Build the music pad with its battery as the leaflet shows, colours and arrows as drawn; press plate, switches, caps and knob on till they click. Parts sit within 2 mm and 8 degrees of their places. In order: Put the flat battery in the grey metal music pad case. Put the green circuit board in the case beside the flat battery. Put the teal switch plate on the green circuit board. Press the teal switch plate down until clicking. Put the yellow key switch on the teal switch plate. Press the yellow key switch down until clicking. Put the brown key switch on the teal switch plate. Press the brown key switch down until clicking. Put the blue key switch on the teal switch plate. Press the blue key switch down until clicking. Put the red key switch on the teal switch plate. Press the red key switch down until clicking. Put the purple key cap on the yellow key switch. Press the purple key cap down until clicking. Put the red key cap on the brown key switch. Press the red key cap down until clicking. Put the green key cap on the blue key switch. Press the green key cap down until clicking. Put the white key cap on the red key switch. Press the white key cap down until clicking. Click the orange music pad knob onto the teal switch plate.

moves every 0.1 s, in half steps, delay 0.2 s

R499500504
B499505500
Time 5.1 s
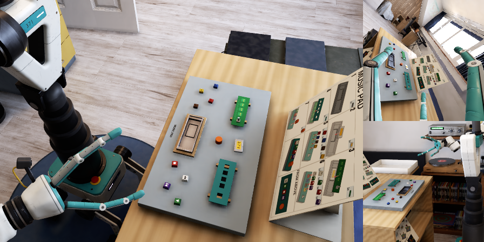C552 R463645339578507562560462430175t500404700i583548700m417548700e323606301

B498516500
B498526500
B498527500
B498516500
hold
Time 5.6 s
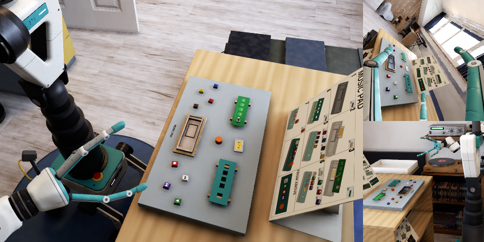C552 R466645348578507562560462430175t500404700i583548700m417548700e326607309

hold
hold
hold
R499500508
hold
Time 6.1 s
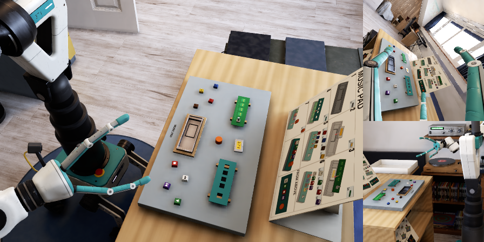C552 R466646347578507562560462429175t500404700i583548700m417548700e325606310

hold
hold
hold
hold
hold
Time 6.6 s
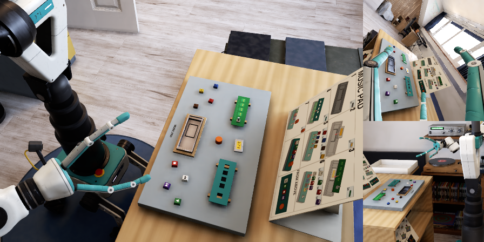C552 R466645348578507562560462429175t500404700i583548700m417548700e326606310

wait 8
R499500504
R499500506498498498500
R500500514495496495500
R502498527488490488500
R506498541479484481500
R506496555470476471500
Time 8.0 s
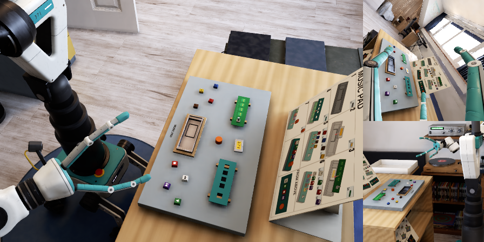C552 R466645349577507563560459431175t500404700i583548700m417548700e326607310

R508498572461470462500e533538479
R505500586454464453500e538550475
R504504598446458443500
R501508605439452434500
R497516613435446424500
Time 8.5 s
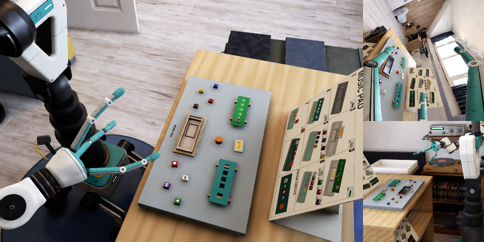C552 R467645364564507576557429458175t500404700i583548700m417548700e335616305

R495526617430440415500
R493538616427436408500e603546473
R496548611424432402500e615536477
R499558603422426396500e626522480
R505570592421420391500e635518488
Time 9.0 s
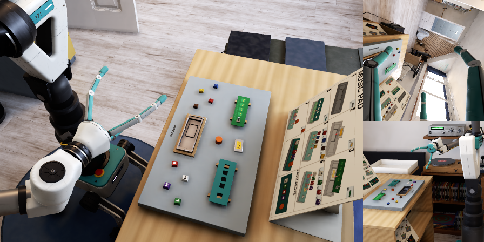C552 R465649387538518591513402513175t500404700i583548700m417548700e350626299

R517578577419416389500e640508495
R531582561419414389500e643496503
R548580546417412389500e646482514
R566574530417410393500e642468521
R584562517416410397500e639456531
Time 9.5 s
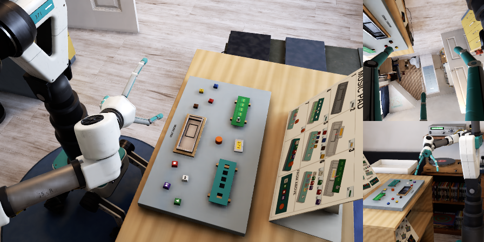C552 R466669406511556582418459539175t500404700i583548700m417548700e388630297

R602548507415410403500e632446536
R615530499415414406500e621440542
R620512494416418415500
R621494490419426421500
R615480485423434430500
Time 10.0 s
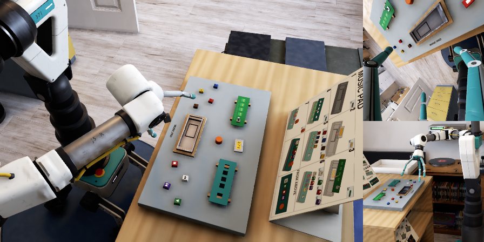C552 R485682406520585550407532482175t500404700i583548700m417548700e412622304

R606472479430444437500
R592466477437452446500
R578464477444460453500
R566464479451468460500
R553468484460474468500e507478507
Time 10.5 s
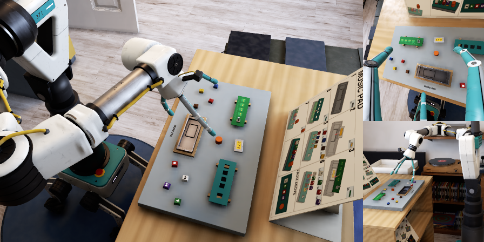C552 R511678400549586517454542422175t500404700i583548700m417548700e429611313

R540474488469482475500e504488503
R527480492480488483500
R515488496487494490500
hold
hold
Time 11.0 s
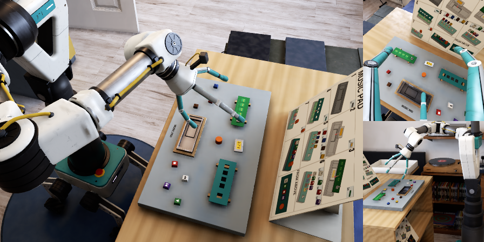C552 R524671395565575505479525405175t500404700i583548700m417548700e432606316

hold
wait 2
R497502506
R497504508
hold
hold
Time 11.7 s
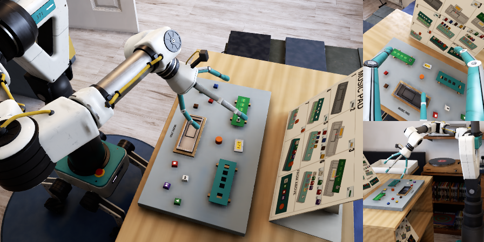C552 R525670395567574504480523405175t500404700i583548700m417548700e432606316

hold
Rt500507500i494497500m506497500
Rt500509501i490495502m510495502
Rt500510501i472484507m528484507
Rt500512501i472484506m528484506
Rt500511500i472483504m528483504
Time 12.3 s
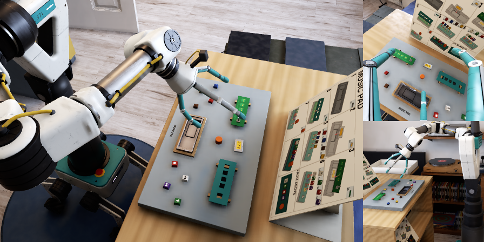C552 R525670395567574504480523405155t500413700i571541702m429541702e432606316

Rt500511500i472483501m528483501
Rt500511499i472484498m528484498
Rt500511499i472484496m528484496
Ri474485494m526485494
Ri482489495m518489495
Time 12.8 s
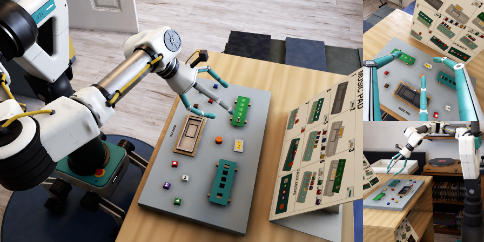C552 R525670395567574504480523405069t500432700i524514704m476514704e432606316

Ri490494497m510494497
hold
hold
R505510497499500506500
R511518492498498514500
R522530485496496524500
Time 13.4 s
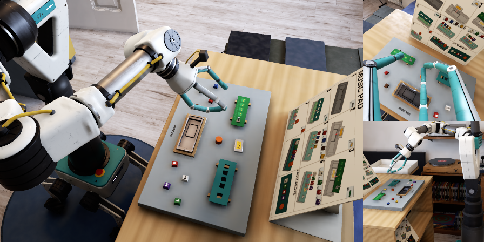C552 R525670395567574504480523405040t500435700i506503700m494503700e432606316

R529538482496496530500
R533546479495494536500
R536550475494494540500
R538554473494494542500
R538554473494494542500
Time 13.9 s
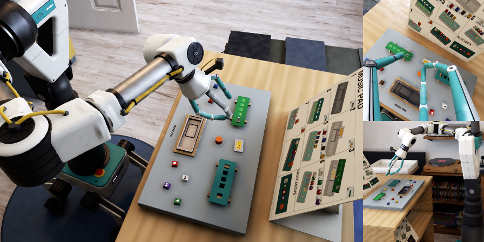C552 R529677391553585503479517404040t500435700i506503700m494503700e436607319

R538556473496494542500
R538556473496494540500
R540556474496492540500
R538558475496492538500
R531564480497494532500
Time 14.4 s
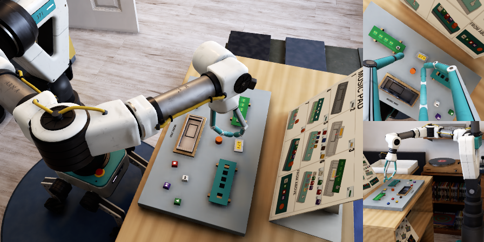C552 R535690385523597502480507402040t500435700i506503700m494503700e448613330

R520570485496496524500
R509564491
R503552496
R500532500
hold
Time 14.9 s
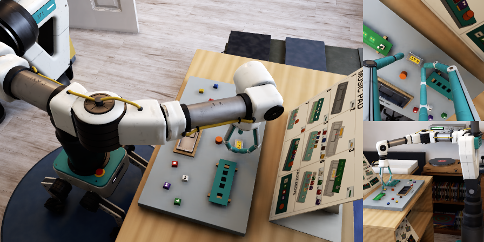C552 R540705380500600501483501401040t500435700i506503700m494503700e459623345

hold
hold
R498506502502502500500m502500500
R496510501504502499500i499500499m503500499
R494514501
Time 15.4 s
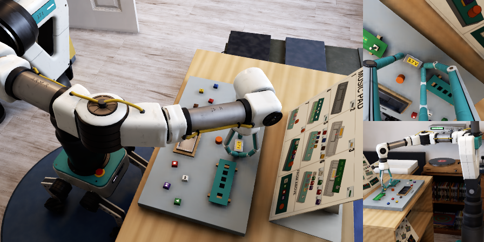C552 R540707380500600500483500401040t500435700i506503700m494503700e459624345

R492516501504500499500i498500499m503499499
Ri496500500
Ri495500501m502500501
Ri496500501m501501502
R495516503
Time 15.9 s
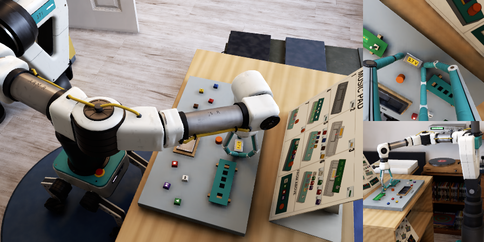C552 R540708380501600503483503402039t500435700i507503699m495503699e457624343

hold
R495516503m498501500
R497506504497502504500m497501500
R499496506493502503500i497500500m496501500
R497494506m496502500
R497494506i498500500m499500500
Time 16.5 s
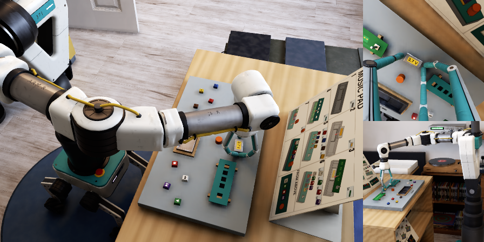C552 R540707380501600503482503402039t500435700i507503700m495503699e457624343

Rm502499500
hold
hold
hold
Rm501500500
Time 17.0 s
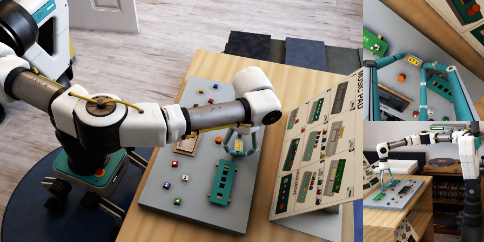C552 R540706380500600500482500402039t500435700i505502700m493503700e458623344

R498500502
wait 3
Rt500512501
hold
Rt500512500
Rt500512500
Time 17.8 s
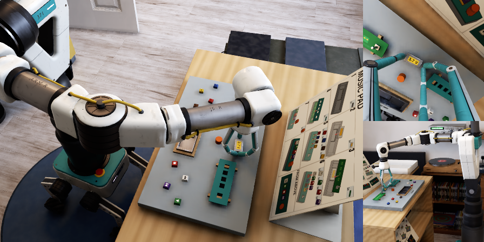C552 R540706380500600500482500402033t500444700i505503700m494503700e458623344

Rt500512500
Rt500512499
R498502500498500500500t500511499
Rt500511499
Rt500511499i499499500m502497499
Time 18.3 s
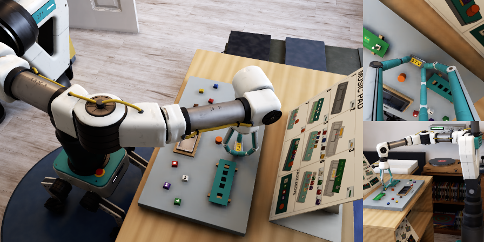C552 R540706380500600501482501402027t500455700i505504700m494504700e458623344

R500502502m502495498
Rt500509499i498498500m503492498
hold
hold
R498490502
R495474503
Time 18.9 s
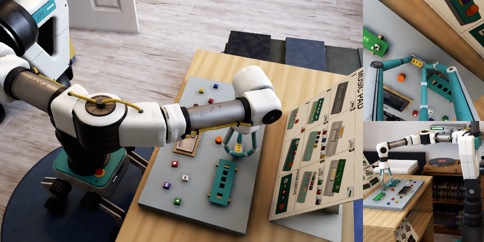C552 R540706380500600500482500402027t500457700i505506701m493506700e458623344

R484460510
R467456519500502500500
R441468530500504500500
R419482539502508500500
R406496545502508500500
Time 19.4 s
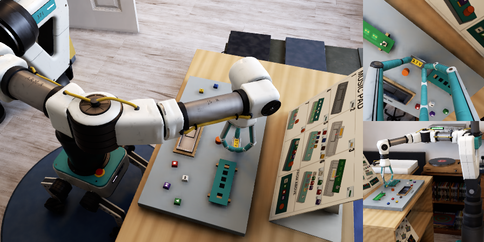C552 R536700381501600500481500402027t500457700i505506701m493506700e457620342

R402500546502508502500
R402500548502508502500
R402500546502508502500
R406504545502508502500
R415512540502506502500
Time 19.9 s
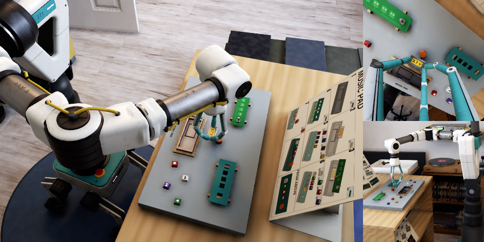C552 R517698391501600501475501403027t500457700i505506701m493506700e450617332

R441526528
R469534516
R489528506
hold
R497506504
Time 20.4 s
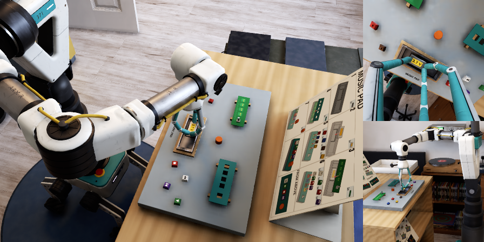C552 R503702397501600501472502404027t500457700i505506701m493506700e446618328

hold
hold
R499502504498500500500
R499502504496500499500
R499502504
R499504504
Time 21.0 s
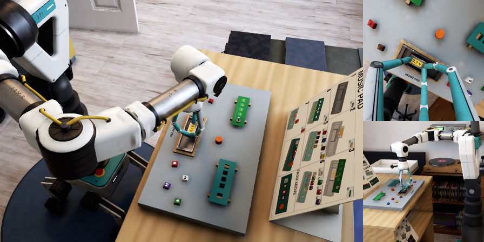C552 R503703397500600501472501404027t500457700i505506701m493506700e447619329

hold
R497506504
R497506504
R497506504
R500506502
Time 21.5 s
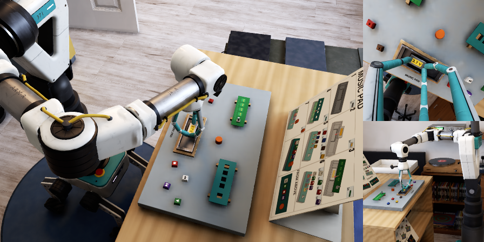C552 R503704397500600500472500404027t500457700i505506701m493506700e447619329

R500506502
hold
hold
hold
hold
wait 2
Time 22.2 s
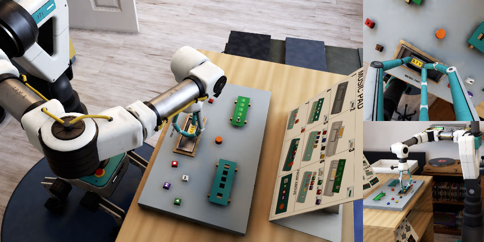C552 R503705397500600500472500404027t500457700i505506701m493506700e447620329

R500500500
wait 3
Rt500489500i503502500m496499499
Rt500488501i505503500m494499499
Rt500488500m493498499
Rt500493500i501500500m497500500
Rt500499499i500498499m501501500
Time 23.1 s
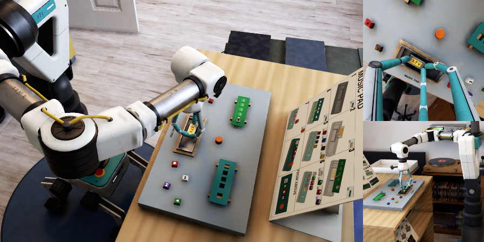C552 R503705397500600500472500404038t500447701i508508701m489505699e447620329

Rt500501499i500497499m503502500
Rt500503499m503501500
hold
hold
Ri500500499
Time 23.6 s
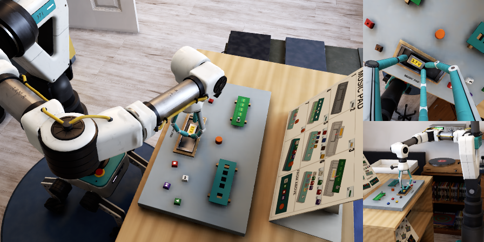C552 R503705397500600500472500404037t500446699i509506699m490505699e447620329

hold
hold
R498486502
R498474502e498476498
R500474502
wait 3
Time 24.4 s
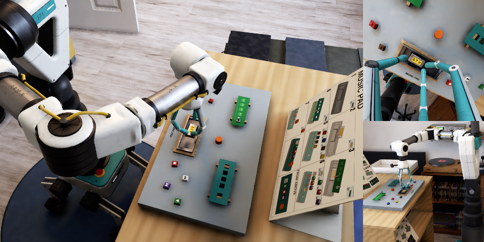C552 R503701397501600500472500404037t500446699i509506699m490505699e447617329

hold
R507486507499500496500t500506500i523513485m478513485
R518470513500500488500t500512499i518510470m483510470
R541458522502500474500t500512494i514508471m487508471
R562458531504500462500t500512482i499499483m501500483
R581464538505500452500t500512470i493496495m507496495
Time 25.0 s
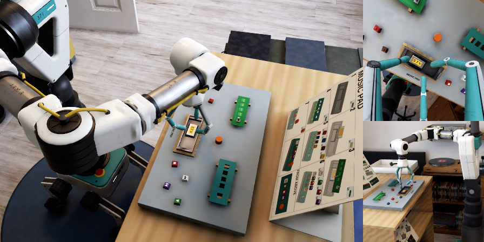C552 R505698398505600500472501404054t500455699i524514677m476514677e447616329

R591476544506498448500t500512476i491495499m509494499
R589490543506498448500t500511487i491495500m509495500
R581500540505500452500t500510497i496497500m504497500
R564506532506500462500t500511500i497498500m503499500
R549508525504500470500t500503498i496497498m505497498
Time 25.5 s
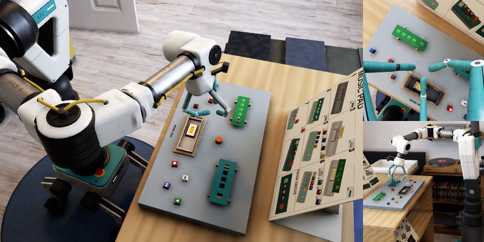C552 R525691406538592504476514404027t500475668i515509667m485509668e448613331

R528506516t500510493i485491491m515492491
Rt500501500i499500500m501499500
Rt500509497i494497497m506496497
Rt500498505i507505505m492505505
hold
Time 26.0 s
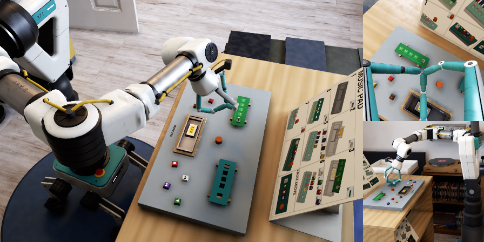C552 R535692410553585506478520405008t500486665i507504664m493504664e450615332

hold
hold
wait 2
R504506503499500506500
R510510501498500514500
R518518503496500526500
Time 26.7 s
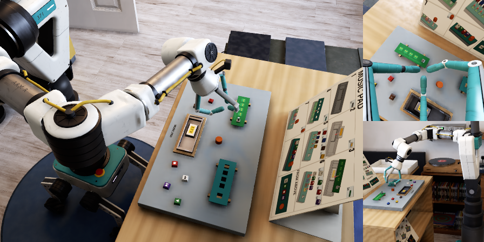C552 R535692410553585506478520405017t500485668i513507668m487508668e450615332

R524522504495500534500
R527528506494500540500
R529530506496500542500
R531530507496500544500
R531532507496500544500
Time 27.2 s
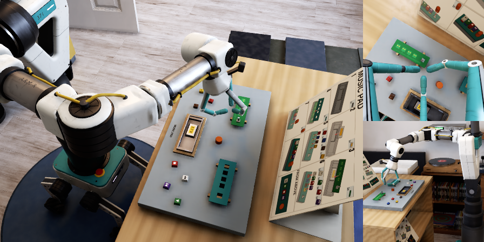C552 R538696410536593503475513404017t500485668i513507668m487508668e455617340

R527540506496500540500
R521546505495500532500
R512550502497500520500
R506548501
R500534500
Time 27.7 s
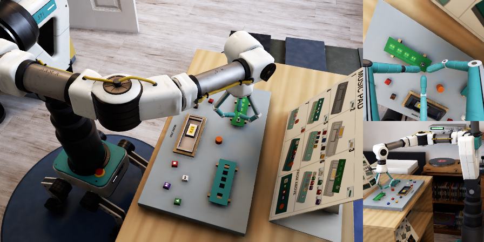C552 R542705411503600500473501404017t500485668i513507668m487508668e466625363

hold
hold
hold
Rt500503500i498499500m503498500
Rt500506500i496497500m504497500
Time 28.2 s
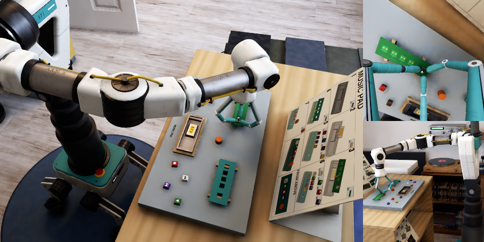C552 R543711410501600500473500404017t500485668i513507668m487508668e466627364

Rm504497500
Rt500506500i496498500m505497500
Rt500506500i495498500m505498500
Rt500506500m505498500
Rt500501499i499499499m501499499
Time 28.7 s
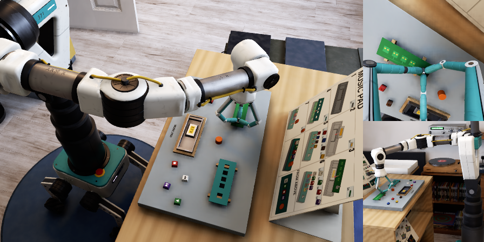C552 R543711410501600500473500404006t500491668i509505668m491505668e466627364

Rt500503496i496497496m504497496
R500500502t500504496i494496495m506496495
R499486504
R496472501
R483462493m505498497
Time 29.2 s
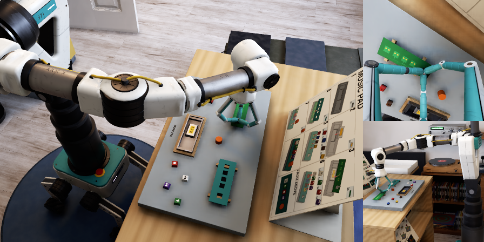C552 R543711410501600500473500404002t500494667i507504667m493503667e466627364

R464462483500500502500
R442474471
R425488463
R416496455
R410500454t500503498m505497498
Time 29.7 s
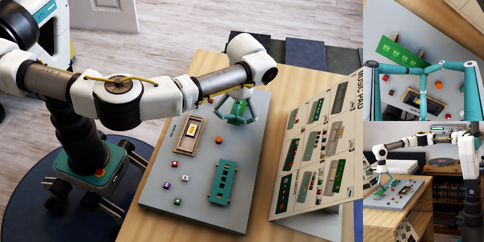C552 R538704408501600500473500404001t500495667i508504667m493503667e464623357

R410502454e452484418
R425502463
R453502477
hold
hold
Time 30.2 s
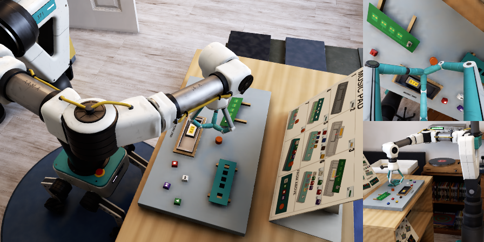C552 R519703398501600500473500404000t500496666i506503666m495503667e454620338

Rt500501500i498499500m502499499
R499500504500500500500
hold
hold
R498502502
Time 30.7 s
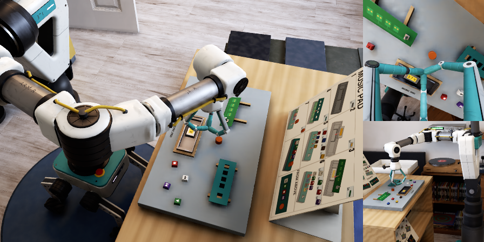C552 R517703397500600500473500404000t500495667i506503667m495503667e453620336

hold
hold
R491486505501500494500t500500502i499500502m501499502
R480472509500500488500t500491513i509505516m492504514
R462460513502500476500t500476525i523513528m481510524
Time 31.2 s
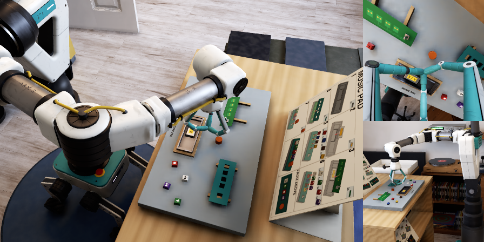C552 R517703397501600500473500404000t500495667i506503667m495503667e452620336

R443460518503500466500t500467527i528516526m477513524
R432458522504500458500i521512516m477513518
R427458526504500456500t500487508
R427460528504500458500t500496502
R434464525504500460500
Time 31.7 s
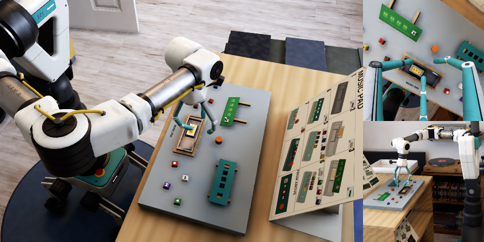C552 R510696399520598501473507404062t500462697i534520698m470517696e444615326

R446470520503500468500
R459478516504500476500
R476488511
R489496506501500494500
R497500504
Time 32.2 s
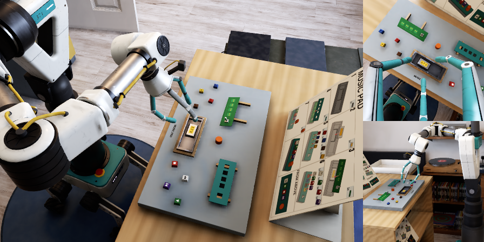C552 R499687404547588504477517404072t500458699i537521700m463521700e436611318

hold
hold
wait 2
R519506507t500505485i495497485m505497485
R541510512t500511470i490494470m510494470e516498515
R572516519502502498500t500511472i491495471m509495471e525504520
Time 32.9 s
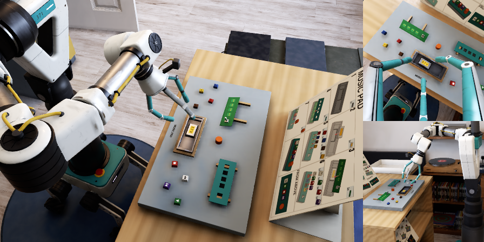C552 R497686404549587505477518404072t500458699i537521700m463521700e435611318

R592520524503502496500t500511484i492496483m508496483
R601522525503502496500t500511496i492495495m508495495
R600520523503500494500t500509499i492495499m509495499
R582516520t500506499i495497499m505497499
R560512515503502496500t500506500i495498500m505498500
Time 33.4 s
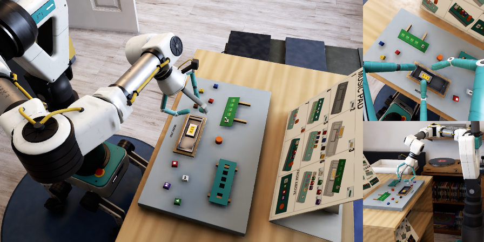C552 R513690408550587505476519405037t500476668i522513668m478513668e442613324

R535508509t500503499i497498499m503498499
Rt500511494i487492493m513492493
Rt500501500i499499500m501499500
Rt500508496i491495496m508495496
Rt500495504i505503504m495503504
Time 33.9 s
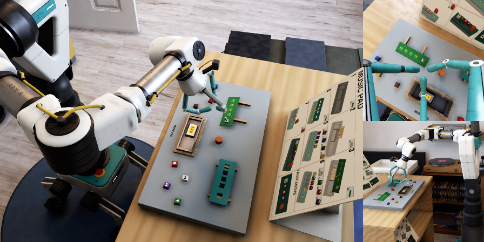C552 R525692410551586506476521405009t500489664i509505664m491505664e447616329

hold
hold
hold
hold
R507512505497500506500
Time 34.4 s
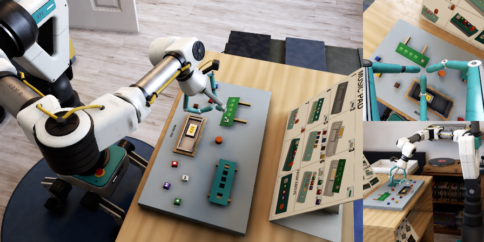C552 R525692410551586506476521405017t500485668i513507667m487507667e447616329

R519524507492500513500
R533540509486502524500
R543552510483504530500
R543564512483504532500
R539570512486502528500
R525568508489502519500
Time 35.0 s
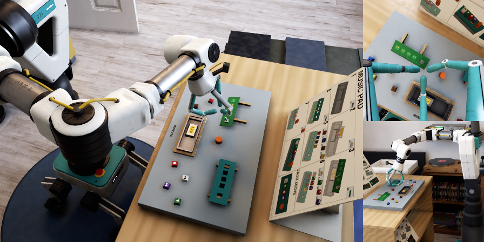C552 R530698411541591500473512405017t500485668i513507667m487507667e453617337

R512558504
R502536502
R498518500500500500500
hold
hold
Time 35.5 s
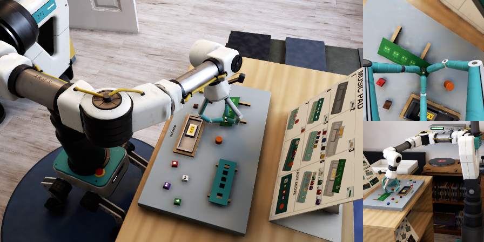C552 R534711411527596493470501404017t500485668i513507667m487507667e460624348

hold
Rt500503499i498499500m502499500
Rt500505499i496498500m504498500
Rt500505500i496498500m504498500
Rt500505500i496498500m504498500
Rt500505500i496498500m504498500
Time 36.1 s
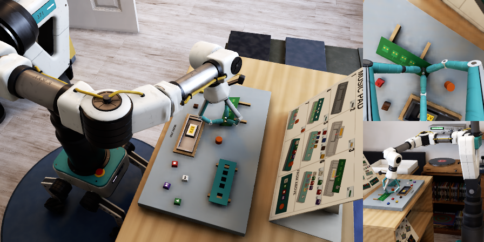C552 R534712411527596493471502404011t500488667i511506667m490506667e460624348

Rt500505500i496498500m504498500
Rt500499500i501500500m504498500
Rt500501499i499499499m501499499
Rt500504497i496497497m503498497
Ri494497497
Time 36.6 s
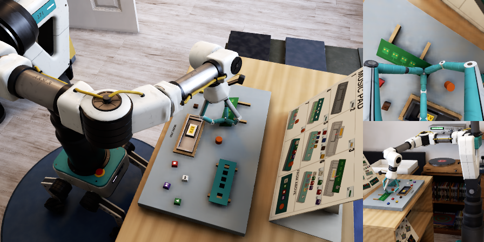C552 R534712411528596493471502404004t500492668i508505668m494503668e460624348

R500498502
R500486502i496497498m502499499
R496470501
R483462491499500504500
R467460479501500508500
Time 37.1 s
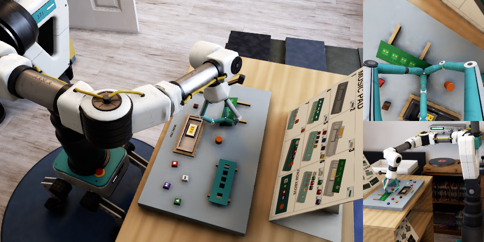C552 R534711411527596493471502404002t500493667i507505667m494503667e460624348

R447472462502500512500
R433484450504498517500
R424492442505498519500
R422496442505498521500
R420496442505500521500e453492438
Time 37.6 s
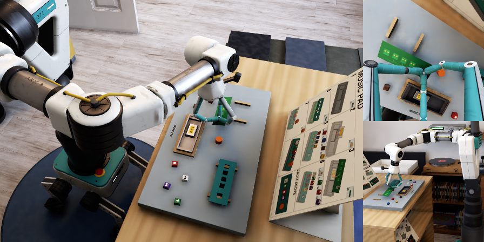C552 R524704404520598495471501404002t500493667i507505667m494503667e454620337

R419498444505498521500
R421496444503498521500
R427500449503498519500
R447510462502500514500
R467520477502500510500
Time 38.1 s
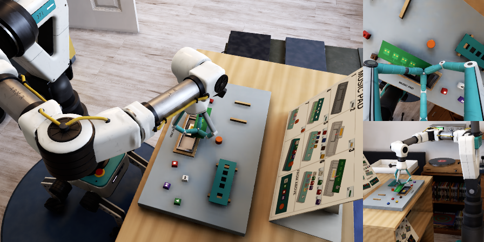C552 R506703391506600499472500404002t500493667i507505667m494503667e443619325

R483520491
hold
hold
hold
hold
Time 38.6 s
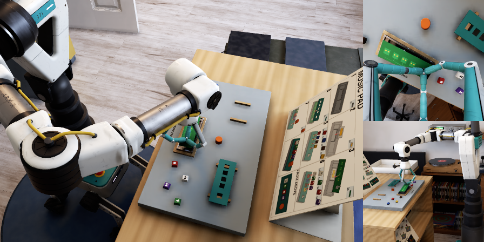C552 R500706387500600500473500404002t500493667i507505667m494503667e440621322

R499508504503504496500
R501514504505508493500
R499520504505508493500
R499522504
R499516504
Rt500503499i496496497
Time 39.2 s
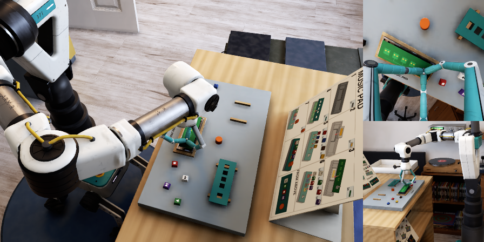C552 R500708387503600502469503405002t500493667i507505667m494503667e439623321

hold
R498502502
hold
Rt500502499i497497498
Rt500501500i499499500m501500500
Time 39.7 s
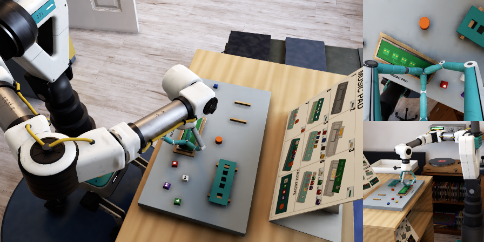C552 R500710388504600503469504405002t500493667i507504667m494503667e439624321

Rt500499500i501500500m499500500
Rt500499500i501501500m499501500
Rt500498500i502501500m498501500
Rt500497500m498502500
Rt500494500i505503500m495503500
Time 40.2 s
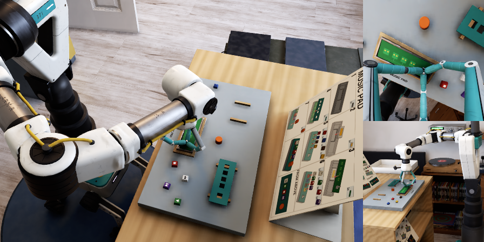C552 R500710387504600503469504405004t500492668i509505668m494504667e439624320

Ri504502499m495503500
Rt500496500i503501500
hold
R500500502m499500500
R500490502
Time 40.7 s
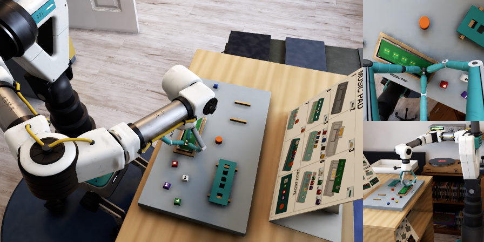C552 R500710387504600503469504405017t500485668i514508667m488507667e439624321

R500480502
R499480504
hold
hold
hold
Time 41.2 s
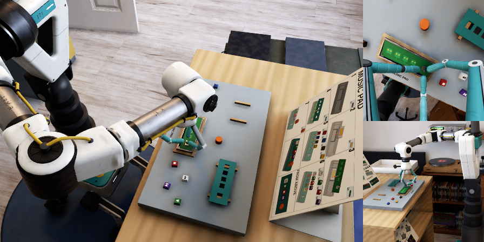C552 R500707388504600503469504405018t500484668i514507668m487507667e439623320

R498504500498498498500
R498506500497498495500
R498510500495496495500
R500510502495496495500
R499510504495496495500
R500508502495496495500
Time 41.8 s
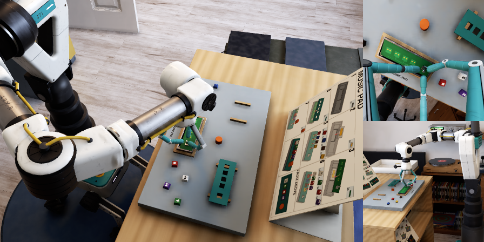C552 R500708387506600501470503405018t500484668i514507668m487507667e438622320

R498508502495496495500
R500508502495496495500
R500506502
hold
hold
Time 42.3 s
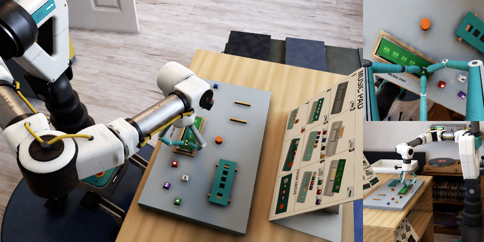C552 R500709387509600498473500404018t500484668i514507668m487507667e439622321

R498502502t500503500i497499500m502499501
Rt500505500i495498500m504498501
Rt500505500i495498500m504498500
Rt500505500i495497500m505497500
Rt500505500i496497500m505497500
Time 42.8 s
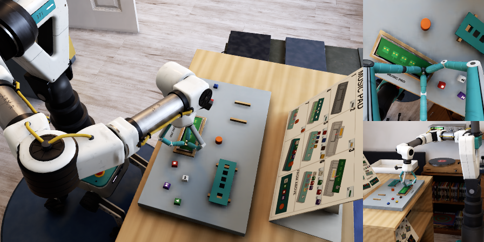C552 R500710387510599497474500404009t500489668i509506668m490506668e439622321

Rt500505500i496497500
Rt500500499i500500499m505497499
Rt500503498i497498498m503498498
R500502502t500505496i494496496m505497496
Rm503498497
Rt500504498i495497497
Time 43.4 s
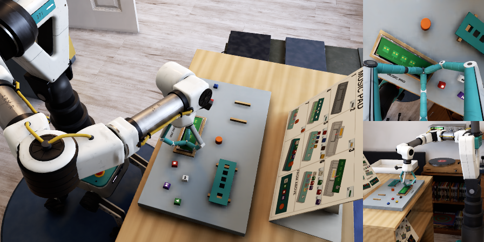C552 R500710387510599497474500404002t500492668i507504668m495503668e439622321

R495500503500502500500
R493500505500504500500
R493502505501504504500
R497502504502502510500
R499504504504500513500
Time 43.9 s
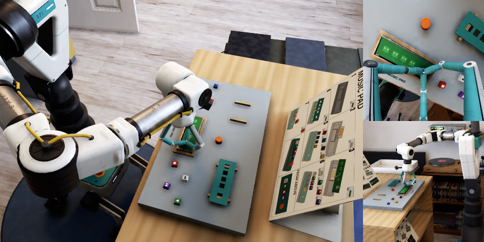C552 R500710387510600497472500404002t500492668i507504668m495503667e439622321

R502504502504500513500
R500502502503500509500
hold
R499500504500500502500
hold
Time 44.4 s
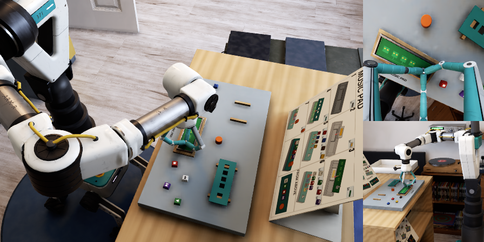C552 R499710387502600500472500404002t500492668i507504668m495503667e440623322

hold
R500502502t500503499i497497498m502499499
Rt500501499i499499499m501500499
Rt500499500i501500500m499500500
Ri501501500m499500500
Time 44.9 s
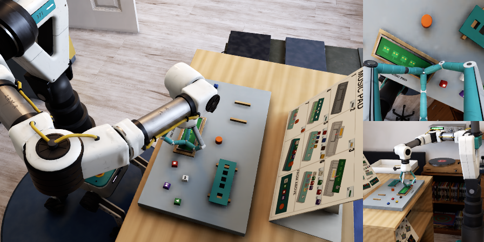C552 R499710387501600500472500404002t500492668i507504668m495503667e441624322

Rt500498500i502501500m498501500
Rt500497500i502501500m498501500
Rt500494500i505503500m494503500
Rm494503500
hold
hold
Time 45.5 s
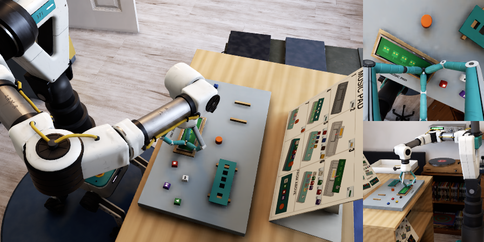C552 R499710387501600500472500404013t500486668i511507668m490506668e441624322

R500498502
R498490502
R498480502
R498482502
hold
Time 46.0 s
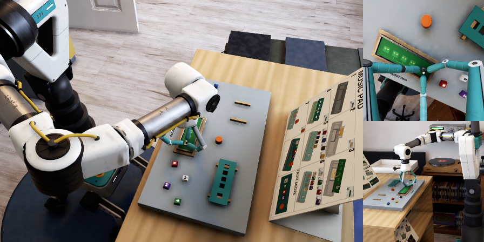C552 R499709387501600500472500404018t500485668i513508668m487507668e440623322

R500498502
hold
hold
R500482502500502500500t500498500i502501500m498502500
R500464498500506498500t500492500i507503500m493504500
R506454487499524492500t500487500i511506500m489507500e484464485
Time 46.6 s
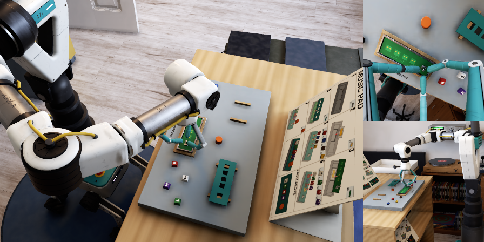C552 R499707387501600500472500404018t500485668i513508668m486507668e440622322

R510458475498544486500t500484510i514508510m486508510
R515464464499560480500t500483525i515509525m485509525
R518470460501568478500t500485529i514508529m486508529
R521474457504570474500t500488518i509505517m491505518
R521476457506570475500t500487507i511506507m489506508
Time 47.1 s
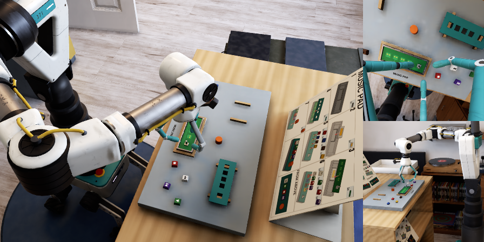C552 R502699383508600498452502412057t500465681i530518680m470517680e437617319

R519480456508570473500
R519486456510570473500
R519494456512570471500
R520500459516570472500
R521504457519570470500e459508474
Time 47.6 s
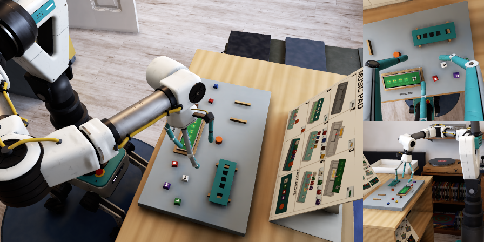C552 R507693373525597494416519449094t500447699i546527699m454526700e429615313

R520506459521566471500
R518508460521562471500
R515508466520554473500
R512506471517544478500
R509506479515532484500
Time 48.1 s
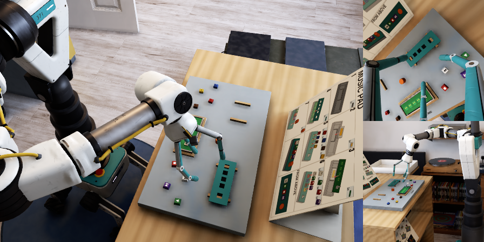C552 R513694363542590490409542500095t500446699i547527699m453527700e421618308

hold
hold
R500500502500502498500
hold
hold
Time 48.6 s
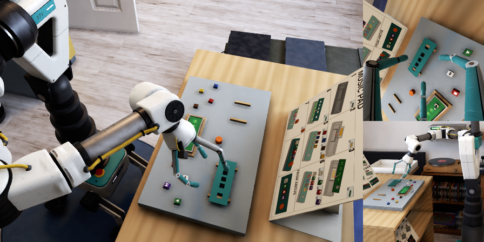C552 R516694358549586488417551524095t500446699i547527699m453527700e417621306

R502504500501500506500
R508506499502500514500
R516510498504500525500
R522512499505500531500
R526514500509500536500
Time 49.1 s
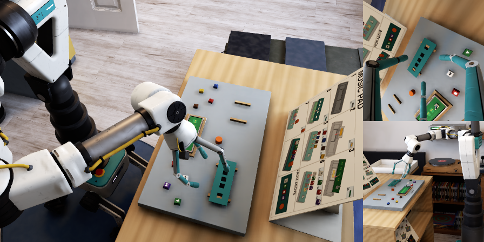C552 R516695358547588488416548525095t500446699i547527699m453527700e418621306

R529514498511500538500
R529516496510500540500
R529518496508500540500
R527522498509500538500
R522526499507500531500
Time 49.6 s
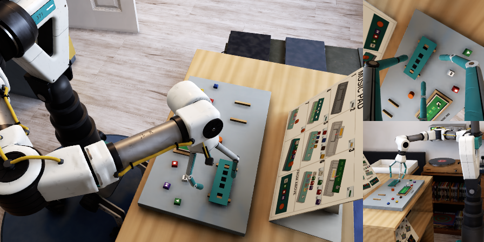C552 R520699357518598495406519527095t500446699i547527699m453527700e433622316

R514534500505500521500
R506538501
R500530502
hold
R498504502500500500500
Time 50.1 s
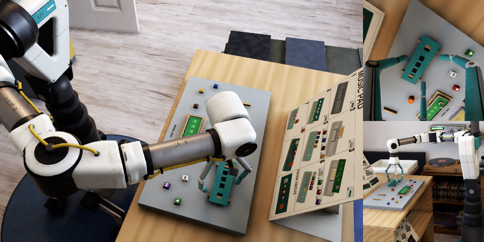C552 R523705357500600500404500528095t500446699i547527699m453527700e441626323

R498502502
hold
Rt500510500i492495500m510495500
Rm509495500
Rt500510500i492496501m509495500
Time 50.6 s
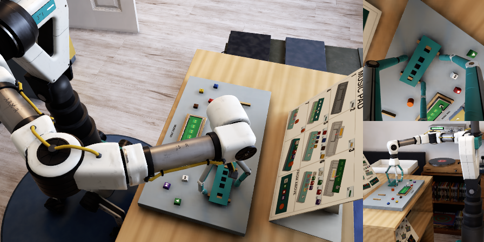C552 R523706357500600500404500528095t500446699i547527699m453527700e441626323

Rt500506500i493497501m507496500
Ri493497501m507496500
Ri493496500m507496500
Rt500504500i493494500m507495500
Rt500506500m505496500
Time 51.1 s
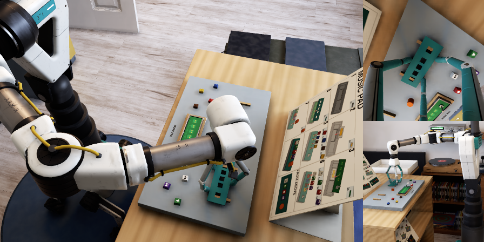C552 R523706357500600500404500528068t500458700i534521700m466520700e441626323

Rt500508499i497495499m502497500
Rt500510499i499496500m500497500
Rt500511498i501497500m499497500
Rm499496500
hold
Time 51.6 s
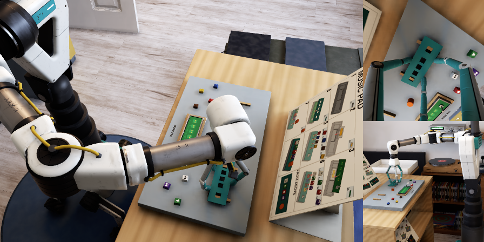C552 R523706357500600500404500528065t500459700i532520701m468520701e441626323

hold
R499484504
R497468506e498474498
R491454519
R481454536
R466468564
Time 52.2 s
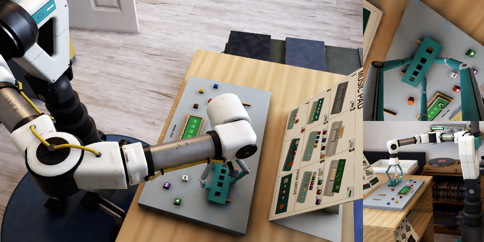C552 R523704357500600500404500528065t500460699i533521701m467521701e441625323

R455484586
R449496602
R446500605
R446500605
R444500605
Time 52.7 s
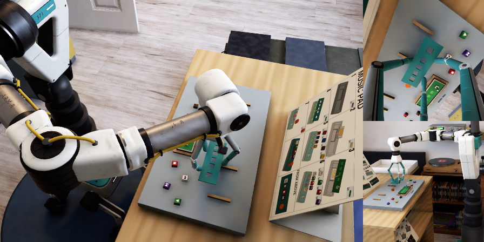C552 R516698370500600500404500528065t500460699i533521701m467521701e441621322

R447500599
R452502594
R460502577
R469502558
R481500534
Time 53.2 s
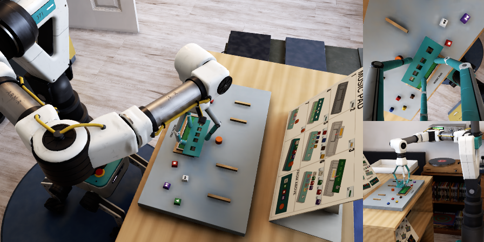C552 R505698392500600500404501528065t500460699i533521701m467521701e445621327

hold
hold
hold
R499502504
R499504504
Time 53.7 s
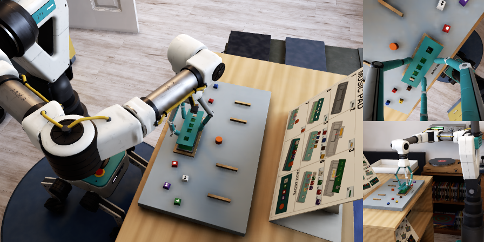C552 R501698400500600500404500528065t500460699i533521701m467521701e447621329

R499520504
R497534504
R497540504
R498532502
R500520502
R500510502
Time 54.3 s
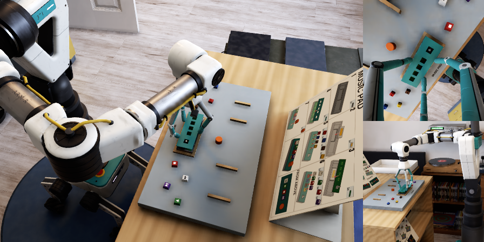C552 R501703400500600500404500528065t500460699i533521701m467521701e447624329

hold
hold
R500500502
R500498502
R500498502500502500500
hold
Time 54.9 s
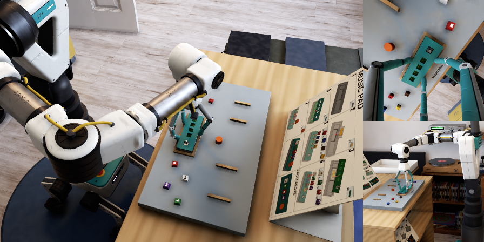C552 R501704400500600500404500528065t500460699i533521701m467521701e447625329

R497504504
R497506504
hold
hold
hold
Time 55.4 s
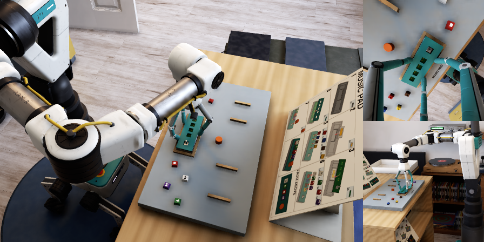C552 R501705400500600500404500529065t500460699i533521701m467521701e447625329

hold
Rt500489500i507504500m493504500
Rt500488501i509505500m491505500
R500502502t500488501i510506501m490506501
Rt500489500i504502500m495503500
Rt500494499i500499499m500499499
Rt500498500
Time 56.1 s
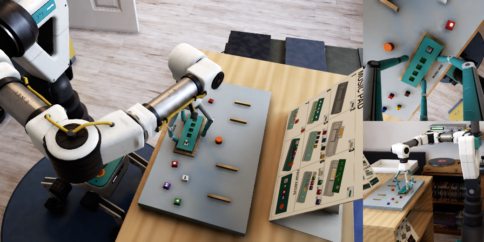C552 R501705400500600500404500528090t500446700i542526701m457526701e447625330

Rt500501500i499498499m502498499
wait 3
R502488502t500505500i504502500m496502500
R506476501
R521476497
R531490493
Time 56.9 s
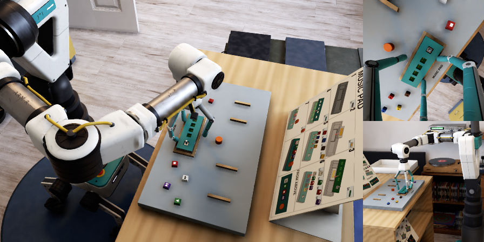C552 R501704400500600500404500529088t500446700i542524700m458525700e448624330

R529504492
R517510496
R504512501
R500512502
R497518504
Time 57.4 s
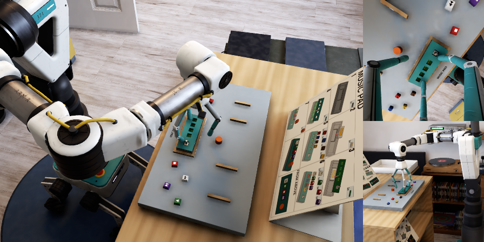C552 R506702398500600500404499529089t500449700i544525700m456526700e449624331

R498524502
R498526502m499500500
hold
hold
Ri499501501
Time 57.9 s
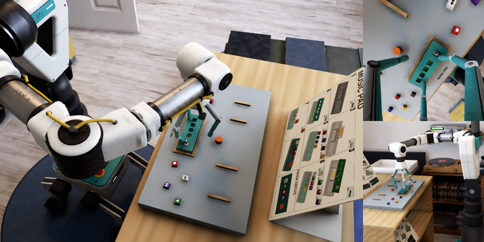C552 R506703399499600500404499528089t500449700i545525699m456526699e449625331

Rm498500501
R498518502t500503500i496499501m502498501
R497500504499502496500t500508500i492496501m507495500
R498480512501504494500t500512491i489494492m511494490
R496464538504512484500t500512483m511494489e495472493
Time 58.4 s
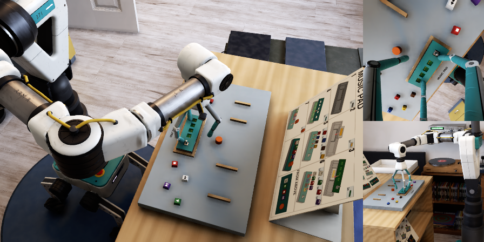C552 R506703399499600500404499529087t500452700i545524699m456525699e449625331

R493452572509522477500t500512472i491496481m509495477
R489460601515532470500t500511477i491495475m509495477
R488474620519538466500t500511486i490495479m509495482
R489490626524540463500t500510496i492495489m508495493
R487500627528540464500t500506499i493496498
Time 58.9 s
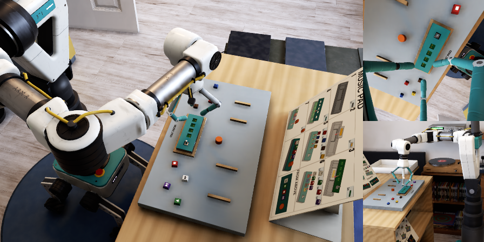C552 R506696411513599505410510542045t500471669i526515673m475514671e450621332

R488508622529538468500t500504500m504497500
R490514612528534472500t500502499i498499499m503499499
R492514592524528477500t500508496i493496496m509495495
R494512568519520483500t500501500i499500500m501500500e516518527
R496508540512512490500t500498501
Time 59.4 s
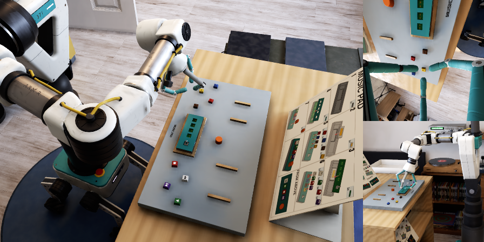C552 R506696440542589517431519570024t500482666i517510666m484509666e456627341

hold
hold
R497502504
hold
hold
R504506503495498505500
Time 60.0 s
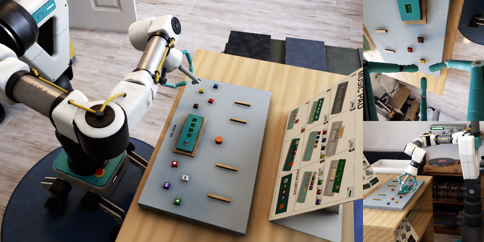C552 R506696445547586519436519574026t500480667i517510667m483510668e457628344

R509512505492496513500
R519516509487494522500
R525520512484492528500
R529524512483492534500
R529526512483490536500
R530528515482490538500
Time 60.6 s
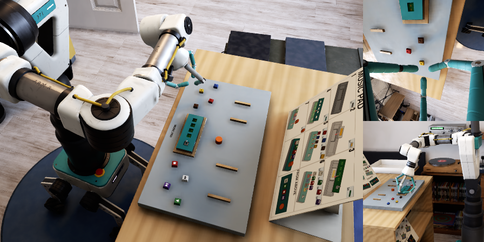C552 R508700445534593513431515571026t500480667i517510667m483510668e462627352

R530530515482490538500
R526538514485490534500
R521546511488492529500
R511552508491494517500
R503550505
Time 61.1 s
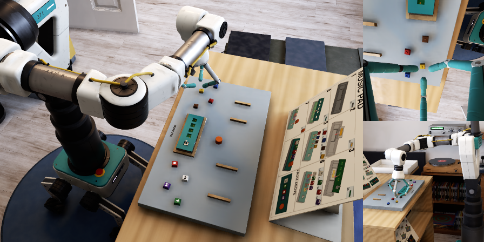C552 R513706447508600503424504564026t500480667i517510667m483510668e467629365

R502534502498500502500
hold
R500506502
hold
hold
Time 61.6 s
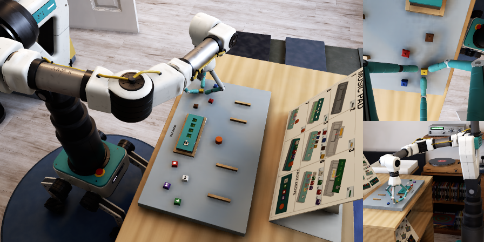C552 R514714447500600499422500563026t500480667i517510667m483510668e468634372

Rt500504500i496497500m504497500
hold
Rt500504500i496497500m504497500
Rt500504500i496498500m505498500
Rt500504500i496498500m505498500
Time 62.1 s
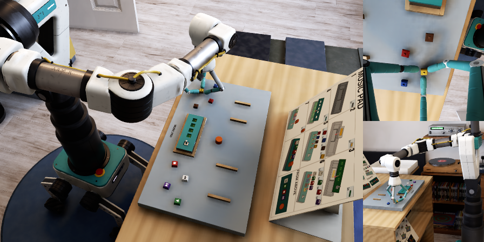C552 R514714447500600500422500563020t500483667i514508667m486508668e468634372

Rt500499500i500501500m505498500
Rt500501499i498498498m502499498
Rt500503498i496498497m503498497
R498492502t500503499i497498498m501499498
R498476502i497498499
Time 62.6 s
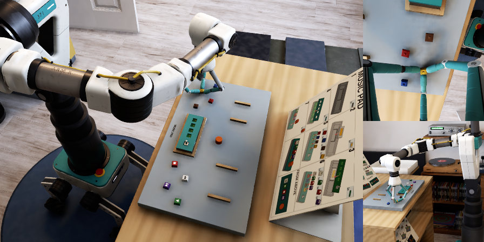C552 R514714447500600500422500563014t500485667i512507668m491505668e468634372

R497456493
R495446479
R489452452500504500500m501500500
R481470420500506500500
R475488397500508500500
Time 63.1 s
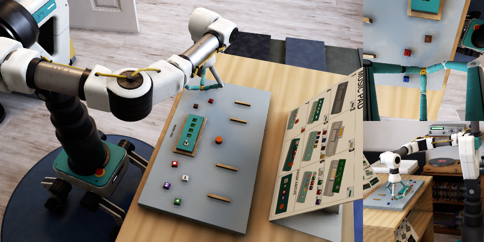C552 R513708446500600500422500563012t500486667i511507668m491505666e468630370

R473496383500508500500
R473500381500508500500
R473502381500508502500
R473502383500508502500
R473502385500508502500i497497498
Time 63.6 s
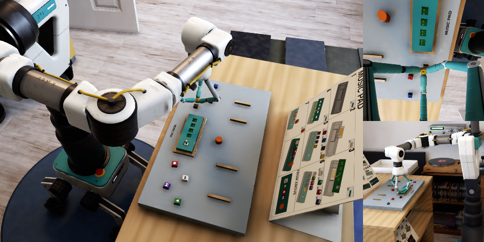C552 R509704424501600500426501567012t500486667i511507668m491505667e460628349

R473504395500508500500
R477512410500508500500
R483522435i496497497
R491530466
R496528489t500502499
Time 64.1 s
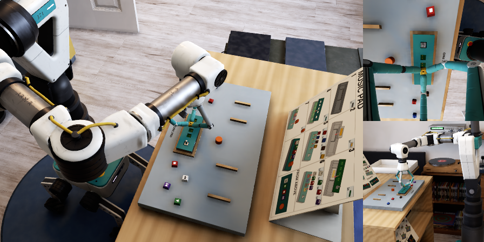C552 R503705398501600501430500572012t500486667i511507668m491505667e446629328

R500518500498500502500
hold
Rm502500500
hold
hold
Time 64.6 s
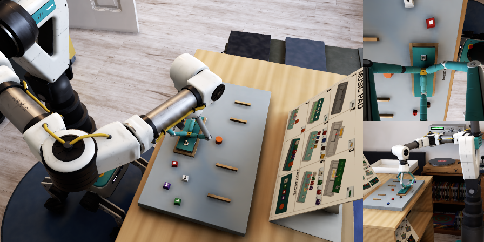C552 R502709395500600500431500572012t500486667i511508667m491505667e445630327

R497500504500502500500
hold
R497502504500504500500
R500502502500504500500
R500502502500506500500
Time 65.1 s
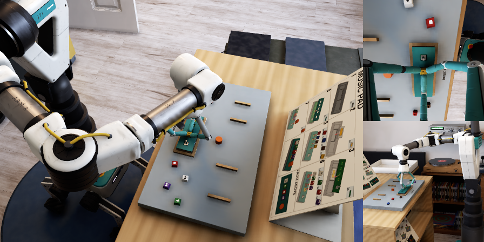C552 R502709395500600500431500573012t500486667i511508667m492506667e445630327

R499502504500506500500
R497502504500506500500
hold
R498502502500504500500
R500502502500504500500
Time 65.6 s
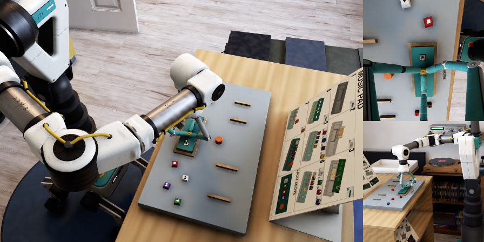C552 R502709395500600500434500575012t500486667i511508667m492506667e445630327

R499504504500504500500
R499506504
R497508504
hold
R500504502
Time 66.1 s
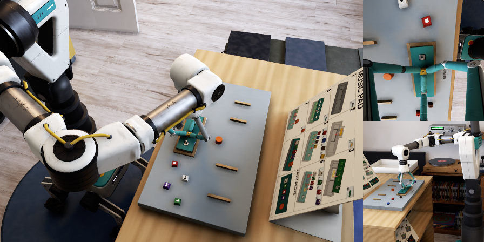C552 R502710396500600501436500577012t500486667i511508667m492506667e445631327

hold
Ri497497498m500499500
hold
R498502502
Rt500501500i498498499
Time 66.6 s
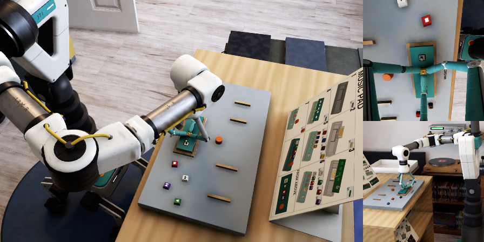C552 R502710396500600500436500577012t500486667i511508667m491506667e445631328

Ri499499500
Rt500499500i501500500m500501500
Rt500499500i501501500m499501500
Rt500498500i502501500m498501500
Rt500497500i503502500m497502500
Rt500495500i505502500m494503500
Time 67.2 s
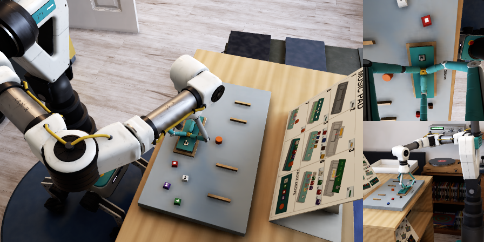C552 R502710396500600500436500577014t500485667i512508667m491506667e445631327

Rm494503500
Rt500498500m495502500
hold
R500498502
R500484502
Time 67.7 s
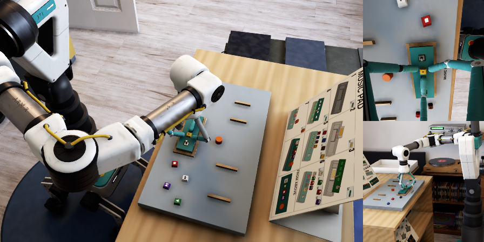C552 R502710396500600501436500577026t500480667i517510668m484510668e445631327

R504472503e502474498
R519476505
R536490505
R534506505
R520510503
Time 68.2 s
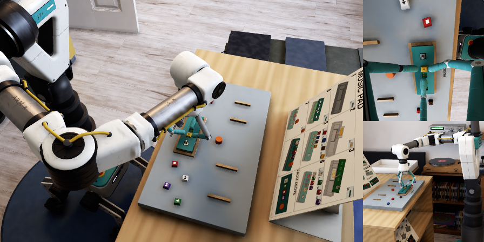C552 R504706396500600501436500577027t500480667i517510668m483510668e447628329

R506512503
R500512502
R498518502
R498524502
R498522502
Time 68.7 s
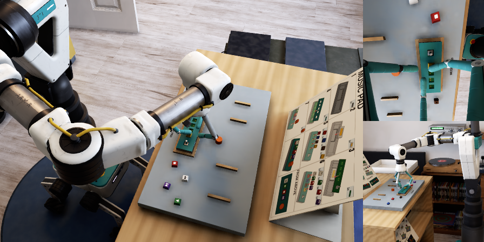C552 R507708396500600501436499577027t500480667i517510667m483510668e448629330

R500518502i502500504
Ri503501506
Ri504501507
Ri504502508
hold
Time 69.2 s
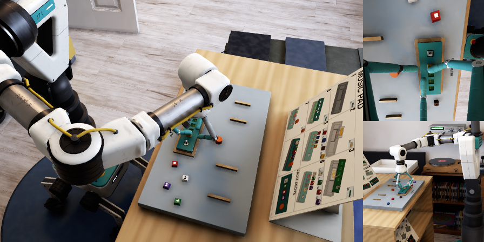C552 R507709396500600501436499577026t500480667i515509663m483510668e448630330

R500518502i504502509
R500520502i505502509
Ri505502510
Ri505503510
Ri505503511
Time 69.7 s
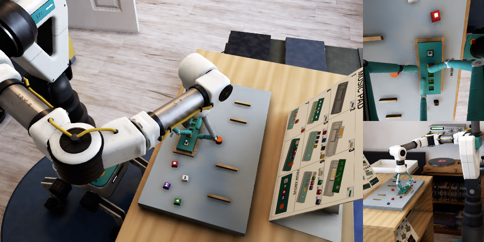C552 R507709396500600501436499577026t500480667i516509664m483510668e448630331

Ri506504512
hold
R500518500i507505512
R500502500i507505512
R499480504501500496500
R493456519501500490500i508505510
R482438538503498480500i507504506
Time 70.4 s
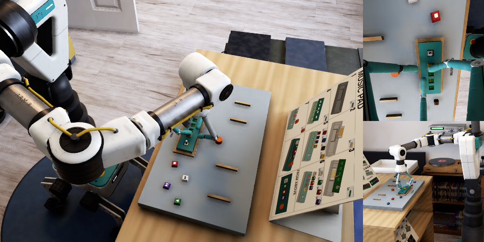C552 R507708396499600501436499577027t500480667i517510669m483510668e448629331

R475436561506496471500i500500498
R470452578510494463500i495497492
R469474588510494459500i494496492
R468486590510494457500i496498494
R469496586510494459500
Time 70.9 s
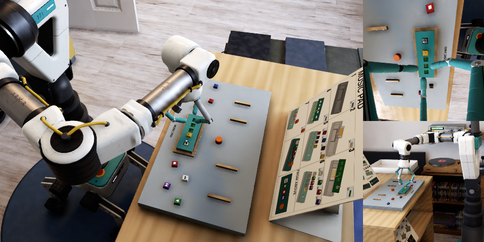C552 R505698405515599504435507576030t500480667i521512673m483510668e446625328

R472504579510494463500
R476510563506496471500
R483510548505496479500
R489506531
hold
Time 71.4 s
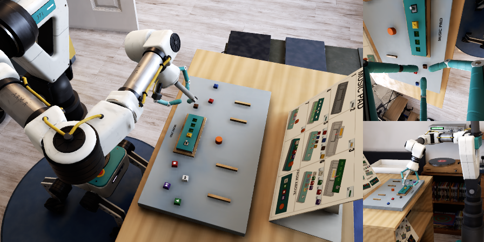C552 R501696423543590511436521574027t500480667i517510667m483510668e447626329

R497502506500500498500
hold
hold
R506506503497500506500
R511512506496500514500e512488514
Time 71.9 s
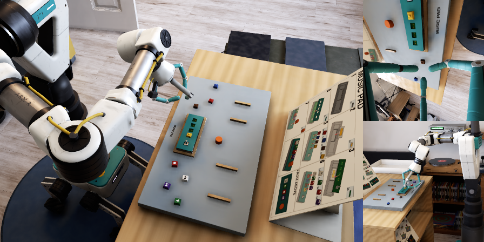C552 R500696426547587513437523574027t500480667i517510667m483510668e448628331

R519518509493500523500
R523522511491500531500
R527526512488498537500
R530528513488498539500
R530528513488498539500
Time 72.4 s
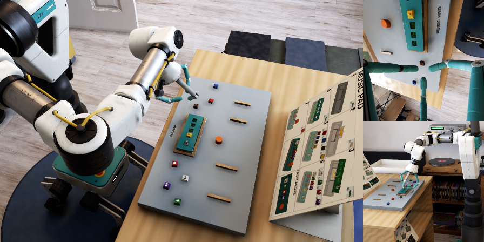C552 R502699427537592510434519573027t500480667i517510667m483510668e452627335

R530530513490500539500
R527538512491500535500
R521548509492500529500
R511552506
R506548503
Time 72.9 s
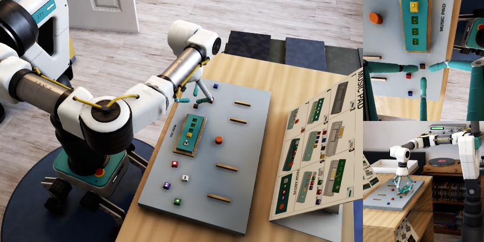C552 R507707429506600502430503572027t500480667i517510667m483510668e461630351

R500532502
R500516502500500500500
hold
hold
hold
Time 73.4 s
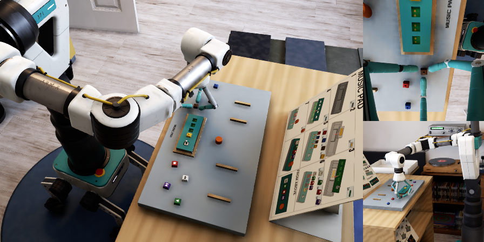C552 R508714429500600500430500571027t500480667i517510667m483510668e462634354

Rt500504500i496497500m504497500
hold
Rt500504500i496497500m504498500
Rt500504500i496498500m505498500
Rt500504500i496498500m505498500
Rt500501500i499500500
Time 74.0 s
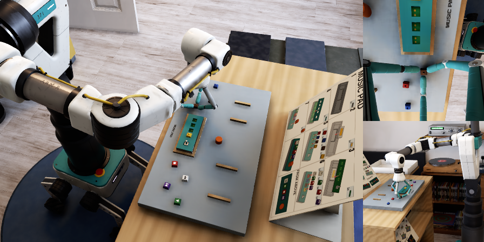C552 R508714429500600500430500571018t500484667i513507667m487507667e462634354

Ri499499499m501499499
Rt500503498i496497497m504498497
R498494502t500503499i497498498m502499498
R498478502
R499458496
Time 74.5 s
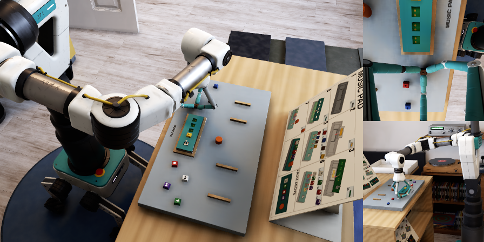C552 R508714429500600500430500571014t500486667i512507668m490506667e462634354

R496446483
R492452458
R487470427
R484486405
R482496392
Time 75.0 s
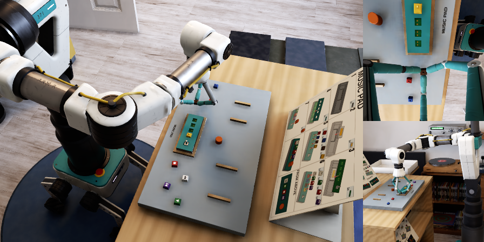C552 R508706426500600500430500571013t500487667i512507668m490506667e461629350

R483504398500502500500
R484514415
R488522442
R494528471498500502500
R497526491
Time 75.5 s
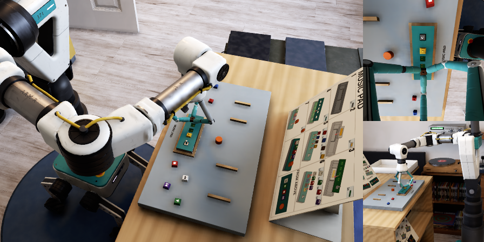C552 R504705405501600500431500572013t500487667i512507668m490506667e450628333

hold
hold
hold
hold
R500502502500502500500
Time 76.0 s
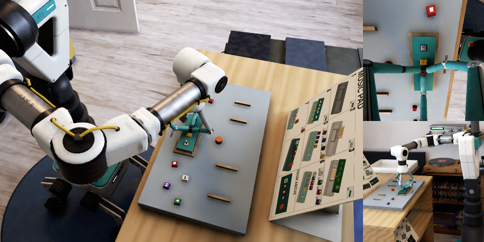C552 R503709401500600500431500572013t500487667i512507668m490506667e449630331

R500502502500504500500
hold
R500502502500506500500
Ri497497498m502499499
R500502502500506500500
R498502502500506500500
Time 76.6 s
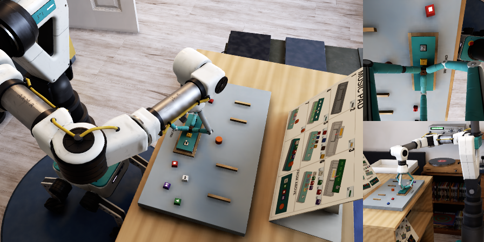C552 R504709401500600500432500574013t500487667i512507668m490506667e449630331

R498502502500506500500
R498502502500506500500
hold
R499502504500506500500
hold
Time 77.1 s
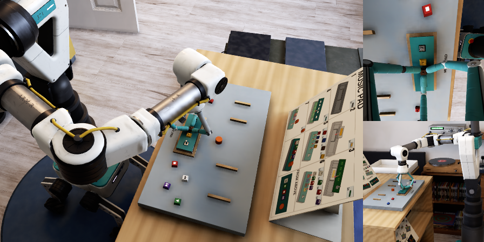C552 R503709400500600500436500577013t500487667i512507668m490506667e448631331

R500504502500504498500
R500506502
R500508502
R500508502
hold
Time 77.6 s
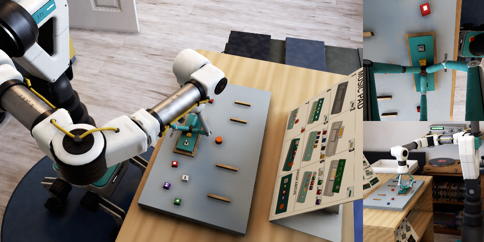C552 R504710401501600500438500579013t500487667i512507668m490506667e448631331

hold
Ri496497497
Rt500502499i495496497m502499499
hold
Rt500501499i497497498
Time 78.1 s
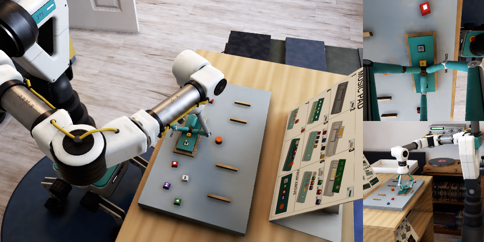C552 R504710401501600500438500579013t500487667i512508668m490506667e448631331

Ri499499500m501500500
Rt500499500i501500500m499500500
Rt500498500i501501500m499501500
Ri502501500m498501500
Rt500497500i503502500m497502500
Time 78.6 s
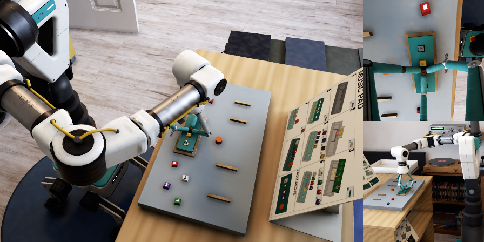C552 R504710400501600500438500579014t500486667i512508668m490507667e448631331

Rt500495501i504502500m494503500
hold
hold
hold
R497498504
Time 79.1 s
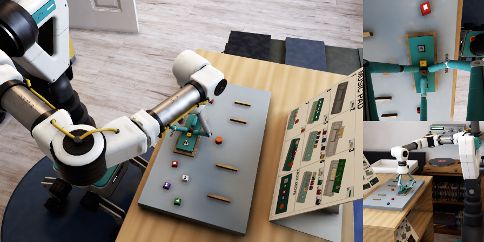C552 R504710400501600500438500579025t500481667i516510668m484510667e448631331

R497486504
R502472502
R519476505
R535490507
R531506509
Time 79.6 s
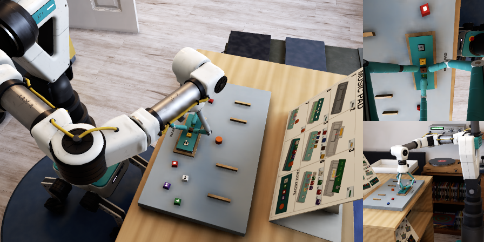C552 R504707401501600500438500579027t500480668i517510668m483510667e448630331

R518512505
R504512503
R500512502
R500520502
R500528502e500502500
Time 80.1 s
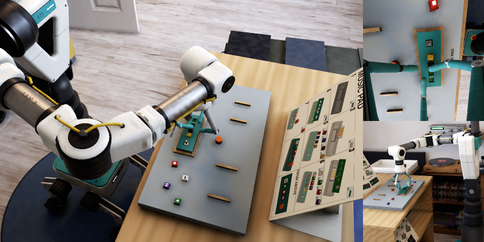C552 R509708401500600500438500579027t500480668i517510667m483510667e451630334

R500528502i501500502
hold
Ri502501507
Ri503501509
Ri503502510
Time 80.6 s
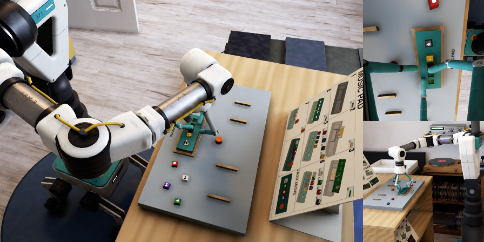C552 R508710402500600500438500579026t500480668i516509661m483510667e451631334

R502514500i503502511
R502498500i504502511
R502480502i504503511
R503458519501500494500i505503510
R502442539504498488500
R506440572509496477500i500500498
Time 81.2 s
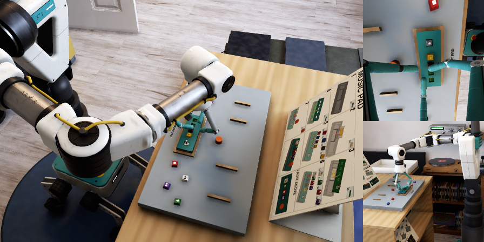C552 R509707402501600501438500579028t500480668i519511673m483510667e451629334

R508454594511494469500i497498494
R510472611513494466500i497498494
R513482615513494464500i498499496
R513492619514492462500
R511500617514492462500
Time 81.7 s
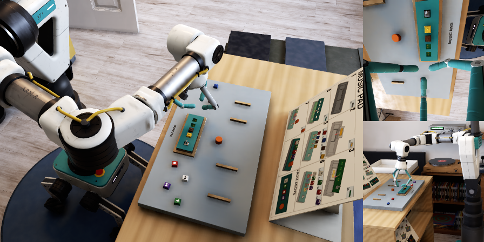C552 R512697419519598507436507577027t500480668i518510669m483510667e453626337

R510504611511494465500
R510508598511494469500
R508508580508496473500e517506533
R505508559507496481500
R503504535504498488500
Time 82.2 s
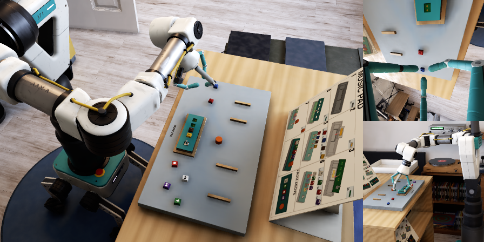C552 R517696443543589517436517575027t500480668i517510667m483510667e459628346

R502504516
hold
hold
hold
R503506505497500506500
R511510508494502513500
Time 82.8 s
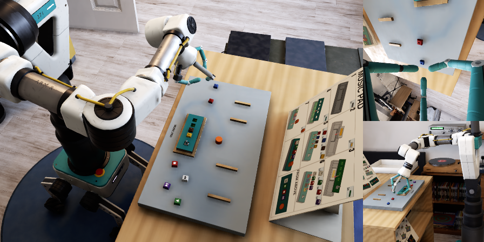C552 R518697449549585519436520574027t500480668i517510667m483510667e460629349

R519516511491502523500
R526520514489502531500
R530522517486504538500
R534524517486504540500
R534526519484504542500
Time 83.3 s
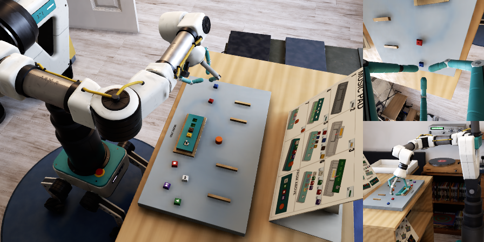C552 R521700450536592514434514574027t500480668i517510667m483510667e463629355

R532530517484504540500
R528538516487502536500
R524546514488502529500
R515550510491502519500
R505548505
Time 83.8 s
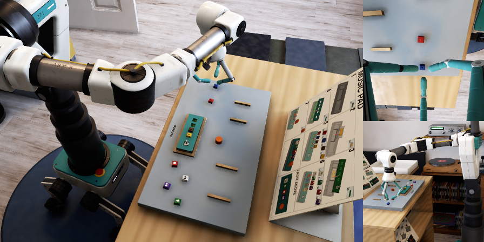C552 R526708453504600502434501575027t500480668i517510667m483510667e470632381

R500534502
R500518500500500498500
hold
R498502500
hold
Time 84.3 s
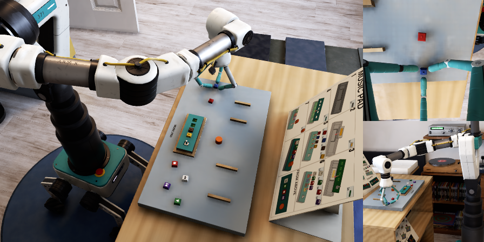C552 R527714453500600500434500575027t500480668i517510667m483510667e470635385

hold
Rt500503500i498499500m502498500
Rt500505500i496498500m504497500
Rt500505500
Rt500505500i496497500m504498500
Rt500505500i496497500m504498500
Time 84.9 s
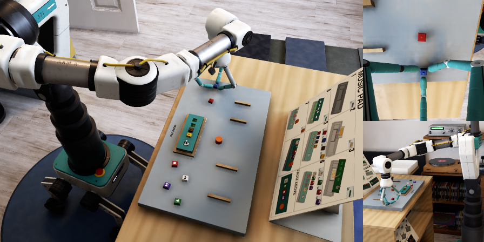C552 R527714453500600500434500575022t500483668i515509667m485509667e470635385

Rt500502500i500499500m504498500
Rt500499500m504498500
Rt500502499i498499499m501499500
Rt500505497i495497497m502498498
Rt500505498i495498498m501499498
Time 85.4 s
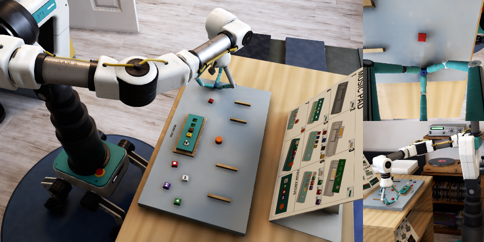C552 R527714453501600500434500575014t500487668i513508668m490506668e470635385

R500500502t500503498m502499498
R500484502t500502499
R498466500i496497498
R492450489
R484446469
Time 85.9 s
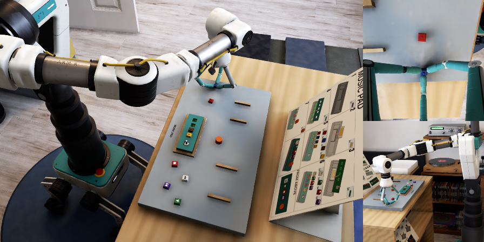C552 R527714453500600500434500575013t500488667i513508668m490506667e470634385

R470460441500498502500
R460478415
R452494398500498502500
R449500391500498500500
R448500389500496502500i495496497m503498498
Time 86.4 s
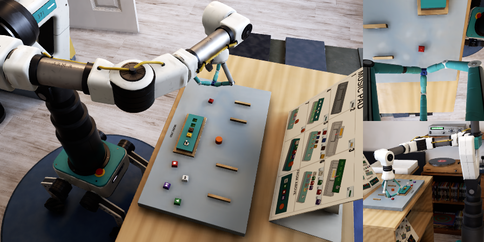C552 R523704445500600500434500575013t500488667i513508668m490506667e469630373

R447500391t500503499m504498498
R447502391500496502500
R451504396
R457510409498498502500i495497497
R464518428498498502500
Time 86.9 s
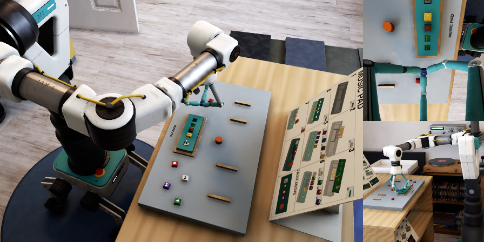C552 R511704418501600501432500573013t500488667i513508668m490506667e457630343

R478526458
R488528482
R496522497
hold
hold
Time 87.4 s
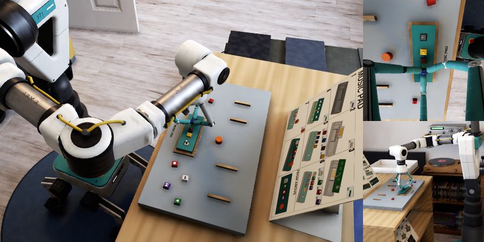C552 R505707406500600500431500572013t500488667i513508668m490506667e451631335

hold
R500504502
R502506502
R502508502
R500508502
R500508502
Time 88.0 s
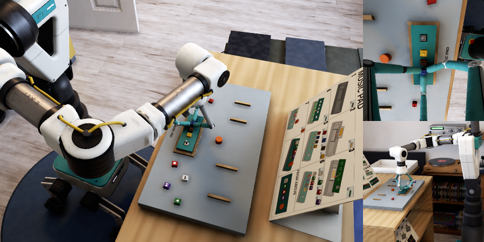C552 R505709406500600500431500572013t500488667i513508668m490506667e451632335

hold
R500504502
hold
Rt500502500i494496496m503499499
hold
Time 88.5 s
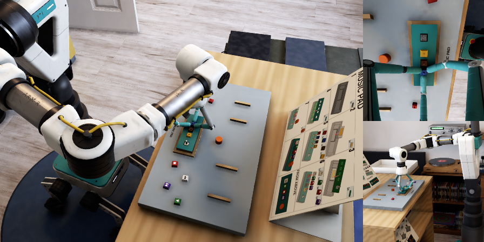C552 R505710406500600500431500572013t500488667i513508668m490506667e451633336

hold
Rt500501499i497498498m502499499
Rt500500499i500500501m500500499
Rt500499499i501501500m499500500
Rt500498500i502501500m498501500
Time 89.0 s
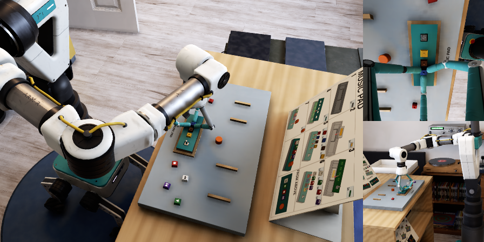C552 R505710406500600500431500572013t500488668i513508668m490506667e451633336

Rt500498500i503501499m497502500
Rt500495500i504502500m496503500
Rt500494500m495503500
Ri501501500
hold
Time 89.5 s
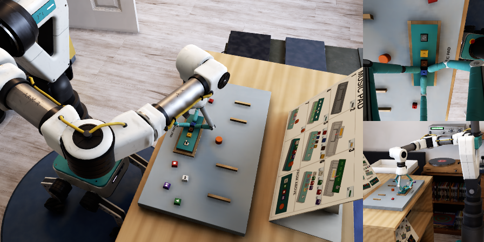C552 R505710406500600500431500572020t500485667i516509668m487508667e451633336

hold
R498494502
R498478502
R509472505
R527482512
R534498513
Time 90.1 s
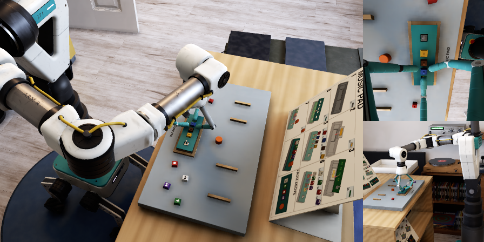C552 R505709406500600500431500572027t500480668i517510668m483510667e451632335

R525508510
R511510506500500500500
R502510502
R500516502
R498524502
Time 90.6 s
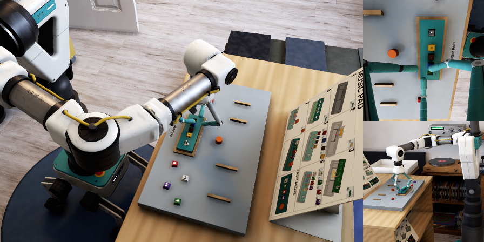C552 R510708407500600500431500572027t500480668i517510668m483510667e454632339

R498528502
Ri501500503
hold
Ri503501507
Ri503501508
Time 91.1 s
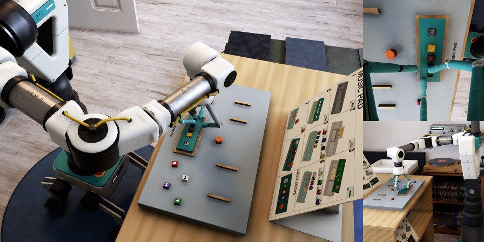C552 R510710407500600500431500572026t500480668i515509662m483510667e454633339

Ri504501509
R502506502i504501510
R502486502
R501464510501500494500i505502510
R498442524504500484500
R496434542508500473500i501501500
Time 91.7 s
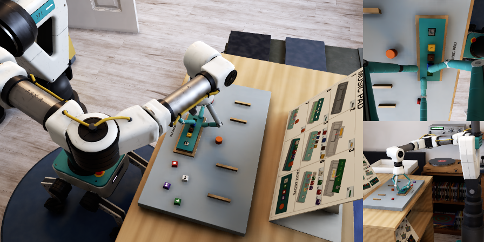C552 R510709407499600500431500572026t500480668i517510667m483510667e454632339

R495442558509500465500i498499495
R496466566512500459500i497499495
R499482573512500457500i498499496
R500494571512500457500e497498495
R498504568512500459500e500502500
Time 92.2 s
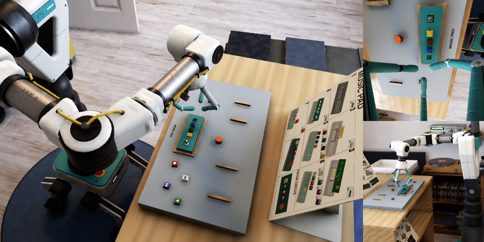C552 R511697416519598505432509572027t500480668i518510669m483510667e453627336

R499508559511500465500
R499510546508500473500
R499506532505500482500
hold
hold
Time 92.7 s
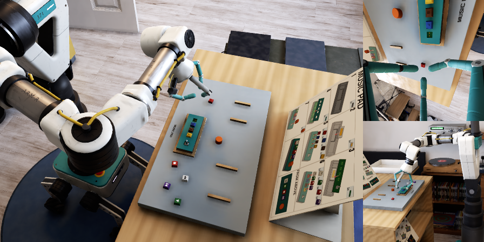C552 R513696430546588513436522574027t500480668i517510667m483510667e453629337

hold
hold
R504506503499500506500
R509512505498502514500
R517516509496504524500
R523520511495506532500
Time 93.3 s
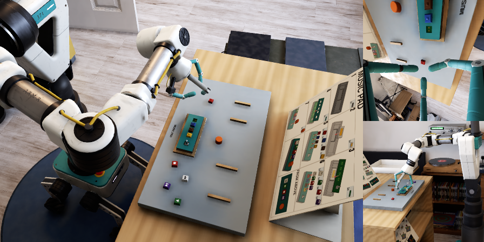C552 R514697432548586513437524574027t500480668i517510667m483510667e453630337

R528524514492508539500
R530526515492510541500
R530528515490510543500
R529530512490510541500
R527538512490508537500
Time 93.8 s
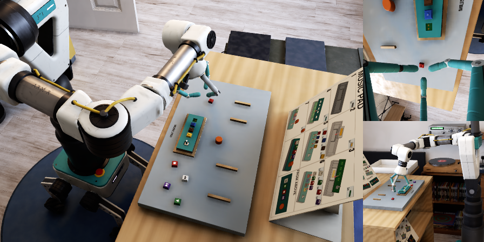C552 R517702433527596508437511576027t500480668i517510667m483510667e460631348

R521546511492508529500
R513552508495504518500
R503548505497502508500
R500534502
hold
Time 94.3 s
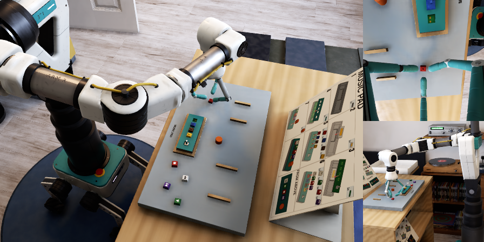C552 R521710435501600501440500580027t500480668i517510667m483510667e466634364

hold
hold
hold
Rt500505500i496498500m504497500
hold
Rt500505500i496498500
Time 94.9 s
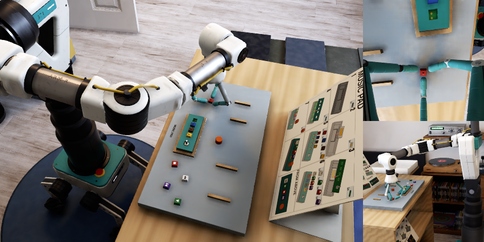C552 R521714435500600500440500580027t500480668i517510667m483510667e466636365

Rt500505500i496498500m504498500
Rt500505500i496498500
Rt500499500i501500500m504498501
R500502502t500502498i498498498m502499499
Rt500503497i496497497m503498497
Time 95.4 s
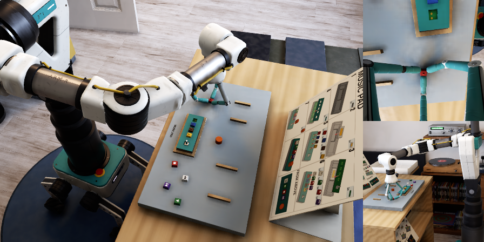C552 R521714435500600500440500580014t500487668i512508668m488507668e466636365

R500494502t500503498i496498498m501499498
R500478502
R496458497t500501500
R490446488500498500500
R477450466500494500500
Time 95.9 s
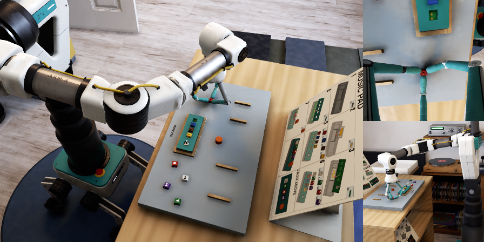C552 R521713435500600500440500580014t500487666i513508667m489506667e466635365

R460468440500492502500
R448486417500488502500
R443496409500488502500
R446504415500488500500
R454514428500490500500
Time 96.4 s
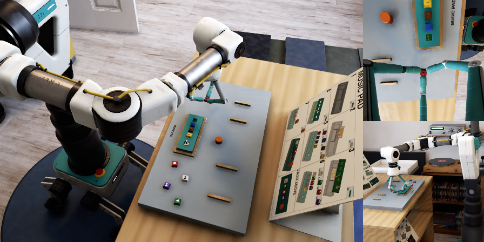C552 R514704424500600501436500577014t500487667i512507667m489506667e460631349

R467524453498492502500
R483530475
R493526493
hold
hold
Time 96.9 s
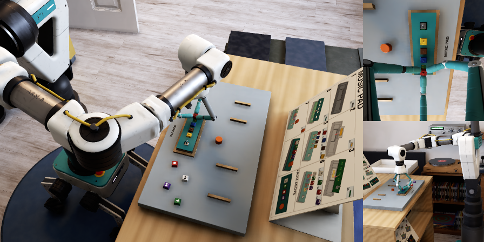C552 R507707411500600500431500573014t500487667i512507667m489506667e454632339

R499502504
hold
hold
hold
R498502502500498500500
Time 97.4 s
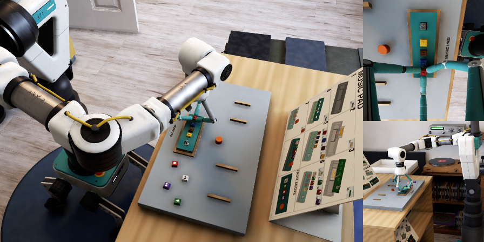C552 R507709411500600500431500573014t500487667i512507667m489506667e454633340

R498502502500496500500
R500502502500496500500
R500502502500494498500
Ri497497498m502501499
R498502502500494500500
R498502502500494500500
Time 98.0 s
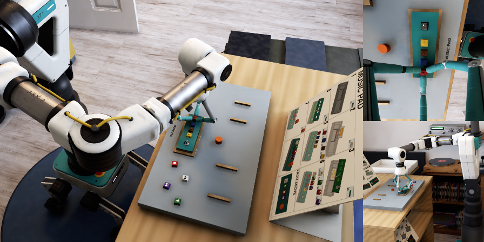C552 R507709411500600500429500570014t500487667i512507667m489506667e454633340

R498504502500494500500
R498504502500494500500
hold
R500504502500496500500
R500506502m500499500
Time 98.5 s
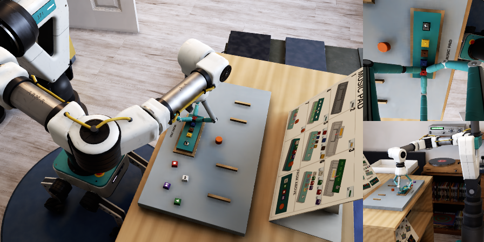C552 R506710411500600500426500567014t500487667i513507667m490507666e454634339

R500508502
hold
R500506502
hold
hold
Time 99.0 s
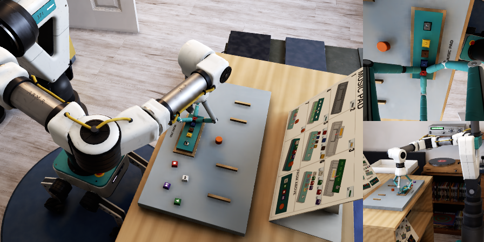C552 R507710411500600500425500566014t500487667i512507667m489506666e454634339

hold
Ri499499500
Rt500499500i499500500m500500501
Ri501500500m499501500
Rt500498500i502501500m498501500
Rt500498500i503501500m497502500
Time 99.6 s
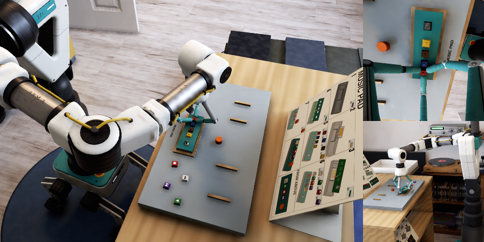C552 R507711411500600500425500566015t500486667i512507667m489507667e454634339

Rt500497500i503502500m497502500
Rt500495500i503502500m496502500
hold
hold
hold
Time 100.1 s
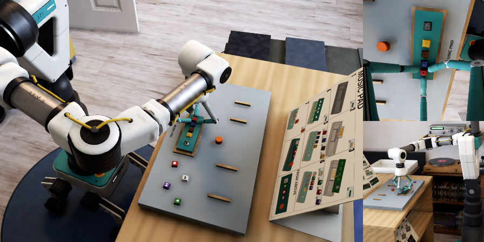C552 R507711411500600501425500566025t500481667i517510667m484509667e454634339

R498492502
R498476502
R509472505m500500501
R529482512
R534498517
R524508514
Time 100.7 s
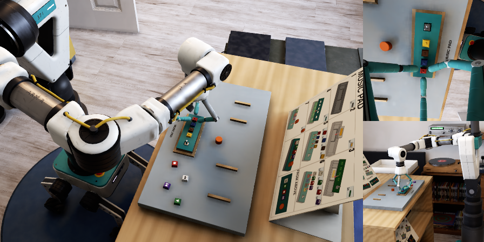C552 R507707411500600501425500566026t500480667i517510667m483510667e454633339

R509512507
R502512502
R500516500
R500524502
R498528502i501500501
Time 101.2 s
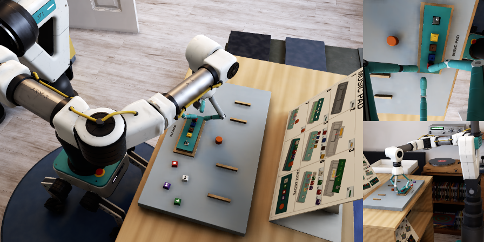C552 R511708413500600501425500566027t500480667i517510667m483510668e456633343

Ri501500504
Ri503501506
Ri503502508
Ri504502509
Ri504502510
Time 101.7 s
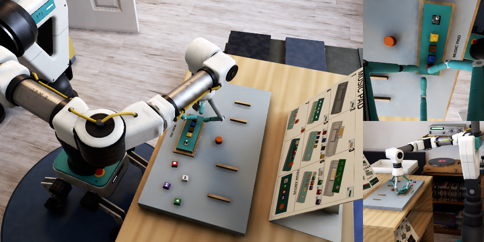C552 R511710413500600501425499566025t500480667i515509662m483510668e456634343

R502504500t500498500i507504511m498501500
R502486500i507504512
R494464489499508496500i508505511
R478446468497520491500i508504508
R458440441496536485500i504502502
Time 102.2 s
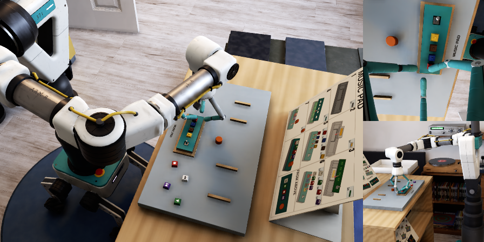C552 R511707412500600500426500567031t500478667i520512672m481511668e456632343

R444450417497550479500i497498495
R434466399498560475500i495497493
R429476392500566474500e400474394
R429482390502566472500
R429488392504566472500
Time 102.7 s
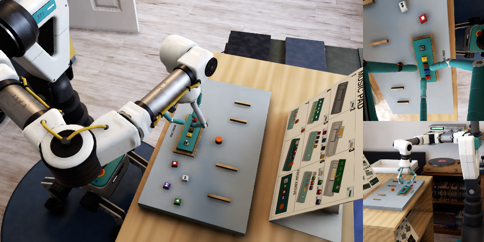C552 R502698396513599496451510587031t500478667i519511669m481511668e446627328

R429496392506566471500
R429502392508566471500
R431506395510562471500
R434506399512558471500e349500439
R444508415512548475500
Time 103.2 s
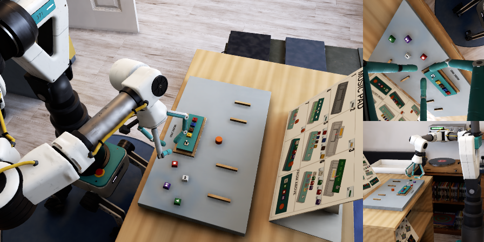C552 R487695369534594489506509599031t500478667i519511668m481511668e413627304

R455506435509538479500
R472506459506524487500
R485504480
hold
R500502502500502500500
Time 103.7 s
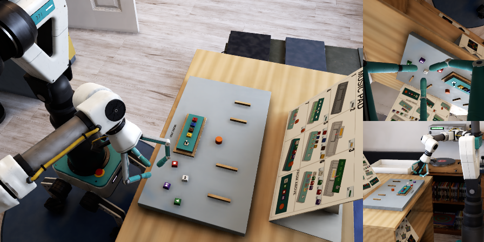C552 R479696355543589485533500594031t500478667i519511668m481511668e391627298

hold
hold
R500500502
R502502500500500502500
R506508499503500509500
R512514498506500517500
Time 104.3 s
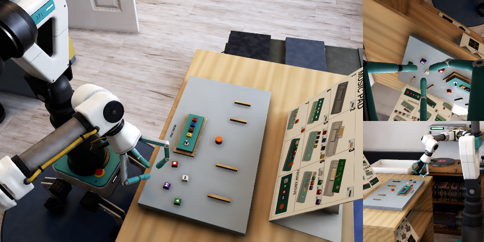C552 R479696355543589485534500594031t500478667i519511668m481511668e391627298

R519520497508500526500
R523524495510500530500
R525528494511500534500
R527530492513500536500
R529530492513500538500e558504519
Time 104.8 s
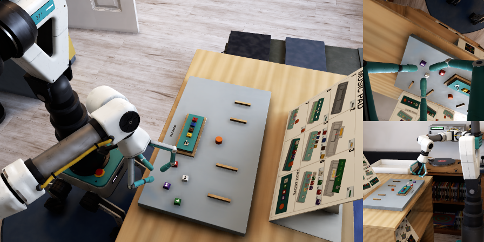C552 R481700354529595490534500594031t500478667i519511668m481511668e399629299

R527536494513498534500
R521544495510498530500
R515552496507500519500
R506550499
R502538500
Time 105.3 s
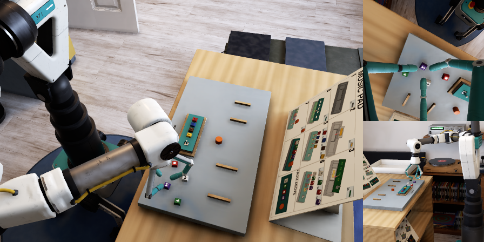C552 R485707353505600499533500594031t500478667i519511668m481511668e409631303

R498522502
hold
hold
hold
Rt500503500i498499500m503498500
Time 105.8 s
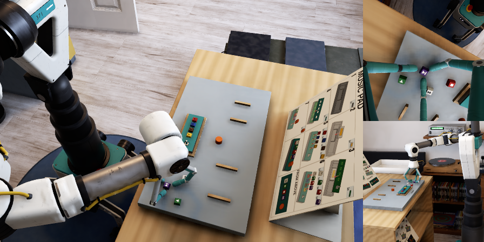C552 R486714352500600500533500594031t500478667i519511668m481511668e411634304

Rt500505500i496498500m505497500
Ri496498500
Rt500505500i496498500m505497500
Rt500505500i496497500m505497500
Rt500505500i496497500m505497500
Rt500505500i500500499m500500499
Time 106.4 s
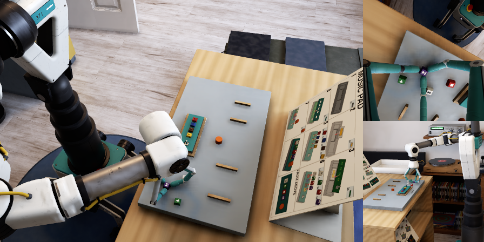C552 R486714352501600500533500594018t500485667i514508668m487507668e411634304

Rt500501499i497499498m503499498
Rt500503497i494497496m507497495
Rt500501498m506497497
R500498502i494497498m505498498
R500482502i495498498
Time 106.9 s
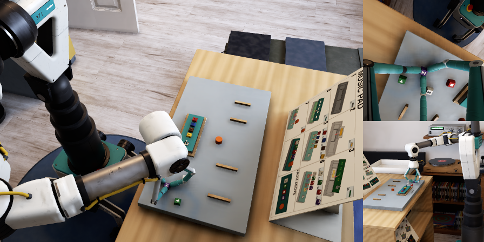C552 R486714352501600500533500594016t500488667i515508668m487506668e411634304

R499464504500498500500t500501500i494498498m505499498
R501444508500490500500i494498497
R502438512500478502500
R507452521498458502500
R509472532498438502500
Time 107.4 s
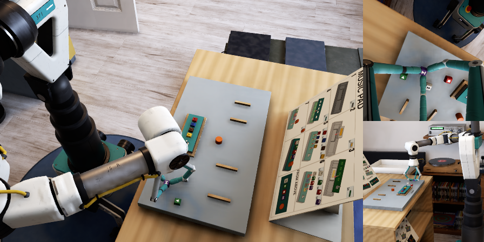C552 R486708353501600500530500595016t500488667i515508668m488506668e412631304

R513492538500426500500i493498496m506499497e529488512
R515498539500422500500
R515500539500420500500t500502499
R512500540500420500500m507499497
R512502540500420500500
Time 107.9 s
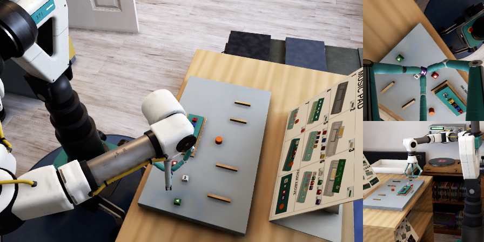C552 R488703358500600500488500599016t500487667i515508668m488506668e417629306

R512502540500420500500
R512502540498420500500
R514500541498420500500i492498496
R514500541500420500500t500501500
R514500541500420500500
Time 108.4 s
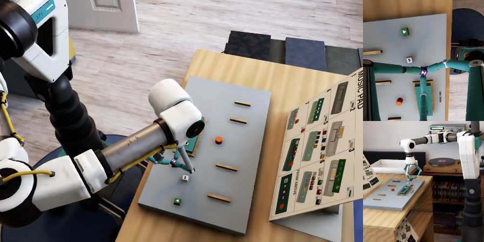C552 R491703367500600500433500575016t500488666i515508668m488507668e424629310

R512502540500420500500e526490516
R512500540500420500500
R512500540500420500500
R512502540500420500500
R512502540500420498500
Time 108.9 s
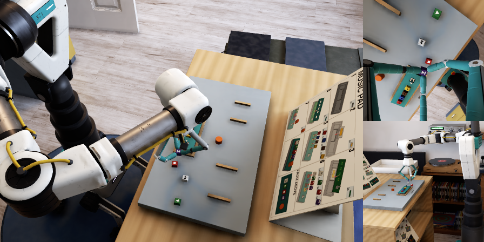C552 R494703375500600499403500523016t500488667i515508668m488507668e431628314

R512500540500420498500
R514500541500420500500
R515502539500420500500
R514502541500420500500
R512500540500420500500t500501500
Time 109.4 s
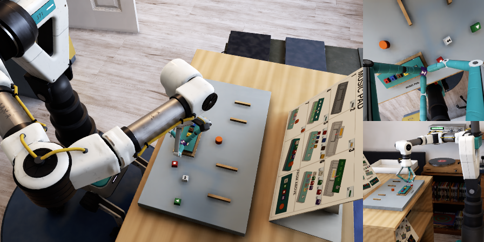C552 R497703383500600499407500463016t500488667i515508668m488507668e437628319

R512500540500420500500m507499497
R513500538500422500500
R511504534500428498500
R509508532500438498500
R505518521500458500500
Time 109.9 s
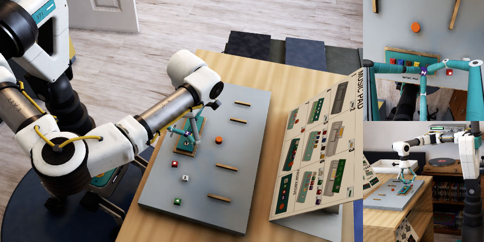C552 R501703391500600499445499417016t500488667i515508668m488507668e443628325

R502524512500478500500
R501522504
hold
hold
hold
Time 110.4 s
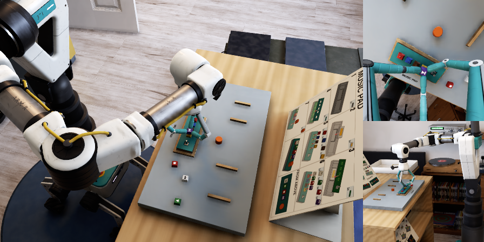C552 R502706395500600500472500404016t500488667i515508668m488507668e445629328

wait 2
R497502504498502500500
R497502504498504500500e502486500
R497502504500506500500e500488498
R500500502500506500500e498492498
R498502500500506500500
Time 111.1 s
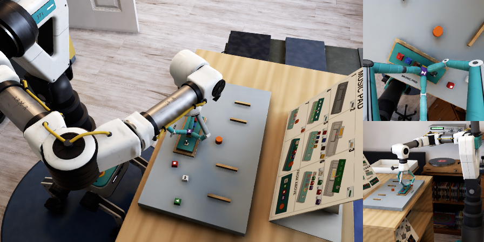C552 R502707395500600499470499404016t500488667i515508668m488507668e445629328

R500500502500506500500
R498502502500506500500
R500502502500506500500
R498502502500506500500
R498502502500506500500
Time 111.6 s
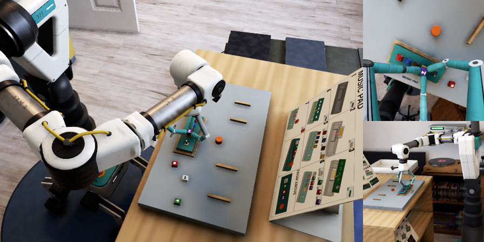C552 R502707395500600499466500406016t500488667i515508668m488507668e445629328

R498502502500506500500
R500502502500506500500m506499497
R499502504500506500500
R499502504500506500500
R497502504500506500500
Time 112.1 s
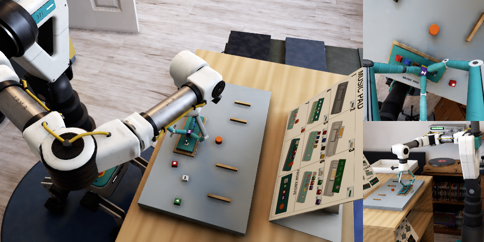C552 R502707395500600500462500408016t500488667i515508668m488507668e445629327

hold
R498502502500504500500
R500504502500504500500
R500506502
R500508502i492499496
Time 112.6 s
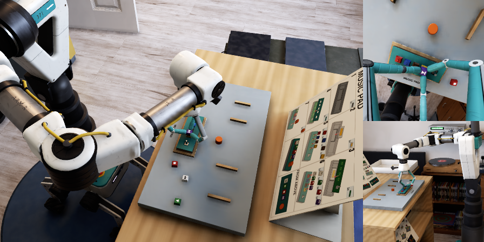C552 R502707395500600500458500409016t500488667i515508668m488507668e445629327

R500508502
hold
hold
Ri494499497m505499498
Rt500501500i498499499m502500500
Rt500499500i501500500m499500500
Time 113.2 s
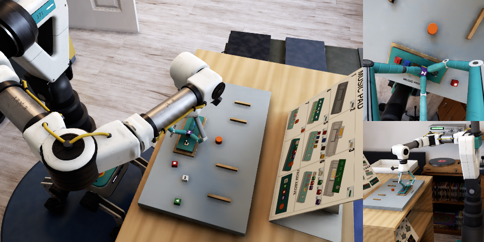C552 R502708395500600500458500409016t500488667i515508668m487507668e445630327

Rt500498500i501501500m499501500
Rt500497500i502501500m498501500
R498502502t500497500i502502500m498502500
Rt500497500i501501500m498501500
Ri499500500
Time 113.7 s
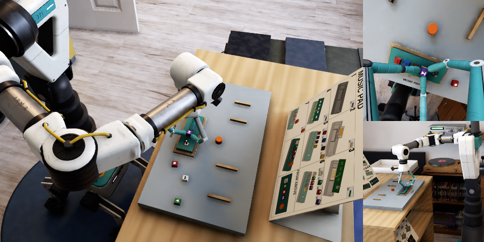C552 R502708395500600500458500409020t500485667i516509668m486508668e445630327

R500498502
R500486502i499499500
R497476504
R489480517
R480492527
R482504526
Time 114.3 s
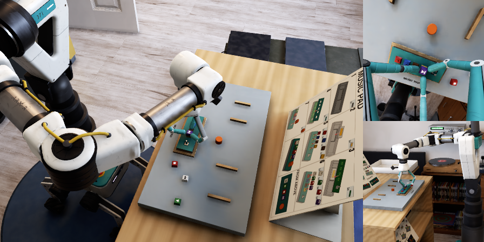C552 R502706395500600500458500409022t500483667i516509667m484508668e445628327

R489510517
R497512506
R500514502
R500520502
R498528502
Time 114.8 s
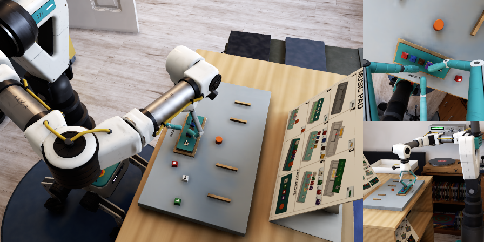C552 R499706399500600500458500409022t500483667i516509667m484508668e446629328

R497526504
Ri501501505
R497518504500500502500i502501507
Ri502501508
Ri503501509
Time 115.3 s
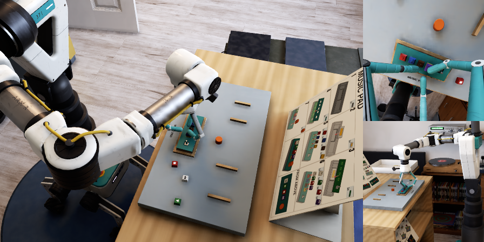C552 R500708398501600500457500410021t500483667i514509662m484508668e446630328

R495514503t500496500i507503510m497502499
R495498503i509504511
R494480501500498500500i510504512m497502500
R488460488499494494500i510505510
R478448472496488485500t500499500i509505507
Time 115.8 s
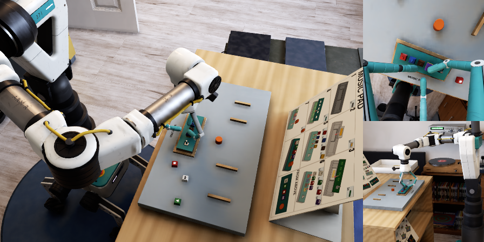C552 R499707399500600499457500410027t500479667i515509666m482510667e446630329

R466448457495482479500i501501499
R457458449492478473500i496498494
R454472443490476470500i495497494
R454482441490474470500i496498496
R454492441488474472500
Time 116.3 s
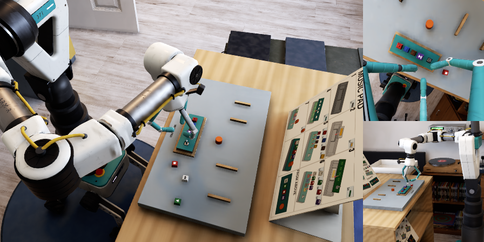C552 R494697389517598496470502405032t500478667i520511669m481511667e434623317

R456500443486474472500
R459506447486478474500
R463508452487480476500
R471508461489484480500
R478506472492488487500
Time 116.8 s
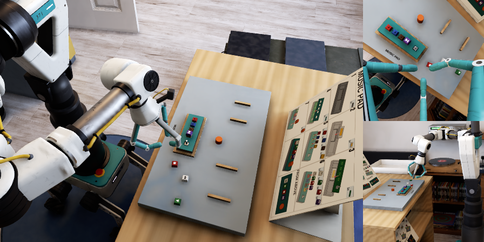C552 R486696376539592492488497401031t500478667i519511668m481511667e415622305

R488504486495494491500e464492487
hold
R498502502
hold
hold
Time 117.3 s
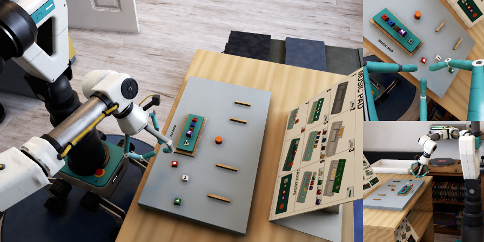C552 R484696372545589491493494400031t500478667i519511668m481511667e408621302

R504506501499500506500
R508510499502500514500
R516518498503500523500
R520522499506500529500
R525526498507500535500
R529528496507500537500
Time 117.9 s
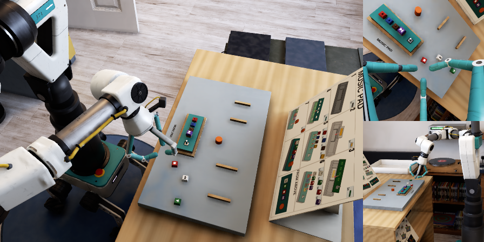C552 R485698372537593492493495400031t500478667i519511668m481511667e410621303

R529530496508500540500
R529534498509502538500
R523542497507502533500
R518550499504500525500
R510552499502500516500
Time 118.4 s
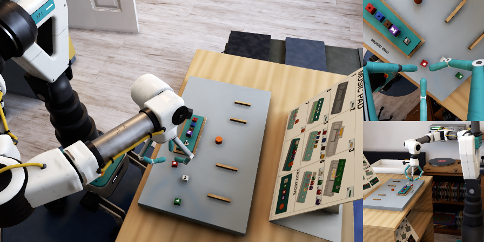C552 R489705371509600498494499400031t500478667i519511668m481511667e421624308

R504548501
R500530502
hold
hold
R500502502
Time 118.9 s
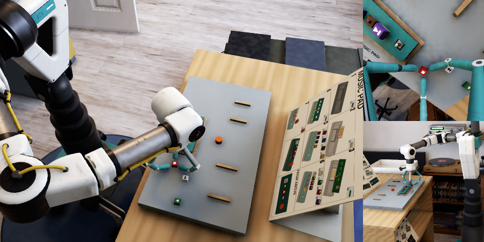C552 R491714370499600500493500400031t500478667i519511668m481511667e426629312

hold
Rt500502500i497499500m503499500
Rt500505500i495498500m504498500
Ri495497500m504498500
Rt500505500i496497500m504497500
Rt500505500i496497500m504498500
Rt500505500i495497500m504498500
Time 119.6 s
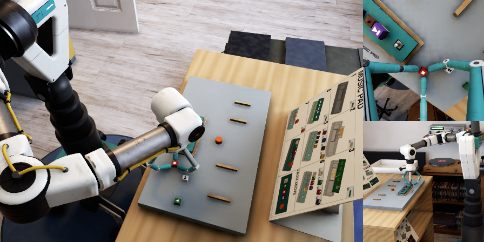C552 R491715370499600500493500400021t500483667i514508668m485509667e426629312

Rt500501500i499500499m500501500
Rt500501498i496498497m504498497
R498500502t500502498i495497496m505497497
R498484502i496498498m504498498
R499464504
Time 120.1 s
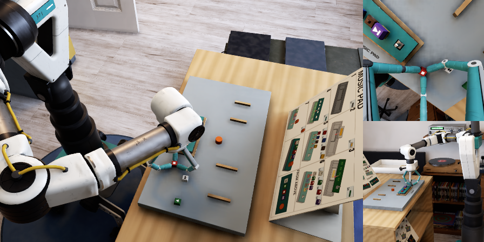C552 R491714370499600500493500400017t500486667i513507668m486508668e426629312

R504444513500502500500e504466499
R510438528500504500500i495498498m505498498e515464506
R524452558500512500500e544472529
R535472588500518500500
R544490610500522500500i495498497
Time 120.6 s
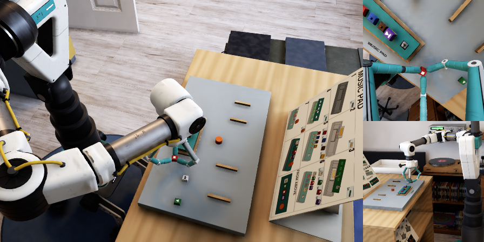C552 R492705373500600500492500400017t500486667i513507668m486507668e429624313

R548498614500522500500
R541504605500522498500
R535508588500518498500
R522518558500512498500i494498497m506498497
R512524530
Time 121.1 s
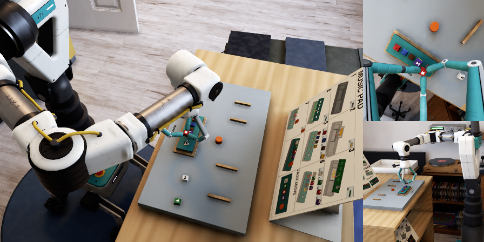C552 R500703393499600500478500403017t500486667i513507668m486507668e444624326

R502520510
hold
hold
hold
R498506502
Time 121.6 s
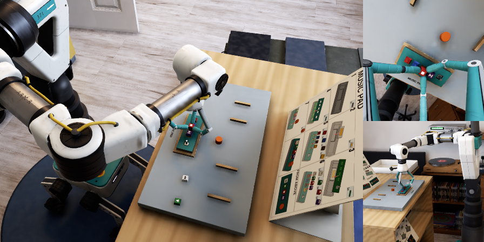C552 R504706400500600500472500404017t500486667i513507668m486507668e449626331

R500510502
R500510502
R500510502
hold
R498506502
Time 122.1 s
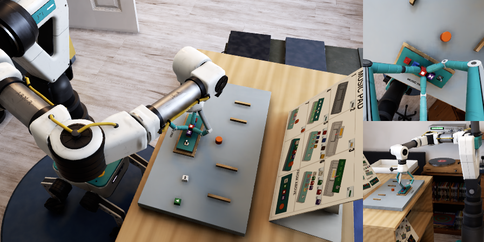C552 R504708400500600500473500404017t500486666i513507668m486508667e448627331

R500506502i493498496
Rt500502500
hold
hold
Rt500501500i497499499m504499499
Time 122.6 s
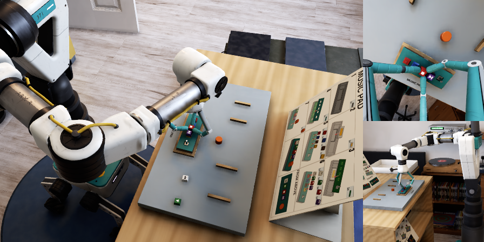C552 R504708400500600500473500404017t500486667i513507668m486507667e448627331

Rt500500499i500499500m501500500
Rt500499500i501500500m499500500
Rt500498500i502501500m498501500
Rt500498500
hold
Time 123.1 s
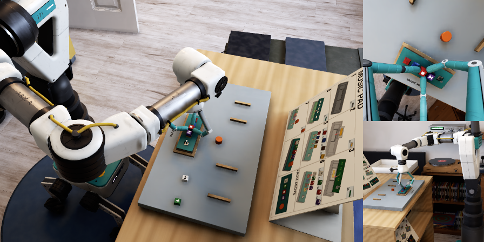C552 R504708400500600500473500404018t500485667i513507668m485508667e449628331

R497494504t500499500i501501500
R497480504m501500500
R507476505t500499501
R525484510
R530498513
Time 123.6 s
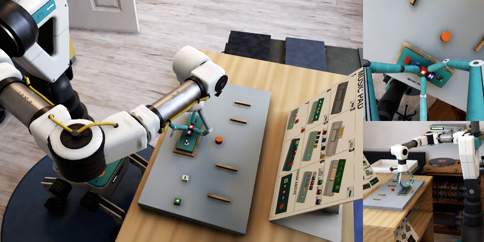C552 R504706400500600500473500404022t500483667i515509668m484509667e448627331

R521508511
R507510505
R500512502
R500516502
R500526502
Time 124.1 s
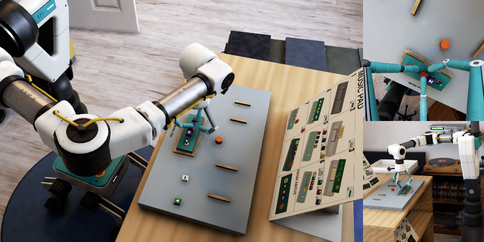C552 R508706401500600500473500404022t500483668i515509668m485508667e451627334

R500528502
Rm499501504
hold
Rm498501508
Rm498501509
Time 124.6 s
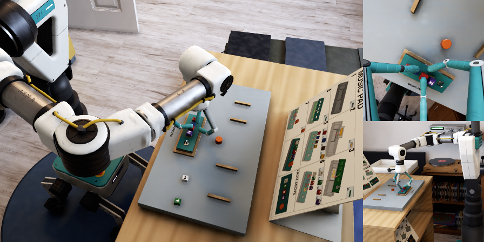C552 R508708402500600500473500404021t500483668i515509668m486508662e451628334

Rm497502510
R502506500t500496500i504502500m493504511
R500486500m492505511
R494468485499512496500m491505510
R478456456496534489500t500499500m491506508
R466452428495554481500m495503502
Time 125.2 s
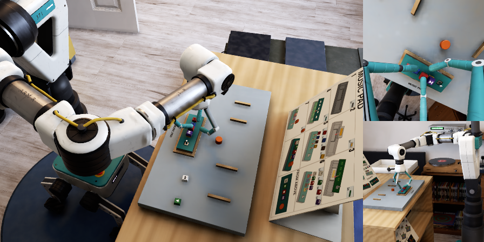C552 R508706401500600500472500404028t500479668i519511668m483509669e451627334

R457458407496570475500m502499496e420458415
R454470398498576473500m505497494
R453478396500580472500m504498495
R453486396504580472500
R455490396506578471500
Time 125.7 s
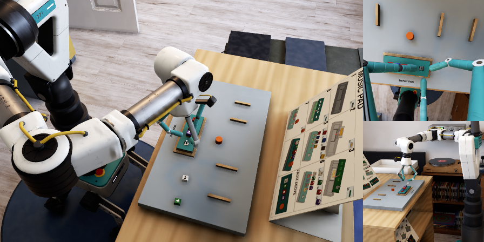C552 R501697381516598493429507430031t500479668i519511668m480511669e434620316

R455496396509578469500
R455504396511578467500
R456508400513574466500
R458510405515568468500
R464508418514558472500e390504467
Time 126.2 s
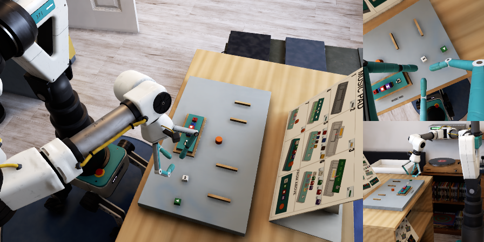C552 R493696359532594487407528476031t500479668i519511668m481511668e414621304

R471506437511546477500
R482504459509530483500
hold
hold
R500502502500502500500
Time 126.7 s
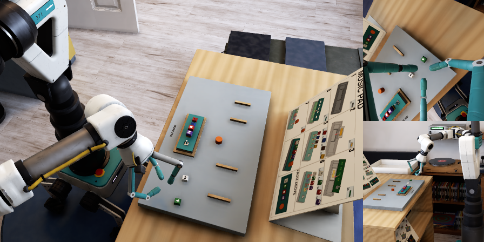C552 R487697343544588481413546514031t500479668i519511668m481511668e391623297

hold
hold
R502504500501500506500
R509510497504500513500
R515516494509500522500
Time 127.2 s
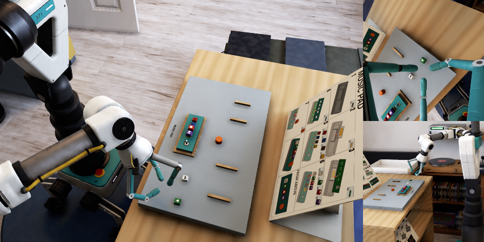C552 R487697343544588481413546515031t500479668i519511668m481511668e391623297

R521520493512500528500
R524524491513498534500
R526526490515498537500
R526530490515498539500
R526532490515500537500
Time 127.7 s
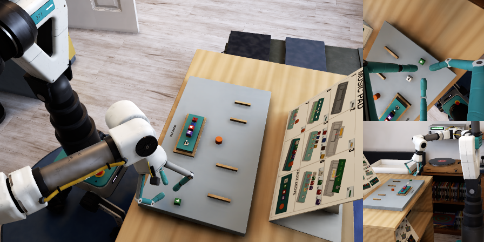C552 R490701342526596488405528517031t500479668i519511668m481511668e398624299

R523540493513498532500
R519548495510500526500
R510550498506500515500
R504546499
R500530502
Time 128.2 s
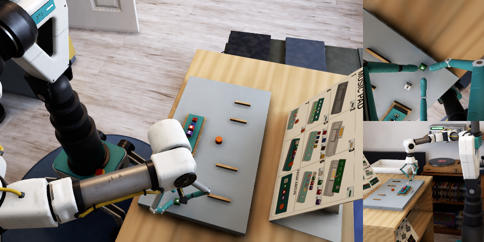C552 R493710340501600499402501518031t500479668i519511668m481511668e411627304

hold
hold
hold
R498500502500500500500
Rt500503500i497499500m503498500
Rt500505500i495497500m505497500
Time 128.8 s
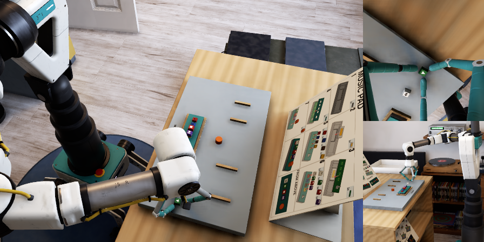C552 R493714340500600499402500518031t500479668i519511668m481511668e413630305

R500502502t500505500
Rt500505500i495497500m505497500
Rt500505500i495497500m505497500
Rt500505500i495497500m505497500
Rt500501500i498499499m502499499
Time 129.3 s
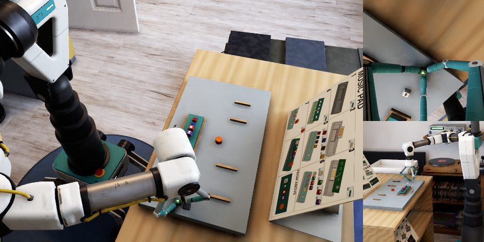C552 R493715340500600499402500518017t500486668i514507668m486508668e413630305

Rt500503497i495498496m505497496
R500500502t500504496i493497495m506497495
R500482502t500504497
R499462504500498500500t500503499i494497497
R500444514500492500500e502468498
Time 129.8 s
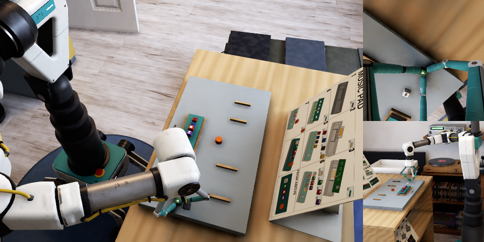C552 R493714340500600499402500518016t500487666i514507668m486508668e413630305

R503438533500480500500
R510452566500460500500
R516472595500440500500
R519490618500426500500
R520498624500422500500
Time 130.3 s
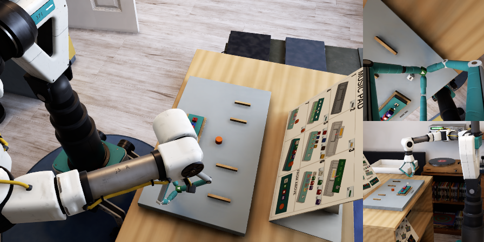C552 R495704347500600500400500503016t500487667i514507668m486508668e415625305

R520500626500420500500
R520502626500420500500
R520500626500420500500
R520502626500420500500i493498496
R520500626502420498500e571494565
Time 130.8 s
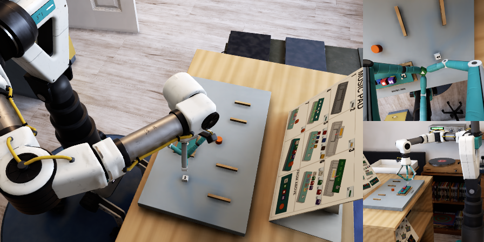C552 R499703373500600499416500446016t500487667i514507668m486508668e431626314

R520502624502422498500
R518502612502430498500
R514508597500440498500
R509518564500460498500
R503526533500478500500
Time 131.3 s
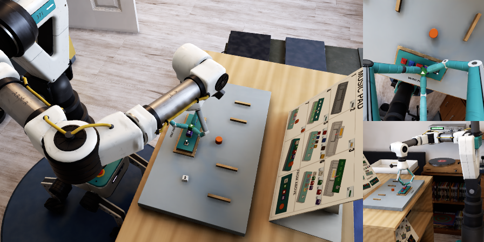C552 R504703401500600500463500407016t500487667i513508668m486508668e449626332

R500522512t500502499m507498496
hold
R500504502
hold
hold
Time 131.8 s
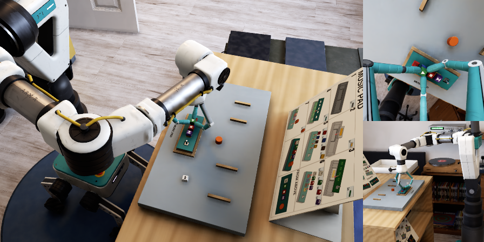C552 R505706406500600500473500404017t500487667i513508668m486508668e451628335

R500504502
R502506502498502500500
R502508502
R502508502
R500508502
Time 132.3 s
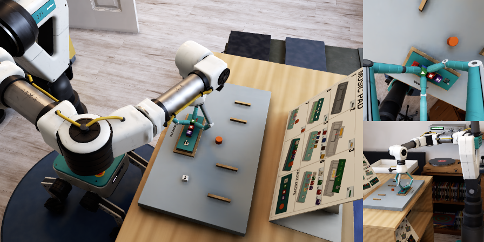C552 R505707405500600500472500404017t500487667i513508668m486508668e451628335

hold
hold
hold
Rt500501500i495498497m505499498
Ri498499499m502499499
Rt500499500i501500500m499500500
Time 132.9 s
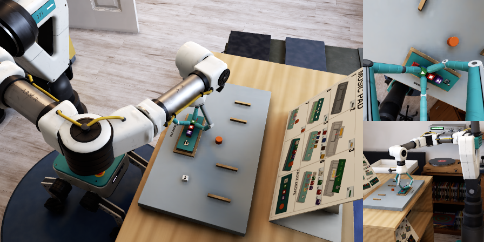C552 R505708405500600500472500404016t500487667i513508667m486508667e452628335

Rt500499500i501501500m499501500
Rt500498500i502501500m498501500
hold
Rt500498500
R497488504
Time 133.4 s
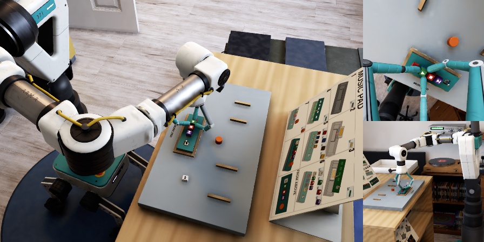C552 R505708405500600500472500404020t500485667i514509667m485509667e452628335

R497476506t500498500
R485478516
R476492525
R476506523
R488510514
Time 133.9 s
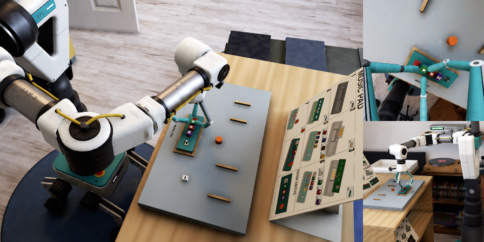C552 R504705407500600500472500404022t500483667i515509667m484509667e452627335

R495512505
R497512504
R500520502
R500526502
R498526502
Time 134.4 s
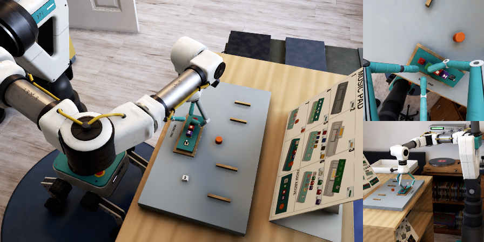C552 R502707409500600500472500404022t500482667i515509666m484509667e452628336

R497522504i502501505
Ri503501507
Ri503501508
Ri504501509
R495514503t500496500i508504510m497502500
R495498503i510504511
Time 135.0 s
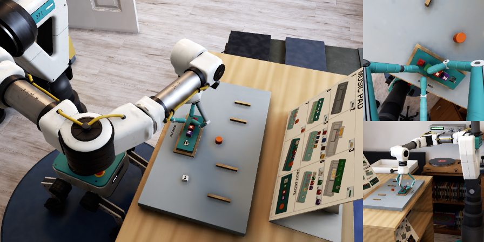C552 R502708408501600499471500404021t500482667i513508662m484509667e452628336

R496480499500500500500i511505511
R493462479499498494500i511505510
R487448454498496488500i509505507
R475448423495494479500i500501499
R468458404492492473500i495498495
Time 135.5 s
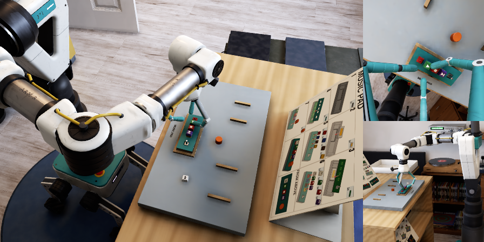C552 R502702405504600499472500404035t500478667i525513674m481511667e450625332

R466474392490492470500i494497494
R468482388489492468500
R466492388489492468500e383478414
R466498390488492470500
R469504398488492472500
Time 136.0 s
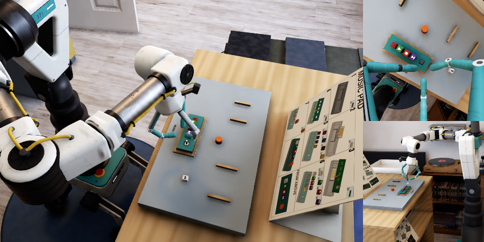C552 R496696382527596493478499402031t500478667i519511668m481511667e429619313

R473508409488492474500
R478510428489494478500
R484508447492496485500
R490504470
hold
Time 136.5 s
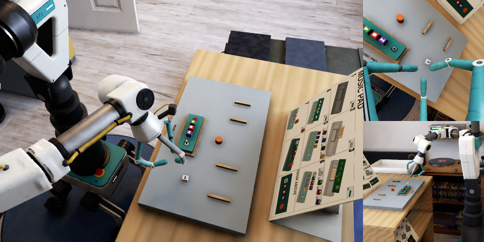C552 R492696363544589488483495402031t500478667i519511668m481511667e409620302

hold
hold
R504506503501500506500
R510510499502500512500
R516516498505500521500
R523520497508500529500
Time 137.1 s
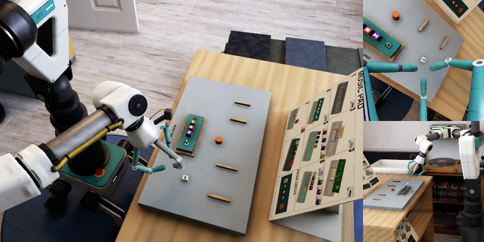C552 R492697360544589488483495402031t500478667i519511668m481511667e405620301

R525524496509500536500
R529528494511500538500
R529530494510500540500
R529532494511500538500
R525540496509500534500e552512528
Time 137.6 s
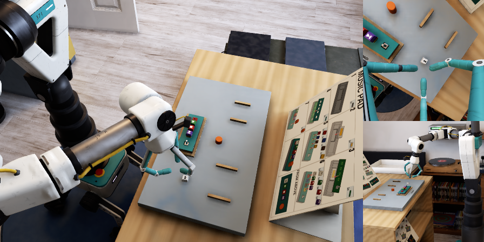C552 R495701359525597493484497401031t500478667i519511668m481511667e413621304

R521548497508500527500
R512552500
R504548501
R500532502
R498514502500500500500
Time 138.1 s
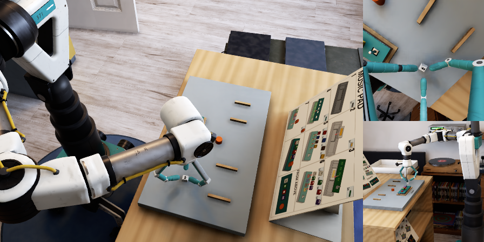C552 R499711358501600500485500401031t500478667i519511668m481511667e425625310

hold
hold
Rt500503500i497499499m502498500
Rt500505500i495497499m504497500
hold
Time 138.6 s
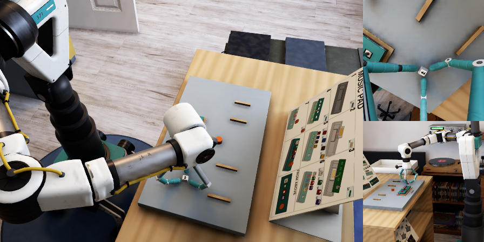C552 R499714358500600500485500401031t500479667i519511668m481511667e425627311

Rt500505500i496498500m504498500
Rt500505500i496498500m504498500
Rt500505500i496498500m504498500
Rt500500501i499500500m501500500
Rt500502499i497498498m504498498
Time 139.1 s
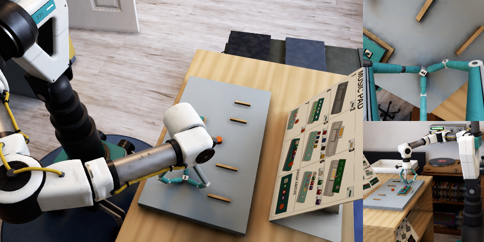C552 R499714358500600500485500401017t500487668i513508668m486508668e425627311

R500500502t500503497i495497496m506497496
R500484502t500504497i495497497
R499466504t500503498
R500446512
R502440527500502500500
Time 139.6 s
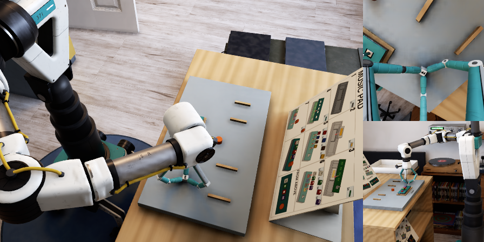C552 R499712358500600500485500401016t500487667i514507667m487507668e425626311

R507450560500504500500i494498497
R511472591500506502500
R515488615500508500500
R518496624500510500500e569492555
R516500626500510500500
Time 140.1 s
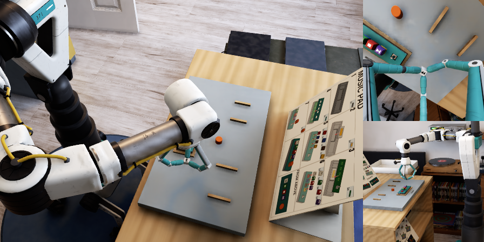C552 R500703369500600500482500402016t500487667i513508667m487507668e430622313

R516500626500508500500
R516502624500508500500
R516502622500508500500
R514504609500508500500
R511508593500506498500
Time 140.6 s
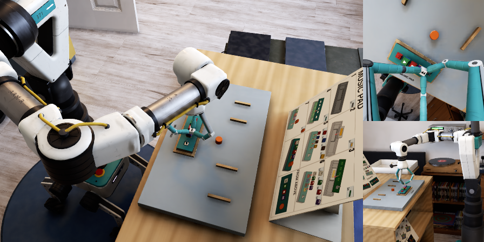C552 R504703396500600500475500403016t500487667i513508667m487507668e446622327

R507516560
R502524531
R499522510
Rt500502500m506498497
R500504502
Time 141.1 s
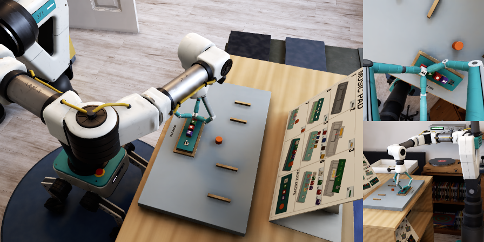C552 R507705411500600500472500404016t500487667i513508667m487507668e455624339

R500502502500502500500
hold
hold
R499504504
R499506504
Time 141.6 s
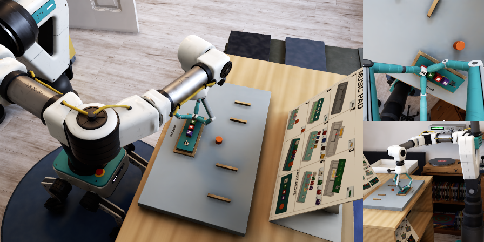C552 R507706411500600500471500404016t500487667i513508667m487508668e455625339

R499508504
R500508502
R498508502
hold
hold
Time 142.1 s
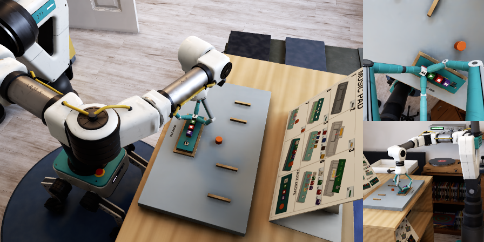C552 R507708411500600500471500404016t500487667i513508667m487508668e455625339

hold
Rt500501499i497499498m503499498
Rt500501500i499500500m501500500
Rt500499500i501500500m499501500
Rt500498500i502501500m498501500
Rt500497500i502501500m497501500
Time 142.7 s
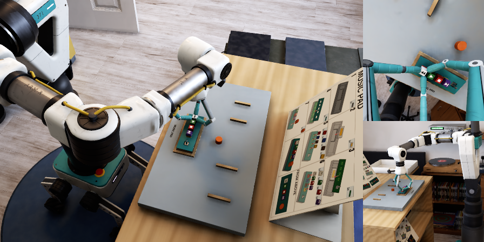C552 R507708411500600500471500404017t500487667i514508667m487508668e455626339

R500502502m499501500
Rt500498500
hold
R500494502t500499500
R500480502
R493476509m500499500
R481486521
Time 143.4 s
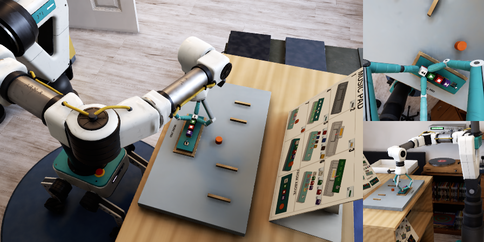C552 R507707411500600500471500404023t500483667i516509667m485509668e455626339

R476500527
R483508520
R493510509
R497512504
R500516502
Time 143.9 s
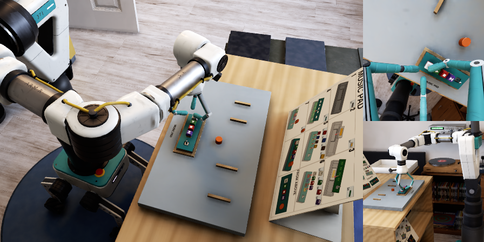C552 R504706414500600500471500404022t500483667i516509667m485509668e455625340

R500526502
R498528502i500500501
hold
Ri501501506
Ri502501508
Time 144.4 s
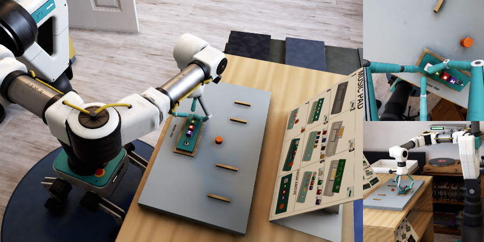C552 R504708414501600500471500404021t500483667i514508662m485509668e455626340

Ri502501509
Ri503501510
R495508503t500493500i509505511m495503500
R495488503t500492500i513507511m493504500
R501468494501508496500i514508511
R511450477502524486500i514508509
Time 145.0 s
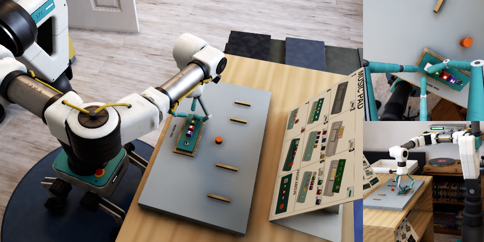C552 R504707414501600500471500404030t500477667i516509666m481511668e455625340

R518446460504542474500i507504503
R522452449507554465500i497498496
R527468441510560459500i494496494e445472431
R529484438515562456500i494497495
R529496440518560458500i497499497
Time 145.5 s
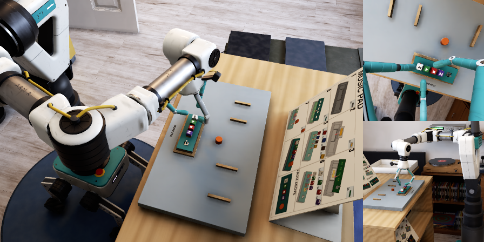C552 R508698407517599500449509414041t500475667i527515672m478513668e450620333

R526504445520556461500
R523508455519546466500
R519508466516536472500
R511506477511524481500
R505504491
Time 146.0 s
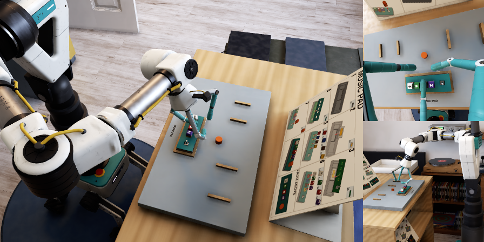C552 R517696393547588500425540447038t500475667i522513667m478513668e437622319

hold
hold
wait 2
R504506501501502506500
R510510501504506515500
R518516503506512525500
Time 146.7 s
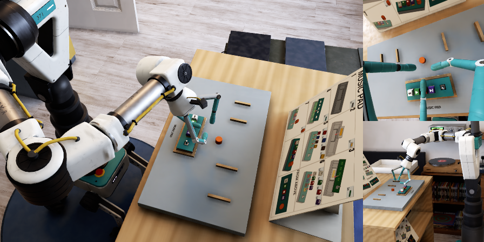C552 R518697392550586499424544452038t500475667i522513667m478513668e436623318

R524518504507514531500
R526522504507518537500
R528522504506518539500
R530524504506520541500
R532526503504520541500
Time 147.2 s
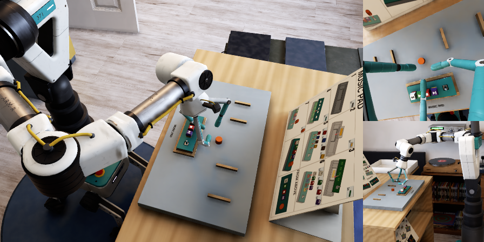C552 R520700392534594500414531460038t500475667i522513667m478513668e441624323

R528534502503518537500
R524544504501516533500
R514552502
R506550503499506510500
R500536500
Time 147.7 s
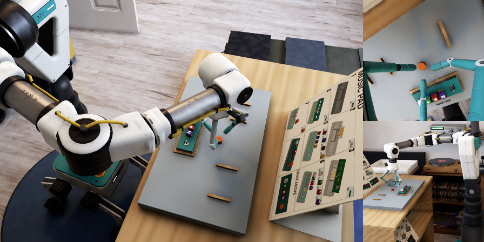C552 R525708392502600500403502475038t500475667i522513667m478513668e454630338

R498518502
R500506502500500498500
hold
hold
Rt500503500i498498500m503499500
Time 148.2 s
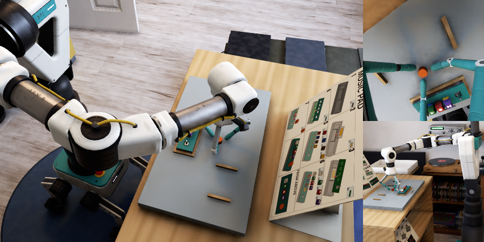C552 R526714392500600500403500476038t500475667i522513667m478513668e454632339

Rt500505500i496497500m505498500
R498500502t500505500
Rt500505500i496498500m504497500
Rt500505500i496498500m504497500
Rt500505500i496498500m504497500
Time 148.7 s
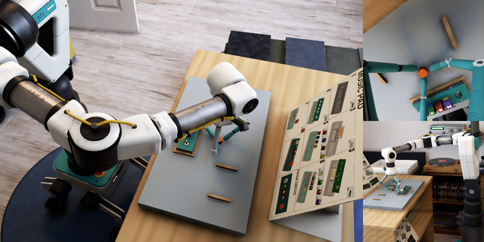C552 R525714392500600500403500476028t500480667i518510667m482511668e454632339

Rt500505500i496498500m505498500
Rt500501500i496498500m501500500
Ri499500500m501499499
Rt500503498i497498498m504497497
R500498502
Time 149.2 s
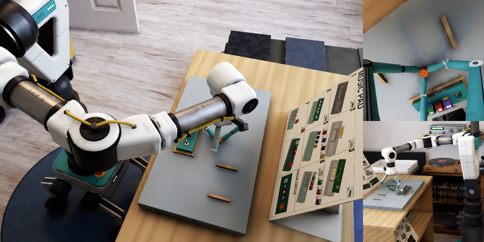C552 R525714392500600500403500476019t500485668i514508668m486509668e454632339

R500482502
R498460502
R484442500
R462436496
R427454489
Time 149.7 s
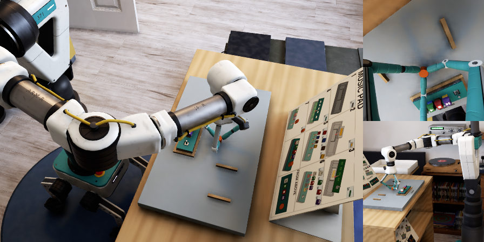C552 R525709392500600500403500476018t500485667i514508667m486508667e454629338

R396476480e444476429
R384494479
R393502482i497499498
R425514489t500504498i496498498m504497498
R456524496m505497498
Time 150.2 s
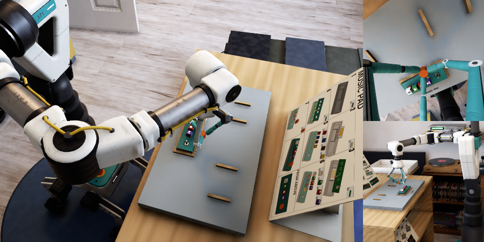C552 R510702389501600500403501476018t500485667i514508667m486508667e445625327

R482520499t500503499i497499499m503497499
hold
hold
Rm504498498
hold
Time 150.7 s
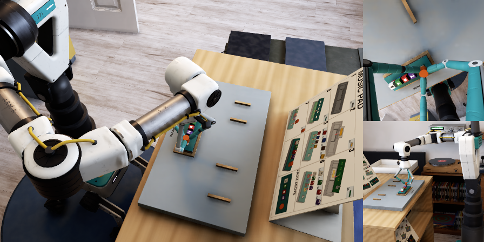C552 R500705387500600500403501476018t500485667i513508667m486508668e440626322

R500502502
R499506504
R499508506498500502500
R499510506
R499510504
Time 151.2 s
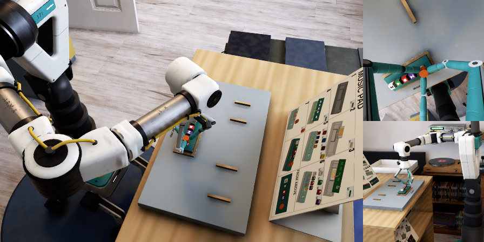C552 R500705387500600500403500476018t500486667i513508667m486508668e440627322

R500510502
R500508502
hold
hold
hold
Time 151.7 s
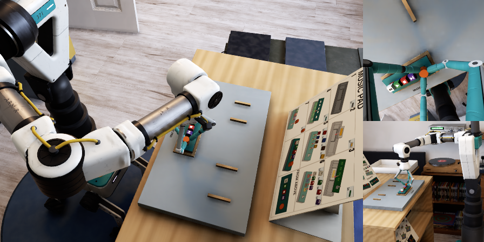C552 R500707387499600499403499476018t500486667i513508667m486508668e441627323

R500496502
R500490502
R499490504
hold
R499502504
R499506504
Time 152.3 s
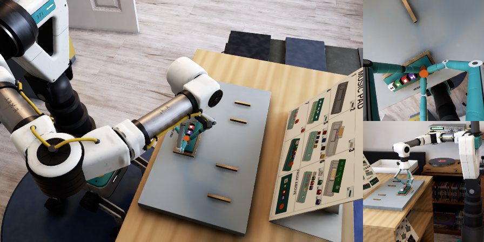C552 R500706388500600499403499476018t500486667i513508667m486508668e441627323

R500510502
R500510502
Ri498497498
Ri498497498
hold
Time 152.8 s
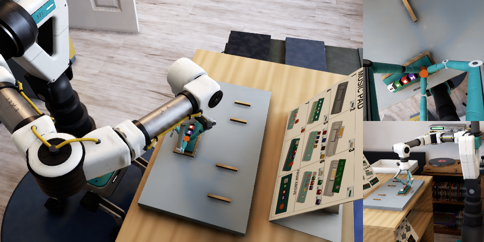C552 R500707388499600499403499476018t500486667i513508667m486508668e441627323

Ri497499499
hold
Rt500504498i496498499m505496498
R498502502t500507495i493496496m508494495
Rt500510494i489493494m512492493
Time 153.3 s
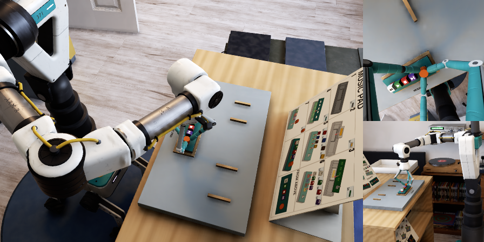C552 R500707388499600499403499476018t500486667i514508667m486508668e441627323

R498506502
R499508504
R499510504
R499510504
R500510502
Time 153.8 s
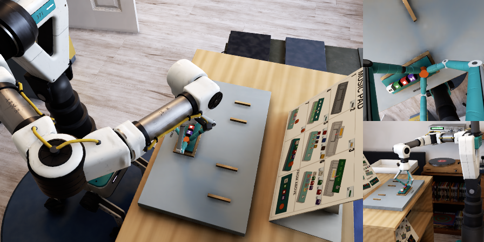C552 R500708388499600499403499476016t500487666i513508667m487508667e441628323

R500512502
R498522502i488493493m513492493
R498530502t500511494i486492492m514491492
R498530502t500512493i485491491m516491491
R500524502500500500500i484491493m517491491
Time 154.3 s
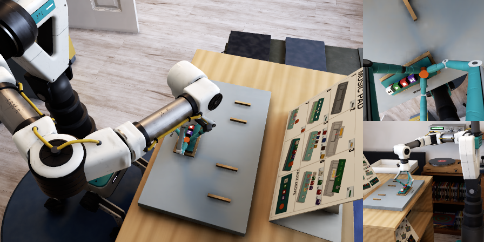C552 R500710388500600499403500476016t500487666i513507665m487507666e441629323

Rt500512493
hold
hold
R498516502t500506498i492495497m509494497
R498510502t500500501i499499500m501499501
R498506502t500499501i500500499m500500501
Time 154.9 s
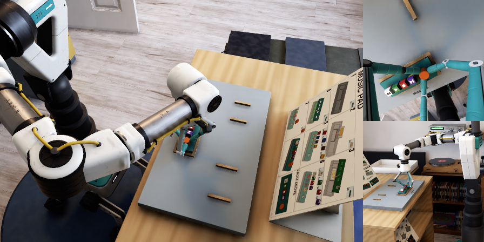C552 R500710388500600500403500476016t500488664i513508665m487508665e441629323

R498500502t500498500i501501500m499500501
R496488501t500498500i501501500m498500500
R496472501t500497500i502502500m498501500
R491450505501500494500t500489501i508505501m492504500
R482432510500500488500t500485501i511506503m489506500
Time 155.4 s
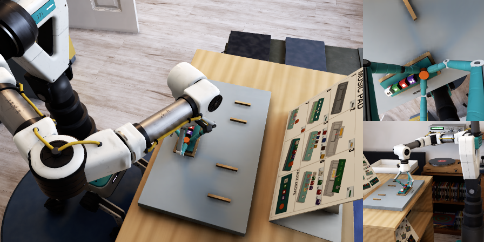C552 R500709388500600500403499476020t500485665i515509665m485509666e441629323

R463426515499500478500t500489501i508504502m491505501
R446430520501500468500t500495501i504502501
R436434525502500460500
R431438526502500456500
R435440527502500458500
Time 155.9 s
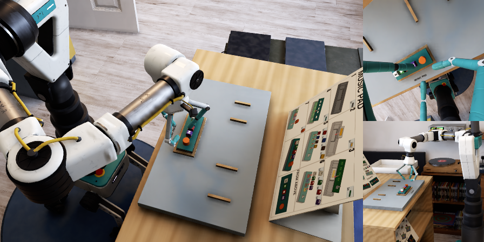C552 R493694391518598500404518476046t500470667i525515667m474515667e433621316

R442448524502500462500e455466473
R453458519500500470500
R465470515499500478500
R480484511
hold
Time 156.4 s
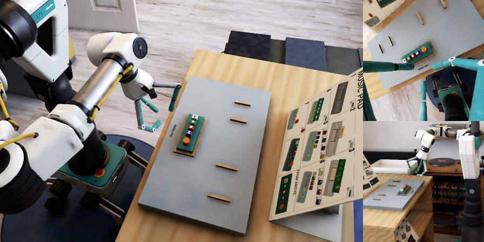C552 R484682395543590501412542477046t500470667i525515667m474515667e425616311

R497500504500500500500
hold
hold
hold
hold
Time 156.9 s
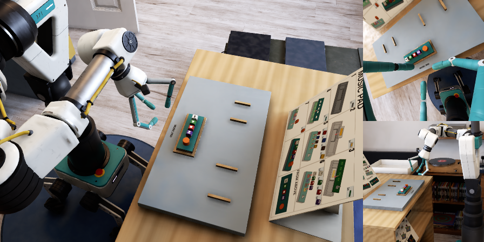C552 R483681395546589501414545477046t500470667i525515667m474515667e425615310

hold
hold
hold
hold
hold
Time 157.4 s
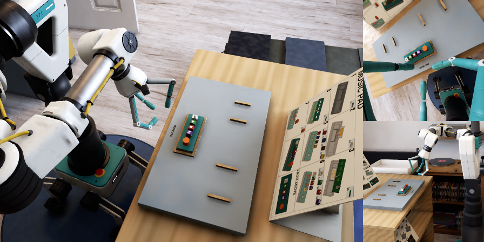C552 R483681395546589501414545477046t500470667i525515667m474515667e425615310

hold
hold
hold
hold
hold
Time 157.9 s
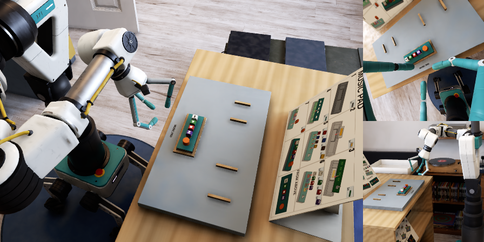C552 R483681395546589501414545477046t500470667i525515667m474515667e425615310

done
